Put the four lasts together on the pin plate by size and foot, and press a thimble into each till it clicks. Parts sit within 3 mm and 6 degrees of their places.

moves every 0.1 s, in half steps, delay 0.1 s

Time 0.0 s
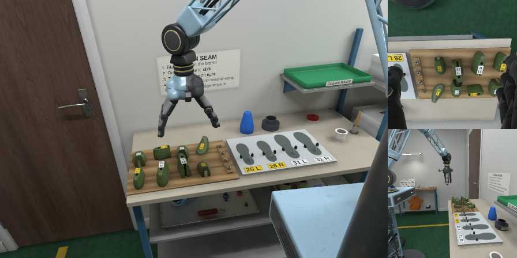C531 R490605432500600500400500493152t500408676i530590678m500590678r470590678e569470380

hold
R495500510500504500500t500503500i500497500m500497500r500497500
R485500525500512500500t500507500i500493500m500493500r500493500
R478500538500518500500t500510500i500490500m500490500r500490500
R473500546500522500500t500511500i500489500m500489500r500489500
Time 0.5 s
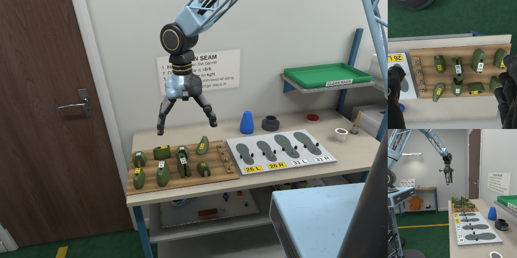C531 R489605434500600500400500496152t500411676i530587679m500587679r470587679e568471381

R471500549500524500500t500509499i500489499m500489499r500489499
R469500549500524500500t500508499i500489499m500489499r500489499
R469500549502522502500t500506499i500490499m500490499r500490499
R471500549502522502500t500506500i500490500m500490500r500490500
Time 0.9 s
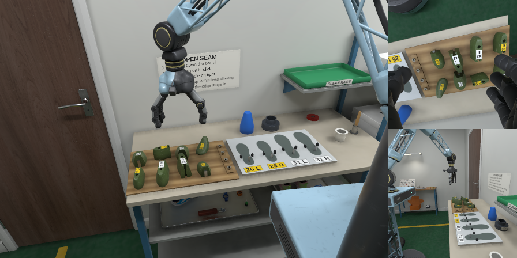C531 R483605444500600500401500512127t500422676i530572678m500572678r470572678e563475387

R473500548502524502500t500507500i500489500m500489500r500489500
R471500549500524500500t500508500i500488501m500488501r500488501
R471500547500524500500t500509500i500488500m500488500r500488500
R471500549502524500500t500510500i500488500m500488500r500488500
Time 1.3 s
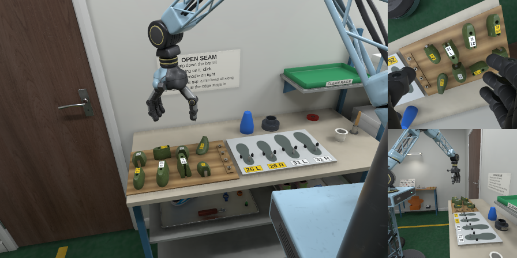C531 R476605455500600500405500530105t500430676i530558678m500558678r470558678e558480392

R471502549502524502500t500510500i500488500m500488500r500488500
R469500547502522502500t500510500i500488500m500488500r500488500
R471502549500522500500t500510500i500488500m500488500r500488500
R473506550502522500500t500510500i500495500m500495500r500495500
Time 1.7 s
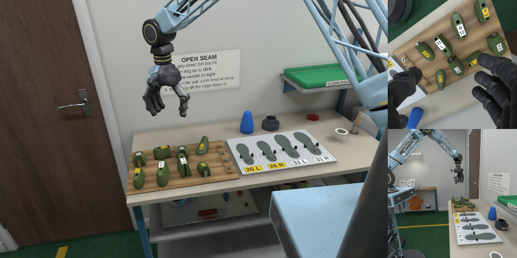C531 R470605465499600500411499545081t500441676i530544678m500544678r470544678e552486397

R471512547502524500500t500510500i500495500m500495500r500495500
R473518544502524502500t500511500
R474524542500524502500t500512500
R476530542502522502500t500505499i500497499m500497499r500497499
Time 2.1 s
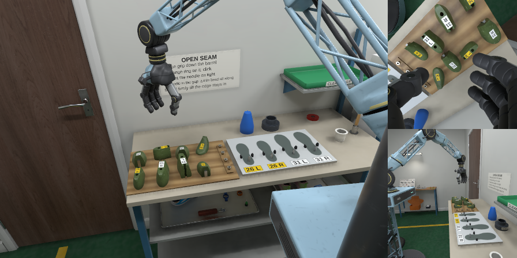C531 R464608474499600501419499559064t500452676i530539678m500539678r470539678e546493403

R478536538502522500500t500519496i500489498m500489498r500489498
R479540532502522500500t500501500i500500501m500500501r500500501
R481544530502524500500t500504499i500500501m500500501r500500501
R485548529502524502500t500496501i500506501m500506501r500506501
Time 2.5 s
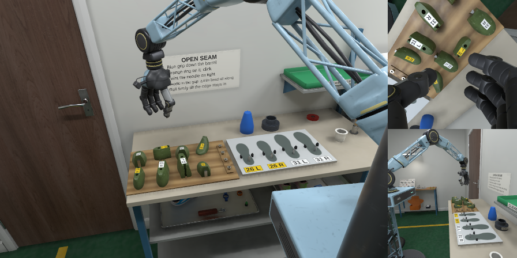C531 R460615481499600501430499571048t500463675i530534678m500534678r470534678e540501408

R488550523502524502500t500498501i500503500m500503500r500503500
R490550519502524500500
R491554513500524500500
R491556511500522500500
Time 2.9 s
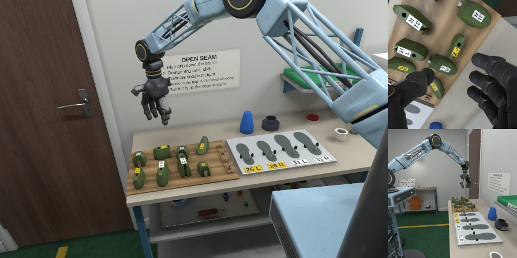C531 R457625486500600502443498582055t500460676i530538678m500538678r470538678e535509411

R495556512502522502500
R497556510502522500500
R495554508502524500500
R495556506500524500500
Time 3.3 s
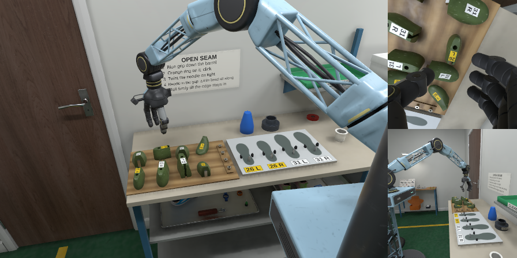C531 R456636488500600502457498590055t500460676i530538678m500538678r470538678e531515413

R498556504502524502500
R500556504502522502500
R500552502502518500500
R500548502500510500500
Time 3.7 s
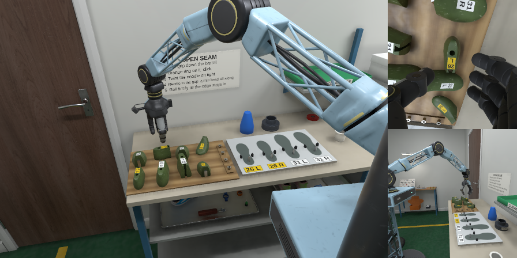C531 R455648489499600502472498596055t500460676i530538678m500538678r470538678e527521415

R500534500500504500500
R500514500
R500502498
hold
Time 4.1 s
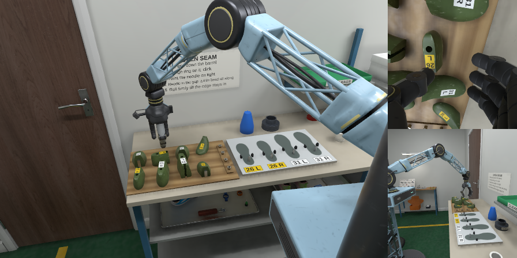C531 R455653489500600502475498597055t500460676i530538678m500538678r470538678e525526416

hold
R500498484498498500500t500502500i500498500m500498500r500498500
R498500464496496500500t500505500i500495500m500495500r500495500
R494502441494494499500t500505500
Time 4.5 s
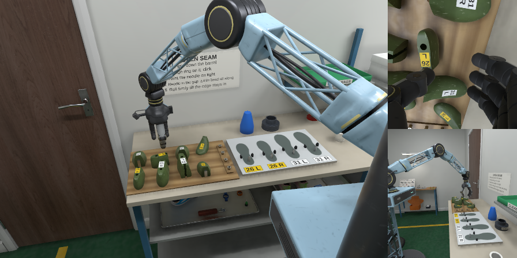C531 R455654487500600502474498597054t500460676i530537678m500537678r470537678e525525415

R495508433494492499500t500505500i500495500m500495500r500495500
R495528447494494499500t500505500i500495500m500495500r500495500
R501552472t500504499i500498499m500498499r500498499
R501558492t500518495i500491498m500491498r500491498
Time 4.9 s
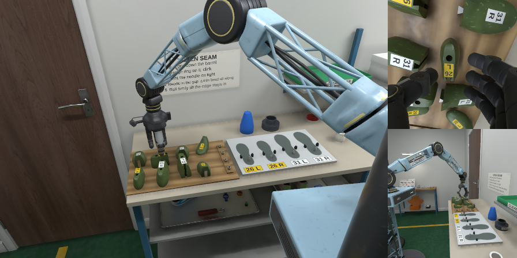C531 R454657476500600498470502595042t500466676i530531678m500531678r470531678e524521412

R500546498t500502500i500498500m500498500r500499500
R500522500500498500500t500510497i500494499m500494499r500494499
Rt500494502i500502501m500502501r500502501
Ri500502501m500502501
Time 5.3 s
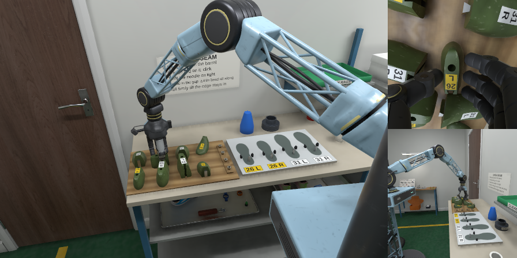C531 R454665475501600497469503595029t500474674i530526677m500526677r470527677e522527414

Rt500493502r500503501
Rt500497501
Ri500501500m500501500
Rt500501500i500498500m500498500r500498500
Rt500505500i500495500m500495500r500495500
hold
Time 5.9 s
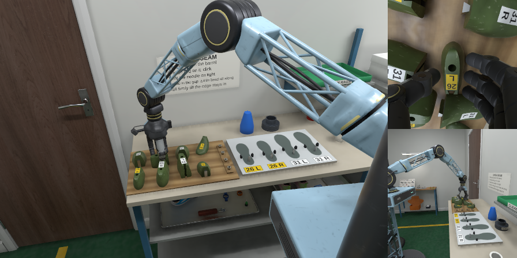C531 R454665475500600498469503595037t500469676i530529678m500529678r470529678e522527414

Ri500495500m500495500r500495500
Rt500504500i500495500m500495500r500495500
Rt500504500i500495500m500494500r500495500
Rt500501500i500495500m500499500r500495500
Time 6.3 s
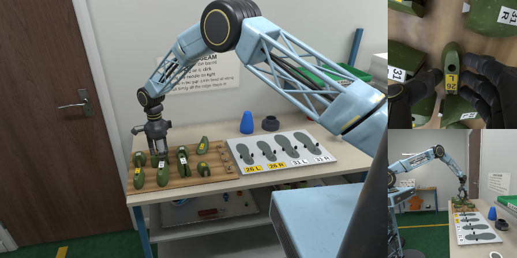C531 R454665475500600498469503595027t500473676i530523678m500523678r470523678e522527414

Rt500499500i500494500r500499500
Rt500505498i500498499m500496498r500498499
Rt500515495i500494497m500491497r500494497
Rt500524491i500491496m500487496r500489496
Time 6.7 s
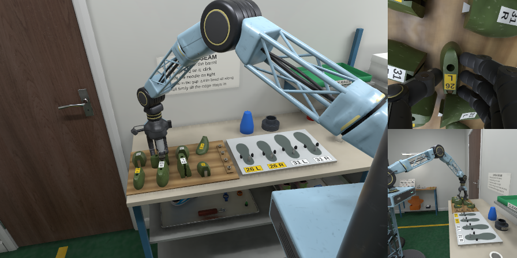C531 R454665475500600498469502595026t500473676i530519679m500522678r470521678e522527414

Rt500525490i500489496m500487496r500488496
R500496500i500489496
R500480500i500488496
R504458500
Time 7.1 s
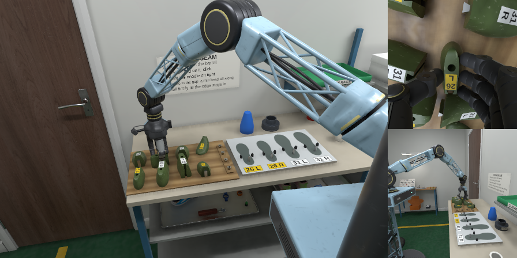C531 R454665475500600498469502595022t500476675i530519678m500521678r470520678e522527414

R516426500500490500500t500522491
R536410500500478500500
R572416501500462500500
R606438501500452500500
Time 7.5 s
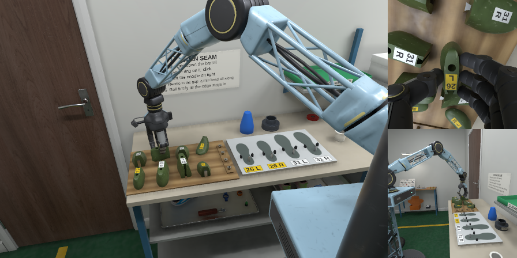C531 R457653475501600498463502593022t500476675i530519678m500521678r470520678e527518412

R631466501498448500500
R637484500498446500500
R639496500498446498500
R639500500498446498500
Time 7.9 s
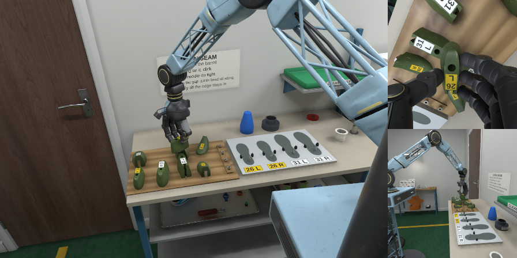C531 R480645476501600498434502575022t500476675i530519678m500521678r470520678e544503413

R639500500498446498500
R639500500498446500500
R637500500500446500500
R637502500500448500500
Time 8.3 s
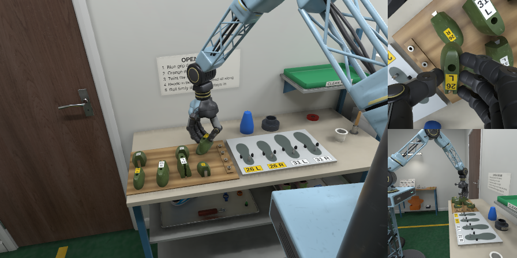C531 R508645476502600499411502545022t500476675i530519678m500521678r470520678e563495415

R637506500498448498500
R637512500498448498500
R623522500498450500500
R605530499498456500500
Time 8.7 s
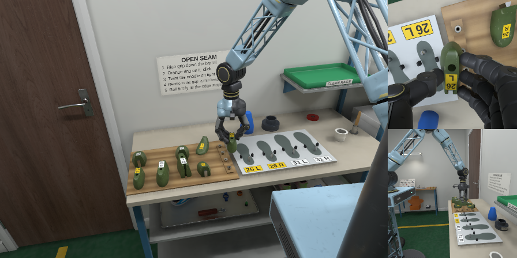C531 R535646476502600500400502509022t500476675i530519678m500521678r470520678e581490416

R568536501500472498500
R536536500500488498500
R510524499
hold
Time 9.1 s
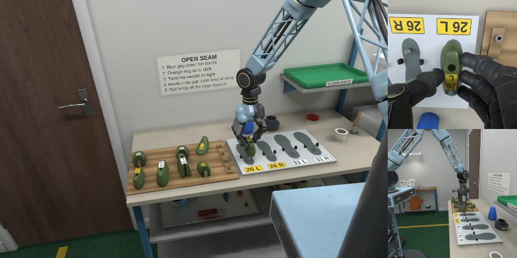C531 R551653476502600500401502488022t500476675i530519678m500521678r470520678e590492419

hold
hold
hold
R500500502500500502500
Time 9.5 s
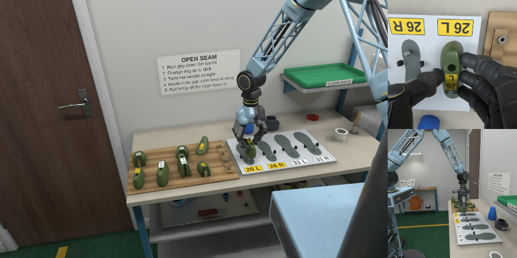C531 R551654476503600500401503488022t500476675i530519678m500521678r470520678e590492420

R498504504500498504500m500486495
R495506506499496506500
R495508506
R498510504
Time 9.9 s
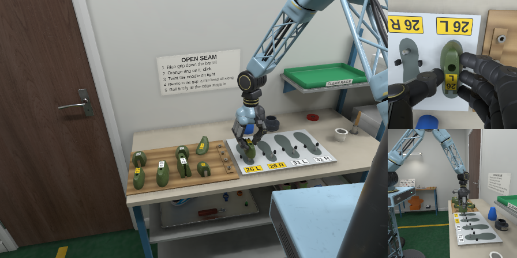C531 R550655477501600500401501487022t500476675i530519678m500521678r470520678e592493421

R498512500
R498512500
R500510500
R500510500
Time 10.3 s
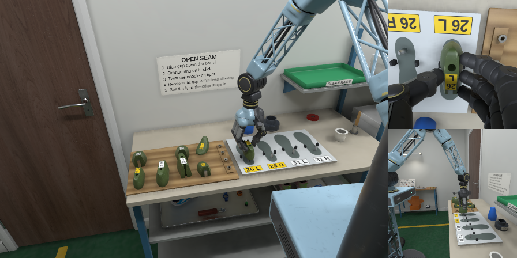C531 R550657477500600499401500486022t500476675i530519678m500521678r470520678e592495422

R500512500
R500512500
R502512500
R502512500
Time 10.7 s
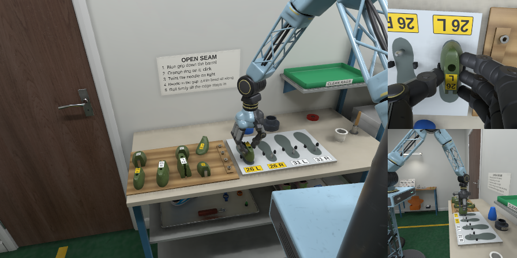C531 R550660477500600500401500486022t500476675i530519678m500521678r470520678e591496424

R502512498
R500510500
R500510500
R500510500
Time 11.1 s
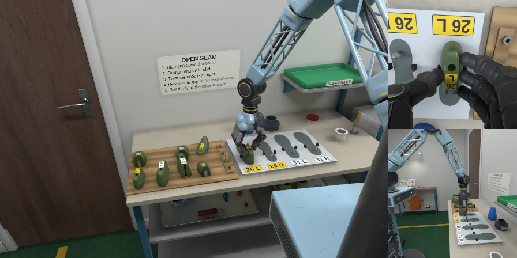C531 R550662477500600500401500486022t500476675i530519678m500521678r470520678e590498425

R500510500
hold
hold
R500504500t500516494i500492497m500490497r500492497
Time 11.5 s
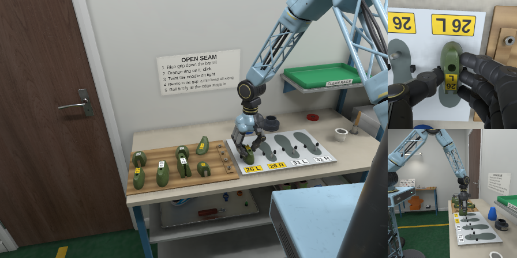C531 R550664477500600500401500486023t500475675i530520678m500521678r470520678e590499426

Rt500505498i500497499m500497499r500498499
R500502498t500499500i500501500m500501500r500501500
R500498498
R500482500t500499500i500501500m500501500r500501500
R496462500t500499500i500501500m500501500r500501500
R484434496500500502500t500497500i500503500m500503500r500503500
R465420488t500493500i500509500m500508500r500508500
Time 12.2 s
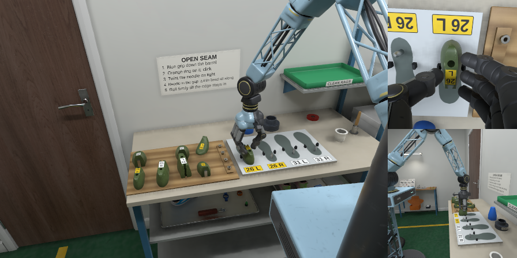C531 R549659477500600500401500486026t500474675i530521678m500523678r470522678e591497424

R430428481500502502500t500490500i500512500m500511500r500511500
R396450471500504500500t500488500i500513500m500512500r500513500
R377476467500506500500t500492500
R371490467
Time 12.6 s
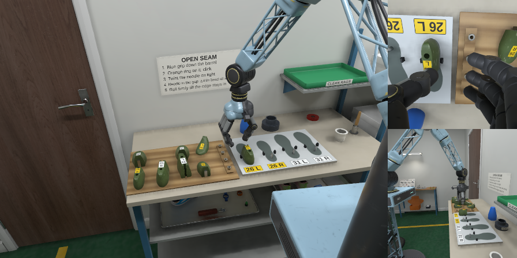C531 R534646473499600500401499488047t500464676i530533678m500534678r470533678e587490416

R373498465500504502500
R371500465500504502500i500501500
R371502465500506502500
R371500465
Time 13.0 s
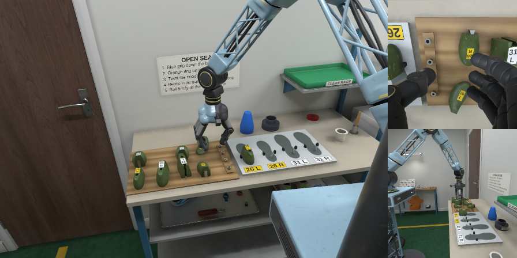C531 R508646466498600500400498491053t500461676i530536678m500537678r470537678e572491415

R373502465500504502500
R373504465500504502500
R373508467500506502500
R375512467
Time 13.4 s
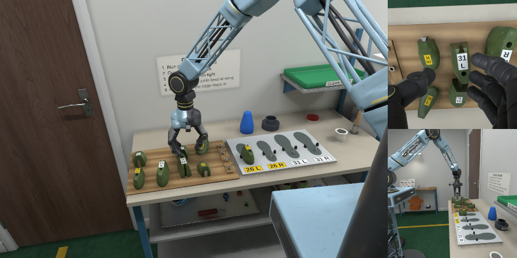C531 R483646459498600499400498495053t500461676i530536678m500537678r470537678e557496413

R386518470502504502500
R404524472
R434530481502502502500
R463530490
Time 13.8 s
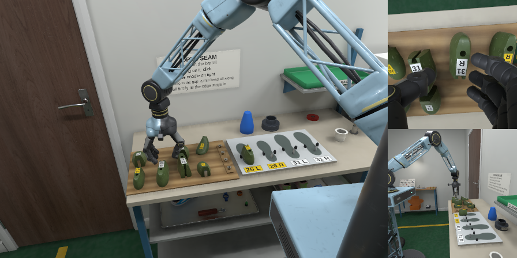C531 R461650453497600500400497497053t500461676i530536678m500537678r470537678e542504412

R486520497
hold
hold
R502500500
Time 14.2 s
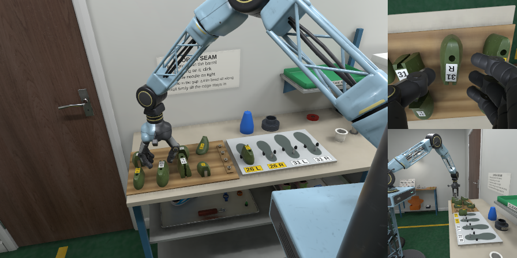C531 R458654452497600500400497498053t500461676i530537678m500537678r470537678e537508412

hold
hold
R500516498
R498534498
R500556500498502498500
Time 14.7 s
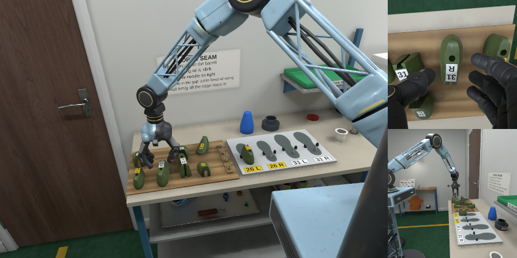C531 R458654452497600500400497497053t500461676i530537678m500537678r470537678e537508412

R500562500
R500558500
R500544498
R502524500
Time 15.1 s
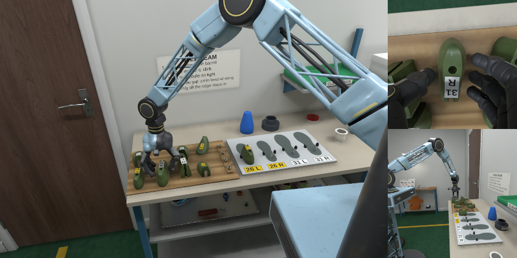C531 R458666452498600499400498498053t500461676i530537678m500537678r470537678e533515415

R502508500
hold
hold
hold
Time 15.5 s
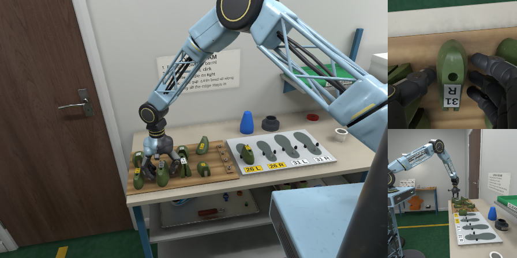C531 R458669452498600500400498498053t500461676i530537678m500537678r470537678e532517416

Rt500501500i500498500m500498500r500498500
Rt500505500i500495500m500494500r500495500
hold
Ri500495500m500494500r500495500
Rt500499500i500495500m500494500r500495500
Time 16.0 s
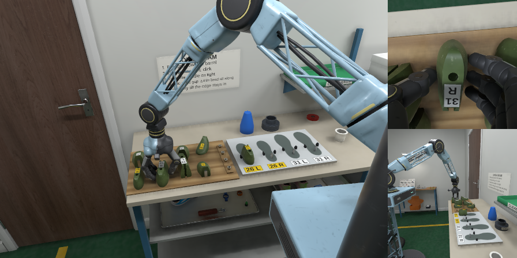C531 R458669452498600500400498498045t500464676i530532678m500532678r470533678e532517416

Rt500499500i500495500m500499500r500495500
Ri500494500r500495500
Ri500500499r500495500
Ri500499499m500498499r500501500
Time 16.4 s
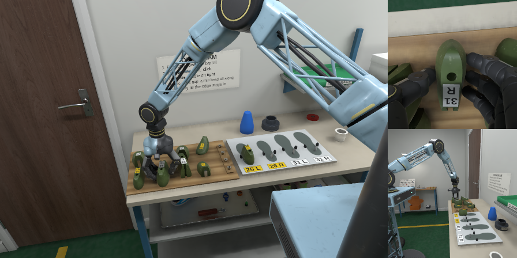C531 R458669452498600500400498498045t500462676i530528679m500531679r470528678e532517416

Rt500510498i500495498m500494498r500497499
Rt500519495i500489497m500489497r500493497
Rt500525492i500486496m500487496r500488496
R500496500m500487497
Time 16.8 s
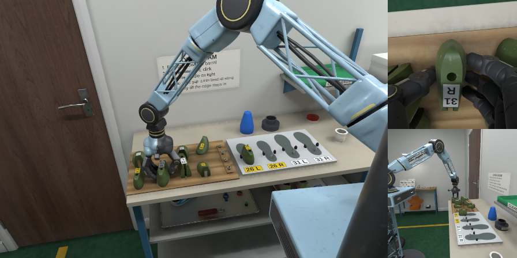C531 R458669452498600500400498498041t500464676i530528678m500529678r470527678e532517416

R500480500r500488497
R502458500m500487497
R514428503t500523493
R533408507500498500500
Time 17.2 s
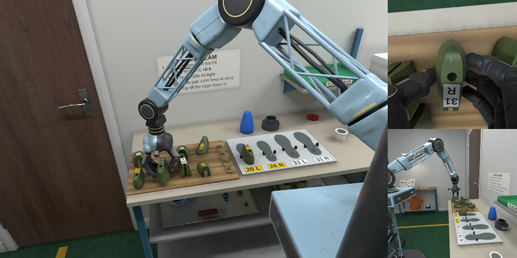C531 R458664452497600500400497498041t500465675i530528678m500529678r470527678e533515415

R565406515
R594422522500496500500
R618448528498496500500
R628470531498496500500
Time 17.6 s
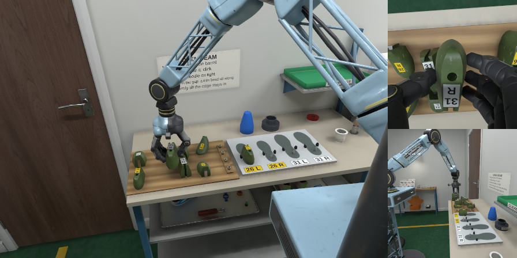C531 R472648455497600501400497496041t500465675i530528678m500529678r470527678e545501412

R634488532498496500500
R633496532
R633498532500496498500
R633498532500496498500
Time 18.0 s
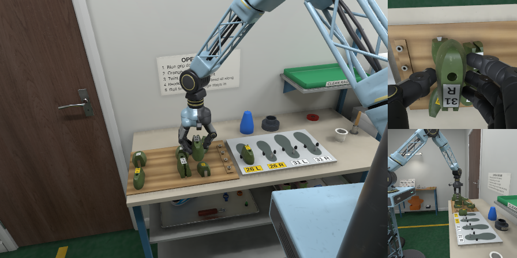C531 R498645461497600500400497494041t500465675i530528678m500529678r470527678e563493413

R632498529498496498500
R632498531498496500500
R631500531
R633498532500496498500
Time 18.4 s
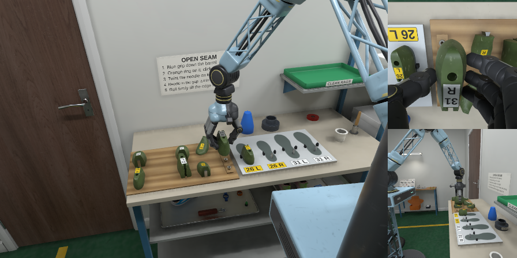C531 R524645468497600499401497491041t500465675i530528678m500529678r470527678e579489414

R633498532
R632500529500496498500
R632504529
R632504529500496500500
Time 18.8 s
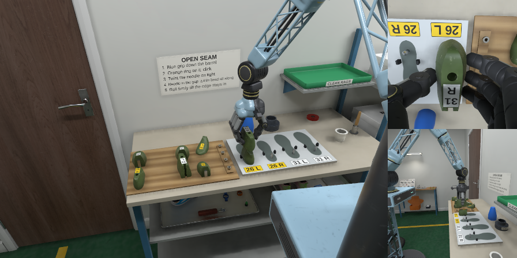C531 R551645474497600500401497488041t500465675i530528678m500529678r470527678e594487414

R632506531
R632508531500496498500
R631514531500496498500
R628522529500496498500
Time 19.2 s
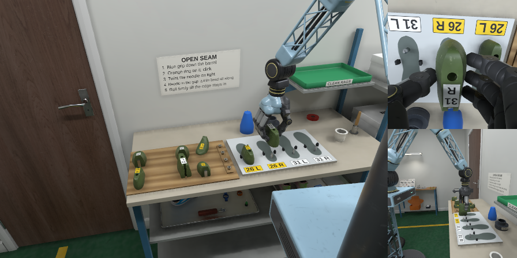C531 R574647480497600500401497486041t500465675i530528678m500529678r470527678e610488415

R616530526500498500500
R596538522500498500500
R561542514
R531538507500498498500
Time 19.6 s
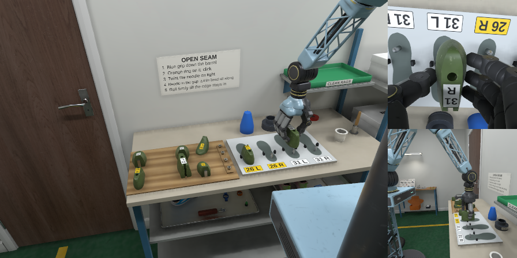C531 R599654485497600499401497484041t500465675i530528678m500529678r470527678e623493417

R508522503
hold
hold
R500498500
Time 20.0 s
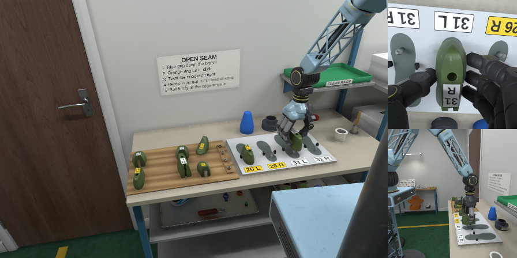C531 R601658486498600499401498483041t500465675i530528678m500529678r470527678e625496420

hold
R500504500
R500510500500502502500
R500518502500502504500
R500518502
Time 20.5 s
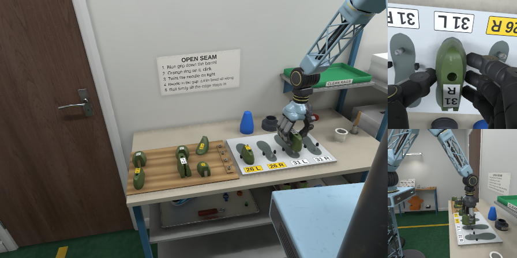C531 R601659486498600499401498483041t500465675i530528678m500529678r470527678e625497421

R500520500
R498526500
R500530500
R500528500
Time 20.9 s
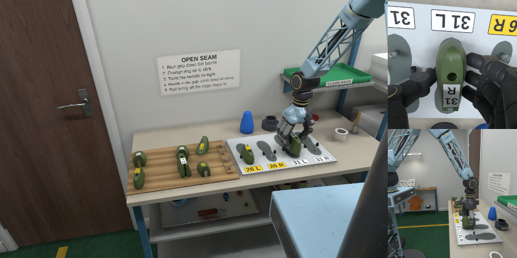C531 R601663486496600499401496484041t500465675i530528678m500529678r470527678e626500424

R500516498
R500508498
hold
hold
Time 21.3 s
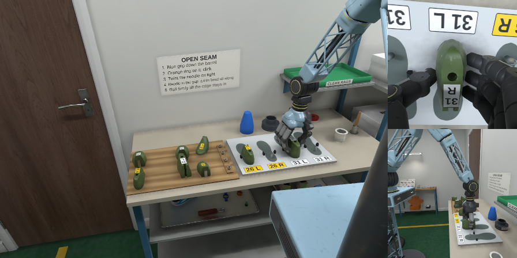C531 R601668486496600499401496484041t500465675i530528678m500529678r470527678e626503426

R500502500t500512497i500494499m500493498r500494498
R500504500t500499500i500499500m500499500r500499500
R500502500i500501500m500501500r500501500
R500496500t500499500
R502480500i500501500m500501500r500501500
R500456500t500499500i500501500m500501500r500501500
R500424500t500495500i500505500m500505500r500505500
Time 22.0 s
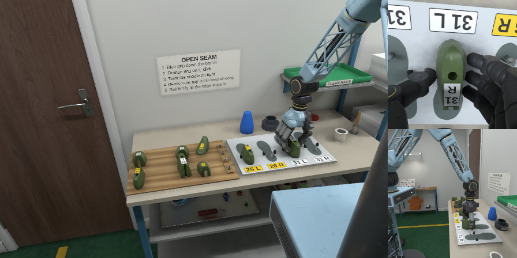C531 R601666486496600499401496484044t500463675i530530678m500531678r470529678e626502425

R494402499t500491500i500511500m500510500r500512500
R462402500t500488500i500514500m500513500r500515500
R422416498t500488501i500513500m500513500r500514500
R384448498500498500500t500493501
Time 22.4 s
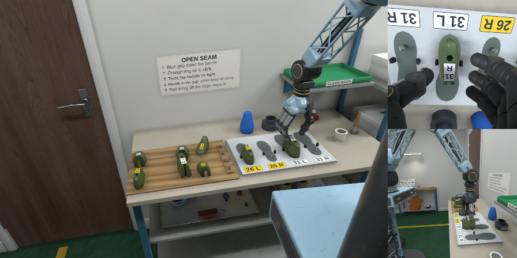C531 R599649486496600500401496484059t500457675i530538678m500539678r470538678e625492416

R368472497t500497500i500505500
R362492496
R362498496498498500500t500501500
R360500494
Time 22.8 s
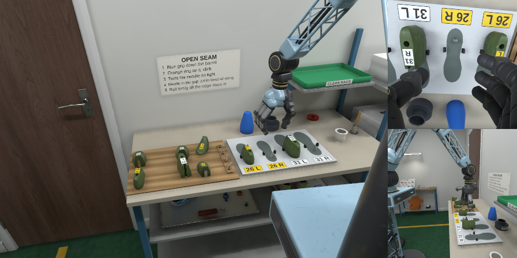C531 R574642486496600500401496483074t500450676i530546678m500547678r470546678e612488415

R360500496500498500500
R362500496
R362500494
R362500494500498500500
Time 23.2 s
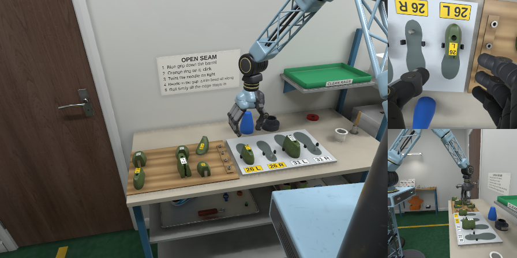C531 R546642484497600499402497482073t500451676i530547678m500547678r470546678e596491419

R362500496
R362500496
R362500496502498500500
R362500496
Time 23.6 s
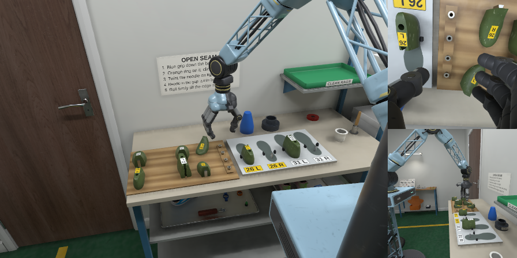C531 R519642483497600499402497481073t500451676i530547678m500547678r470546678e581496422

R362500496
R364502496
R364502496502498502500
R362504496
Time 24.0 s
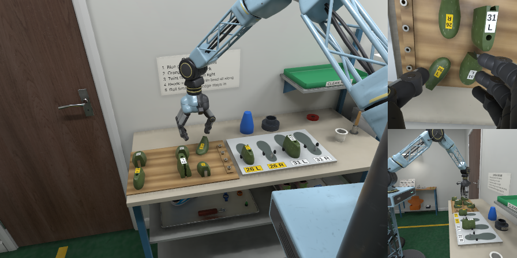C531 R494642483498600499402498480073t500451676i530547678m500547678r470546678e564504424

R362504494
R362506494500498500500
R362508494
R362514496
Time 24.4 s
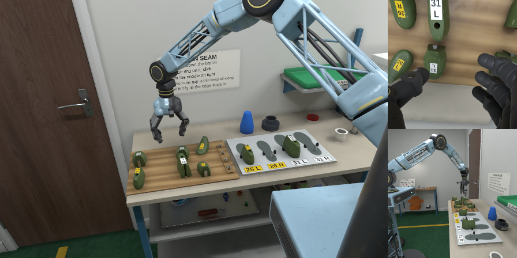C531 R463643481498600499402498479073t500451676i530547678m500547678r470546678e546515424

R364518494502498502500
R376524495
R394530497
R434538499
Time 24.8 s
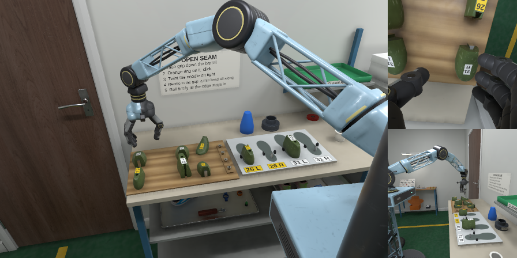C531 R436646480498600499402498478073t500451676i530547678m500547678r470546678e528533423

R468540499
R494526501
hold
hold
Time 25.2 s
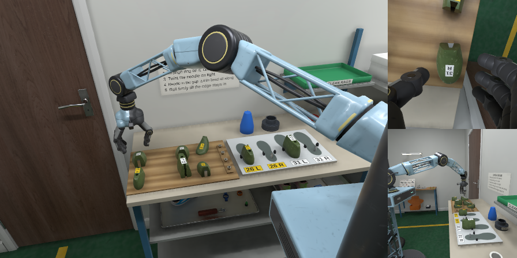C531 R427653480498600499402498478073t500451676i530547678m500547678r470546678e520544422

hold
hold
hold
R502498500
hold
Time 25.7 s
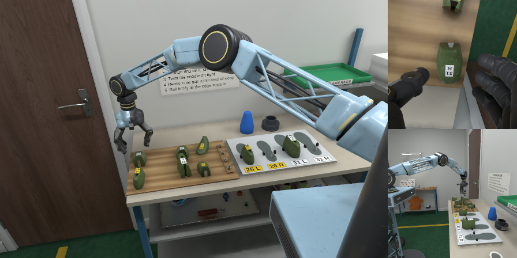C531 R427653480497600499402497478073t500451676i530547678m500547678r470546678e520544422

hold
hold
R504514500
R506530501
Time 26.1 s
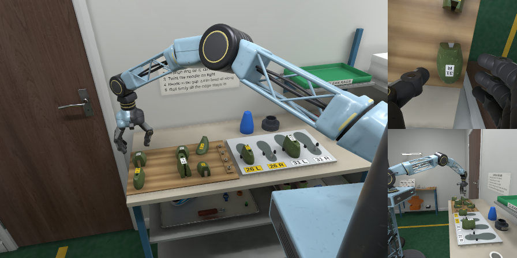C531 R427653480497600499402497478073t500451676i530547678m500547678r470546678e521544422

R504550500
R502560500500502500500
R500566498e495540510
R500564500
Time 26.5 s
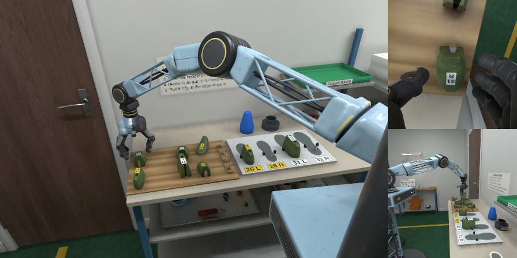C531 R428662480497600499402497478073t500451676i530547678m500547678r470546678e520548423

R500552500
R500538500
R500520498
hold
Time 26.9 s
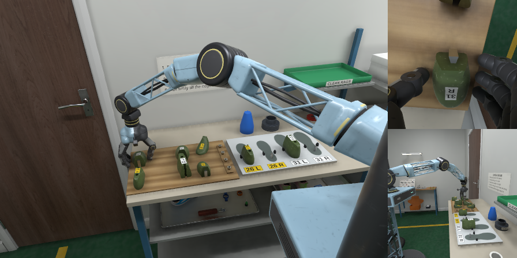C531 R428673480497600499402497479073t500451676i530547678m500547678r470546678e519555424

hold
Rt500502500i500498500m500498500r500498500
Rt500505500i500495500m500495500r500495500
hold
Rt500505500i500495500m500495500r500495500
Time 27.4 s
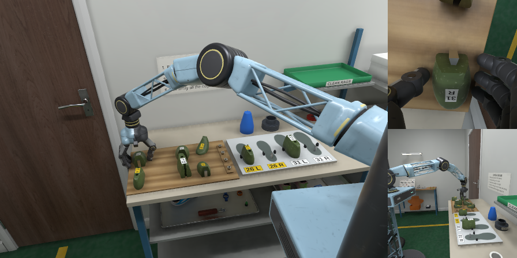C531 R428673480497600500402497479069t500453676i530544678m500545678r470544678e518556424

Rt500505500i500495500m500495500r500495500
Rt500505500i500495500m500495500r500495500
Rt500505500i500495500m500495500r500495500
Rt500500499i500495500m500495500r500500499
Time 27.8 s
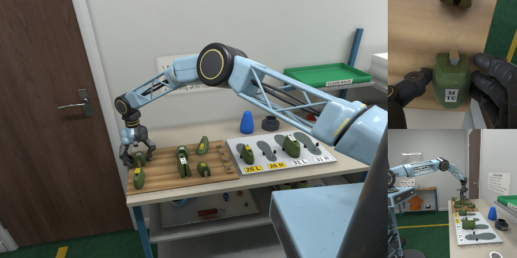C531 R428673480497600500402497479061t500456676i530540678m500540678r470540678e518555424

Ri500495500m500499500
Ri500495500r500501500
Ri500495500m500501500
Ri500495500
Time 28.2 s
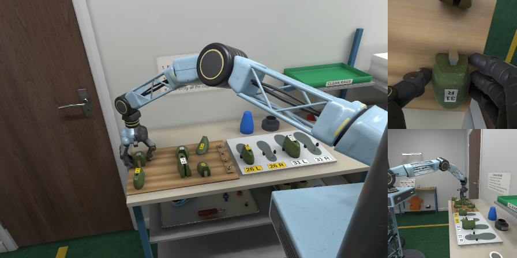C531 R428674480497600499402497479060t500455676i530533678m500539679r470540678e518555424

Ri500495500
Rt500500501i500499500
Rt500512498i500494498m500493498r500493499
Rt500526494i500488496m500486497r500487497
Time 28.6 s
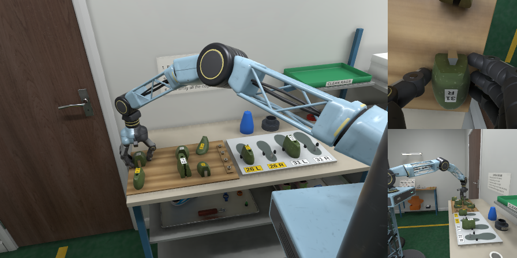C531 R428673480497600499402497479061t500455676i530531678m500539678r470540678e519555424

R502496500t500535489i500483495m500481496r500482496
R502480500
R508458501t500534489i500482495m500481496r500482496
R532436505
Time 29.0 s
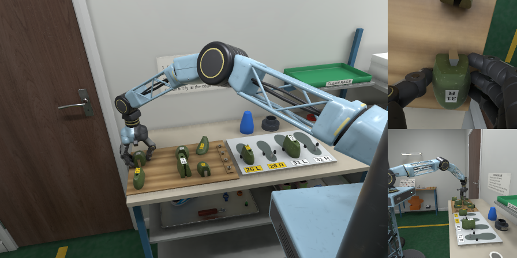C531 R428672480497600499402497479056t500459675i530530678m500538678r470538678e519555424

R561426510t500533490r500481496
R597432516
R617446516
R631464517498502498500
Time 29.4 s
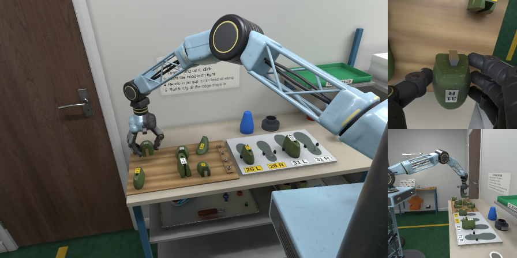C531 R442659482497600500402497479056t500459675i530530678m500538678r470538678e528539426

R635472518
R637480520
R637484520
R637488520
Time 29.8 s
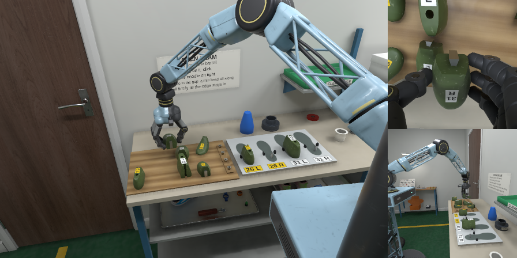C531 R468654486497600500402497480056t500459675i530530678m500538678r470538678e545522428

R635492518
R635494518500502500500
R637496520e588466507
R637496520e588470507
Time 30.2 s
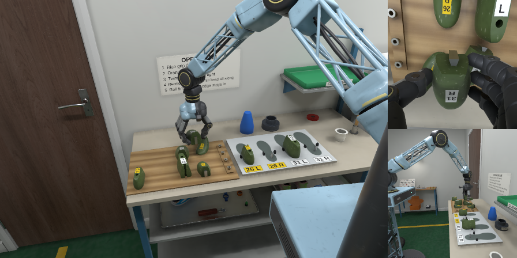C531 R495653490497600500402497480056t500459675i530530678m500538678r470538678e562512429

R637498520498500498500
R635496518
R635498518498502498500
R637498520
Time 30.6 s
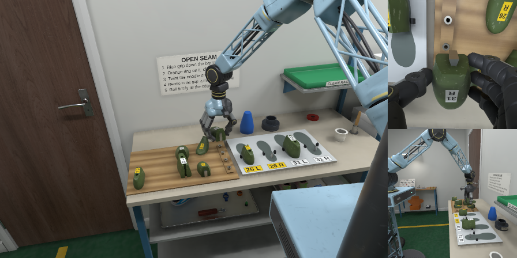C531 R522652494498600500402498480056t500459675i530530678m500538678r470538678e580506430

R637500520500502500500
R637500518
R635498518
R635498520
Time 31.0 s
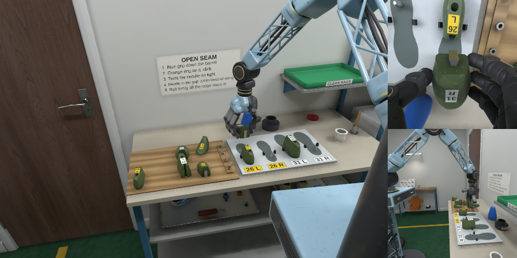C531 R550652498497600500402497481056t500459675i530530678m500538678r470538678e596503429

R635500518498502498500
R637500518
R633500520
R625500519
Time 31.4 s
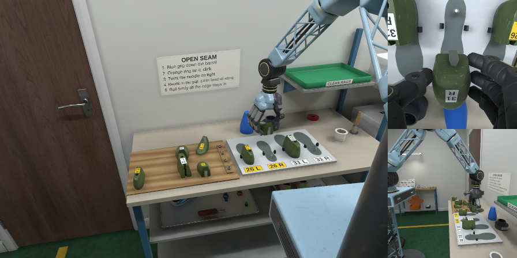C531 R577652501498600499402498482056t500459675i530530678m500538678r470538678e611502428

R609500515
R579504510
R550508507
R522506504
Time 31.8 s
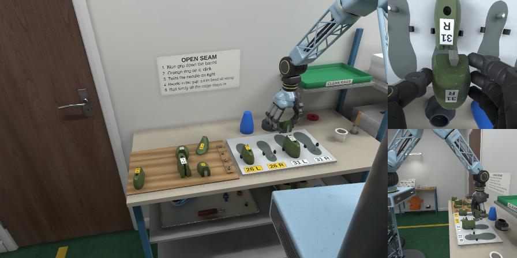C531 R596653504498600499402498482056t500459675i530530678m500538678r470538678e624503426

R508500501
hold
hold
hold
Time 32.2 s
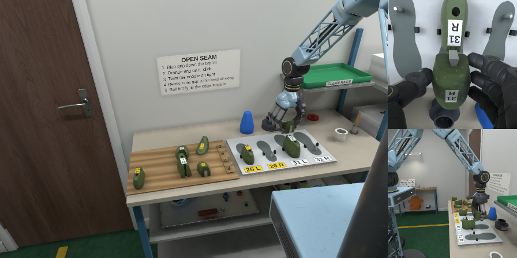C531 R598654504498600499402498482056t500459675i530530678m500538678r470538678e625503427

hold
hold
R498498500
hold
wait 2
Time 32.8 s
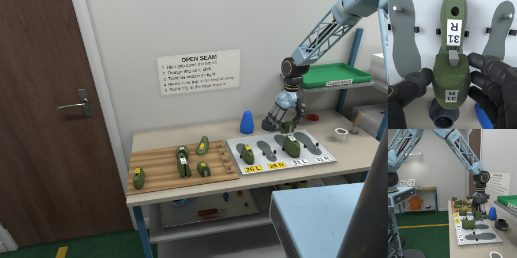C531 R598654504498600499402498482056t500459675i530530678m500538678r470538678e625503427

R500500500502502502500
R500504498
R500508498504502504500
R500512498
R500512498502500504500
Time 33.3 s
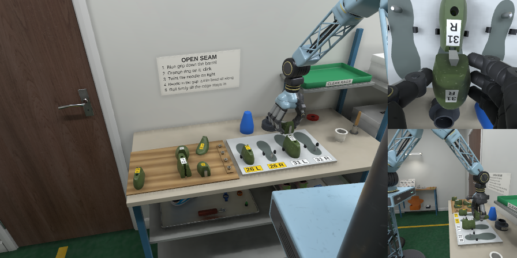C531 R598655504497600500401497483056t500459675i530530678m500538678r470538678e626503426

R500512500500500502500
R500510500
R500508500
hold
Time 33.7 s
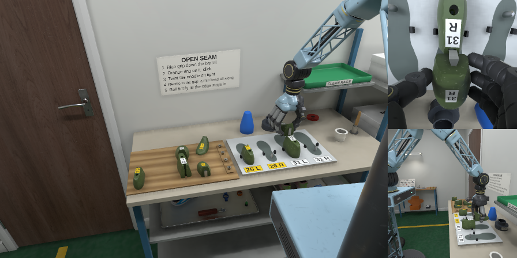C531 R598657504495600501401495483056t500459675i530530678m500538678r470538678e627505427

hold
hold
R500514500
R500528498
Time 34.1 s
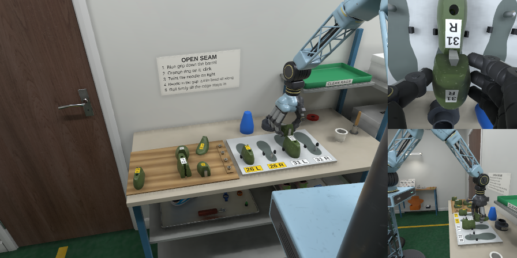C531 R598658504495600501401495483056t500459675i530530678m500538678r470538678e627505428

R500544498
R500546498
R500546498
R500542500
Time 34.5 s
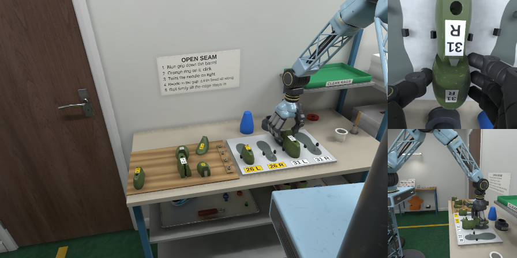C531 R598667504495600501402495483056t500459675i530530678m500538678r470538678e627510431

R500530500
R500520500
hold
hold
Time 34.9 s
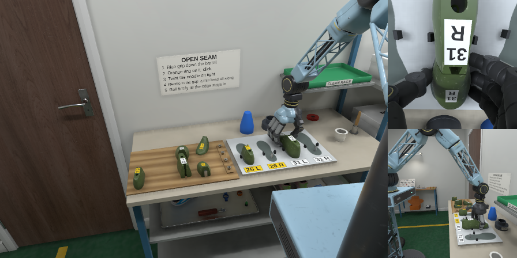C531 R598672504495600501401496484056t500459675i530530678m500538678r470538678e626514434

R500506500t500525493i500486496m500485497r500486497
Rt500509498i500495499m500495499r500495499
R500504498t500499500i500501500m500501500r500501500
R500498498
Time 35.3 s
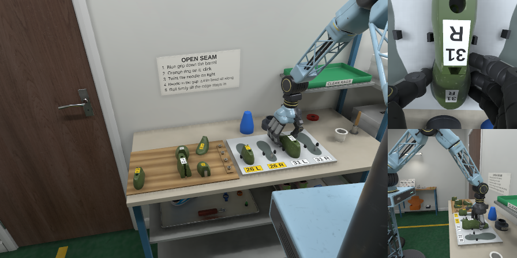C531 R598672504496600501401496484057t500458675i530530678m500538678r470539678e625514434

R502482498t500499500i500501500m500501500r500501500
R503466492
R505462470500500500500t500498500i500503500m500503500r500503500
R508472444498500498500t500496500i500505500m500504500r500504500
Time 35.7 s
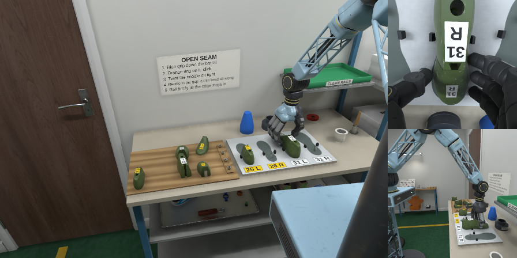C531 R598668503495600501401496483059t500457675i530532678m500539678r470540678e626512432

R511488429t500497500i500508500m500504500
R511496427498498498500t500499501i500510500
R510510441
R506516460
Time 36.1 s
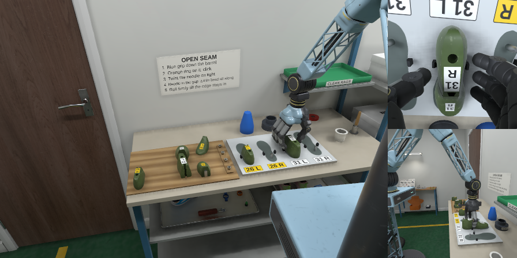C531 R600666490497600500402497483066t500454675i530540678m500543678r470543678e626503426

R504516480
R503506492498500500500
hold
hold
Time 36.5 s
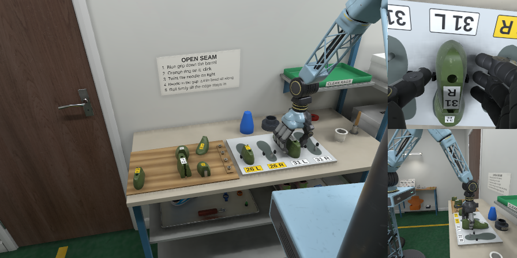C531 R601668486497600500402497483066t500454676i530543678m500543678r470543678e626503426

hold
Rt500504500i500497500m500496500r500497500
Rt500505500i500495500m500495500r500495500
Rt500505500m500495500
Rt500505500i500495500m500495500r500495500
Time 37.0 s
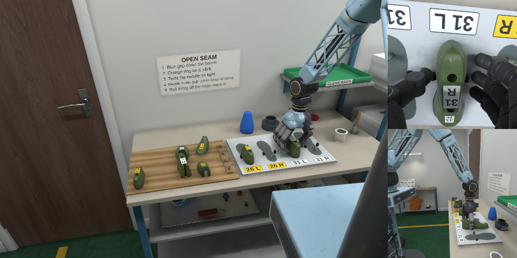C531 R601668486497600500402497483060t500457676i530540678m500540678r470541678e626503426

Rt500505500i500495500m500495500r500495500
Rt500505500i500495500m500495500r500495500
Rt500505500i500495500m500495500r500495500
Rt500505500i500495500m500495500r500495500
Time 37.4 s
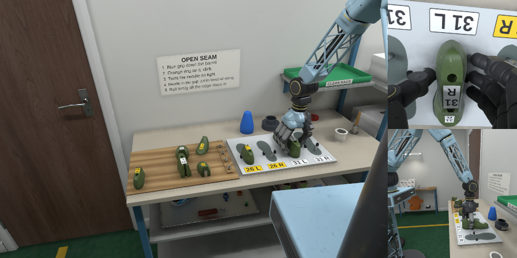C531 R601668486497600500402497483050t500462676i530535678m500535678r470535678e626503426

Rt500500499i500495500m500495500r500495500
Rt500499500i500495500m500495500r500495500
Ri500495500m500499500r500495500
Ri500495500r500495500
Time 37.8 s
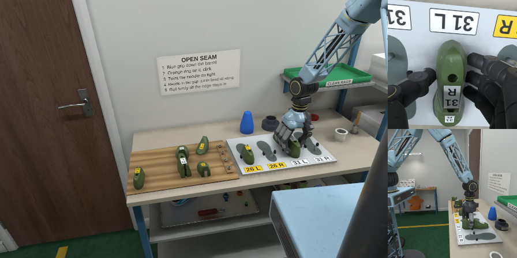C531 R601668486497600500402497483046t500462676i530530678m500531678r470530678e626503426

Ri500501500m500501500r500495500
Rt500505499i500498499m500497499r500499500
Rt500515496i500493498m500492498r500495498
Rt500524493i500487497m500487497r500490497
R500492500t500525492i500486496m500487496r500488496
R500476500m500486496r500487496
R500464500i500486496
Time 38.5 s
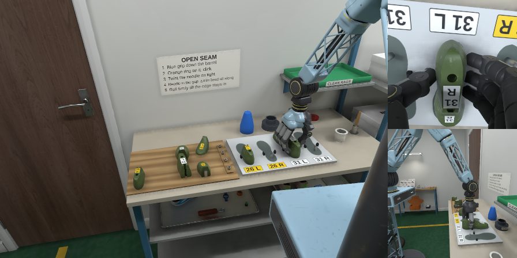C531 R601668486497600499402497483042t500464676i530528678m500529678r470527678e626503426

R500460500
R506466503
R518480504500502500500
R535494508500504500500
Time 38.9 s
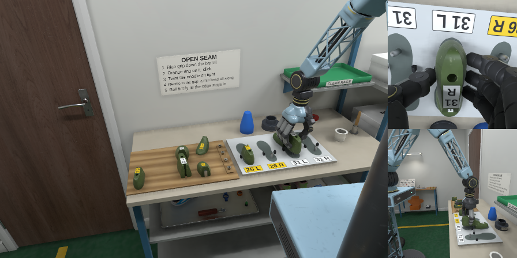C531 R601661486497600500402497483042t500464675i530528678m500529678r470527678e627498422

R551500511500506500500
R565500513500508500500
R571500509500508500500
R573500509500506500500
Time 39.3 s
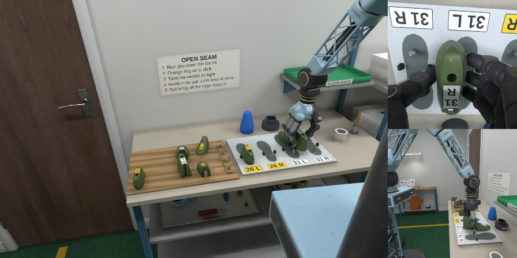C531 R610660488497600500401497486042t500464675i530528678m500529678r470527678e632499420

R567500509500504500500
R558500506
R542498504500502498500
R526498503
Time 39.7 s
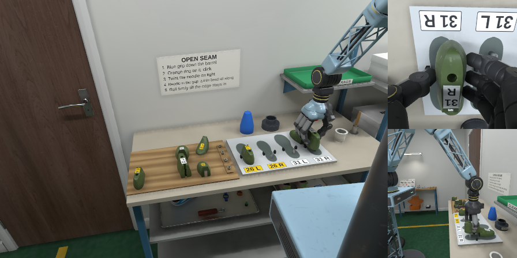C531 R624660490497600500401497489042t500464675i530528678m500529678r470527678e640501419

hold
hold
hold
R498498498498500500500
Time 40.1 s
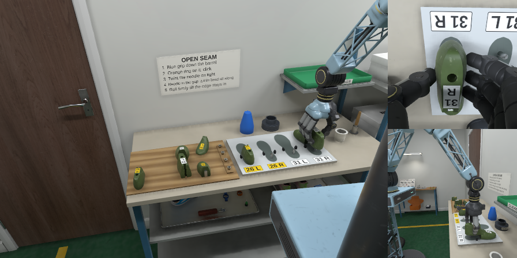C531 R627660490497600500401497490042t500464675i530528678m500529678r470527678e641501418

R500498498498498502500
R500504500
R500514500
R498526500
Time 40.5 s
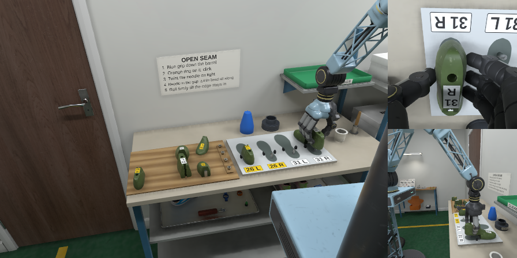C531 R627661490497600499401496489042t500464675i530528678m500529678r470527678e642501419

R500530500
R500528500
R500522500
R500514500
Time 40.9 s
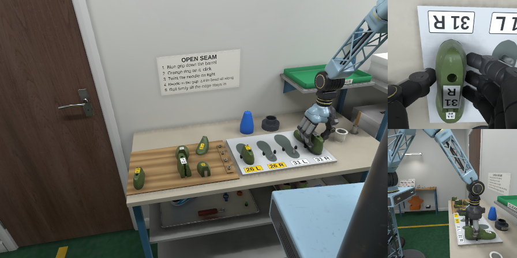C531 R627666490497600499401496489042t500464675i530528678m500529678r470527678e642505422

hold
hold
hold
R500500498t500518495i500489497m500490497r500490497
R500502498t500506499i500496499m500497499r500497499
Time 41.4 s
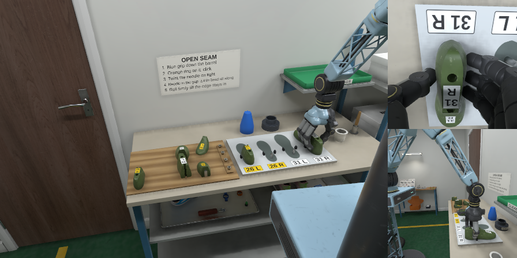C531 R627668490497600499401496489042t500464675i530528678m500529678r470527678e642506423

R500500500t500499500i500501500m500501500r500501500
R500494500
R500478500t500499500i500501500m500501500r500501500
R500456500500502500500i500501500m500501500r500501500
R498424500500514500500t500497500i500503500m500503500r500503500
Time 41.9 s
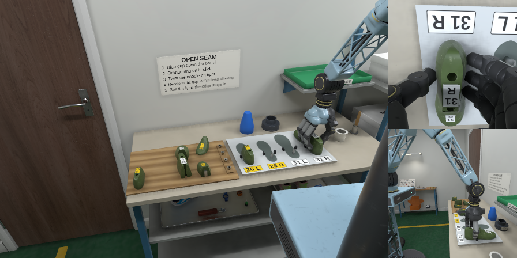C531 R627667490497600499401497489045t500462676i530529678m500530678r470528678e642505422

R490406497500528500500t500496500i500508500m500506500r500508500
R457410492498546500500t500497500m500506500
R419434484498560500500t500499500r500506500
R387462481498568500500t500501500
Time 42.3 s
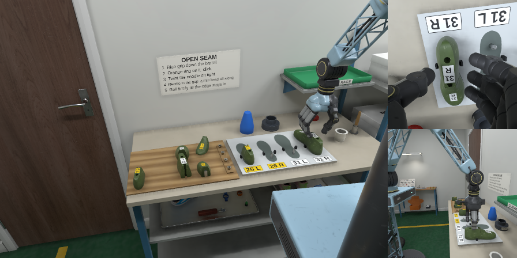C531 R624650489497600500400497507052t500460676i530535678m500535678r470534678e637494414

R378482476500570500500
R380494476500568500500
R384500478500564500500
R388500479500562500500
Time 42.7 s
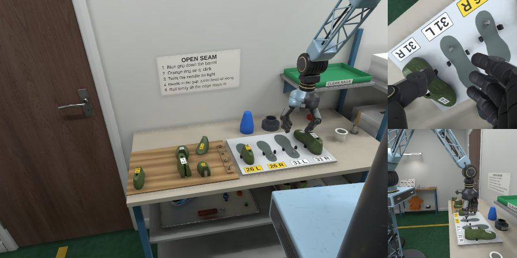C531 R604645485497600501412496547054t500460676i530537678m500537678r470537678e617486412

R390500477500562500500
R392500477500560500500
R394498479500558500500
R395498481500558500500
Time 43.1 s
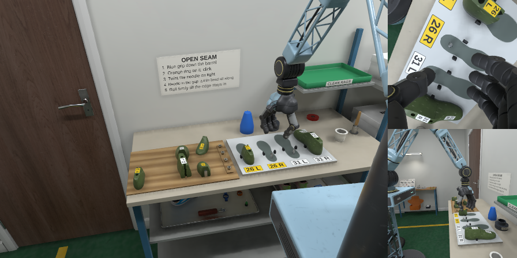C531 R579645480498600503444497583054t500460676i530537678m500537678r470537678e598484411

R398500480500558500500
R398500480500558500500
R396500479500558500500
R396500479500558500500
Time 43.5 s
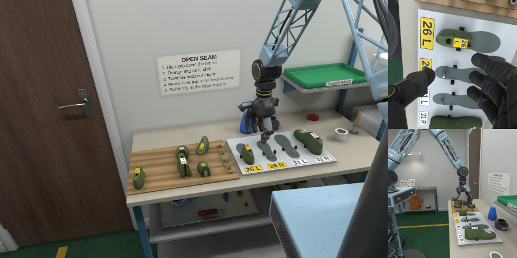C531 R559645476499600503481497598054t500460676i530537678m500537678r470537678e580484408

R396500479500558500500
R396500479500558500500
R392500479500560500500
R388502479500562500500
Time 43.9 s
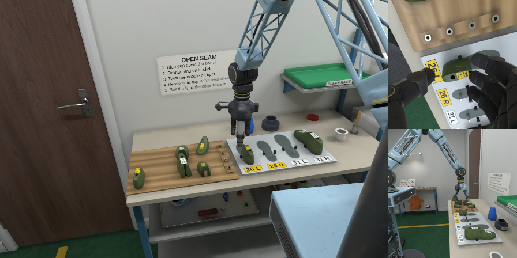C531 R538645472500600503521497598054t500460676i530537678m500537678r470537678e562485403

R384504478500564500500
R380504478502568500500
R378504476502570500500
R376506475500570500500
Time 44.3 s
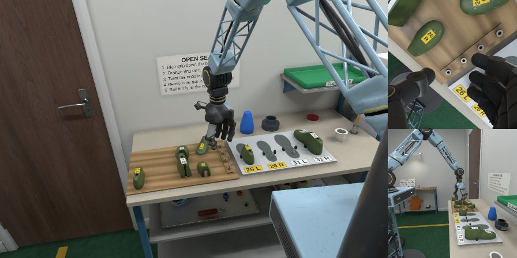C531 R515646468502600502562497579054t500460676i530537678m500537678r470537678e543489396

R378510476500568500500
R386516478500564500500
R398520480502558502500
R429526487502540502500
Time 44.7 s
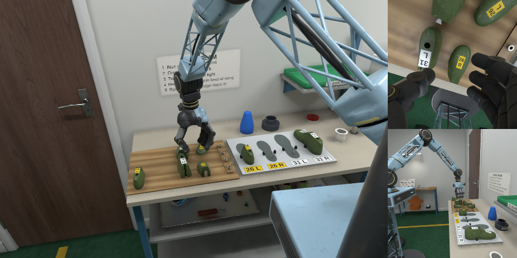C531 R490648463503600501591497542054t500460676i530537678m500537678r470537678e525497388

R462530494500520502500
R488524499500506500500
hold
hold
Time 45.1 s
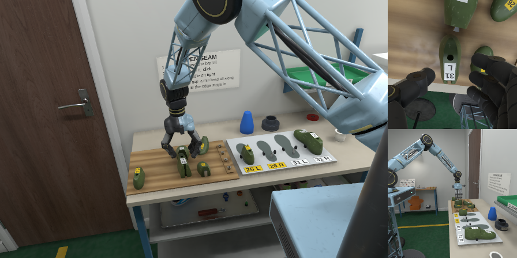C531 R480653461503600500597497524054t500460676i530537678m500537678r470537678e517504386

hold
hold
hold
R498516500
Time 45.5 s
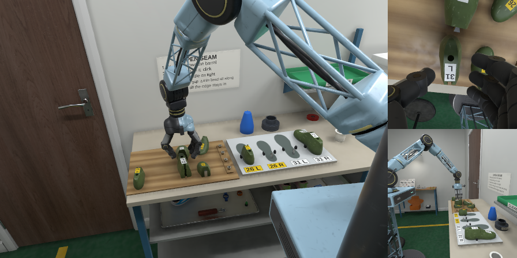C531 R480653461503600501597497524054t500460676i530537678m500537678r470537678e517504386

R496536502500502502500
R496558502
R500564502
R502558500
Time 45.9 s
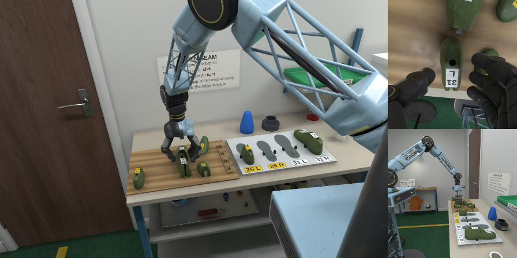C531 R479658461502600501597497523054t500460676i530537678m500537678r470537678e515508389

R500546498
R500526500
hold
hold
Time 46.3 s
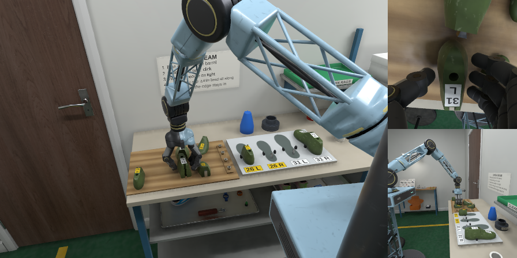C531 R479669461502600501597498523054t500460676i530537678m500537678r470537678e513514392

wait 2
Rt500501500i500498500m500498500r500499500
Rt500505500i500495500m500495500r500495500
hold
Ri500495500m500495500r500495500
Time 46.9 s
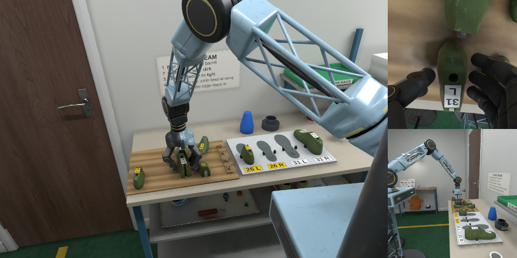C531 R479669461502600501597498523051t500461676i530536678m500536678r470536678e513513392

Rt500505500i500495500m500495500r500495500
Ri500495500m500500499r500495500
Rt500499500i500495500m500501500r500500501
Rt500504499i500498499m500497499r500498499
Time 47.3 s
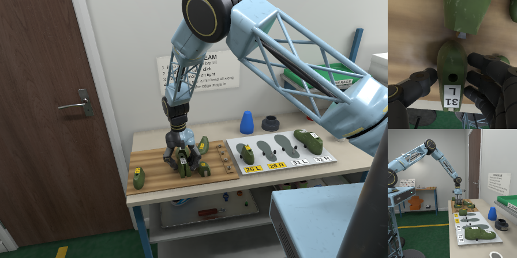C531 R479669461502600501597498523044t500465676i530530678m500533678r470531678e513513392

Rt500513497i500494498m500492499r500493498
Rt500523493i500490497m500487498r500488497
R500496500t500525492i500488497m500487497r500488497
R502478500i500487497m500487497r500487497
R504456500500496500500t500524492m500486497
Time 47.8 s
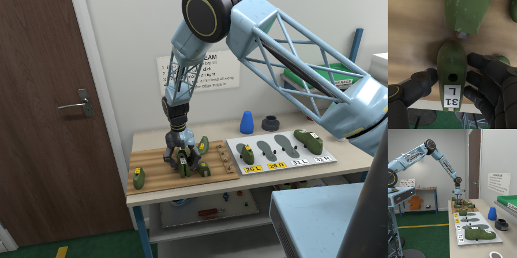C531 R479669461502600501597498523041t500467676i530529678m500531678r470530678e513513392

R516432502500484500500i500487496m500486496
R532420505500468500500
R555424512500450500500
R577440516498438500500
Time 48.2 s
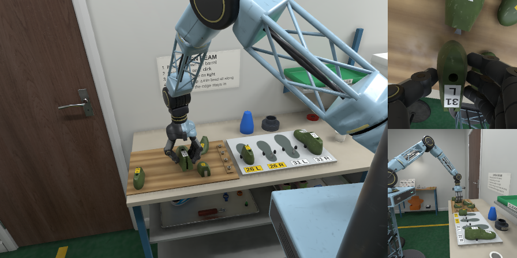C531 R482658461502600501594498533040t500467676i530529678m500531678r470530678e518505390

R591462517498432500500
R598478522500430500500
R600488520500430500500
R600494520498430500500
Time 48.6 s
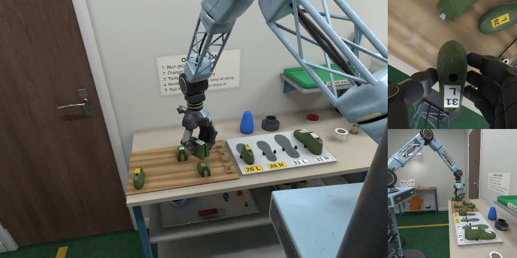C531 R499649465501600502570498571040t500467676i530529678m500531678r470530678e534494394

R601498518498430500500
R602498520498430500500
R603498518500432500500
R602498520500432500500
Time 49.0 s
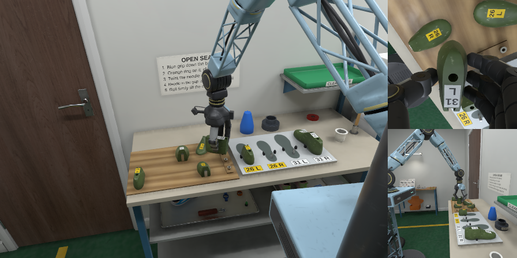C531 R519649469500600502528498596040t500467676i530529678m500531678r470530678e551490402

R600498520500430500500
R600500520500430500500
R600500520500430500500
R601498518498430500500
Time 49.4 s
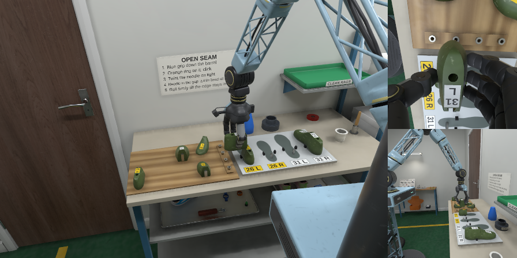C531 R539649473499600502480498598040t500467676i530529678m500531678r470530678e569487408

R600498520498430500500
R600500520500430500500
R600502520500430500500
R600502520500430500500
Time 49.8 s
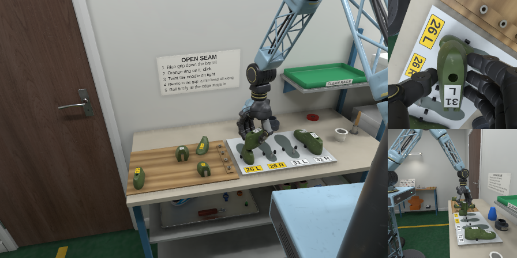C531 R559649477498600501436498577040t500467676i530529678m500531678r470530678e587487413

R602504520500430500500
R600506520500430500500
R601510518500430500500
R596514520500432500500
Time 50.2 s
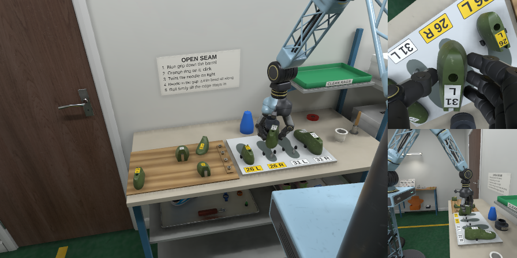C531 R579650481498600501408498538040t500467676i530529678m500531678r470530678e606488416

R591518519500436500500
R577524516500444500500
R553530509500462500500
R532532505500482500500
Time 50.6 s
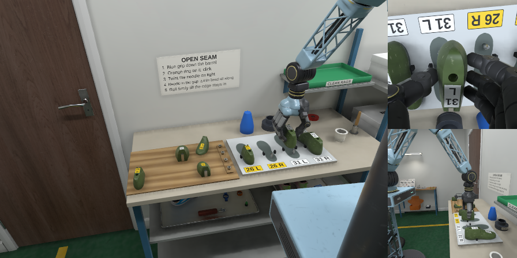C531 R597653485498600500400498494040t500467676i530529678m500531678r470530678e624493418

R512520503
R504508500
hold
hold
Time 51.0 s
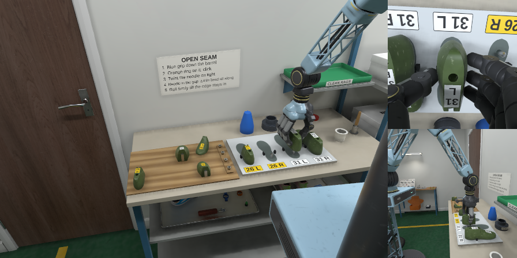C531 R602658486498600499401497486040t500467676i530529678m500531678r470530678e627497420

hold
R500506500500498500500
R500514500500498502500
R500518500
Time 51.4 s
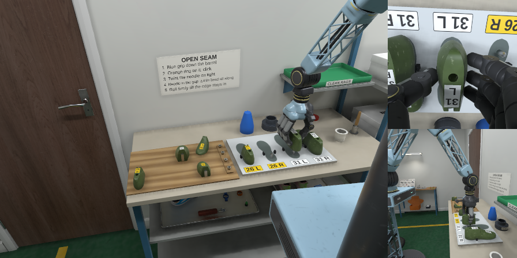C531 R602658486498600499401498486040t500467676i530529678m500531678r470530678e627497420

R500518500
R500522498
R500530500
R500528500
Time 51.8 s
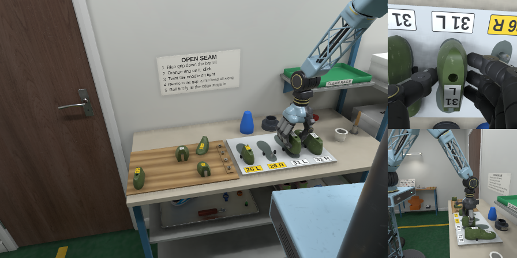C531 R601663486497600499401497486040t500467676i530529678m500531678r470530678e628500423

R500522500
R500512498
hold
hold
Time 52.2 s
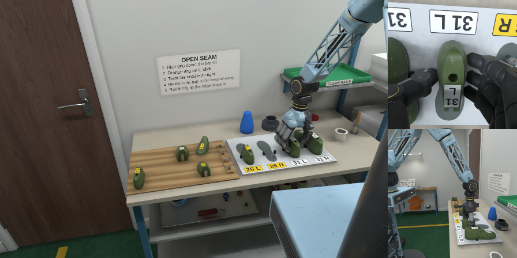C531 R602667486497600499401497486040t500467676i530529678m500531678r470530678e628503425

hold
R500502500t500512496i500494498m500493498r500493498
Rt500501500i500499500m500499500r500499500
Rt500499500i500501500m500501500r500501500
R500496500
R500478500t500499500i500501500m500501500r500501500
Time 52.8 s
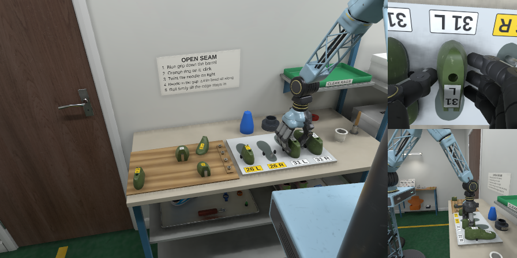C531 R602667486497600499401497486044t500465676i530530678m500532678r470531678e627503425

R498456500i500501500m500501500r500501500
R494426501500502500500t500495500i500505500m500505500r500505500
R492406501500510500500t500492500i500510500m500508500r500509500
R486404503500532500500t500491500i500511500m500509500r500510500
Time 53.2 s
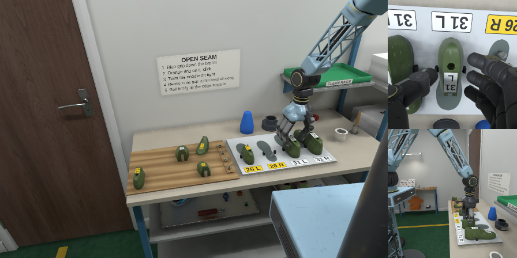C531 R601660486497600499401497486046t500464676i530531678m500533678r470532678e628498421

R478416502500556500500t500494500m500506500
R467430505500568500500
R457438508500570500500
R447448509498570500500
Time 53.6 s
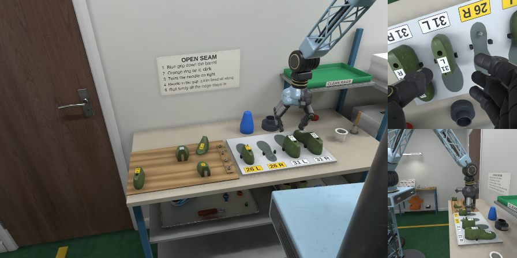C531 R596641487497600501403497524062t500457676i530542678m500541678r470542678e621487411

R437460510498568500500
R429476511500568500500
R425488510500568500500
R422496512500570500500
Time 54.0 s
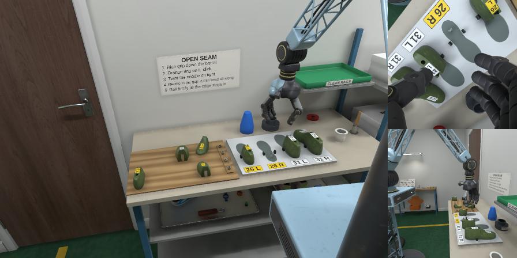C531 R583634489498600502425497566062t500457676i530542678m500542678r470542678e608482408

R422500512500570500500
R423502510500570500500
R423500510500568500500
R422500512500568500500
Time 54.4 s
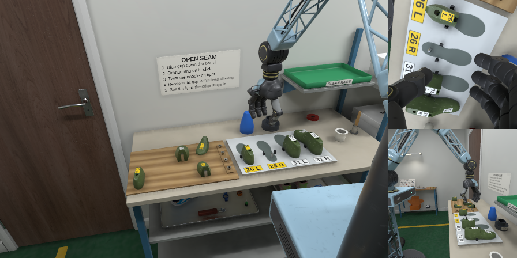C531 R568633491499600503465497594062t500457676i530542678m500542678r470542678e593483409

R422500512500568500500
R424498512500570500500e434514501
R424500512500570500500e434516501
R424500512500570498500e432518499
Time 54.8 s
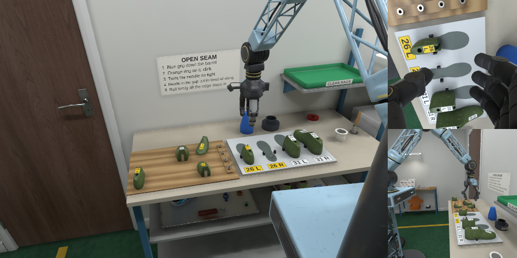C531 R552633493500600502512498599062t500457676i530542678m500542678r470542678e579486410

R423502510502568498500
R421502510502568500500
R423504510500570500500
R424506512500570500500
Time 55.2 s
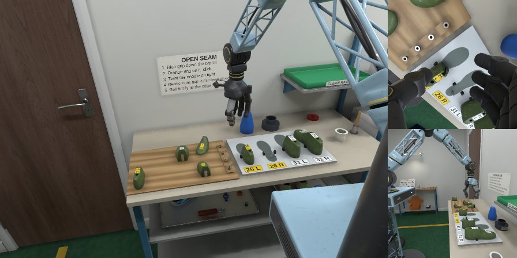C531 R539634495502600502552497586062t500457676i530542678m500542678r470542678e565490410

R424508512500570500500
R424510512502568500500
R425514510502568500500
R427522511502568500500
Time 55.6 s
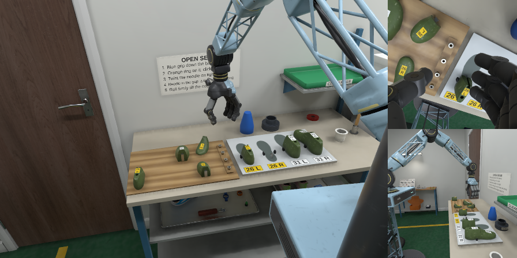C531 R522635498503600501589497546062t500457676i530542678m500542678r470542678e551496410

R429526511500570500500
R433534511500570500500
R439542510500568500500
R451550507502564500500
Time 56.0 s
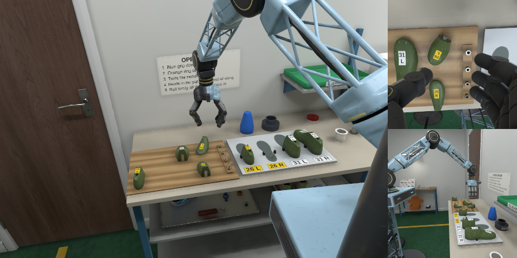C531 R507641500503600499600497499062t500457676i530542678m500542678r470542678e538505410

R465552507502556500500
R479548504502536502500
R490542501502516502500
R498524500
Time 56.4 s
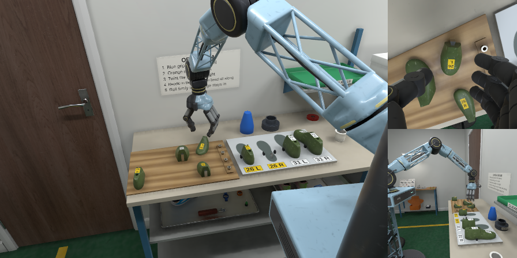C531 R501651501502600499594497467062t500457676i530542678m500542678r470542678e528515411

R500508500500500500500
R500500500500500500500
R502500500
hold
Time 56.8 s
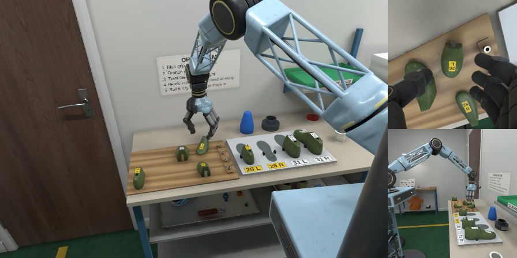C531 R500654501502600499594498466062t500457676i530542678m500542678r470542678e528517412

hold
hold
R502500500
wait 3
R504512502
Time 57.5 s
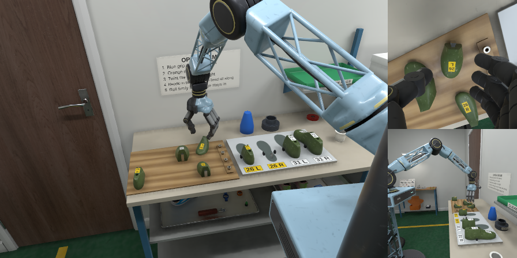C531 R501653501502600499594498466062t500457676i530542678m500542678r470542678e528517412

R506528505
R504550504
R500560502
R500564500
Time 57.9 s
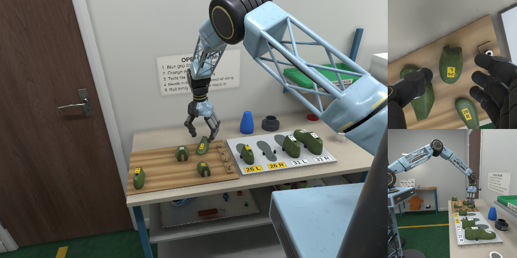C531 R501660502502600499594497466062t500457676i530542678m500542678r470542678e527520414

R500562498
R500552498
R500540498
R502520500
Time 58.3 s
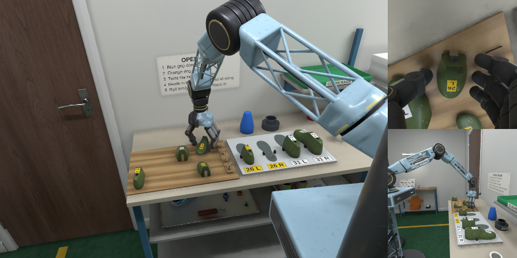C531 R501672501502600499594497466062t500457676i530542678m500542678r470542678e526527418

hold
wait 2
R500500500t500503500i500496500m500496500r500496500
Rt500505500i500495500m500495500r500495500
Ri500495500m500495500r500495500
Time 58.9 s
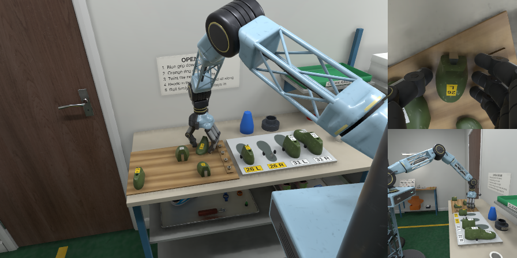C531 R501673501502600499594498466061t500457676i530542678m500541678r470542678e525529418

Rt500505500i500495500m500495500r500495500
Rt500505500i500495500m500495500r500495500
Rt500505500i500495500m500495500r500495500
Rt500505500i500494500m500499500r500495500
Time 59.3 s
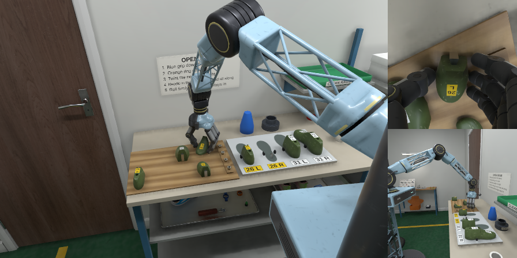C531 R501674502502600499594498466050t500462676i530536678m500535678r470536678e525529418

Rt500499500i500494500r500495500
Rt500499500i500494500r500499500
Ri500494500
Rt500509498i500498499m500496499r500496499
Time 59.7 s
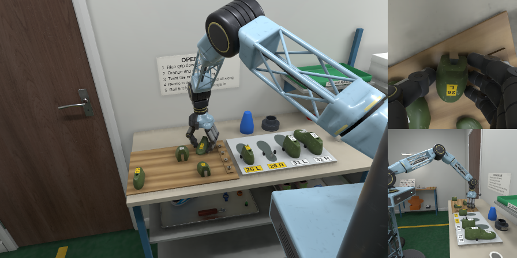C531 R501673502502600499594498466050t500462676i530530678m500535678r470532679e525529418

Rt500522494i500493497m500489497r500489497
Rt500533488i500487495m500483495r500483495
Rt500534487i500483495m500482495r500482495
R500488500i500483495m500482495r500481495
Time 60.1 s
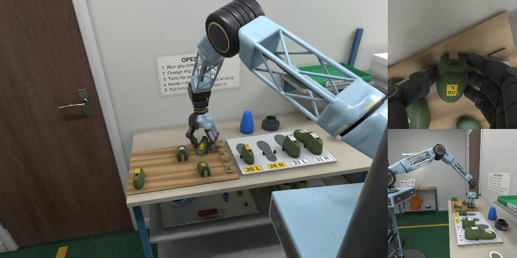C531 R501674502502600499594498466046t500464676i530529678m500534678r470531678e525529418

R502468500
R504450500500492498500
R510446499500474498500
R512452497500456500500
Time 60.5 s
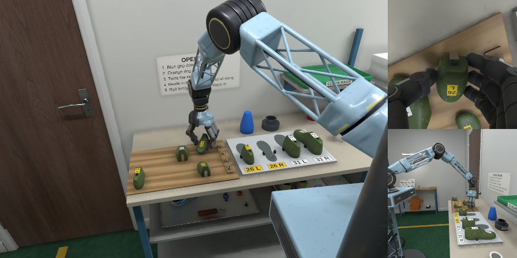C531 R502669502503600499595497468045t500466675i530528678m500534678r470531678e526526417

R519462496500440500500
R523468494500432500500
R523474494498430500500
R527480495498430500500
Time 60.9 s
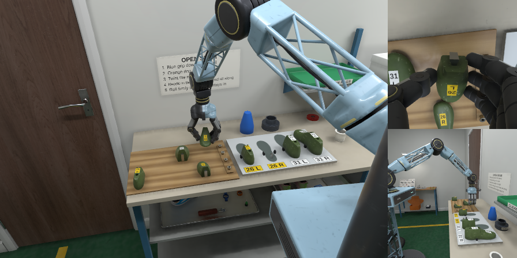C531 R505660501503600501600497505045t500466675i530528678m500534678r470531678e532518416

R529482495498430500500
R531486493500430500500
R531486493500430500500
R533490493500430502500
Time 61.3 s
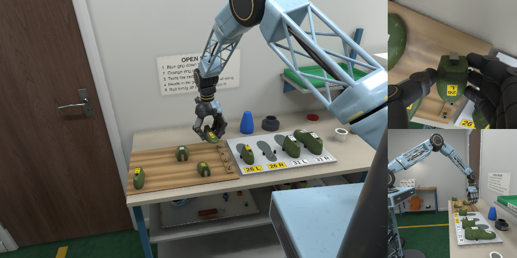C531 R510657500503600501586497551045t500466675i530528678m500534678r470531678e541512418

R535492493498430502500
R535494493498430500500
R535494493500430500500
R533496493500430500500
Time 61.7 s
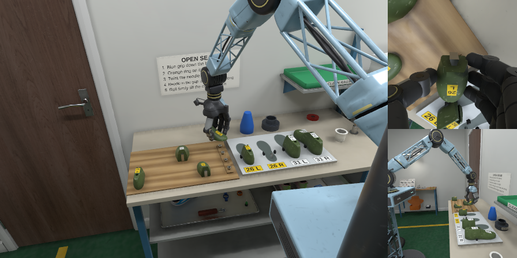C531 R517655499501600502552498586045t500466675i530528678m500534678r470531678e551507420

R535498493500430500500
R535500492498430500500
R535498493500430500500
R535498493500432500500
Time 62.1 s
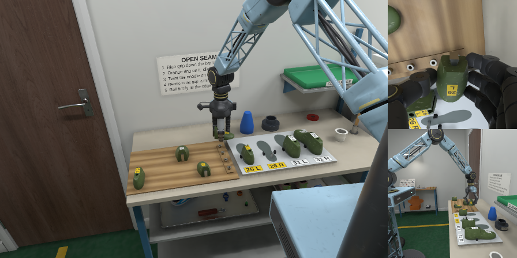C531 R524655497500600503505497600045t500466675i530528678m500534678r470531678e561504423

R535498493500432502500
R533500493498430500500
R535500493498430500500e565498517
R533500493498430500500
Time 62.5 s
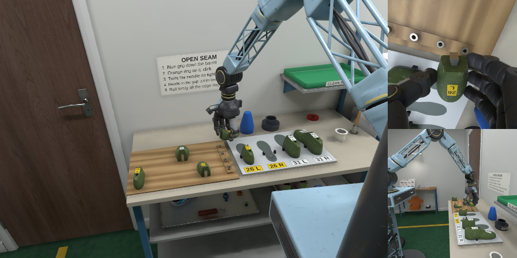C531 R530655496499600503464497593045t500466675i530528678m500534678r470531678e572502425

R535500493500430502500
R535500493500430500500
R535500493500430500500
R533500493498430500500
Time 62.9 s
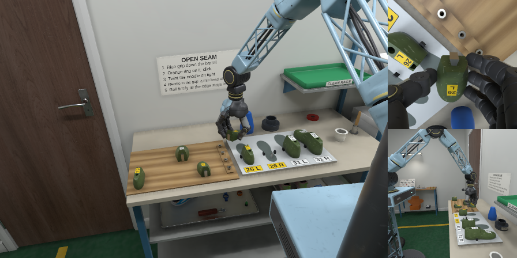C531 R537655495498600502420497560045t500466675i530528678m500534678r470531678e585502428

R535500493498430500500
R533500493500432500500
R529500495500438502500
R524502496500448502500
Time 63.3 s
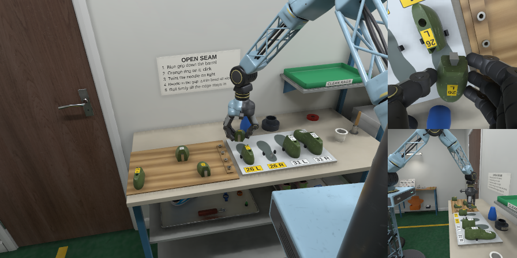C531 R544655493498600500401498516045t500466675i530528678m500534678r470531678e596503430

R518506498500462500500
R508508497500478500500
hold
R502500500500498500500
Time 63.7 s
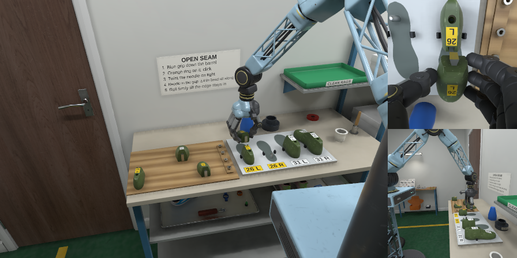C531 R548656493497600500401497487045t500466675i530528678m500534678r470531678e602505431

hold
hold
R500500498
R500504498502500500500
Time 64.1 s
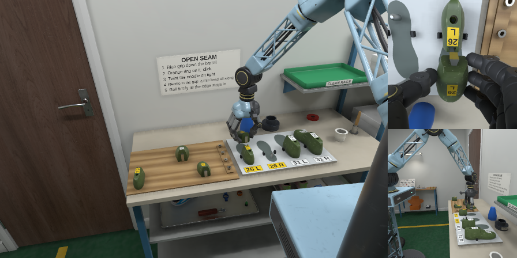C531 R548656493497600500401497486045t500466675i530528678m500534678r470531678e602505431

R502508496504500502500
R502510496504500502500
R502512498
R500512500
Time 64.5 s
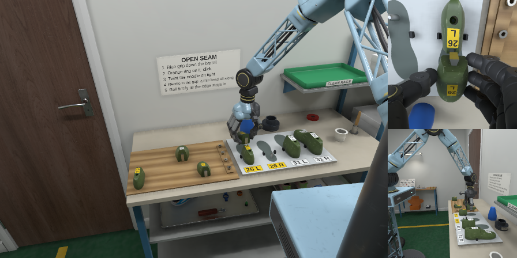C531 R548658492496600501401496486045t500466675i530528678m500534678r470531678e602505431

R500512500
R502508500
hold
R500500500
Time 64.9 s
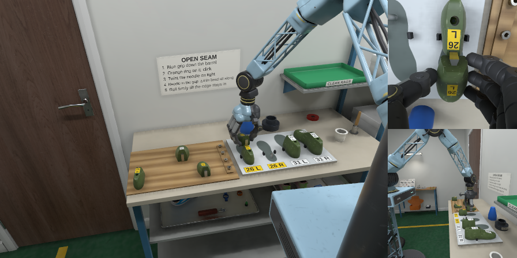C531 R548660492496600501401496486045t500466675i530528678m500534678r470531678e602506432

hold
hold
R500510498
R500524498
R500536498
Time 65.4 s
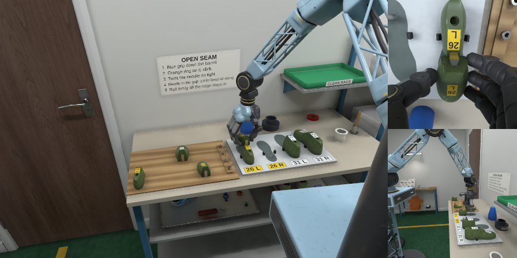C531 R548661492496600502401496486045t500466675i530528678m500534678r470531678e602506432

R500538500
R500538498
R500534498
R500526500
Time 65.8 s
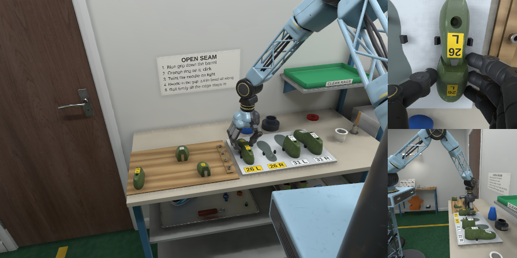C531 R548668492496600501401496486045t500466675i530528678m500534678r470531678e600511435

R500516500
R500506500
hold
hold
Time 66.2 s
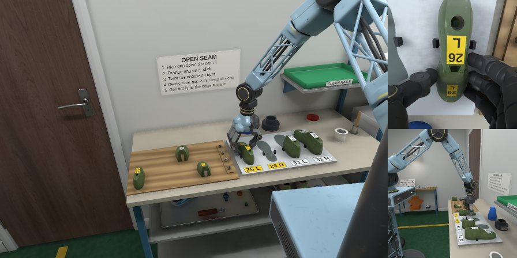C531 R548672492496600502401496486045t500466675i530528678m500534678r470531678e599513437

R500504500t500517496i500491498m500490498r500490498
Rt500501500i500499500m500499500r500499500
R500502500t500499500i500501500m500501500r500501500
R500498500500500500500
R500482500t500500499i500501500m500501500r500501500
R498462498t500499500i500501500m500501500r500501500
R486432495t500496500i500504500m500504500r500504500
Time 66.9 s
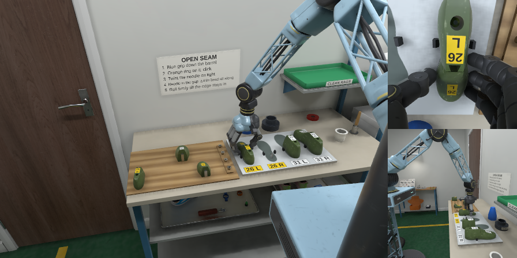C531 R548671492496600502401496486049t500463675i530530678m500535678r470532678e599512436

R469416487i500507500r500506500
R436418475500502500500i500507500m500502500
R405436462i500505500e457466471
R384464456498502498500
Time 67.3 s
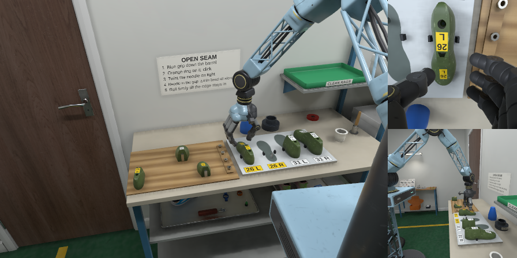C531 R542656490496600502401496486055t500460675i530536678m500538678r470537678e598503429

R376484453
R376496451498502500500
R376498451
R376500451500502500500
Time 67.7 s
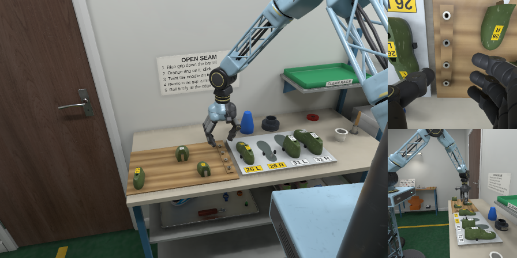C531 R518651480497600501401497488055t500460675i530538678m500538678r470538678e584501427

R374500451500502500500
R374500451
R376500451500502500500
R378500453500502500500
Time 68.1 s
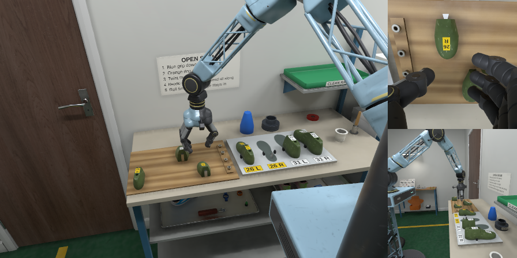C531 R493651470497600501401497489055t500460675i530538678m500538678r470538678e567503424

R376500451498502500500
R376502451498502502500
R376502451500502502500e425534486
R376506451500502500500e421540484
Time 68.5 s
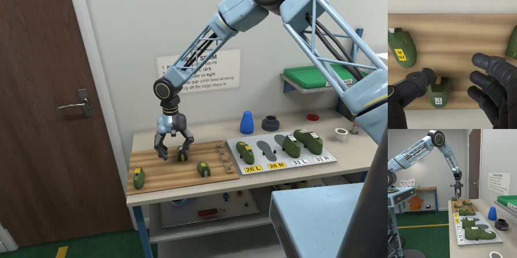C531 R469651461498600500400498491055t500460675i530538678m500538678r470538678e551509421

R378506454500502500500e420542480
R388512456500502500500e424544480
R403514462e436542481
R430516473
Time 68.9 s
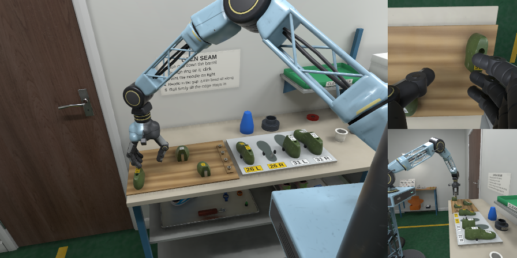C531 R444653451498600500400498492055t500460675i530538678m500538678r470538678e535517418

R455518483
R481512492500502502500
hold
hold
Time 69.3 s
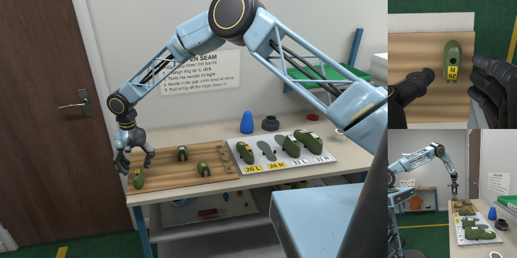C531 R434656447498600500400498493055t500460675i530538678m500538678r470538678e527523416

hold
R500500500
hold
R500502500t500501501i500498500m500498500r500498500
R500514500t500504501i500495500m500495500r500495500
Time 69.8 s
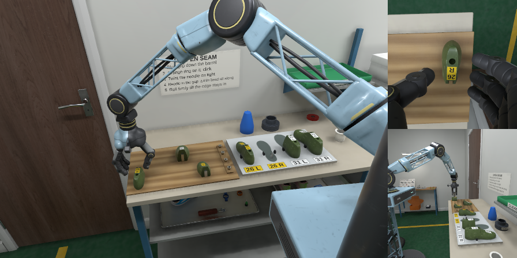C531 R434656447498600500400498493055t500460675i530538678m500538678r470538678e527523416

R498528500
R500544500t500504500i500498500m500498500r500497500
R500552498502502500500t500514496i500493498m500493498r500492498
R500548500t500501500i500499500m500499500r500499500
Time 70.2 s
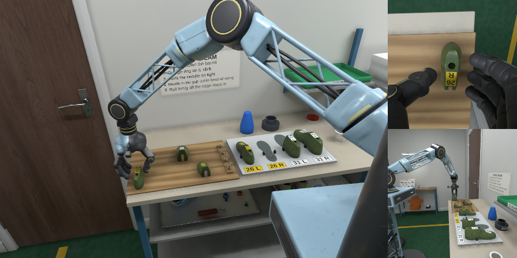C531 R434663447498600500400498493047t500464676i530534678m500534678r470534678e525526417

R500536500
R502520500i500503501
hold
Ri500501500r500501500
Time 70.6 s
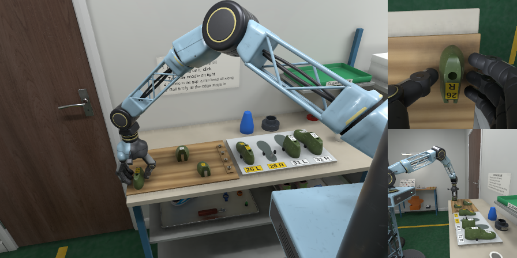C531 R434669447498600500400498494044t500466676i530532678m500533678r470532678e523530417

R500498500
hold
Rt500504500i500497500m500497500r500496500
Rt500505500i500495500m500495500r500495500
Rt500505500r500494500
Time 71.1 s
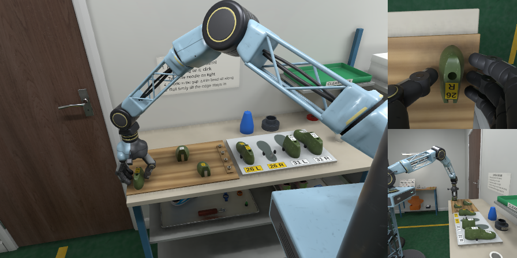C531 R434669447498600501400498494044t500465676i530533678m500533678r470533678e523530417

Rt500505500i500495500m500496500r500495500
Rt500505500i500495500m500496500r500495500
Rt500502500i500495500m500496500r500495500
Rt500499500i500495500m500501500r500494500
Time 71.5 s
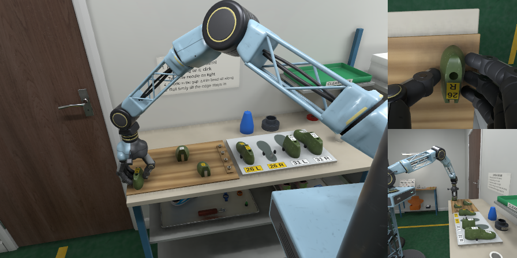C531 R434669447498600501400498494034t500470676i530526678m500528678r470526678e523530417

Rt500502500i500499500m500499500r500499500
Rt500511497i500497499m500496499r500496499
Rt500521493i500493497m500490497r500492497
Rt500526490i500489496m500487496r500488495
Ri500488496r500487495
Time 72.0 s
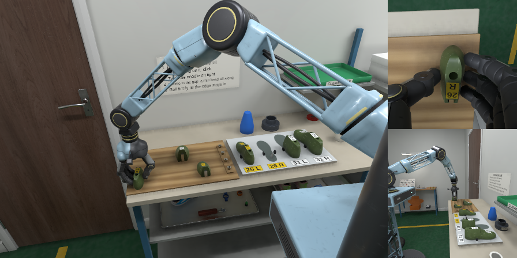C531 R434669447498600501400498494033t500471676i530525678m500527678r470524679e523530417

R500488500i500487496m500486496
R502470500t500524491
R518446504
R547428511
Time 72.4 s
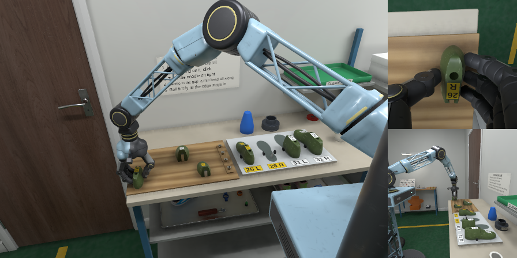C531 R434667447498600501400498494031t500472676i530525678m500527678r470524678e524529417

R582428520500498500500
R612440525
R628458529498498500500
R634470532498498500500e599440518
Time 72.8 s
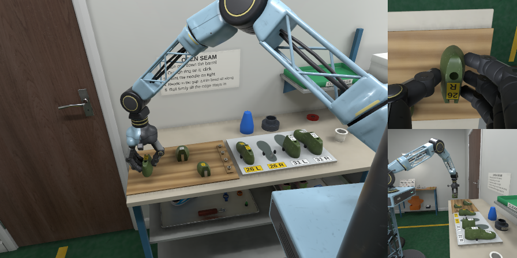C531 R445655450497600501400497493031t500472676i530525678m500527678r470524678e536515417

R635480532
R637486532498498498500
R638490530498496498500
R638494530
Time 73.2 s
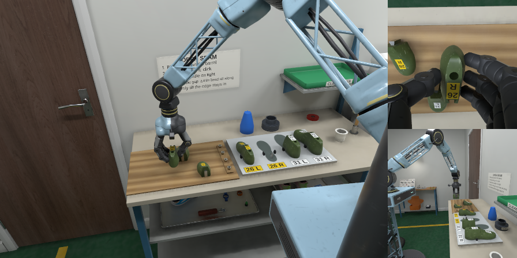C531 R471650456497600501400497492031t500472676i530525678m500527678r470524678e555503419

R639496532
R637498532500498500500
R635498532
R636498530498498498500
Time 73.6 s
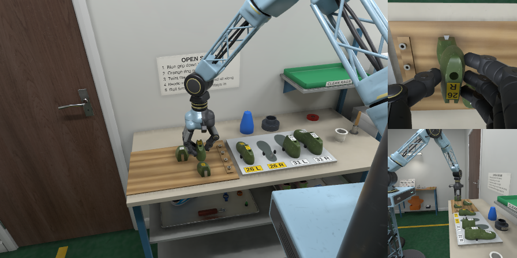C531 R502649463497600501401497490031t500472676i530525678m500527678r470524678e572496420

R636500530498498498500
R637502532
R637504532500498500500
R637504532500498500500e589496499
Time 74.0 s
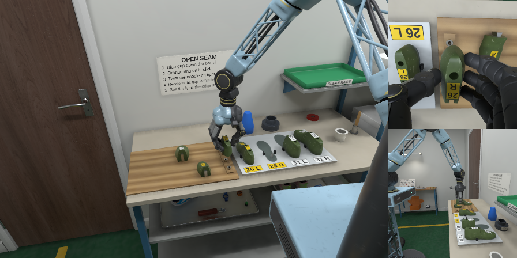C531 R529649469497600500401497488031t500472676i530525678m500527678r470524678e589493420

R636508530e589500499
R636510530500498498500e584504500
R630518527500498498500e576510502
R618524526500498498500e568514505
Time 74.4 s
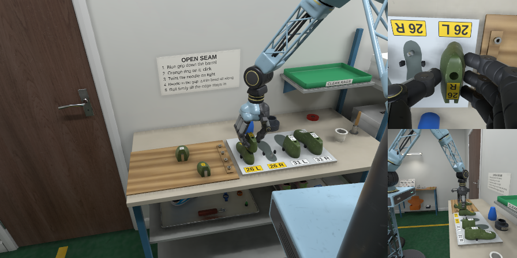C531 R556651475497600500401497487031t500472676i530525678m500527678r470524678e607492420

R590530521e549520511
R555532514500498500500e527520515
R523528506
R508516501
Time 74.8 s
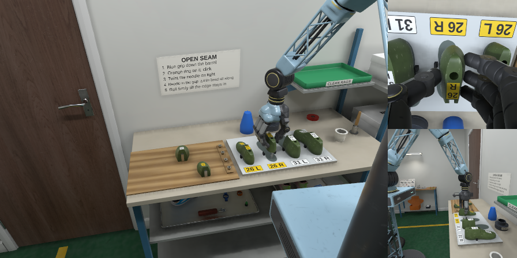C531 R574655479497600500401497486031t500472676i530525678m500527678r470524678e618496421

hold
hold
hold
hold
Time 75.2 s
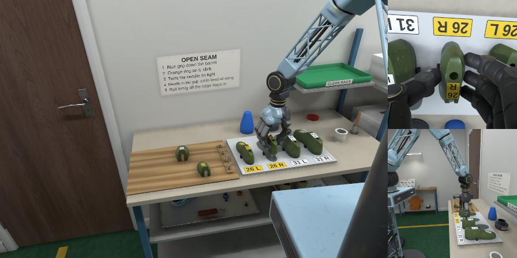C531 R576658480497600500401497485031t500472676i530525678m500527678r470524678e618497422

hold
R502506500
R504514502
R504520502500498502500
R502520500
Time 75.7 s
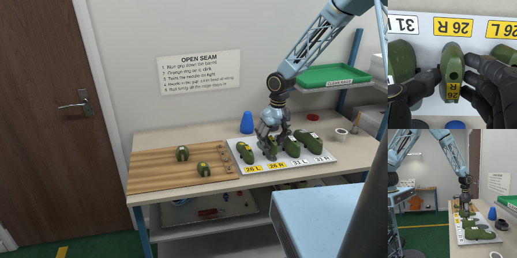C531 R576660480497600500401497485031t500472676i530525678m500527678r470524678e618498423

R500524498
R500528498
R500528500
R500524500
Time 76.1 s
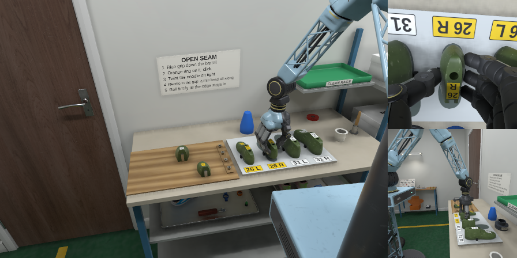C531 R577665480496600500401496485031t500472676i530525678m500527678r470524678e618501426

R500514500
hold
hold
hold
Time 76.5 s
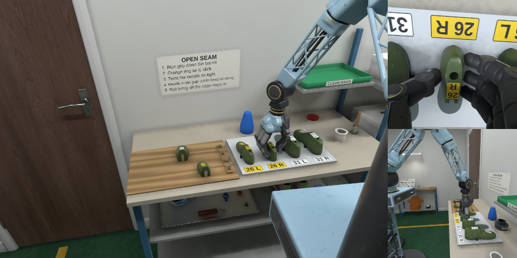C531 R576668480496600500401496484031t500472676i530525678m500527678r470524678e618503428

hold
R500502500t500512496i500493498m500493498r500493498
Rt500501500i500499500m500499500r500499500
R500500500t500499500i500501500m500501500r500501500
R500496500
R500478500t500499500i500501500m500501500r500501500
R500454500i500501500m500501500r500501500
R492420497t500495500i500505500m500505500r500505500
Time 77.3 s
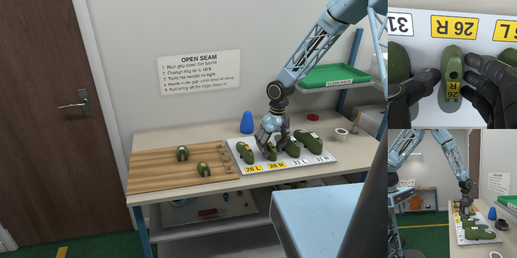C531 R576667480496600500401496485035t500470676i530526678m500528678r470526678e618502427

R481398494t500492500i500509500m500508500r500510500
R451394487t500489500i500512500m500511500r500512500
R420406478t500489500i500512500m500511500r500512500
R386442470m500507500
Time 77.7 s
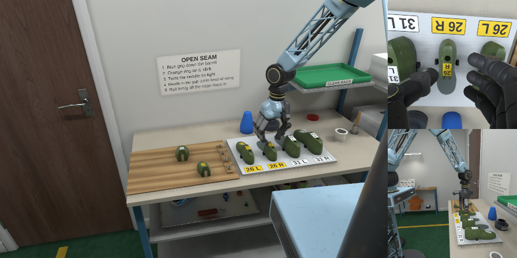C531 R574651479496600500401496485045t500466676i530532678m500533678r470532678e618491417

R369474467
R361498464498502498500
R361502464r500501500
R361502462500500500500
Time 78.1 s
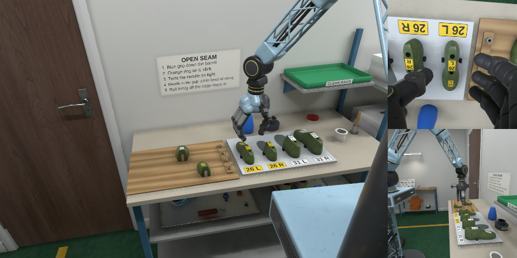C531 R548641473497600500401497485062t500457676i530541678m500541678r470541678e604487414

R363504462
R363512464e420522516
R367524464500500500500e417532522
R385544468e419540526
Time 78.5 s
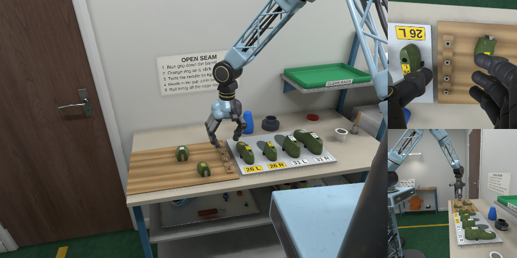C531 R521642465498600500401498485062t500456676i530542678m500542678r470541678e587490416

R408558475e423544524
R443560484
R473550493
R494528499
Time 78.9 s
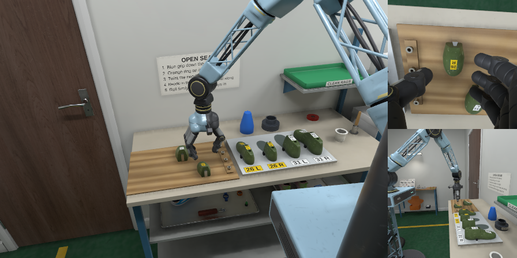C531 R502651460498600499401498485062t500456676i530542678m500542678r470541678e572498421

hold
hold
hold
hold
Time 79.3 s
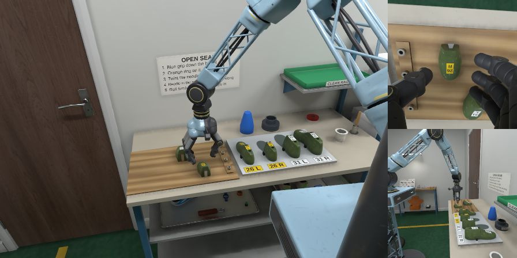C531 R500656459498600500401498485062t500456676i530542678m500542678r470541678e570500423

R502512498
R504526496
R504544496
R504554498
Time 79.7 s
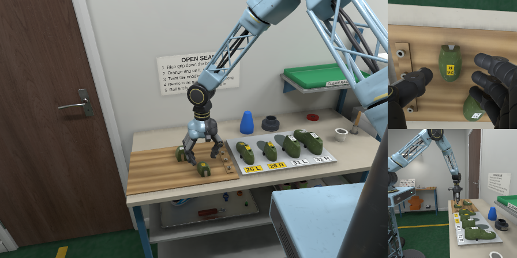C531 R501657459497600500401497485062t500456676i530542678m500542678r470541678e569501423

R502558500
R500554500
R500546500
R500534498
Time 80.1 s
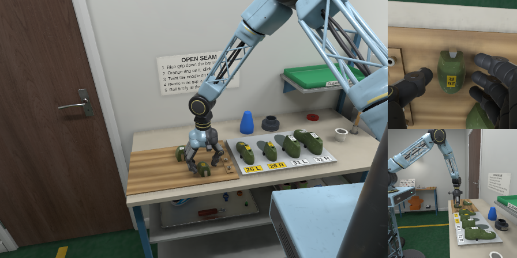C531 R501669459498600500401498485062t500456676i530542678m500542678r470541678e565508427

R502518500
hold
hold
hold
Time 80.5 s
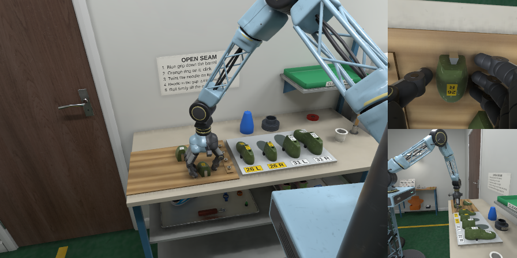C531 R501674459498600500401498485062t500456676i530542678m500542678r470541678e563510429

Rt500502500i500498500m500498500r500498500
Rt500505500i500495500m500495500r500495500
hold
Rt500505500i500495500m500495500r500495500
Rt500505500i500495500m500495500r500494500
Rt500505500i500495500m500495500r500494500
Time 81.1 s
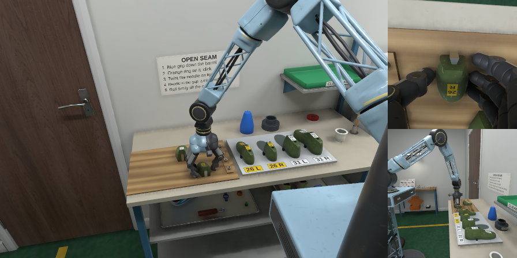C531 R501674459498600500401498485054t500460676i530537678m500537678r470537678e563510428

Rt500505500i500495500m500495500r500494500
Rt500501500i500495500m500499500r500499500
Ri500495500
Ri500495500m500501500
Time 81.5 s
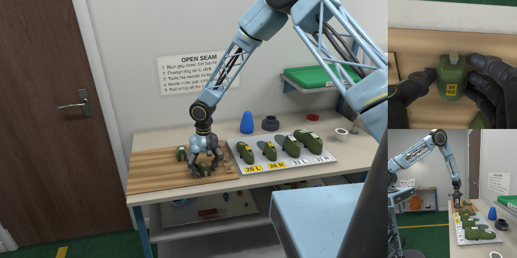C531 R501673459498600500401498485049t500462676i530532678m500534678r470533679e563510428

Ri500495500
Ri500495500
Rt500507498i500497499m500496499r500496499
Rt500520494i500492497m500489497r500489497
Rt500532489i500486495m500483496r500483495
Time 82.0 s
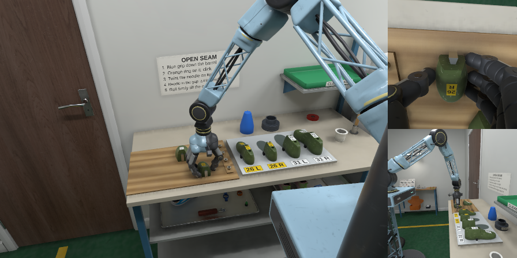C531 R501673459498600500401498485050t500462676i530527678m500535678r470534679e563510428

Rt500534487i500483494m500482495r500481494
R500496500r500481495
R500482500
R502462500i500483494m500482495
R517436508
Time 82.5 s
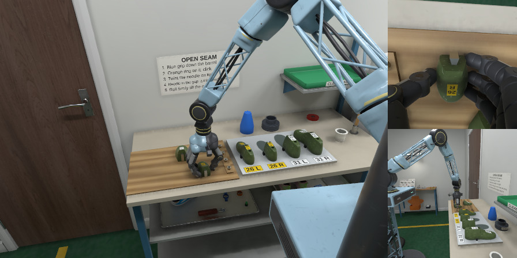C531 R501673459497600500401497485045t500465675i530526678m500533678r470532678e564510428

R536420518
R567422535
R592438547
R609460555
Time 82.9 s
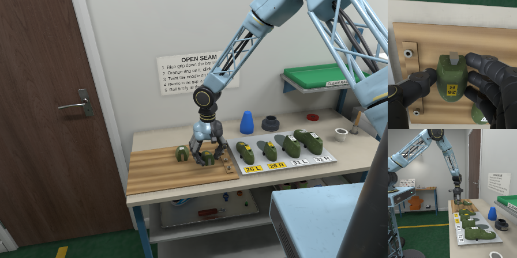C531 R508659462497600500401497485045t500465675i530526678m500533678r470532678e573500424

R615474560
R617486560
R617494560
R617500560e585510513
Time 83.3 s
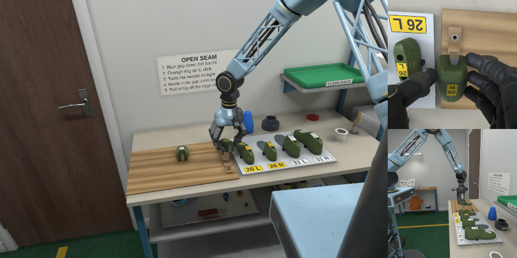C531 R530653474497600500401497485045t500465675i530526678m500533678r470532678e591497424

R617500560e583514512
R619502560e579514510
R615504556e570516507
R605508553e564518506
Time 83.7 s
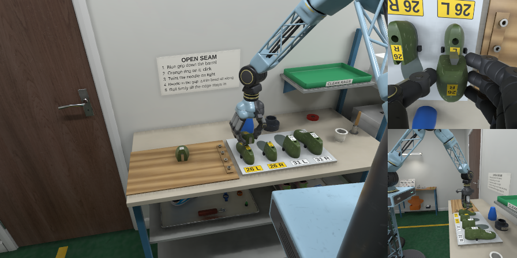C531 R553653486497600500401497485045t500465675i530526678m500533678r470532678e607499426

R592510546e552520507
R565514533
R538518518
R513512509
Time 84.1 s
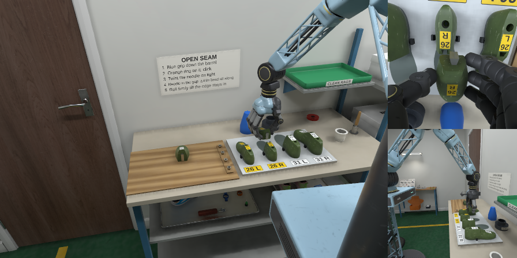C531 R571654495497600500401497485045t500465675i530526678m500533678r470532678e619503428

R504506502
R500500500
hold
hold
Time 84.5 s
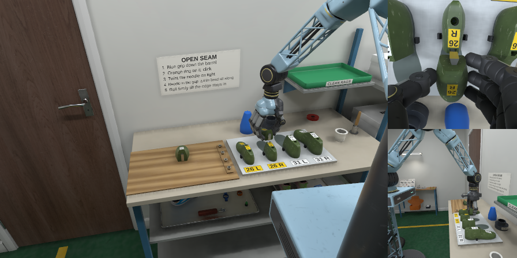C531 R574657496497600500401497485045t500465675i530526678m500533678r470532678e619504429

hold
hold
R498500500
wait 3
R500502500
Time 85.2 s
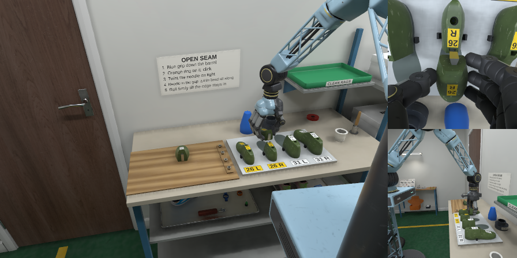C531 R574657496498600500401498485045t500465675i530526678m500533678r470532678e619504429

R502506500502502502500
R502510500
R502510500
R500512500
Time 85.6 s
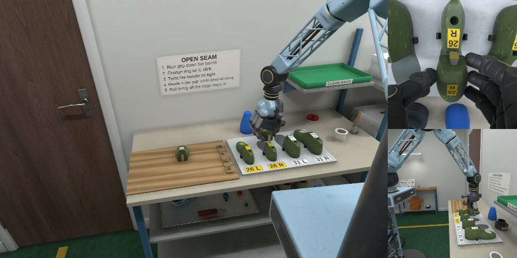C531 R574658496497600501401497486045t500465675i530526678m500533678r470532678e619505429

R500512500
R502508500
hold
R500500500
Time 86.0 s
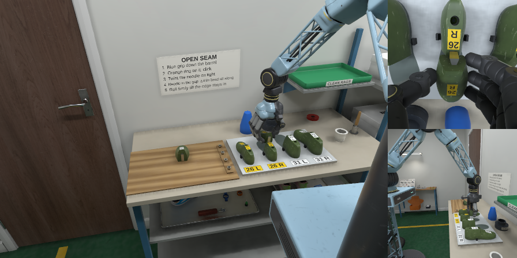C531 R574660497497600501401497486045t500465675i530526678m500533678r470532678e619506430

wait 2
R500510500
R500522500
R500534498
R500538498
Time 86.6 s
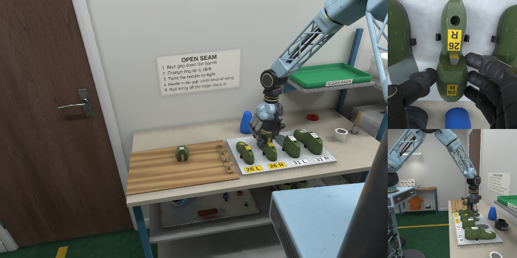C531 R574662497497600501401497486045t500465675i530526678m500533678r470532678e619507431

R500538496
R500536500
R500526500
R500516500
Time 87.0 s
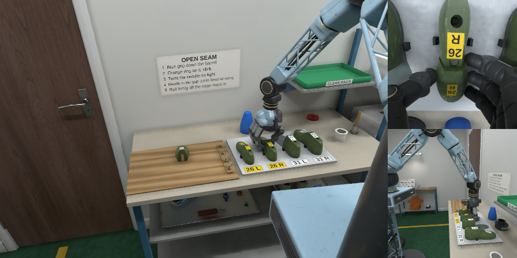C531 R574670496497600501401497486045t500465675i530526678m500533678r470532678e618512434

R500506500
hold
hold
Rt500517496i500491498m500490498r500491498
R500504498t500500501i500499500m500499500r500499500
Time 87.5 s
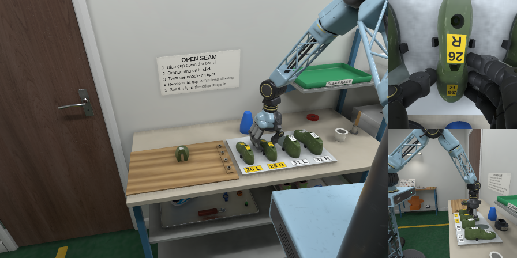C531 R574672496497600501401497486045t500465675i530526678m500533678r470532678e617513435

R500502498t500499500i500501500m500501500r500501500
R500498498
R500482500t500500499i500501500m500501500r500501500
R498458500500500502500t500500499m500501500r500501500
R488424499t500496500i500505500m500505500r500505500
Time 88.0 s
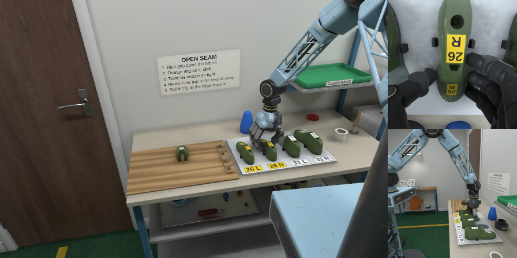C531 R574671496497600501401497486049t500463676i530528678m500535678r470533678e617512435

R474406495t500491500i500512500m500508500r500509500
R438406496t500488501i500517500m500511500r500512500
R404422492t500490501i500515500m500509500r500510500
R376454489498502498500
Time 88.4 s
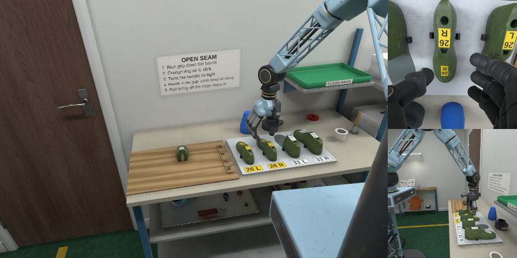C531 R569655496496600501401496486062t500457675i530538678m500541678r470541678e617503428

R366480488t500497500
R363498486498502500500t500499500m500501500
R363500488
R363500486500502500500e422522516
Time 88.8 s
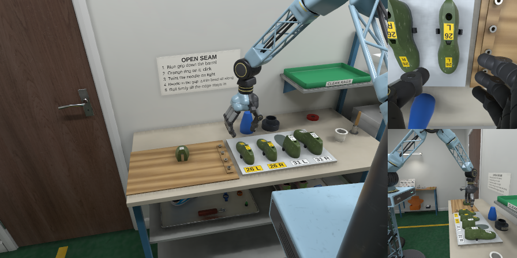C531 R543648493497600500401497487073t500451676i530547678m500547678r470547678e601501428

R361500488
R362502488
R363502486500502502500
R363504486
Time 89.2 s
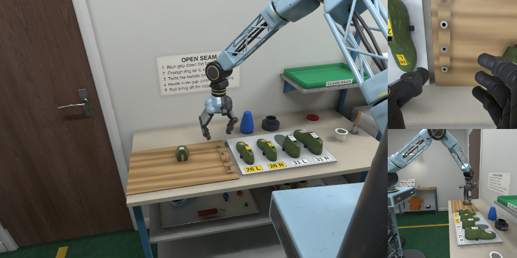C531 R519648491497600500401497488073t500451676i530547678m500547678r470547678e584506431

R365506486500502500500
R374510489
R389514489
R420520492
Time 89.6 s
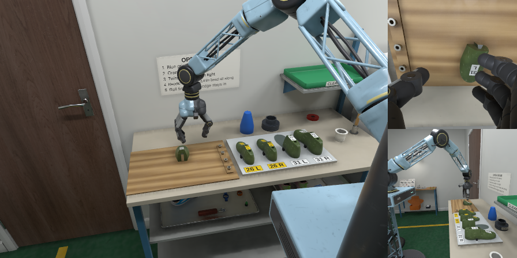C531 R488650488498600499401498490073t500451676i530547678m500547678r470547678e567514432

R450520495
R478514498
hold
R500500500
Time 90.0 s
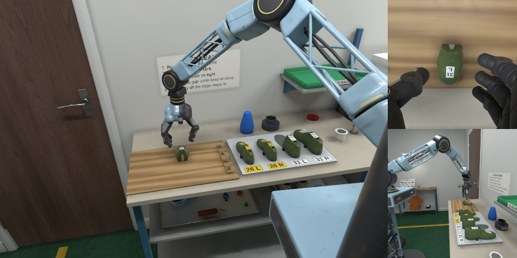C531 R476653487498600500401498490073t500451676i530547678m500547678r470547678e558520433

hold
hold
R504514502
R506528505500502500500
R506550505
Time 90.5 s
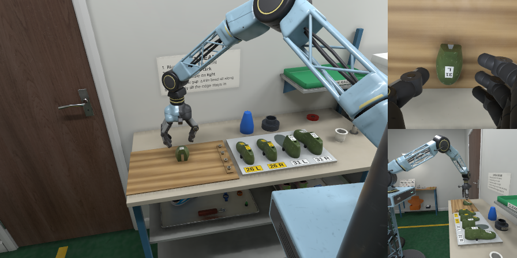C531 R476654487497600500401497490073t500451676i530547678m500547678r470547678e558520433

R502558502500502500500
R500564500
R500562500
R500552500
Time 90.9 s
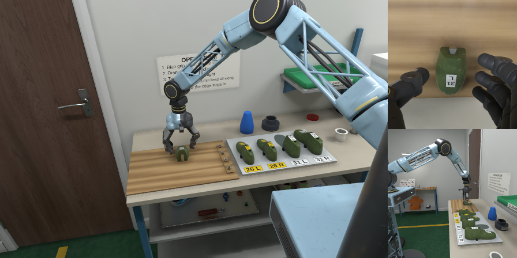C531 R477665487497600499400497491073t500451676i530547678m500547678r470547678e555527436

R500538500
R500518500
hold
hold
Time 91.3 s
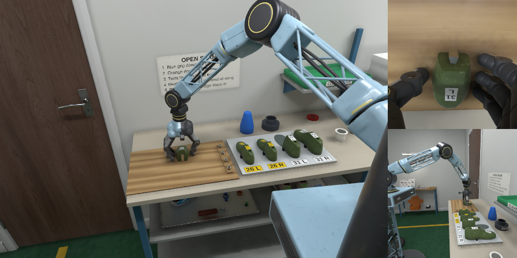C531 R477673488497600500400497491073t500451676i530547678m500547678r470547678e553532437

hold
Rt500503500i500497500m500497500r500496500
Rt500505500i500495500m500495500r500495500
Rr500495500
Rt500505500i500495500m500495500r500495500
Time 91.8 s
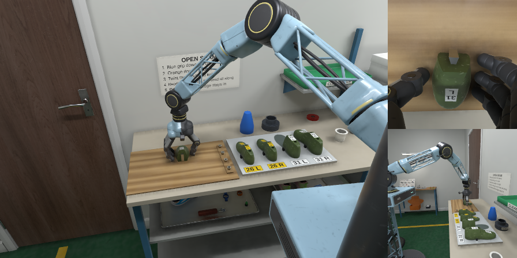C531 R477673488497600500400497491070t500452676i530545678m500545678r470544678e553531437

Rt500505500i500495500m500495500r500495500
Rt500505500i500495500m500495500r500495500
Rt500505500i500495500m500495500r500495500
Rt500500499i500495500m500500499r500499500
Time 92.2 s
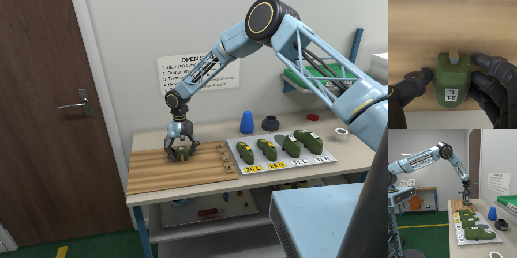C531 R477673488497600500400497491060t500457676i530540678m500540678r470539678e553531437

Ri500495500m500501500
Ri500495500
Ri500495500
Ri500499500
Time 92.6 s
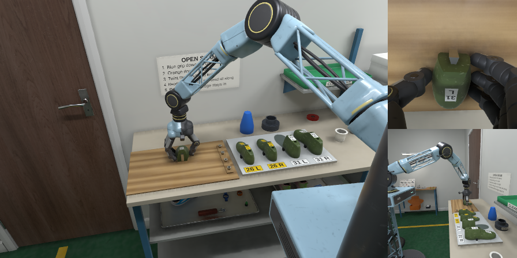C531 R477673488497600500400497491061t500456676i530534678m500541678r470539678e553531437

Rt500513498i500495499m500493499r500493499
Rt500526494i500489497m500487498r500486497
Rt500535489i500483495m500482496r500481495
Rt500533490i500482495
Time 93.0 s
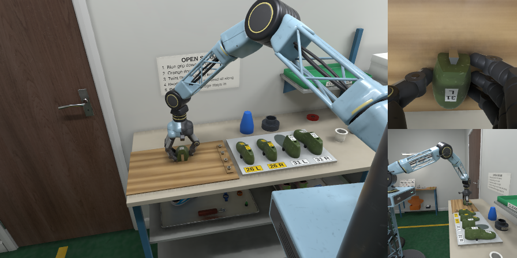C531 R477673488497600500400497491056t500459675i530533678m500539678r470537678e553531437

R502488500t500534489i500480495m500481496r500480495
R502468500e514484497
R518444502
R546422507
R583420512
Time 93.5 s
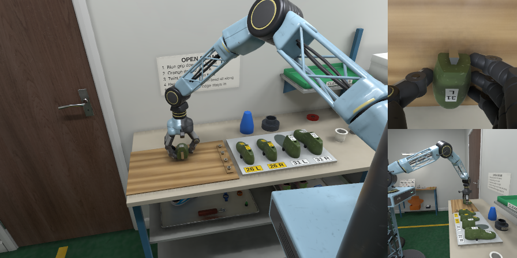C531 R478668488497600500400497491056t500459675i530532678m500538678r470537678e556528437

R613434515
R633456517498498500500
R641470520
R643480520
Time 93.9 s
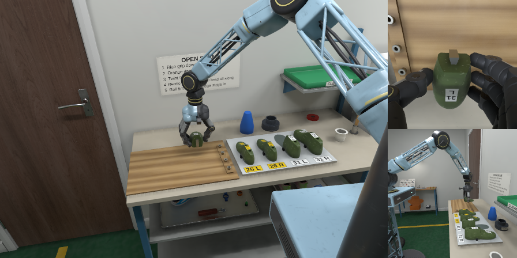C531 R494656490497600500400497491056t500459675i530532678m500538678r470537678e572515434

R643488520500498500500
R643492518
R643496520498498498500e593482495
R643498519498498498500
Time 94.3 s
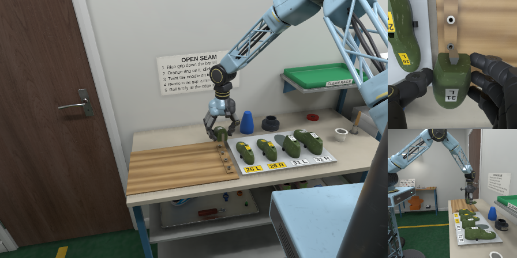C531 R526653495496600500401496489056t500459675i530532678m500538678r470537678e590507432

R643500520
R643498519500498500500
R641496518
R641500518
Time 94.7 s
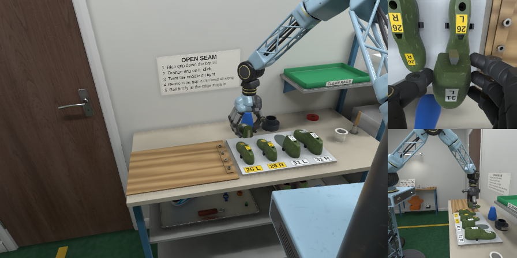C531 R554652499497600500401497488056t500459675i530532678m500538678r470537678e608505431

R643500519500498498500
R637500520
R627500519
R601504514
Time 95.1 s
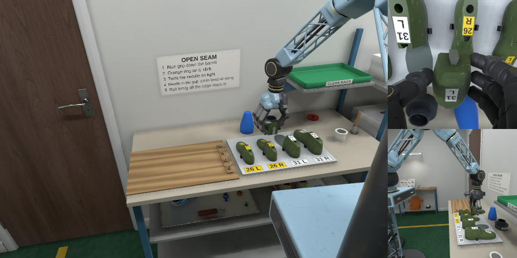C531 R579652502497600500401497487056t500459675i530532678m500538678r470537678e624504428

R571508509
R538506504500498500500
R516502502
hold
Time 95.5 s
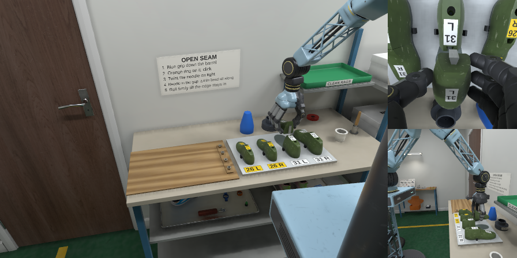C531 R598654505497600500401497486056t500459675i530532678m500538678r470537678e633506426

hold
hold
R498502500
R498506502
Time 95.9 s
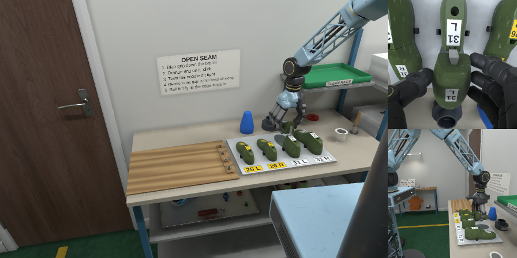C531 R599654505497600500401497486056t500459675i530532678m500538678r470537678e634506426

R498510502
R500510502
R500510500
R500512500
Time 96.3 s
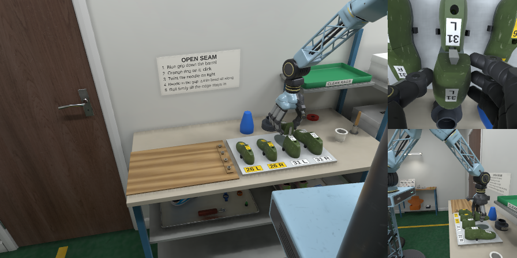C531 R599655505497600500401497486056t500459675i530532678m500538678r470537678e633507427

R500510500e510510505
Re510508501
R500498500500502502500
hold
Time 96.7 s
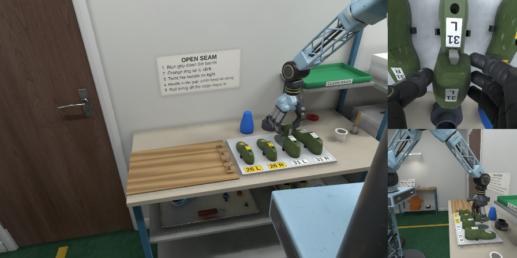C531 R599658505497600500401497486056t500459675i530532678m500538678r470537678e634509428

R500498500
hold
hold
R500512498
R500528498
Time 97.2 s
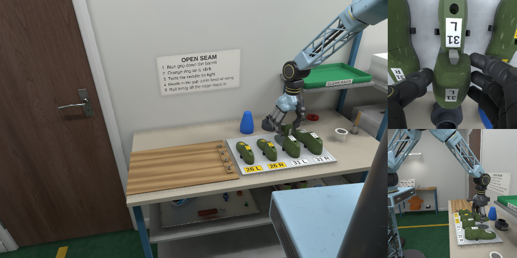C531 R599658505496600499401496486056t500459675i530532678m500538678r470537678e635509428

R500544498
R500548500
R500546500
R500542498
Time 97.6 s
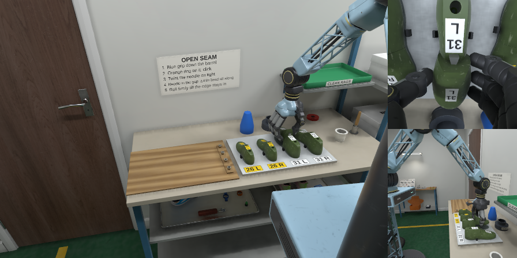C531 R599665505496600499401496486056t500459675i530532678m500538678r470537678e635514431

R500532498
R500518500
R500506500
hold
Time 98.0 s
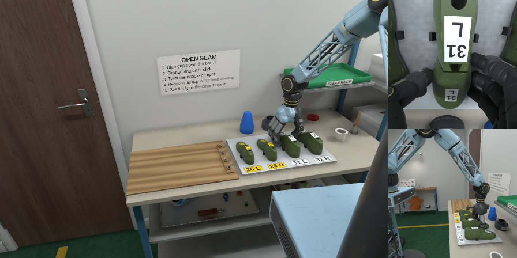C531 R599672505496600499401496486056t500459675i530532678m500538678r470537678e634518434

hold
R500504498t500525493i500485496m500486497r500485497
Rt500509498i500495499m500495499r500495499
Rt500499500i500501500m500501500r500501500
R500498500
R500486500i500501500m500501500r500501500
R500468500t500499500i500501500m500501500r500501500
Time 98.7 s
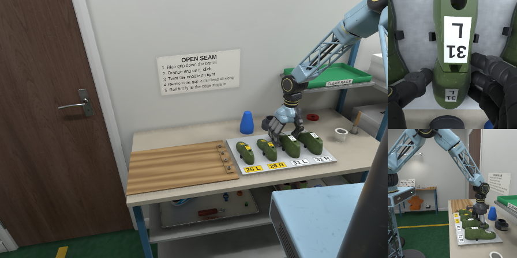C531 R599672505496600500401496486059t500457675i530534678m500540678r470539678e634517434

R496442498500500498500t500498500i500503500m500503500r500503500
R490424495t500496500i500505500m500504500r500505500
R475428485500500496500t500497500i500508500m500503500
R466444476500500496500i500507500
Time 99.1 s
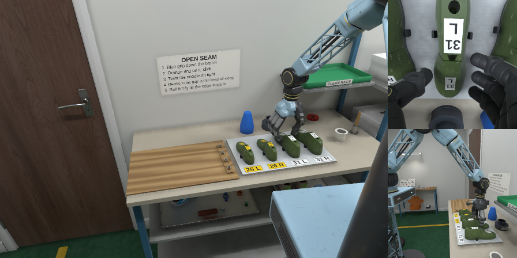C531 R598662504497600500401497486063t500456675i530536678m500542678r470541678e633511430

R460470476500500496500t500500501
R466488480
R481500488498500498500
hold
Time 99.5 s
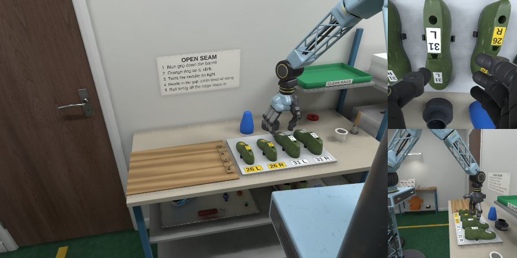C531 R591655500500600501401500486066t500454676i530543678m500543678r470543678e627504426

hold
R500500500
hold
Rt500497501i500505501m500503501r500505501
Rt500486504i500519501m500514503r500519502
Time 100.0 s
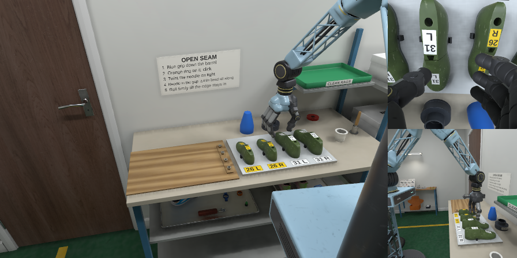C531 R590655499500600500401500486065t500455676i530543678m500543678r470543678e626503426

Rt500469504i500554495m500531503r500555495
Rt500459500i500561489m500540500r500564486
Rt500468498i500560479m500535497r500552484
Ri500531484r500528486
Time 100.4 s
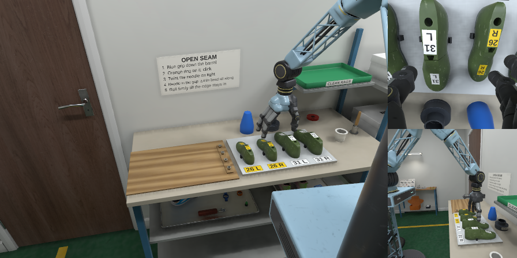C531 R590655499500600500401500486130t500423680i530597674m500577681r470599673e626503426

Rt500488497i500516489m500508498r500515491
Rt500493497i500508493r500510493
Rt500496498r500508493
R494496495t500502499m500497500
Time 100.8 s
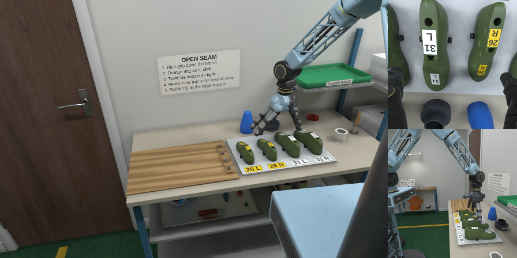C531 R590655499500600500401500486152t500409677i530622659m500590678r470622660e626503426

R483492488t500506500m500494500
R472490483t500509500m500491500
R466492478500500502500t500510499m500490499
R466494478t500510499m500490499
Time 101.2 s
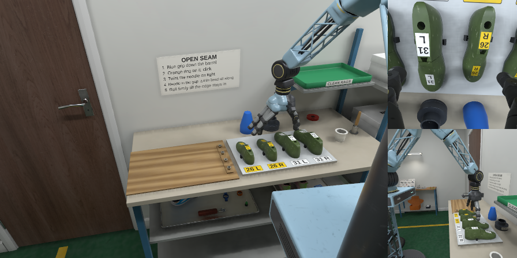C531 R586653497500600500401500486144t500415677i530624657m500582679r470619662e625502425

R466496476t500508499m500490499
R462496476500500502500t500507500m500490500
R462498476t500506500m500489500
R466498478500500502500t500507500m500488500
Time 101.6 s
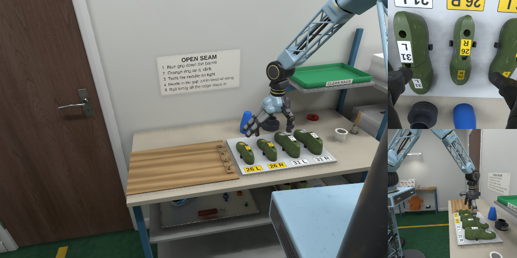C531 R579652492499600500401499486122t500425676i530624657m500570678r470619662e621500424

R464498478t500507500m500488500
R462498478500498502500t500508500m500488500
R464498476t500508500m500488500
R466500476498500502500t500508500m500488500
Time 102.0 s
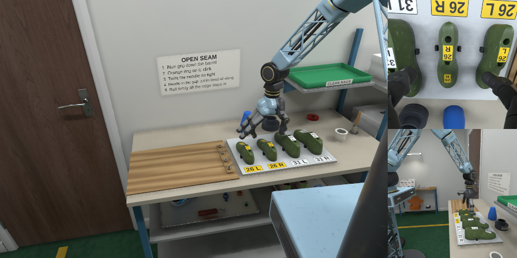C531 R572652488498600500401498486100t500432676i530624657m500556678r470619662e617498423

R464500478t500509500m500488500
R464500478500500504500t500509499m500488500
R464498478t500510500m500488500
R464498476t500510500m500488500
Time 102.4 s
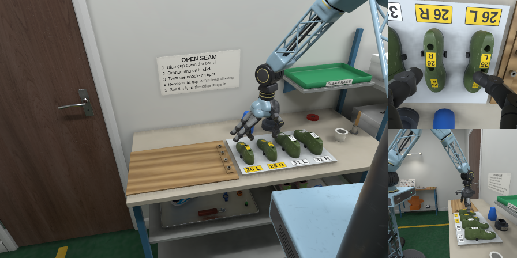C531 R565652484496600500401496486077t500442676i530624657m500542678r470619662e614497423

R464500478t500510500m500495500
R464500478500500502500t500510500m500495500
R466500478t500511500m500496500
R464500476t500512500
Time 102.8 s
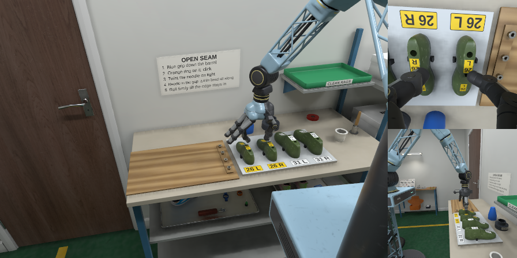C531 R559652480496600500401496486060t500451676i530624657m500534678r470619662e610495422

R464500476498500502500t500512500m500498500
R464500478t500503499m500495499
R466500478500500502500t500512497i500496504m500480494r500503498
R464502478500498502500t500502500i500501500m500501500r500506495
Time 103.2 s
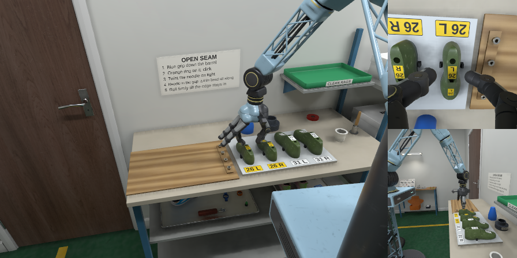C531 R551652475495600499401495486043t500462676i530624657m500529678r470619662e606494422

R464502476t500504500m500505501
R464502476500500502500m500511503
R464504478500500502500t500501501
R464504478500500502500
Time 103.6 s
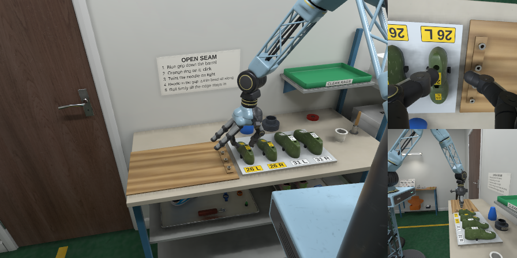C531 R543653470494600499401493485040t500467675i530623658m500529678r470625657e602494421

R466508478500500502500i500502498
R466508478500500502500
R464508476
R466512478500500502500
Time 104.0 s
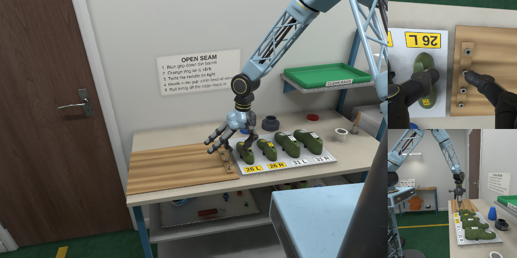C531 R536654466492600499401492485040t500467676i530623659m500530678r470625657e597494421

R466514478
R470518481500500504500
R472522481
R479530486
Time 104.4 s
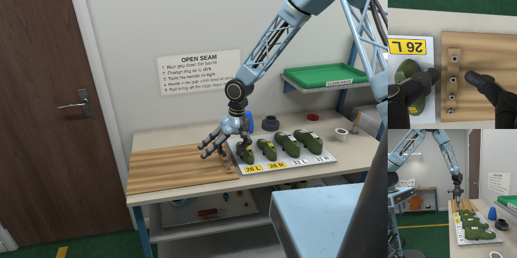C531 R530657461491600499402491485040t500467676i530623659m500530678r470625657e592495422

R485532490
R490526495e490518515
R498512498
hold
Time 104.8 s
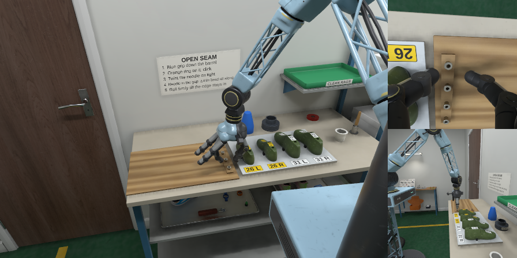C531 R527663460491600499402491485040t500467676i530623659m500530678r470625657e588498425

hold
hold
R502512500t500504500i500502498m500497500
R504526502t500506500m500496500
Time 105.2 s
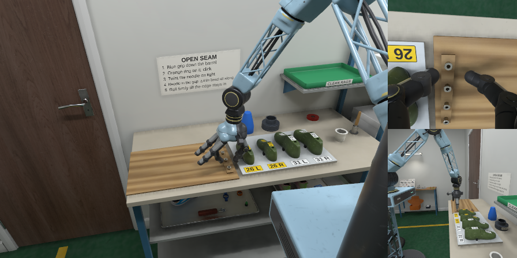C531 R527663460490600499402490485040t500467676i530623659m500530678r470625657e589498425

R504536502m500496500
R504536502t500504499i500502498m500496499
R502532500t500513496i500499500m500480494r500497503
R500528500t500501500i500503497m500498500r500500499
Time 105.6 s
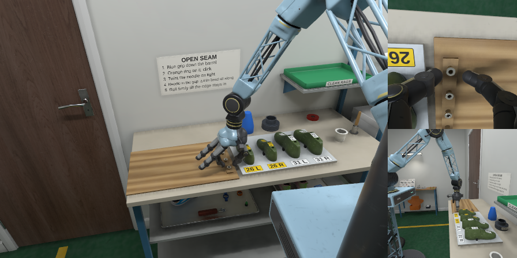C531 R528670460490600498402490485029t500473676i530622660m500525677r470625657e587502428

R500516500t500510497i500502498m500488496r500498502
R500506498t500495502i500505496m500509503r500502498
Ri500505496
R500500500t500494502m500509503
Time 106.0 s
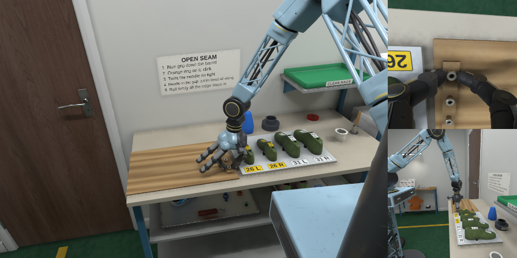C531 R528673460490600499402490485018t500478675i530620661m500519676r470624657e585505430

Rm500504502r500502498
Ri500502498m500501500
Rt500502500m500498500r500502498
Rt500505500m500495500r500502498
Rm500495500
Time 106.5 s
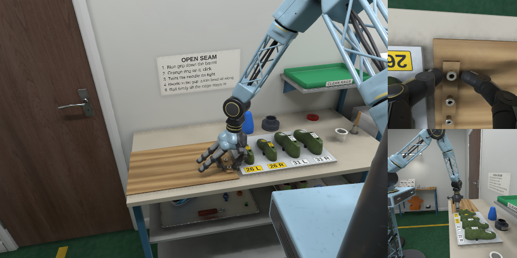C531 R528673460490600499402490485027t500474676i530625657m500524678r470622659e585505430

Rt500505500m500495500
Rt500505500m500495500
Rt500505500m500495500
Rt500505500m500495500
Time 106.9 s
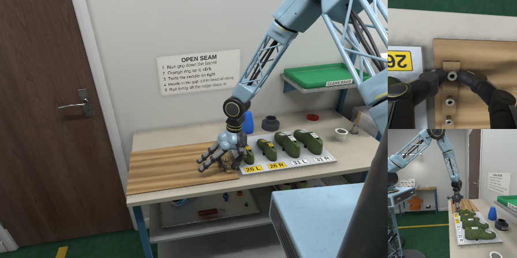C531 R528673460490600499402490485016t500479676i530625657m500518678r470622660e585505430

Rt500502499m500498499
Rt500504498i500497503m500494497r500501499
Rt500506497i500493506m500491496r500496503
R500498500r500493506
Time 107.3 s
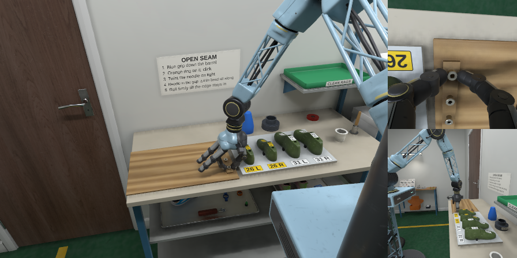C531 R528673460491600499402490485013t500480676i530624658m500517678r470621660e585504430

R502480500t500506498i500493506m500491497r500492506
R506458501i500492506r500494504
R525434507i500492506r500495503
R553422513i500492506r500494504
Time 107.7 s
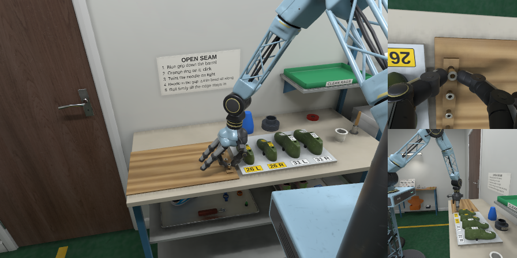C531 R528667460490600499402490485012t500481676i530615665m500516678r470611668e587502428

R586426523i500492505r500493504
R614442528r500493504
R630462531i500497502
R633476534i500496502r500495502
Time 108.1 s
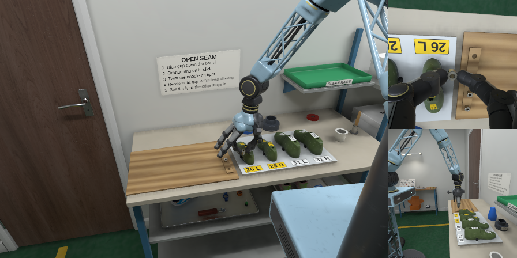C531 R546654465490600499402490485012t500481676i530606671m500516678r470603672e602493420

R633486532i500495503r500495502
R633494534500502500500i500497502r500495502
R633498534i500497501r500495502
R633500534
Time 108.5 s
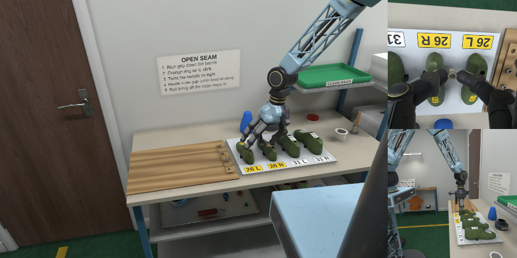C531 R573651471490599499402490486012t500481676i530603673m500516678r470598675e622492416

R633500534i500499500
R635500534500502498500i500497501
R635500534i500496502
R631500533e578522482
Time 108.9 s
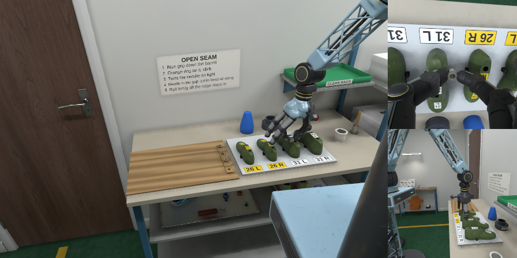C531 R596651477490599499401490486012t500481676i530600674m500516678r470595676e639494412

R622502530i500496502
R608502525500502500500
R580502520
R553504513
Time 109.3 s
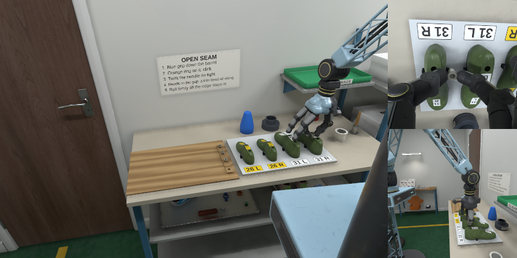C531 R621652484490599499401490487012t500481676i530596676m500516678r470595676e653499409

R525504507
R508502503
hold
hold
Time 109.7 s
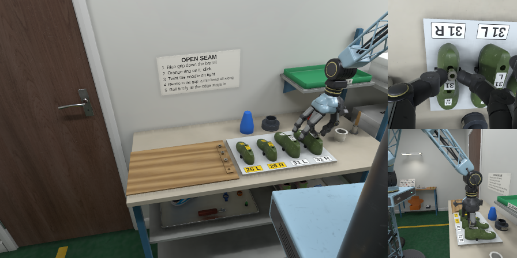C531 R628652485490599499401490487012t500481676i530595676m500516678r470595676e657501408

hold
R500500500
R502504500496500500500
R502508502492500499500
R502510502
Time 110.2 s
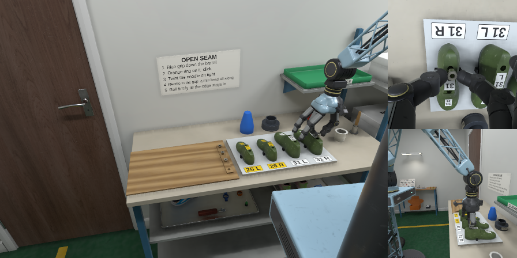C531 R628653485490600498401490487012t500481676i530595676m500516678r470595676e657501409

R500512502
R502510500
R500512500
R500512500
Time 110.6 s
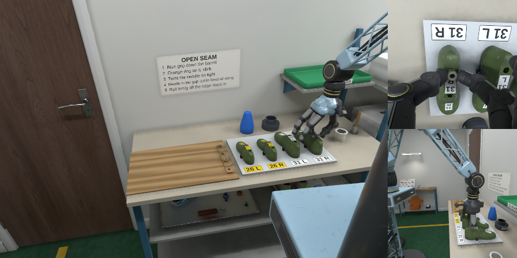C531 R628655486491599496401490488012t500481676i530595676m500516678r470595676e657503411

R500512498
hold
R500504500
hold
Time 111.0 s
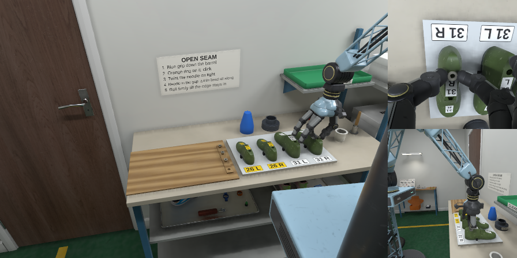C531 R628657486491599496401490488012t500481676i530595676m500516678r470595676e657504412

hold
R500500500
hold
hold
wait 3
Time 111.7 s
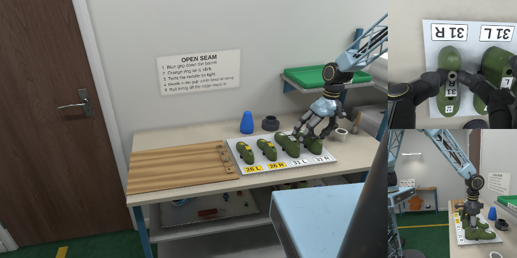C531 R628657486491599496401490488012t500481676i530595676m500516678r470595676e657504412

Rt500504499m500494498
Rt500501499m500498499
Rt500499500m500501500
hold
Rt500499500
Rt500498500m500501500
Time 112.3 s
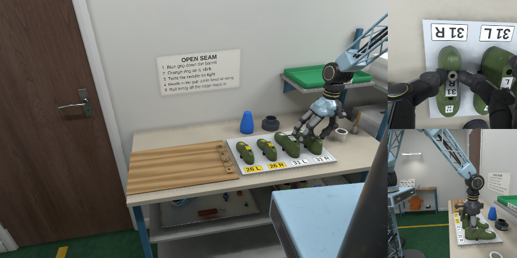C531 R628657486491599496401490488015t500480676i530595676m500518678r470595676e657504412

Rt500496500m500503500
Rt500493500i500510495m500507500r500510495
Rt500493500i500517491m500506500r500517491
Rt500496500i500523486m500504500r500517491
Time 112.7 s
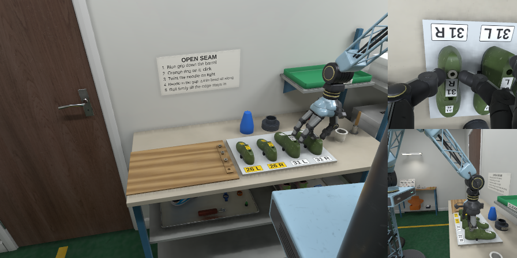C531 R628657486491599496401490488021t500477676i530596676m500521678r470596675e657504412

Ri500519487m500501500r500516489
R500498500i500513490r500514489
R500494500r500511491
R500478500i500504496r500508494
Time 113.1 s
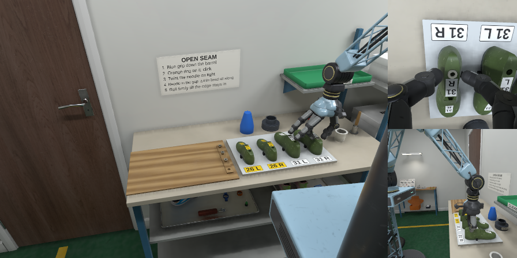C531 R628657486491599496401490488028t500473676i530620661m500525678r470616663e657504412

R496458500i500503497
R476434496
R448424493i500505496
R410436491
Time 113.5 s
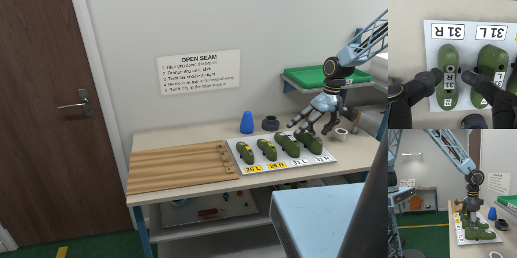C531 R627649485491599496401490488028t500473676i530621660m500525678r470625657e656500408

R383458488500498500500i500503497
R367482484
R365494484
R363500484
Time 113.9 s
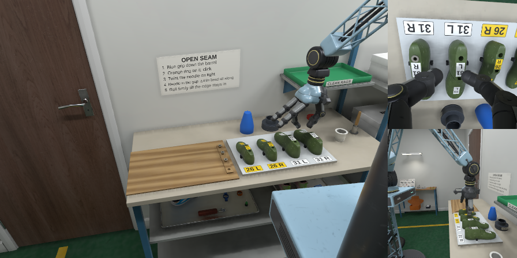C531 R606640483491600496401491487028t500473676i530625657m500525678r470625657e644492407

R363500486
R363500482
R365500482502498502500e433500523
R365504484e433504525
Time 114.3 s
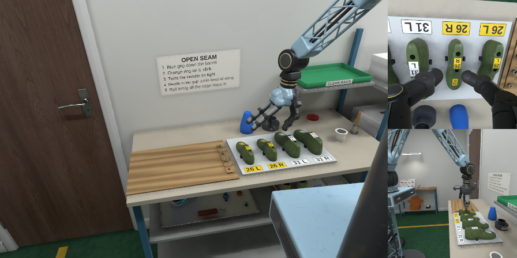C531 R579640480491600496401491487028t500473676i530625657m500525678r470625657e629490412

R365510486e427510529
R365520486502500500500e420516534
R367532485e418522538
R377550484e415534544
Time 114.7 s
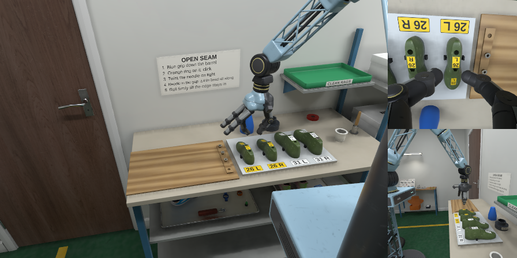C531 R552642477491600497401491486028t500473676i530625657m500525678r470625657e614492418

R391570487502498502500
R416586492
R444590492
R472576497
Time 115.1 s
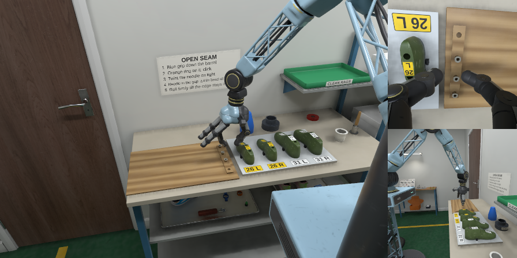C531 R529655474491600497402491485028t500473676i530625657m500525678r470625657e597500427

R490554499
R500528500
hold
hold
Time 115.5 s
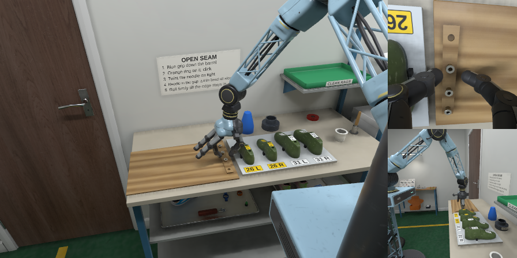C531 R525667474490600498402490485028t500473676i530625657m500525678r470625657e591508433

hold
hold
hold
R502512500
R502524500
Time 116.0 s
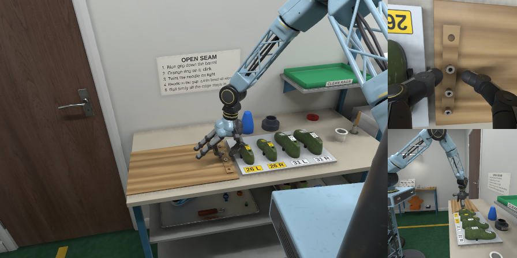C531 R525667474490599498402490485028t500473676i530625657m500525678r470625657e591507433

R502532498502500498500
R500526500
R498514498
R502506500
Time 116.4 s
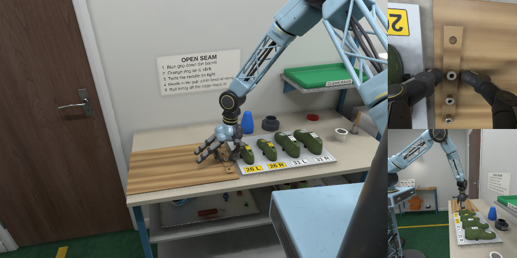C531 R526672473491600499402491485028t500473676i530625657m500525678r470625657e589510434

hold
hold
hold
Rt500503500m500496500
Rt500505500m500495500
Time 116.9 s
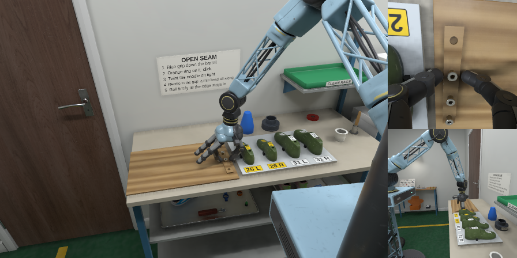C531 R526673473491600499402491485028t500473676i530625657m500525678r470625657e588510435

Rm500495500
Rt500505500m500495500
Rt500505500m500495500
Rm500495500
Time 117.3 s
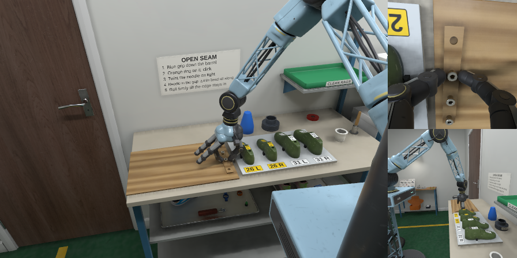C531 R526673473491600499402491485018t500478676i530625657m500519678r470625657e588510435

Rt500505500m500495500
Rt500501499i500499501m500496498
Rt500504498i500494505m500492496r500497503
Rt500504498i500493506m500490496r500492507
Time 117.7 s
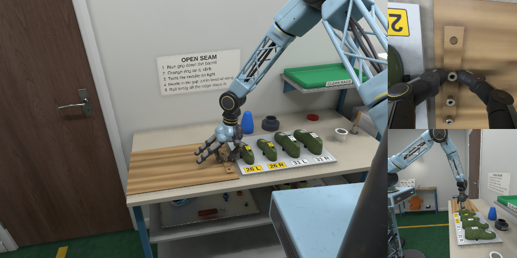C531 R526673473491600499402491485014t500480676i530624657m500517679r470624657e588510435

R500490500t500506498i500493506r500491508
R502470500i500492506r500491507
R516442502i500492506r500491507
R538420504i500492506r500492505
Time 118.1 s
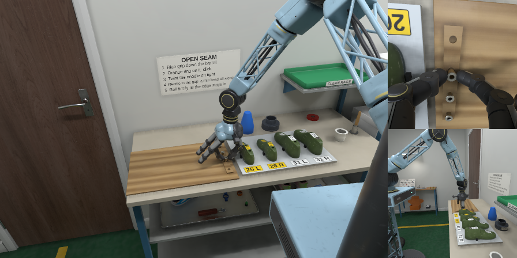C531 R526670473491600499402491485013t500480676i530617663m500516678r470616665e589509434

R568416507i500492505r500493505
R601428512i500492505
R625452513i500492505r500495503
R637472514i500492505r500498501
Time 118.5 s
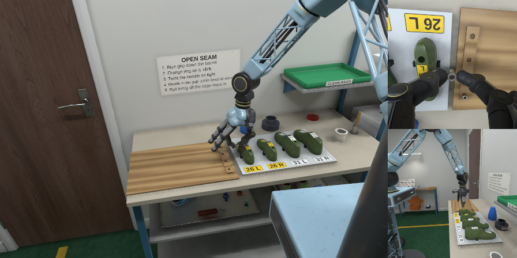C531 R541654475491600500402491485013t500480676i530606671m500516678r470608670e601498426

R639488514
R641496514i500496502r500498501
R641500514e597502478
R639500514e595506475
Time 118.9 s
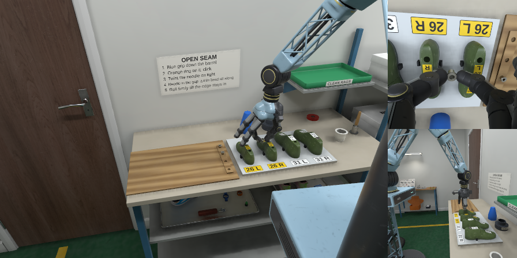C531 R569651478491600499402491485013t500480676i530599675m500516678r470605672e620495420

R633500514i500499500r500497501e585506474
R623500513498502500500e573506475
R601502510i500498501r500497501
R574504507i500497501r500496502
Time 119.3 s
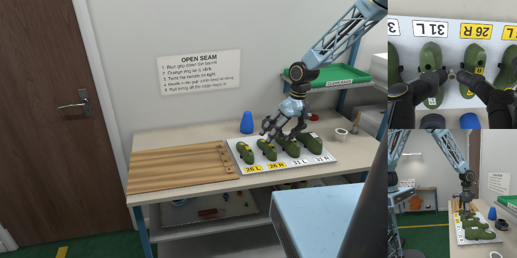C531 R595651481490600499402490486013t500480676i530598675m500516678r470601674e638496415

R542506504r500495502
R516502502
hold
hold
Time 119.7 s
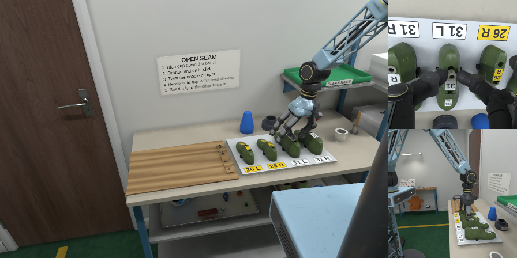C531 R603652481490600498401490486013t500480676i530595676m500516678r470596676e644497413

hold
R498504500500500496500
R498508500501500494500
R496510500
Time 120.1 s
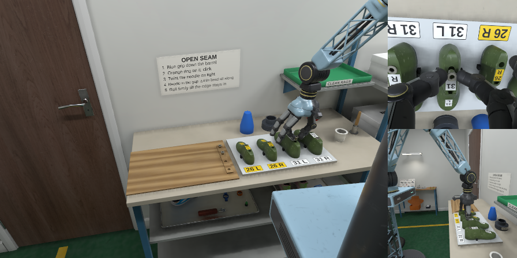C531 R603653481492600499401492486013t500480676i530595676m500516678r470595676e643497413

R500510498
R500512498
R500512500
R498512500
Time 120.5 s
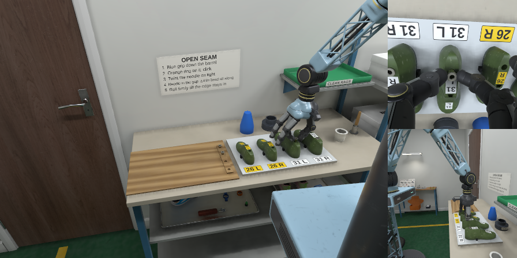C531 R602655481493600499401493486013t500480676i530595676m500516678r470595676e641497415

R500510500
hold
R500504500
hold
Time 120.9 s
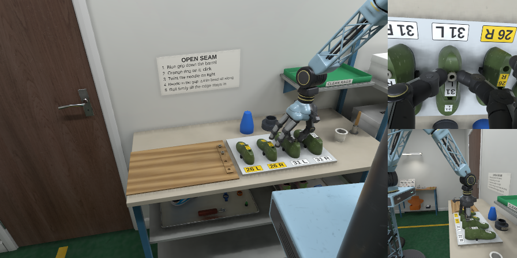C531 R602657481493600499401493486013t500480676i530595676m500516678r470595676e641499416

hold
hold
R500500500498500500500t500503499m500496499
Rt500501500m500499500
R500500500t500499500m500501500
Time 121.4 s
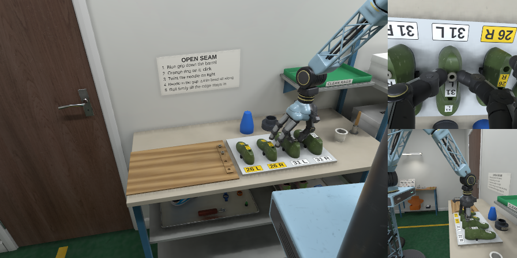C531 R602657481493600498401493486013t500480676i530595676m500516678r470595676e641499416

hold
Rt500498500m500501500
Rt500498500
Rt500494500i500502499m500505500r500502499
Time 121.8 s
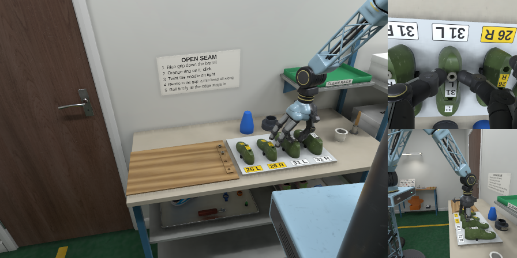C531 R602657481493600498401493486016t500479676i530595676m500518679r470595676e641499416

Rt500492500i500515492m500507500r500515492
Rt500495500i500520489r500520489
Rt500498500i500522486r500520488
Ri500516489r500516489
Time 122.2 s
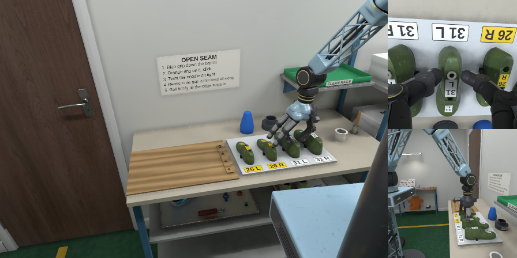C531 R602657481493600498401493486029t500472676i530610668m500524679r470611668e641499416

Rt500501500i500511491r500510492
R500498500r500507494
Ri500503497
R500488500i500505496
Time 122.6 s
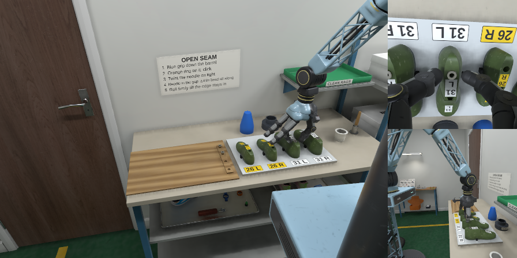C531 R602657481493600498401493486029t500473676i530621661m500525679r470623659e641499416

R500470500i500505496
R484448500r500501499
R455434504
R419440508
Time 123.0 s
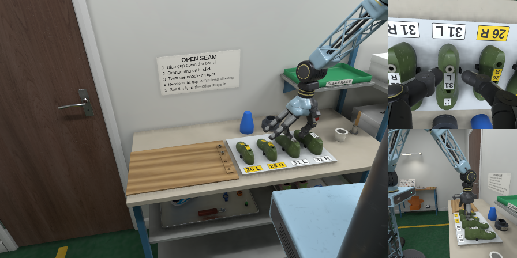C531 R601650481493600498401493486029t500473676i530624658m500525679r470624658e640496414

R387464509
R368486509500500502500
R362498510
R364500510
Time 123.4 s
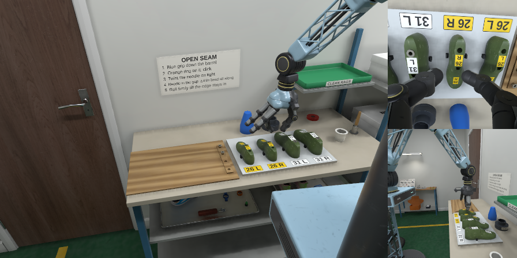C531 R578643483493600498401493486029t500473676i530623658m500525679r470623658e629492414

R364502510
R362506510e432524539
R364512510502498504500e431530541
R368530511e427540545
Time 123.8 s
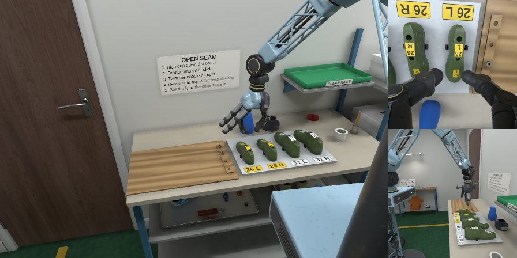C531 R550644485493600498401492486029t500473676i530623658m500525679r470623658e614495422

R376550510
R397572508
R427586505
R459584504
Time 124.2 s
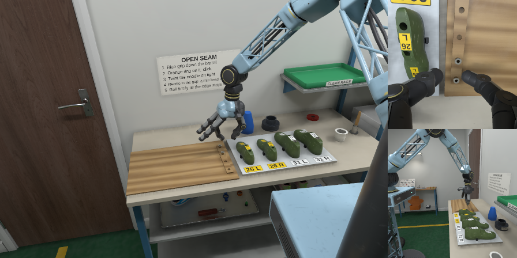C531 R528655487492600498401491485029t500473676i530623658m500525679r470623658e599505431

R482568502
R496540502
R502518498
hold
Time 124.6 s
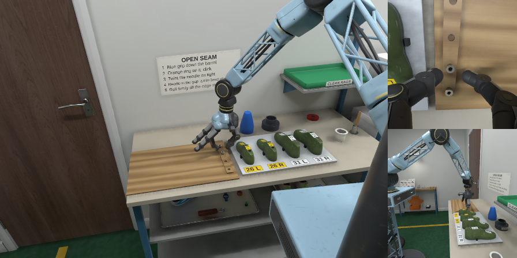C531 R523666487491600498402491485029t500473676i530623658m500525679r470623658e592514437

hold
hold
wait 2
R500512502
R500524502500500502500
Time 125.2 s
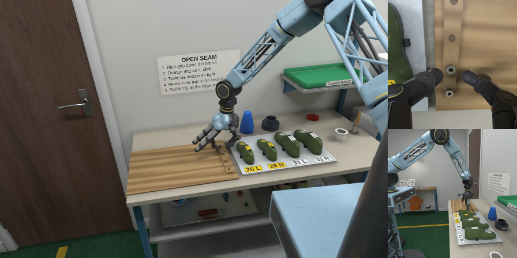C531 R524667487491600498402491485029t500473676i530623658m500525679r470623658e592514437

R500530502
R500526502
R500516500
hold
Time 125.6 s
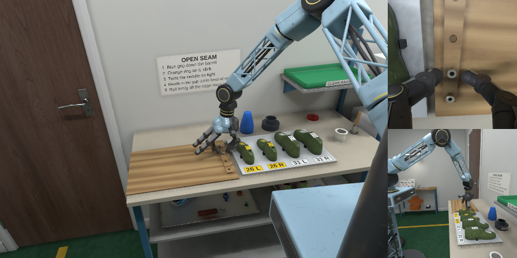C531 R524671488490600498402490485029t500473676i530623658m500525679r470623658e591518440

hold
hold
hold
Rt500502500m500497499
Rt500505500m500494499
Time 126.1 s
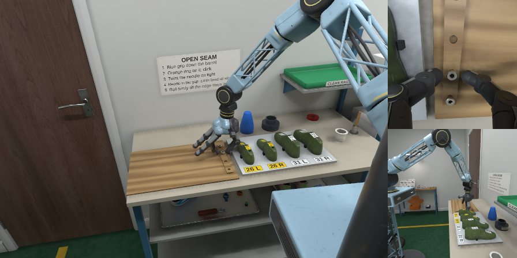C531 R524673487490599498402490485029t500473676i530623658m500525679r470623658e591518440

hold
Rt500505500m500495500
Rt500505500m500496500
Rt500505500m500496500
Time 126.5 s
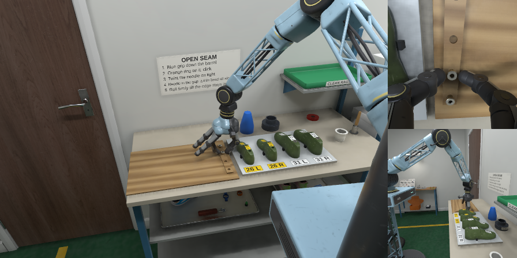C531 R524673487490599498402490485019t500478676i530623658m500519678r470623658e591518440

Rt500505500m500496500
Rt500501499i500501499m500498499
Rt500503498i500499501m500494497r500499501
Rt500505497i500494505m500491496r500494505
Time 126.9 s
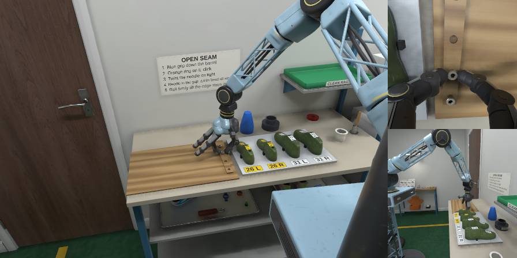C531 R524673487490600498402490485014t500481676i530623658m500518678r470623658e591518440

R500496500t500505498i500491507m500492497r500490508
R500482500i500491507
R504464498i500492506r500492506
R517440496i500492505r500492505
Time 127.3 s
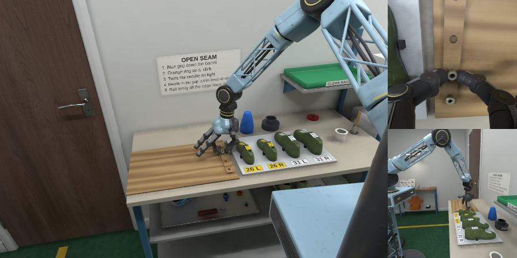C531 R524671488490600498402490485012t500481675i530615665m500517677r470615665e591517439

R537424494i500492505r500492505
R570426487i500492505r500493505
R599444480i500492505r500492504
R615468475
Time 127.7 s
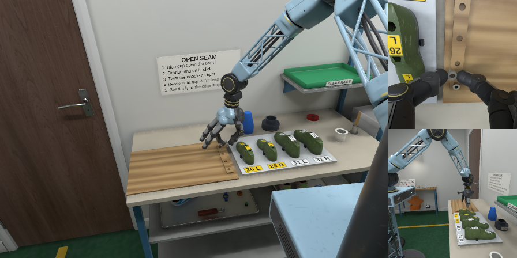C531 R531658486490600499402490485012t500481675i530606671m500517677r470607671e599507433

R623484476r500499500e586468466
R625496474498502500500r500497501e586476468
R623500474r500495502
R613502477
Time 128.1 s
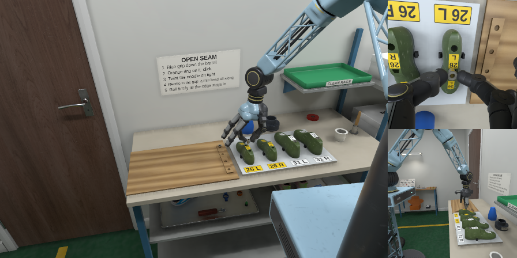C531 R554654481490599499402490485012t500481675i530600674m500517677r470602673e615499425

R597502480r500495502
R570504485
R545504491
R522502496
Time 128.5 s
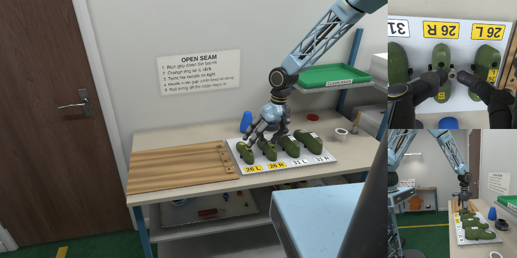C531 R574654477490599498402490486012t500481675i530600674m500516677r470595676e627497420

hold
hold
hold
hold
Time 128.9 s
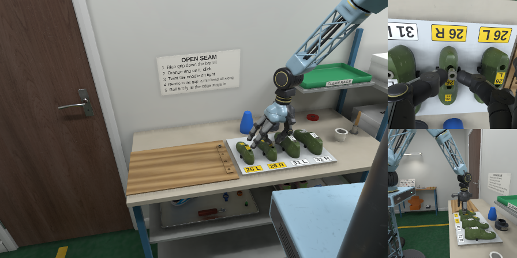C531 R577655477490599498402490486012t500481675i530600674m500516677r470595676e629496419

R500504500498500498500
R500508500
R500512500498500498500
R500512500
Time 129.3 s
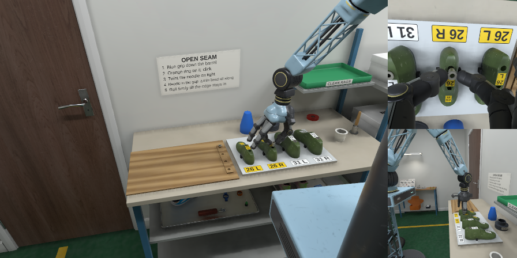C531 R577655477491600498401491486012t500481675i530600674m500516677r470595676e628497420

R500512500
R500512502
R500512500
R500512500
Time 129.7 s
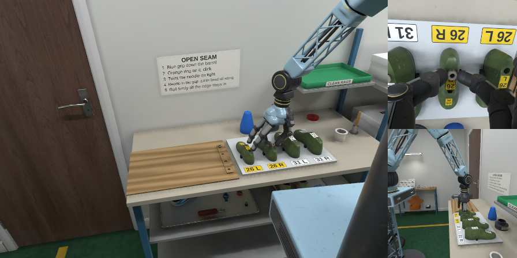C531 R577658477491600497401491486012t500481675i530600674m500516677r470595676e627498422

R500508500
R500504500
hold
hold
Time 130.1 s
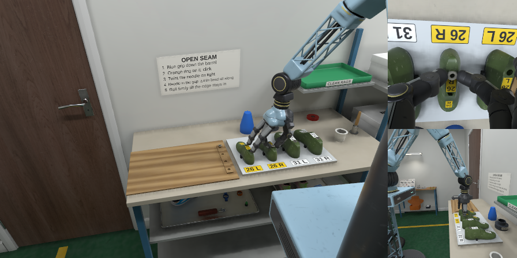C531 R577660477491600497401491486012t500481675i530600674m500516677r470595676e627499423

hold
Rt500503499m500495499
Rt500501500m500499500
Rt500499500m500501500
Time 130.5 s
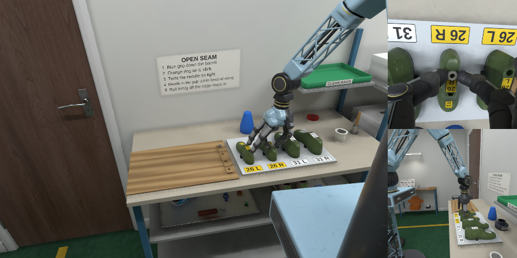C531 R577660477491600497401491486013t500481675i530600674m500517678r470595676e627499423

hold
Rt500499500
Rt500498500m500501500
Rt500496500m500504500
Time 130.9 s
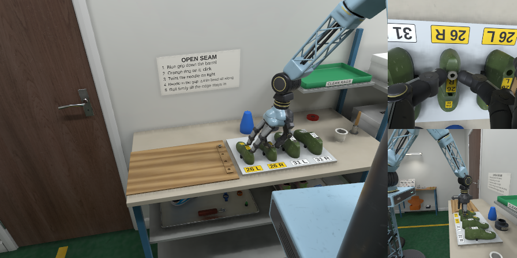C531 R577660477491600497401491486015t500480675i530600674m500518678r470595676e627499423

Rt500494500i500510494m500506500r500512494
Ri500514491r500517491
Ri500514491r500517491
Ri500513491r500516489
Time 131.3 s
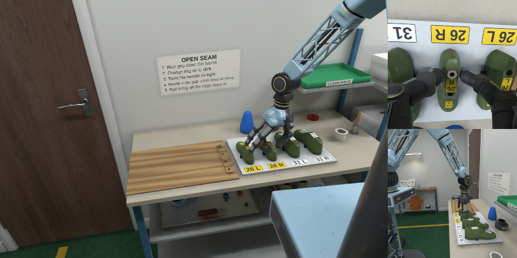C531 R577660477491600497401491486026t500474676i530610669m500523678r470607670e627499423

R500498500i500512491r500514489
R500492500i500509492r500511491
R500472500i500506495r500507494
R489456505i500504496
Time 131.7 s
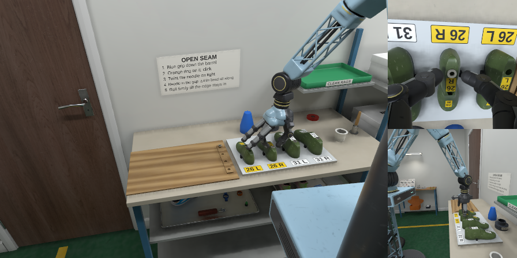C531 R577659477491600497401491486028t500473676i530621660m500524678r470622659e627499422

R456448520
R418456536r500501499
R388474549i500504496
R374490554i500503497
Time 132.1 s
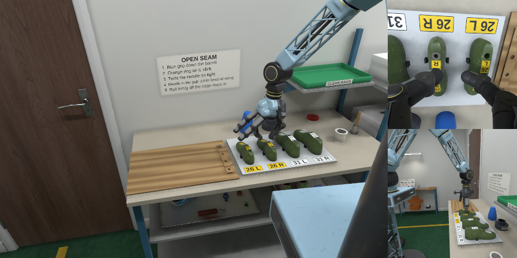C531 R566649482491600497401491486028t500473676i530622660m500524678r470624657e623496420

R368500557502500502500
R368506557e429548549
R372518555
R382536552502498500500i500503497
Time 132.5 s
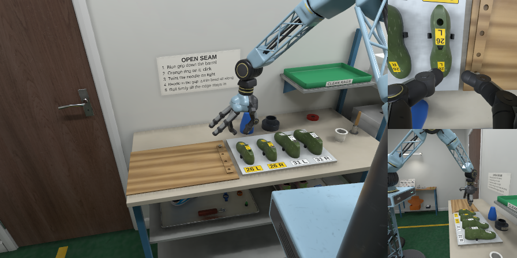C531 R540649493491600497401491486028t500473676i530621661m500524678r470624657e609503430

R403562542
R431576531
R464572516i500503497
R487552507504500502500
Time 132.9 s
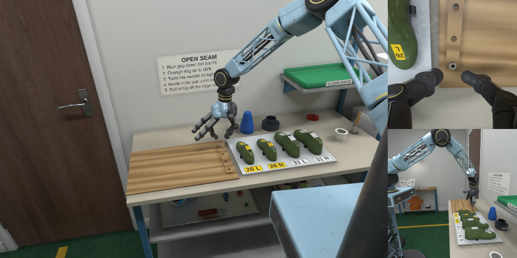C531 R522662500491600497401491485028t500473676i530620662m500524678r470625657e594518440

R500526500i500503497
Ri500503497
Ri500506494
R502500500
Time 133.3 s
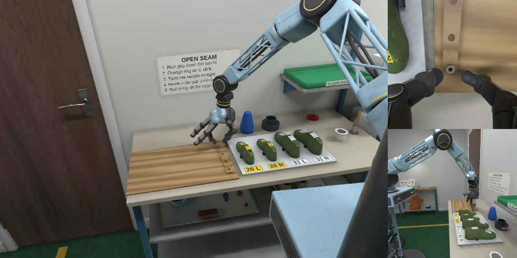C531 R521667501490600498402490485028t500473676i530618663m500524678r470625657e592522442

hold
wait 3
R502500500
hold
hold
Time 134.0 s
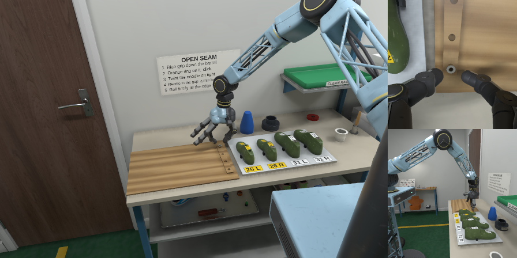C531 R522667501490600499402490485028t500473676i530619662m500524678r470625657e592522442

hold
R498512500
R498524498
R498532498
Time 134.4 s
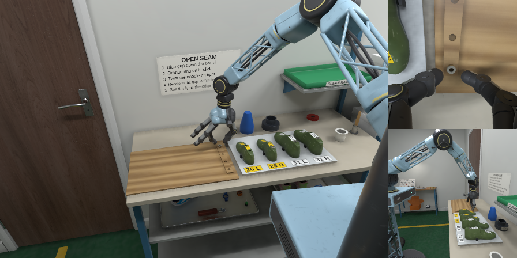C531 R522667501490600499402490485028t500473676i530619662m500524678r470625657e592522442

R500526500
R500516500
hold
R500500500
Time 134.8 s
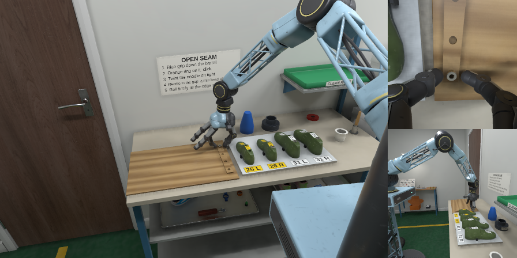C531 R521673501490600498402490485028t500473676i530619662m500524678r470625657e591525444

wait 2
Rt500503500m500498500
Rt500504500m500496500
Rt500504500
Rt500504500m500496500
Rt500504500m500496500
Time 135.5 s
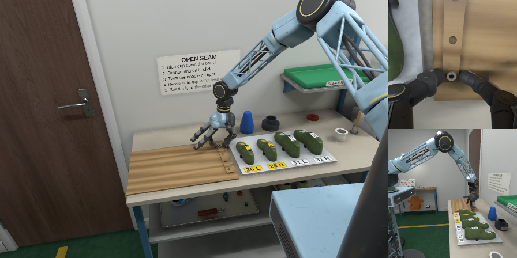C531 R521673501490600499402490485021t500477676i530619662m500521678r470625657e591525444

Rt500504500m500496500
Rt500504500m500496500
Rt500501500m500496500
Rt500501499i500505495m500497499r500499501
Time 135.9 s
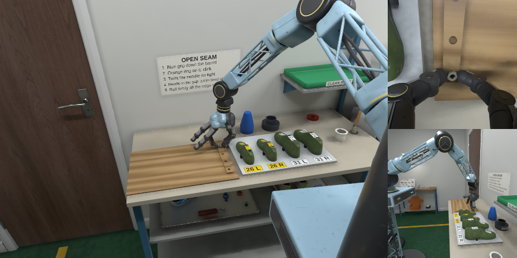C531 R522673501490600499402490485015t500480676i530619662m500518678r470625657e591525444

Rt500504498i500502498m500493497r500496504
R500490500t500505498i500497502m500492497r500493506
R500474500t500506498i500494505r500492506
R507450495i500494504r500492506
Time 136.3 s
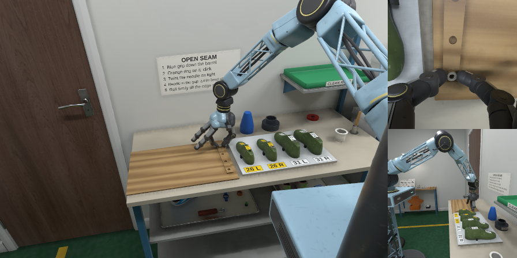C531 R521671501490600499402490485013t500480675i530614666m500516677r470620661e591525444

R516428484i500497502r500492506
R536422465i500498501r500492505
R558432442i500501500r500492505
R580456424r500492505e561428450
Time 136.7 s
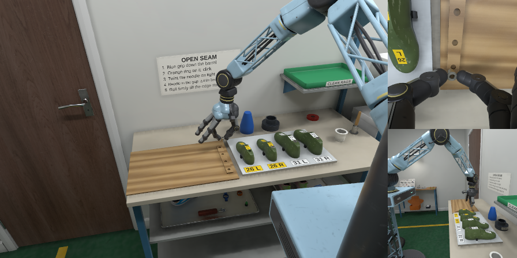C531 R526658496490600499402490485013t500480675i530606672m500516678r470610668e595515438

R589478417r500492505
R587494416i500499500r500492504
R578500423498502500500i500497502r500491504
R563502438i500495503r500492504
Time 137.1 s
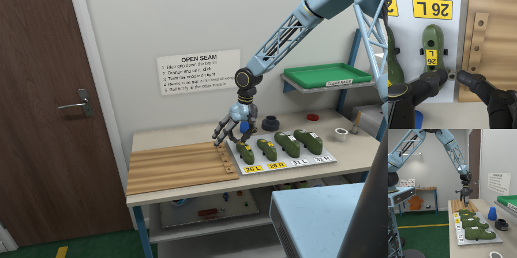C531 R543654480490600499402490485013t500480675i530607671m500516678r470601673e606501428

R544504458
R525506476
hold
hold
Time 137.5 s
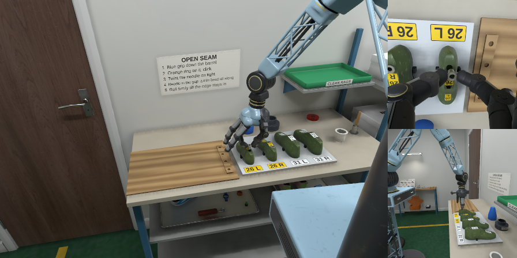C531 R551655472490600499401490486013t500480675i530603673m500516678r470595676e611496423

R500500500
hold
R500500500498500500500
R502504500496500502500
R504508500496500502500
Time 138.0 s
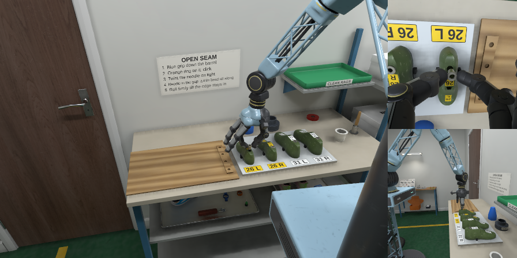C531 R551655472490600498401490486013t500480675i530603673m500516678r470594676e611496423

R504510500496500502500
R502510500
R500512500
R500514500
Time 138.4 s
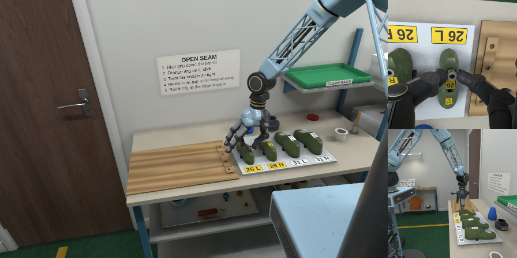C531 R551657472489599496402489486013t500480675i530603673m500516678r470594676e613499425

R500514500
R500512500
hold
hold
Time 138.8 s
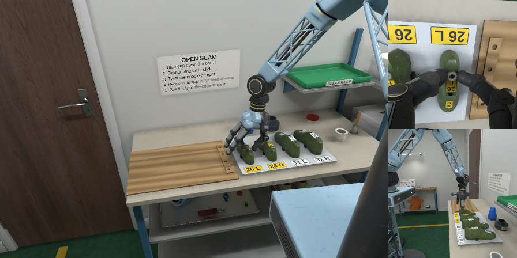C531 R551659472489599496402489486013t500480675i530603673m500516678r470594676e613500426

hold
Rt500503500m500496499
Rt500500499m500499500
Rt500499500m500501500
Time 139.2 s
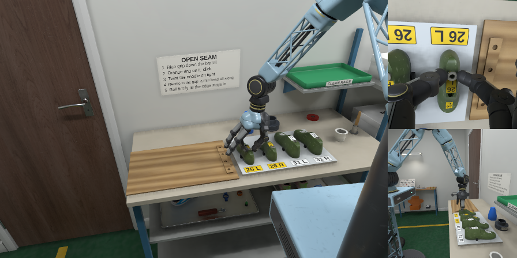C531 R551660472489599496402489486013t500480675i530603673m500517678r470594676e612500427

hold
Rt500499500m500501500
Rt500498500m500501500
Rt500494500i500501499m500506500r500502499
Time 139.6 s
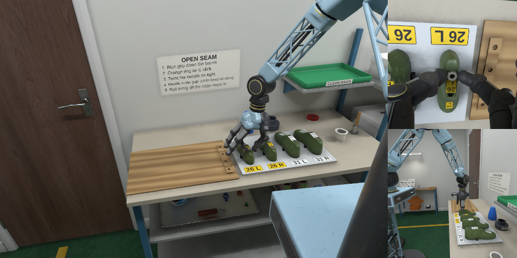C531 R551660472489599496402489486016t500479675i530603673m500518678r470594676e612500427

Ri500511493r500515492
Rt500496500i500516489r500517491
Ri500517488r500517490
Ri500510492r500516489
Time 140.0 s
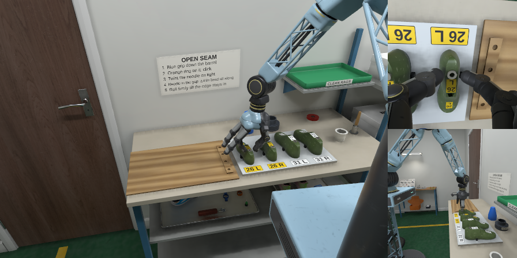C531 R551659472489599496402489486027t500474676i530614666m500524678r470608669e612500427

Ri500508493r500514490
R500490500502500498500
R500476500503500494500r500505495
R498468500505500488500r500502498
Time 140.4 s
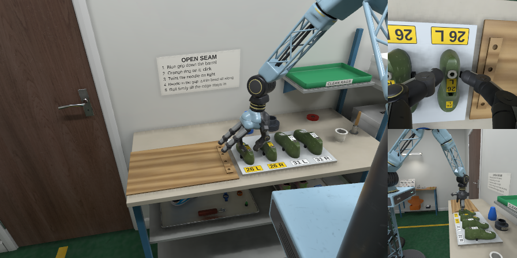C531 R552658472490599496402490486027t500474676i530623658m500524678r470623659e612500426

R498472500508500483500
R496480500506500484500
hold
hold
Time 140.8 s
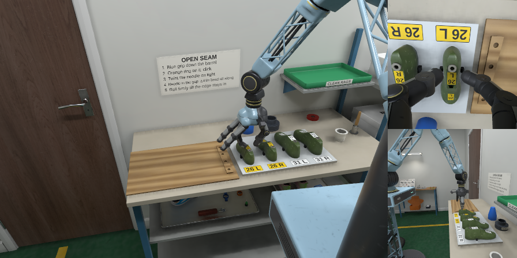C531 R551653472499600500401499486027t500474676i530624657m500524678r470624657e604494422

hold
R500500500
hold
hold
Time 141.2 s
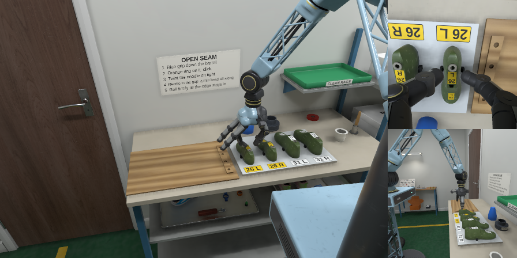C531 R551653472500600500401500486027t500474676i530624657m500524678r470624657e603494421

Rt500504501i500496504m500500501r500496504
Rt500522502i500471521m500500505r500472520
Rt500547497i500429533m500492509r500429533
Rt500566484i500405529m500489509r500405529
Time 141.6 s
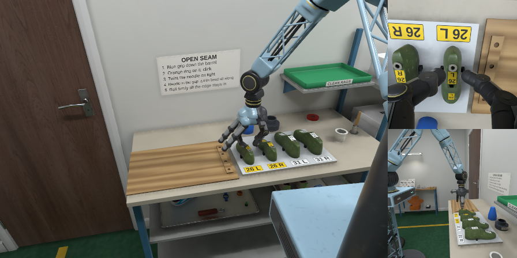C531 R551653472500600500401500486020t500482677i530612668m500525681r470612667e603494421

Rt500558479i500413514m500488505r500412514
Rt500539481i500444501m500490501
Rm500484499
Rt500515490i500489498m500489500r500490498
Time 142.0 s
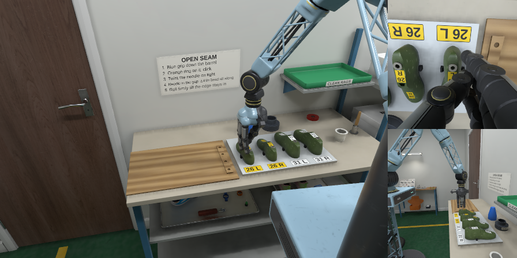C531 R551653472500600500401500486000t500522675i530518690m500537691r470518690e603494421

Rt500507494i500485488m500474490r500491491
Rt500490500i500494471m500470470r500493472
Rt500478501i500503451m500472449r500500452
Rt500479500i500512458m500482447r500505452
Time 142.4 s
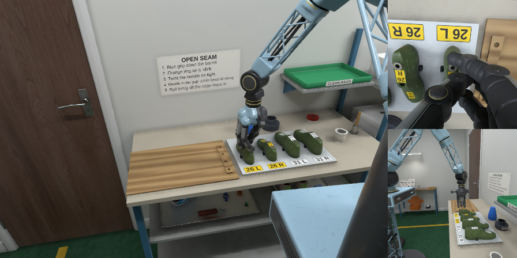C531 R551653472500600500401500486000t500522674i530500678m500534687r470504680e603494421

Rt500475505m500478456r500508471
Rt500484504i500507492m500487475r500508492
Rt500491502i500505496m500500496r500506497
Rt500496501i500503496m500501497r500505498
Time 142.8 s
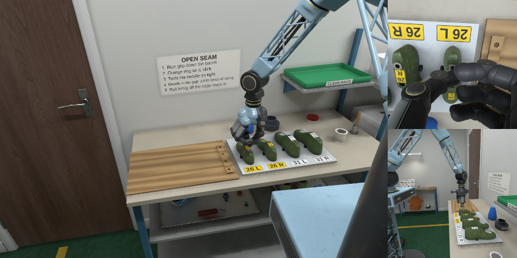C531 R551653472500600500401500486000t500501673i530512636m500517637r470510635e603494421

R500500500500500496500t500498502
R498502498503500490500m500498496
R494504497504498480500t500501501
R492506497503498470500
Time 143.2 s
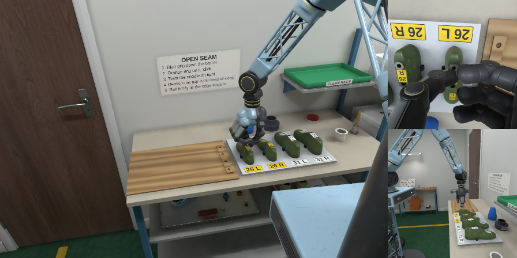C531 R551654472504600501401504486000t500498675i530514633m500517634r470514633e600493421

R492506499504500464500m500499499
R494508499506500462500m500499499
R494508499505500468500t500501500
R496510500504500476500m500499499
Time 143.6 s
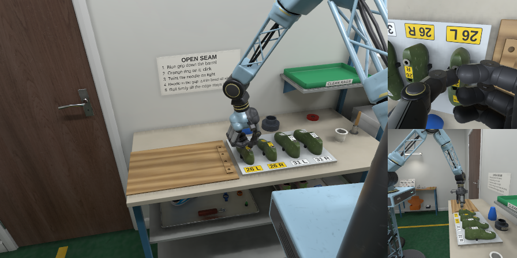C531 R551655472523597503404524486000t500499675i530515633m500516633r470514633e583495421

R500514500503500486500
R502516500
R500518500500500498500
R500518500
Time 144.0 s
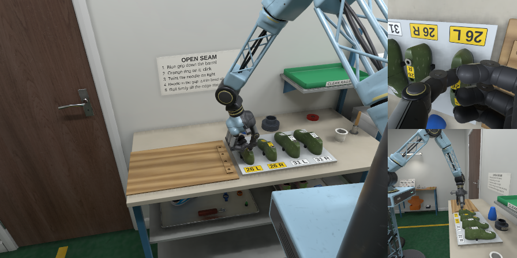C531 R551658472534594505407535487000t500500675i530515633m500515632r470514633e575498422

R500522500t500501501
R500528500
R500530500
R500530500
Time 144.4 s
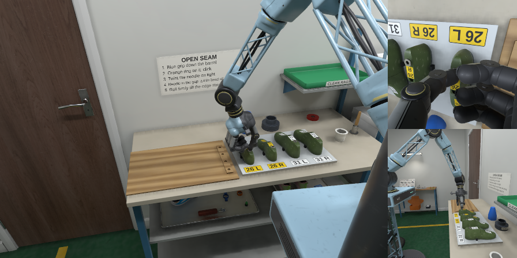C531 R550658472535594506407535487000t500499675i530515633m500515632r470514633e574499422

Rt500502501
Rt500503501
Rt500503502
R500528500
R500516500t500504502
R502500500e514498501
R510486501
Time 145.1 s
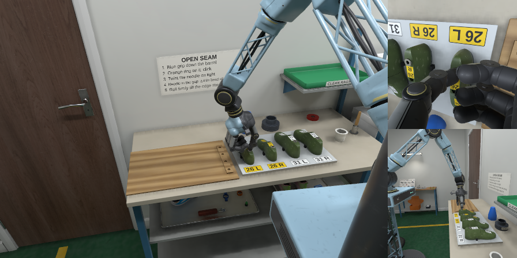C531 R550658472535594505407535487000t500499676i530515633m500515632r470514633e573498422

R524474502
R554470507500500502500t500500499
R585480513t500498499
R605496517
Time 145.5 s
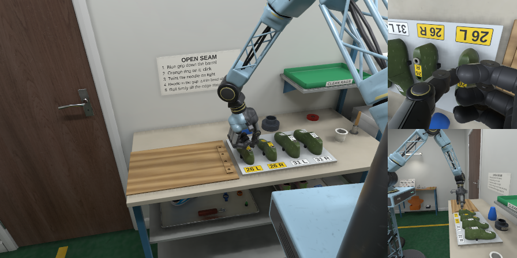C531 R555654473534594505407535486000t500502677i530515633m500515632r470514633e578495420

R601506514498500502500
R571516511
R544526506
R516526502
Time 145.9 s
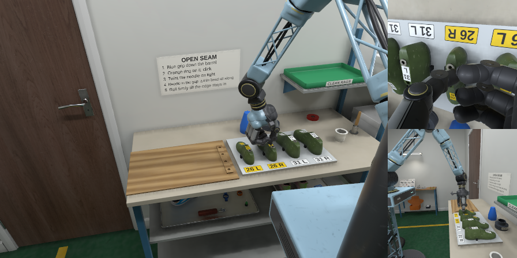C531 R574654476533594504407533486000t500500676i530515633m500515632r470514633e588493420

R504522500
R500516500
R500522500
R498528500
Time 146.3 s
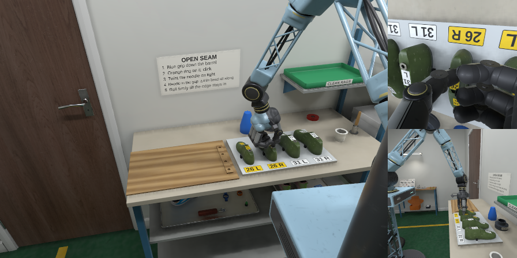C531 R576657476533594504407534486000t500501676i530515633m500515632r470514633e588495422

R498530500
R500532502t500500501
hold
hold
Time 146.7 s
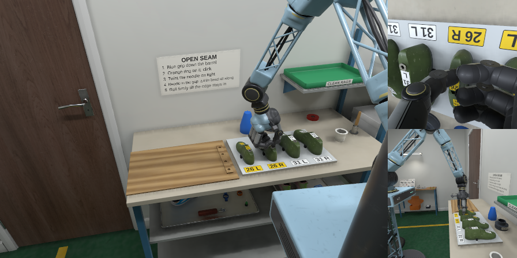C531 R576658476534594505407534486000t500500674i530515633m500515632r470514633e588495422

Rt500501502
hold
R498522502
R498506502t500501503
R500490502
R506472503t500501503
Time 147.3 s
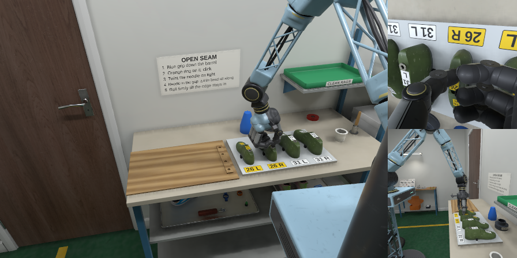C531 R576658476534594504407534486000t500500676i530515633m500515632r470514633e588495422

R529460507t500500501
R565458513t500500499
R596474520e560482486
R608492523e563492496
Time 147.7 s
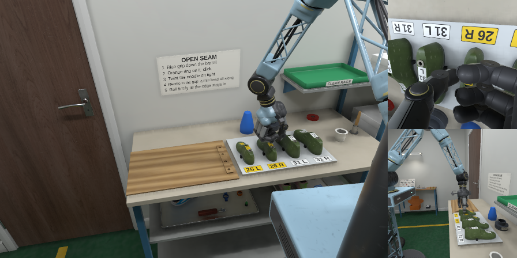C531 R584651478533594504407534486000t500501677i530515633m500515632r470514633e592491418

R593510517
R561522512
R529528507
R510524503
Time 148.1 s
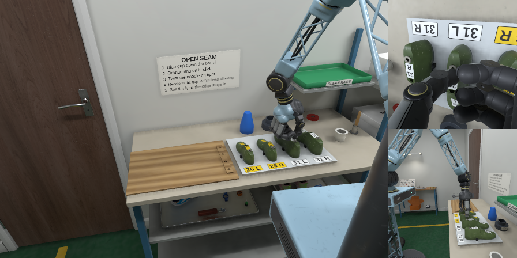C531 R600653481533594504407533486000t500500676i530515633m500515632r470514633e602491419

R502520500
R498518498
R498524500
R498530500t500499501
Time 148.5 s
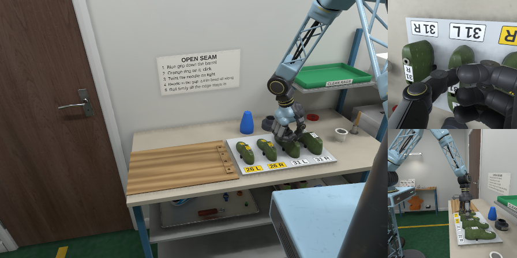C531 R601655482534594505407534486000t500500675i530515633m500515632r470514633e602493421

R498532500
hold
Rt500501501
hold
Rt500501502
R498528500
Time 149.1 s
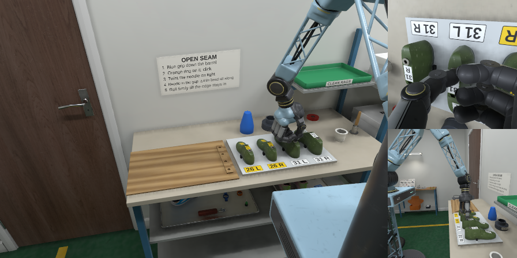C531 R601655481534594505407534486000t500499674i530515633m500515632r470514633e601493421

R498514500t500502502
R500500500t500502502
R508484501t500502502
R522472502t500501502
R554470507t500500501
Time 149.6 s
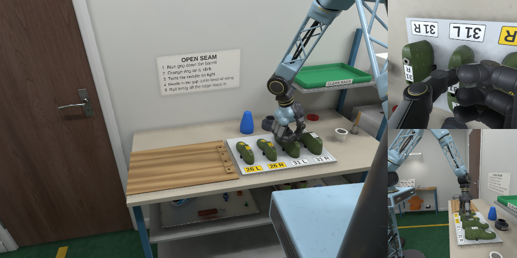C531 R601654482534594504407534486000t500501676i530515633m500515632r470514633e602492420

R587480511t500499499
R607496515
R603506515
R575518510
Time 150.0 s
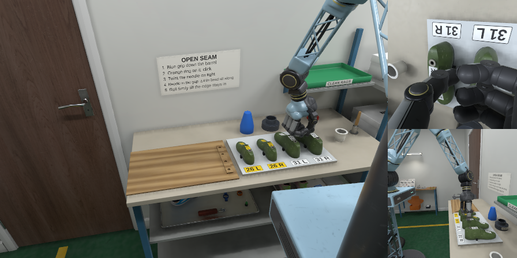C531 R613650483533594504407534486000t500501677i530515633m500515632r470514633e610490417

R544526504
R516526502502500500500
R504520500
R500518500e503512510
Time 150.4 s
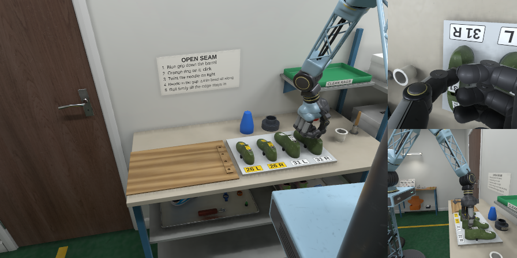C531 R627654485533594504407533486000t500500676i530515633m500515632r470514633e615493419

R500522500
R500526500
R498530500t500500501
R496532500
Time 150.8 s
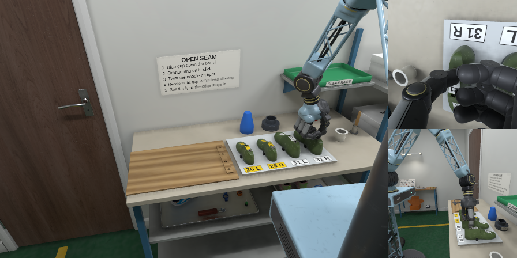C531 R627655485533594505407534487000t500500675i530515633m500515632r470514633e616493420

hold
R498530500t500501502
hold
Rt500501503
R498522500
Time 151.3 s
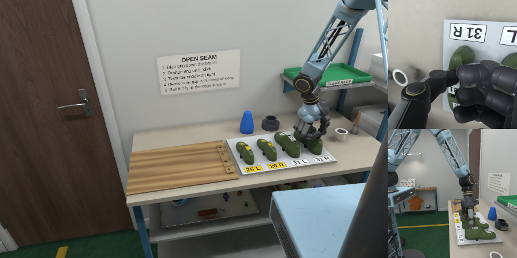C531 R627655485534594505407534487000t500500674i530515633m500515632r470514633e615494420

R498508500t500502502
R500492500498500504500t500501502
R500474500497500506500
R502446496499500514500e528466459
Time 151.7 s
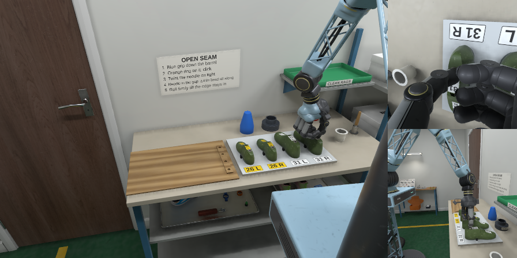C531 R627654485532594504407533486000t500500677i530515633m500515632r470514633e616493419

R505418488498500524500t500500499e535448435
R508406477495500534500e540440420
R510406463494500538500e539442413
R508420457494500536500e536452419
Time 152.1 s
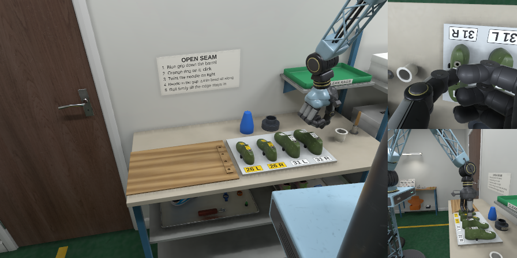C531 R627639482517599502402517485000t500501676i530515633m500515632r470514633e622484408

R508440461495500528500e535468437
R505464474496500520500
R501484488
hold
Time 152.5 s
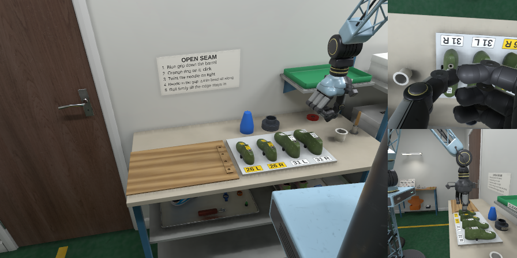C531 R628628475500600500401500485000t500501676i530515633m500515632r470514633e628477394

hold
hold
Rt500499500m500500501
Rt500488504i500503511m500503511r500503511
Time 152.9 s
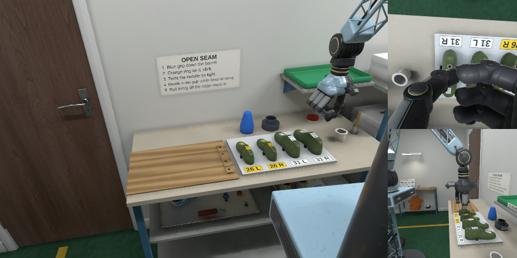C531 R628628475499600500401499485000t500500676i530515633m500515632r470514633e629476394

Rt500460510i500521535m500521535r500522535
Rt500430507i500553546m500553546r500554546
Rt500423498i500565534m500564534r500565534
Rt500436491i500556513m500556513r500556513
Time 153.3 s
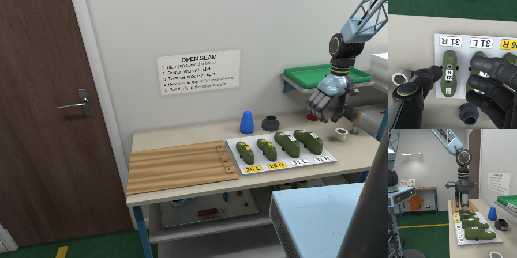C531 R628628475499600499401499485066t500458687i530546674m500547674r470546674e629477394

hold
Ri500513498m500513498r500513498
hold
hold
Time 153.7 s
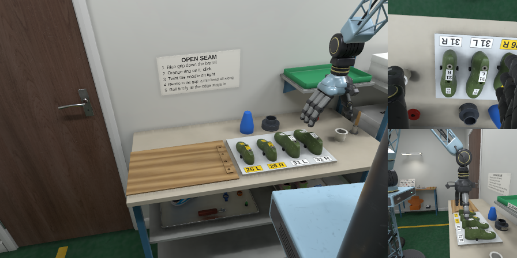C531 R628628475499600499401499485152t500408677i530590679m500590678r470590679e629477394

Rt500499499
hold
hold
hold
hold
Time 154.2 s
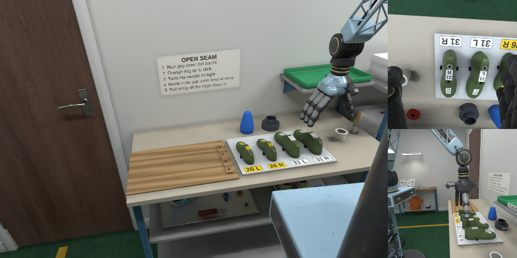C531 R628628475499600499401499485152t500408676i530591678m500590678r470590678e629477394

hold
hold
hold
hold
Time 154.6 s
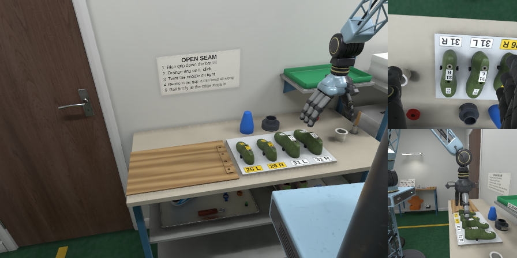C531 R628628475499600499401499485152t500407676i530591678m500590678r470590678e629477394

hold
hold
hold
hold
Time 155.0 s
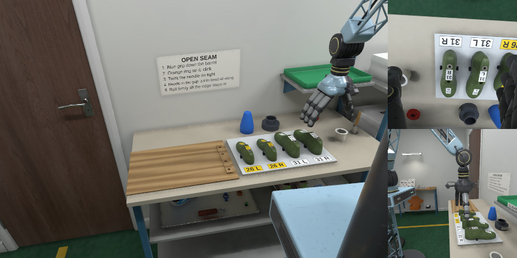C531 R628628475499600499401499485152t500407676i530591678m500590678r470590678e629477394

done
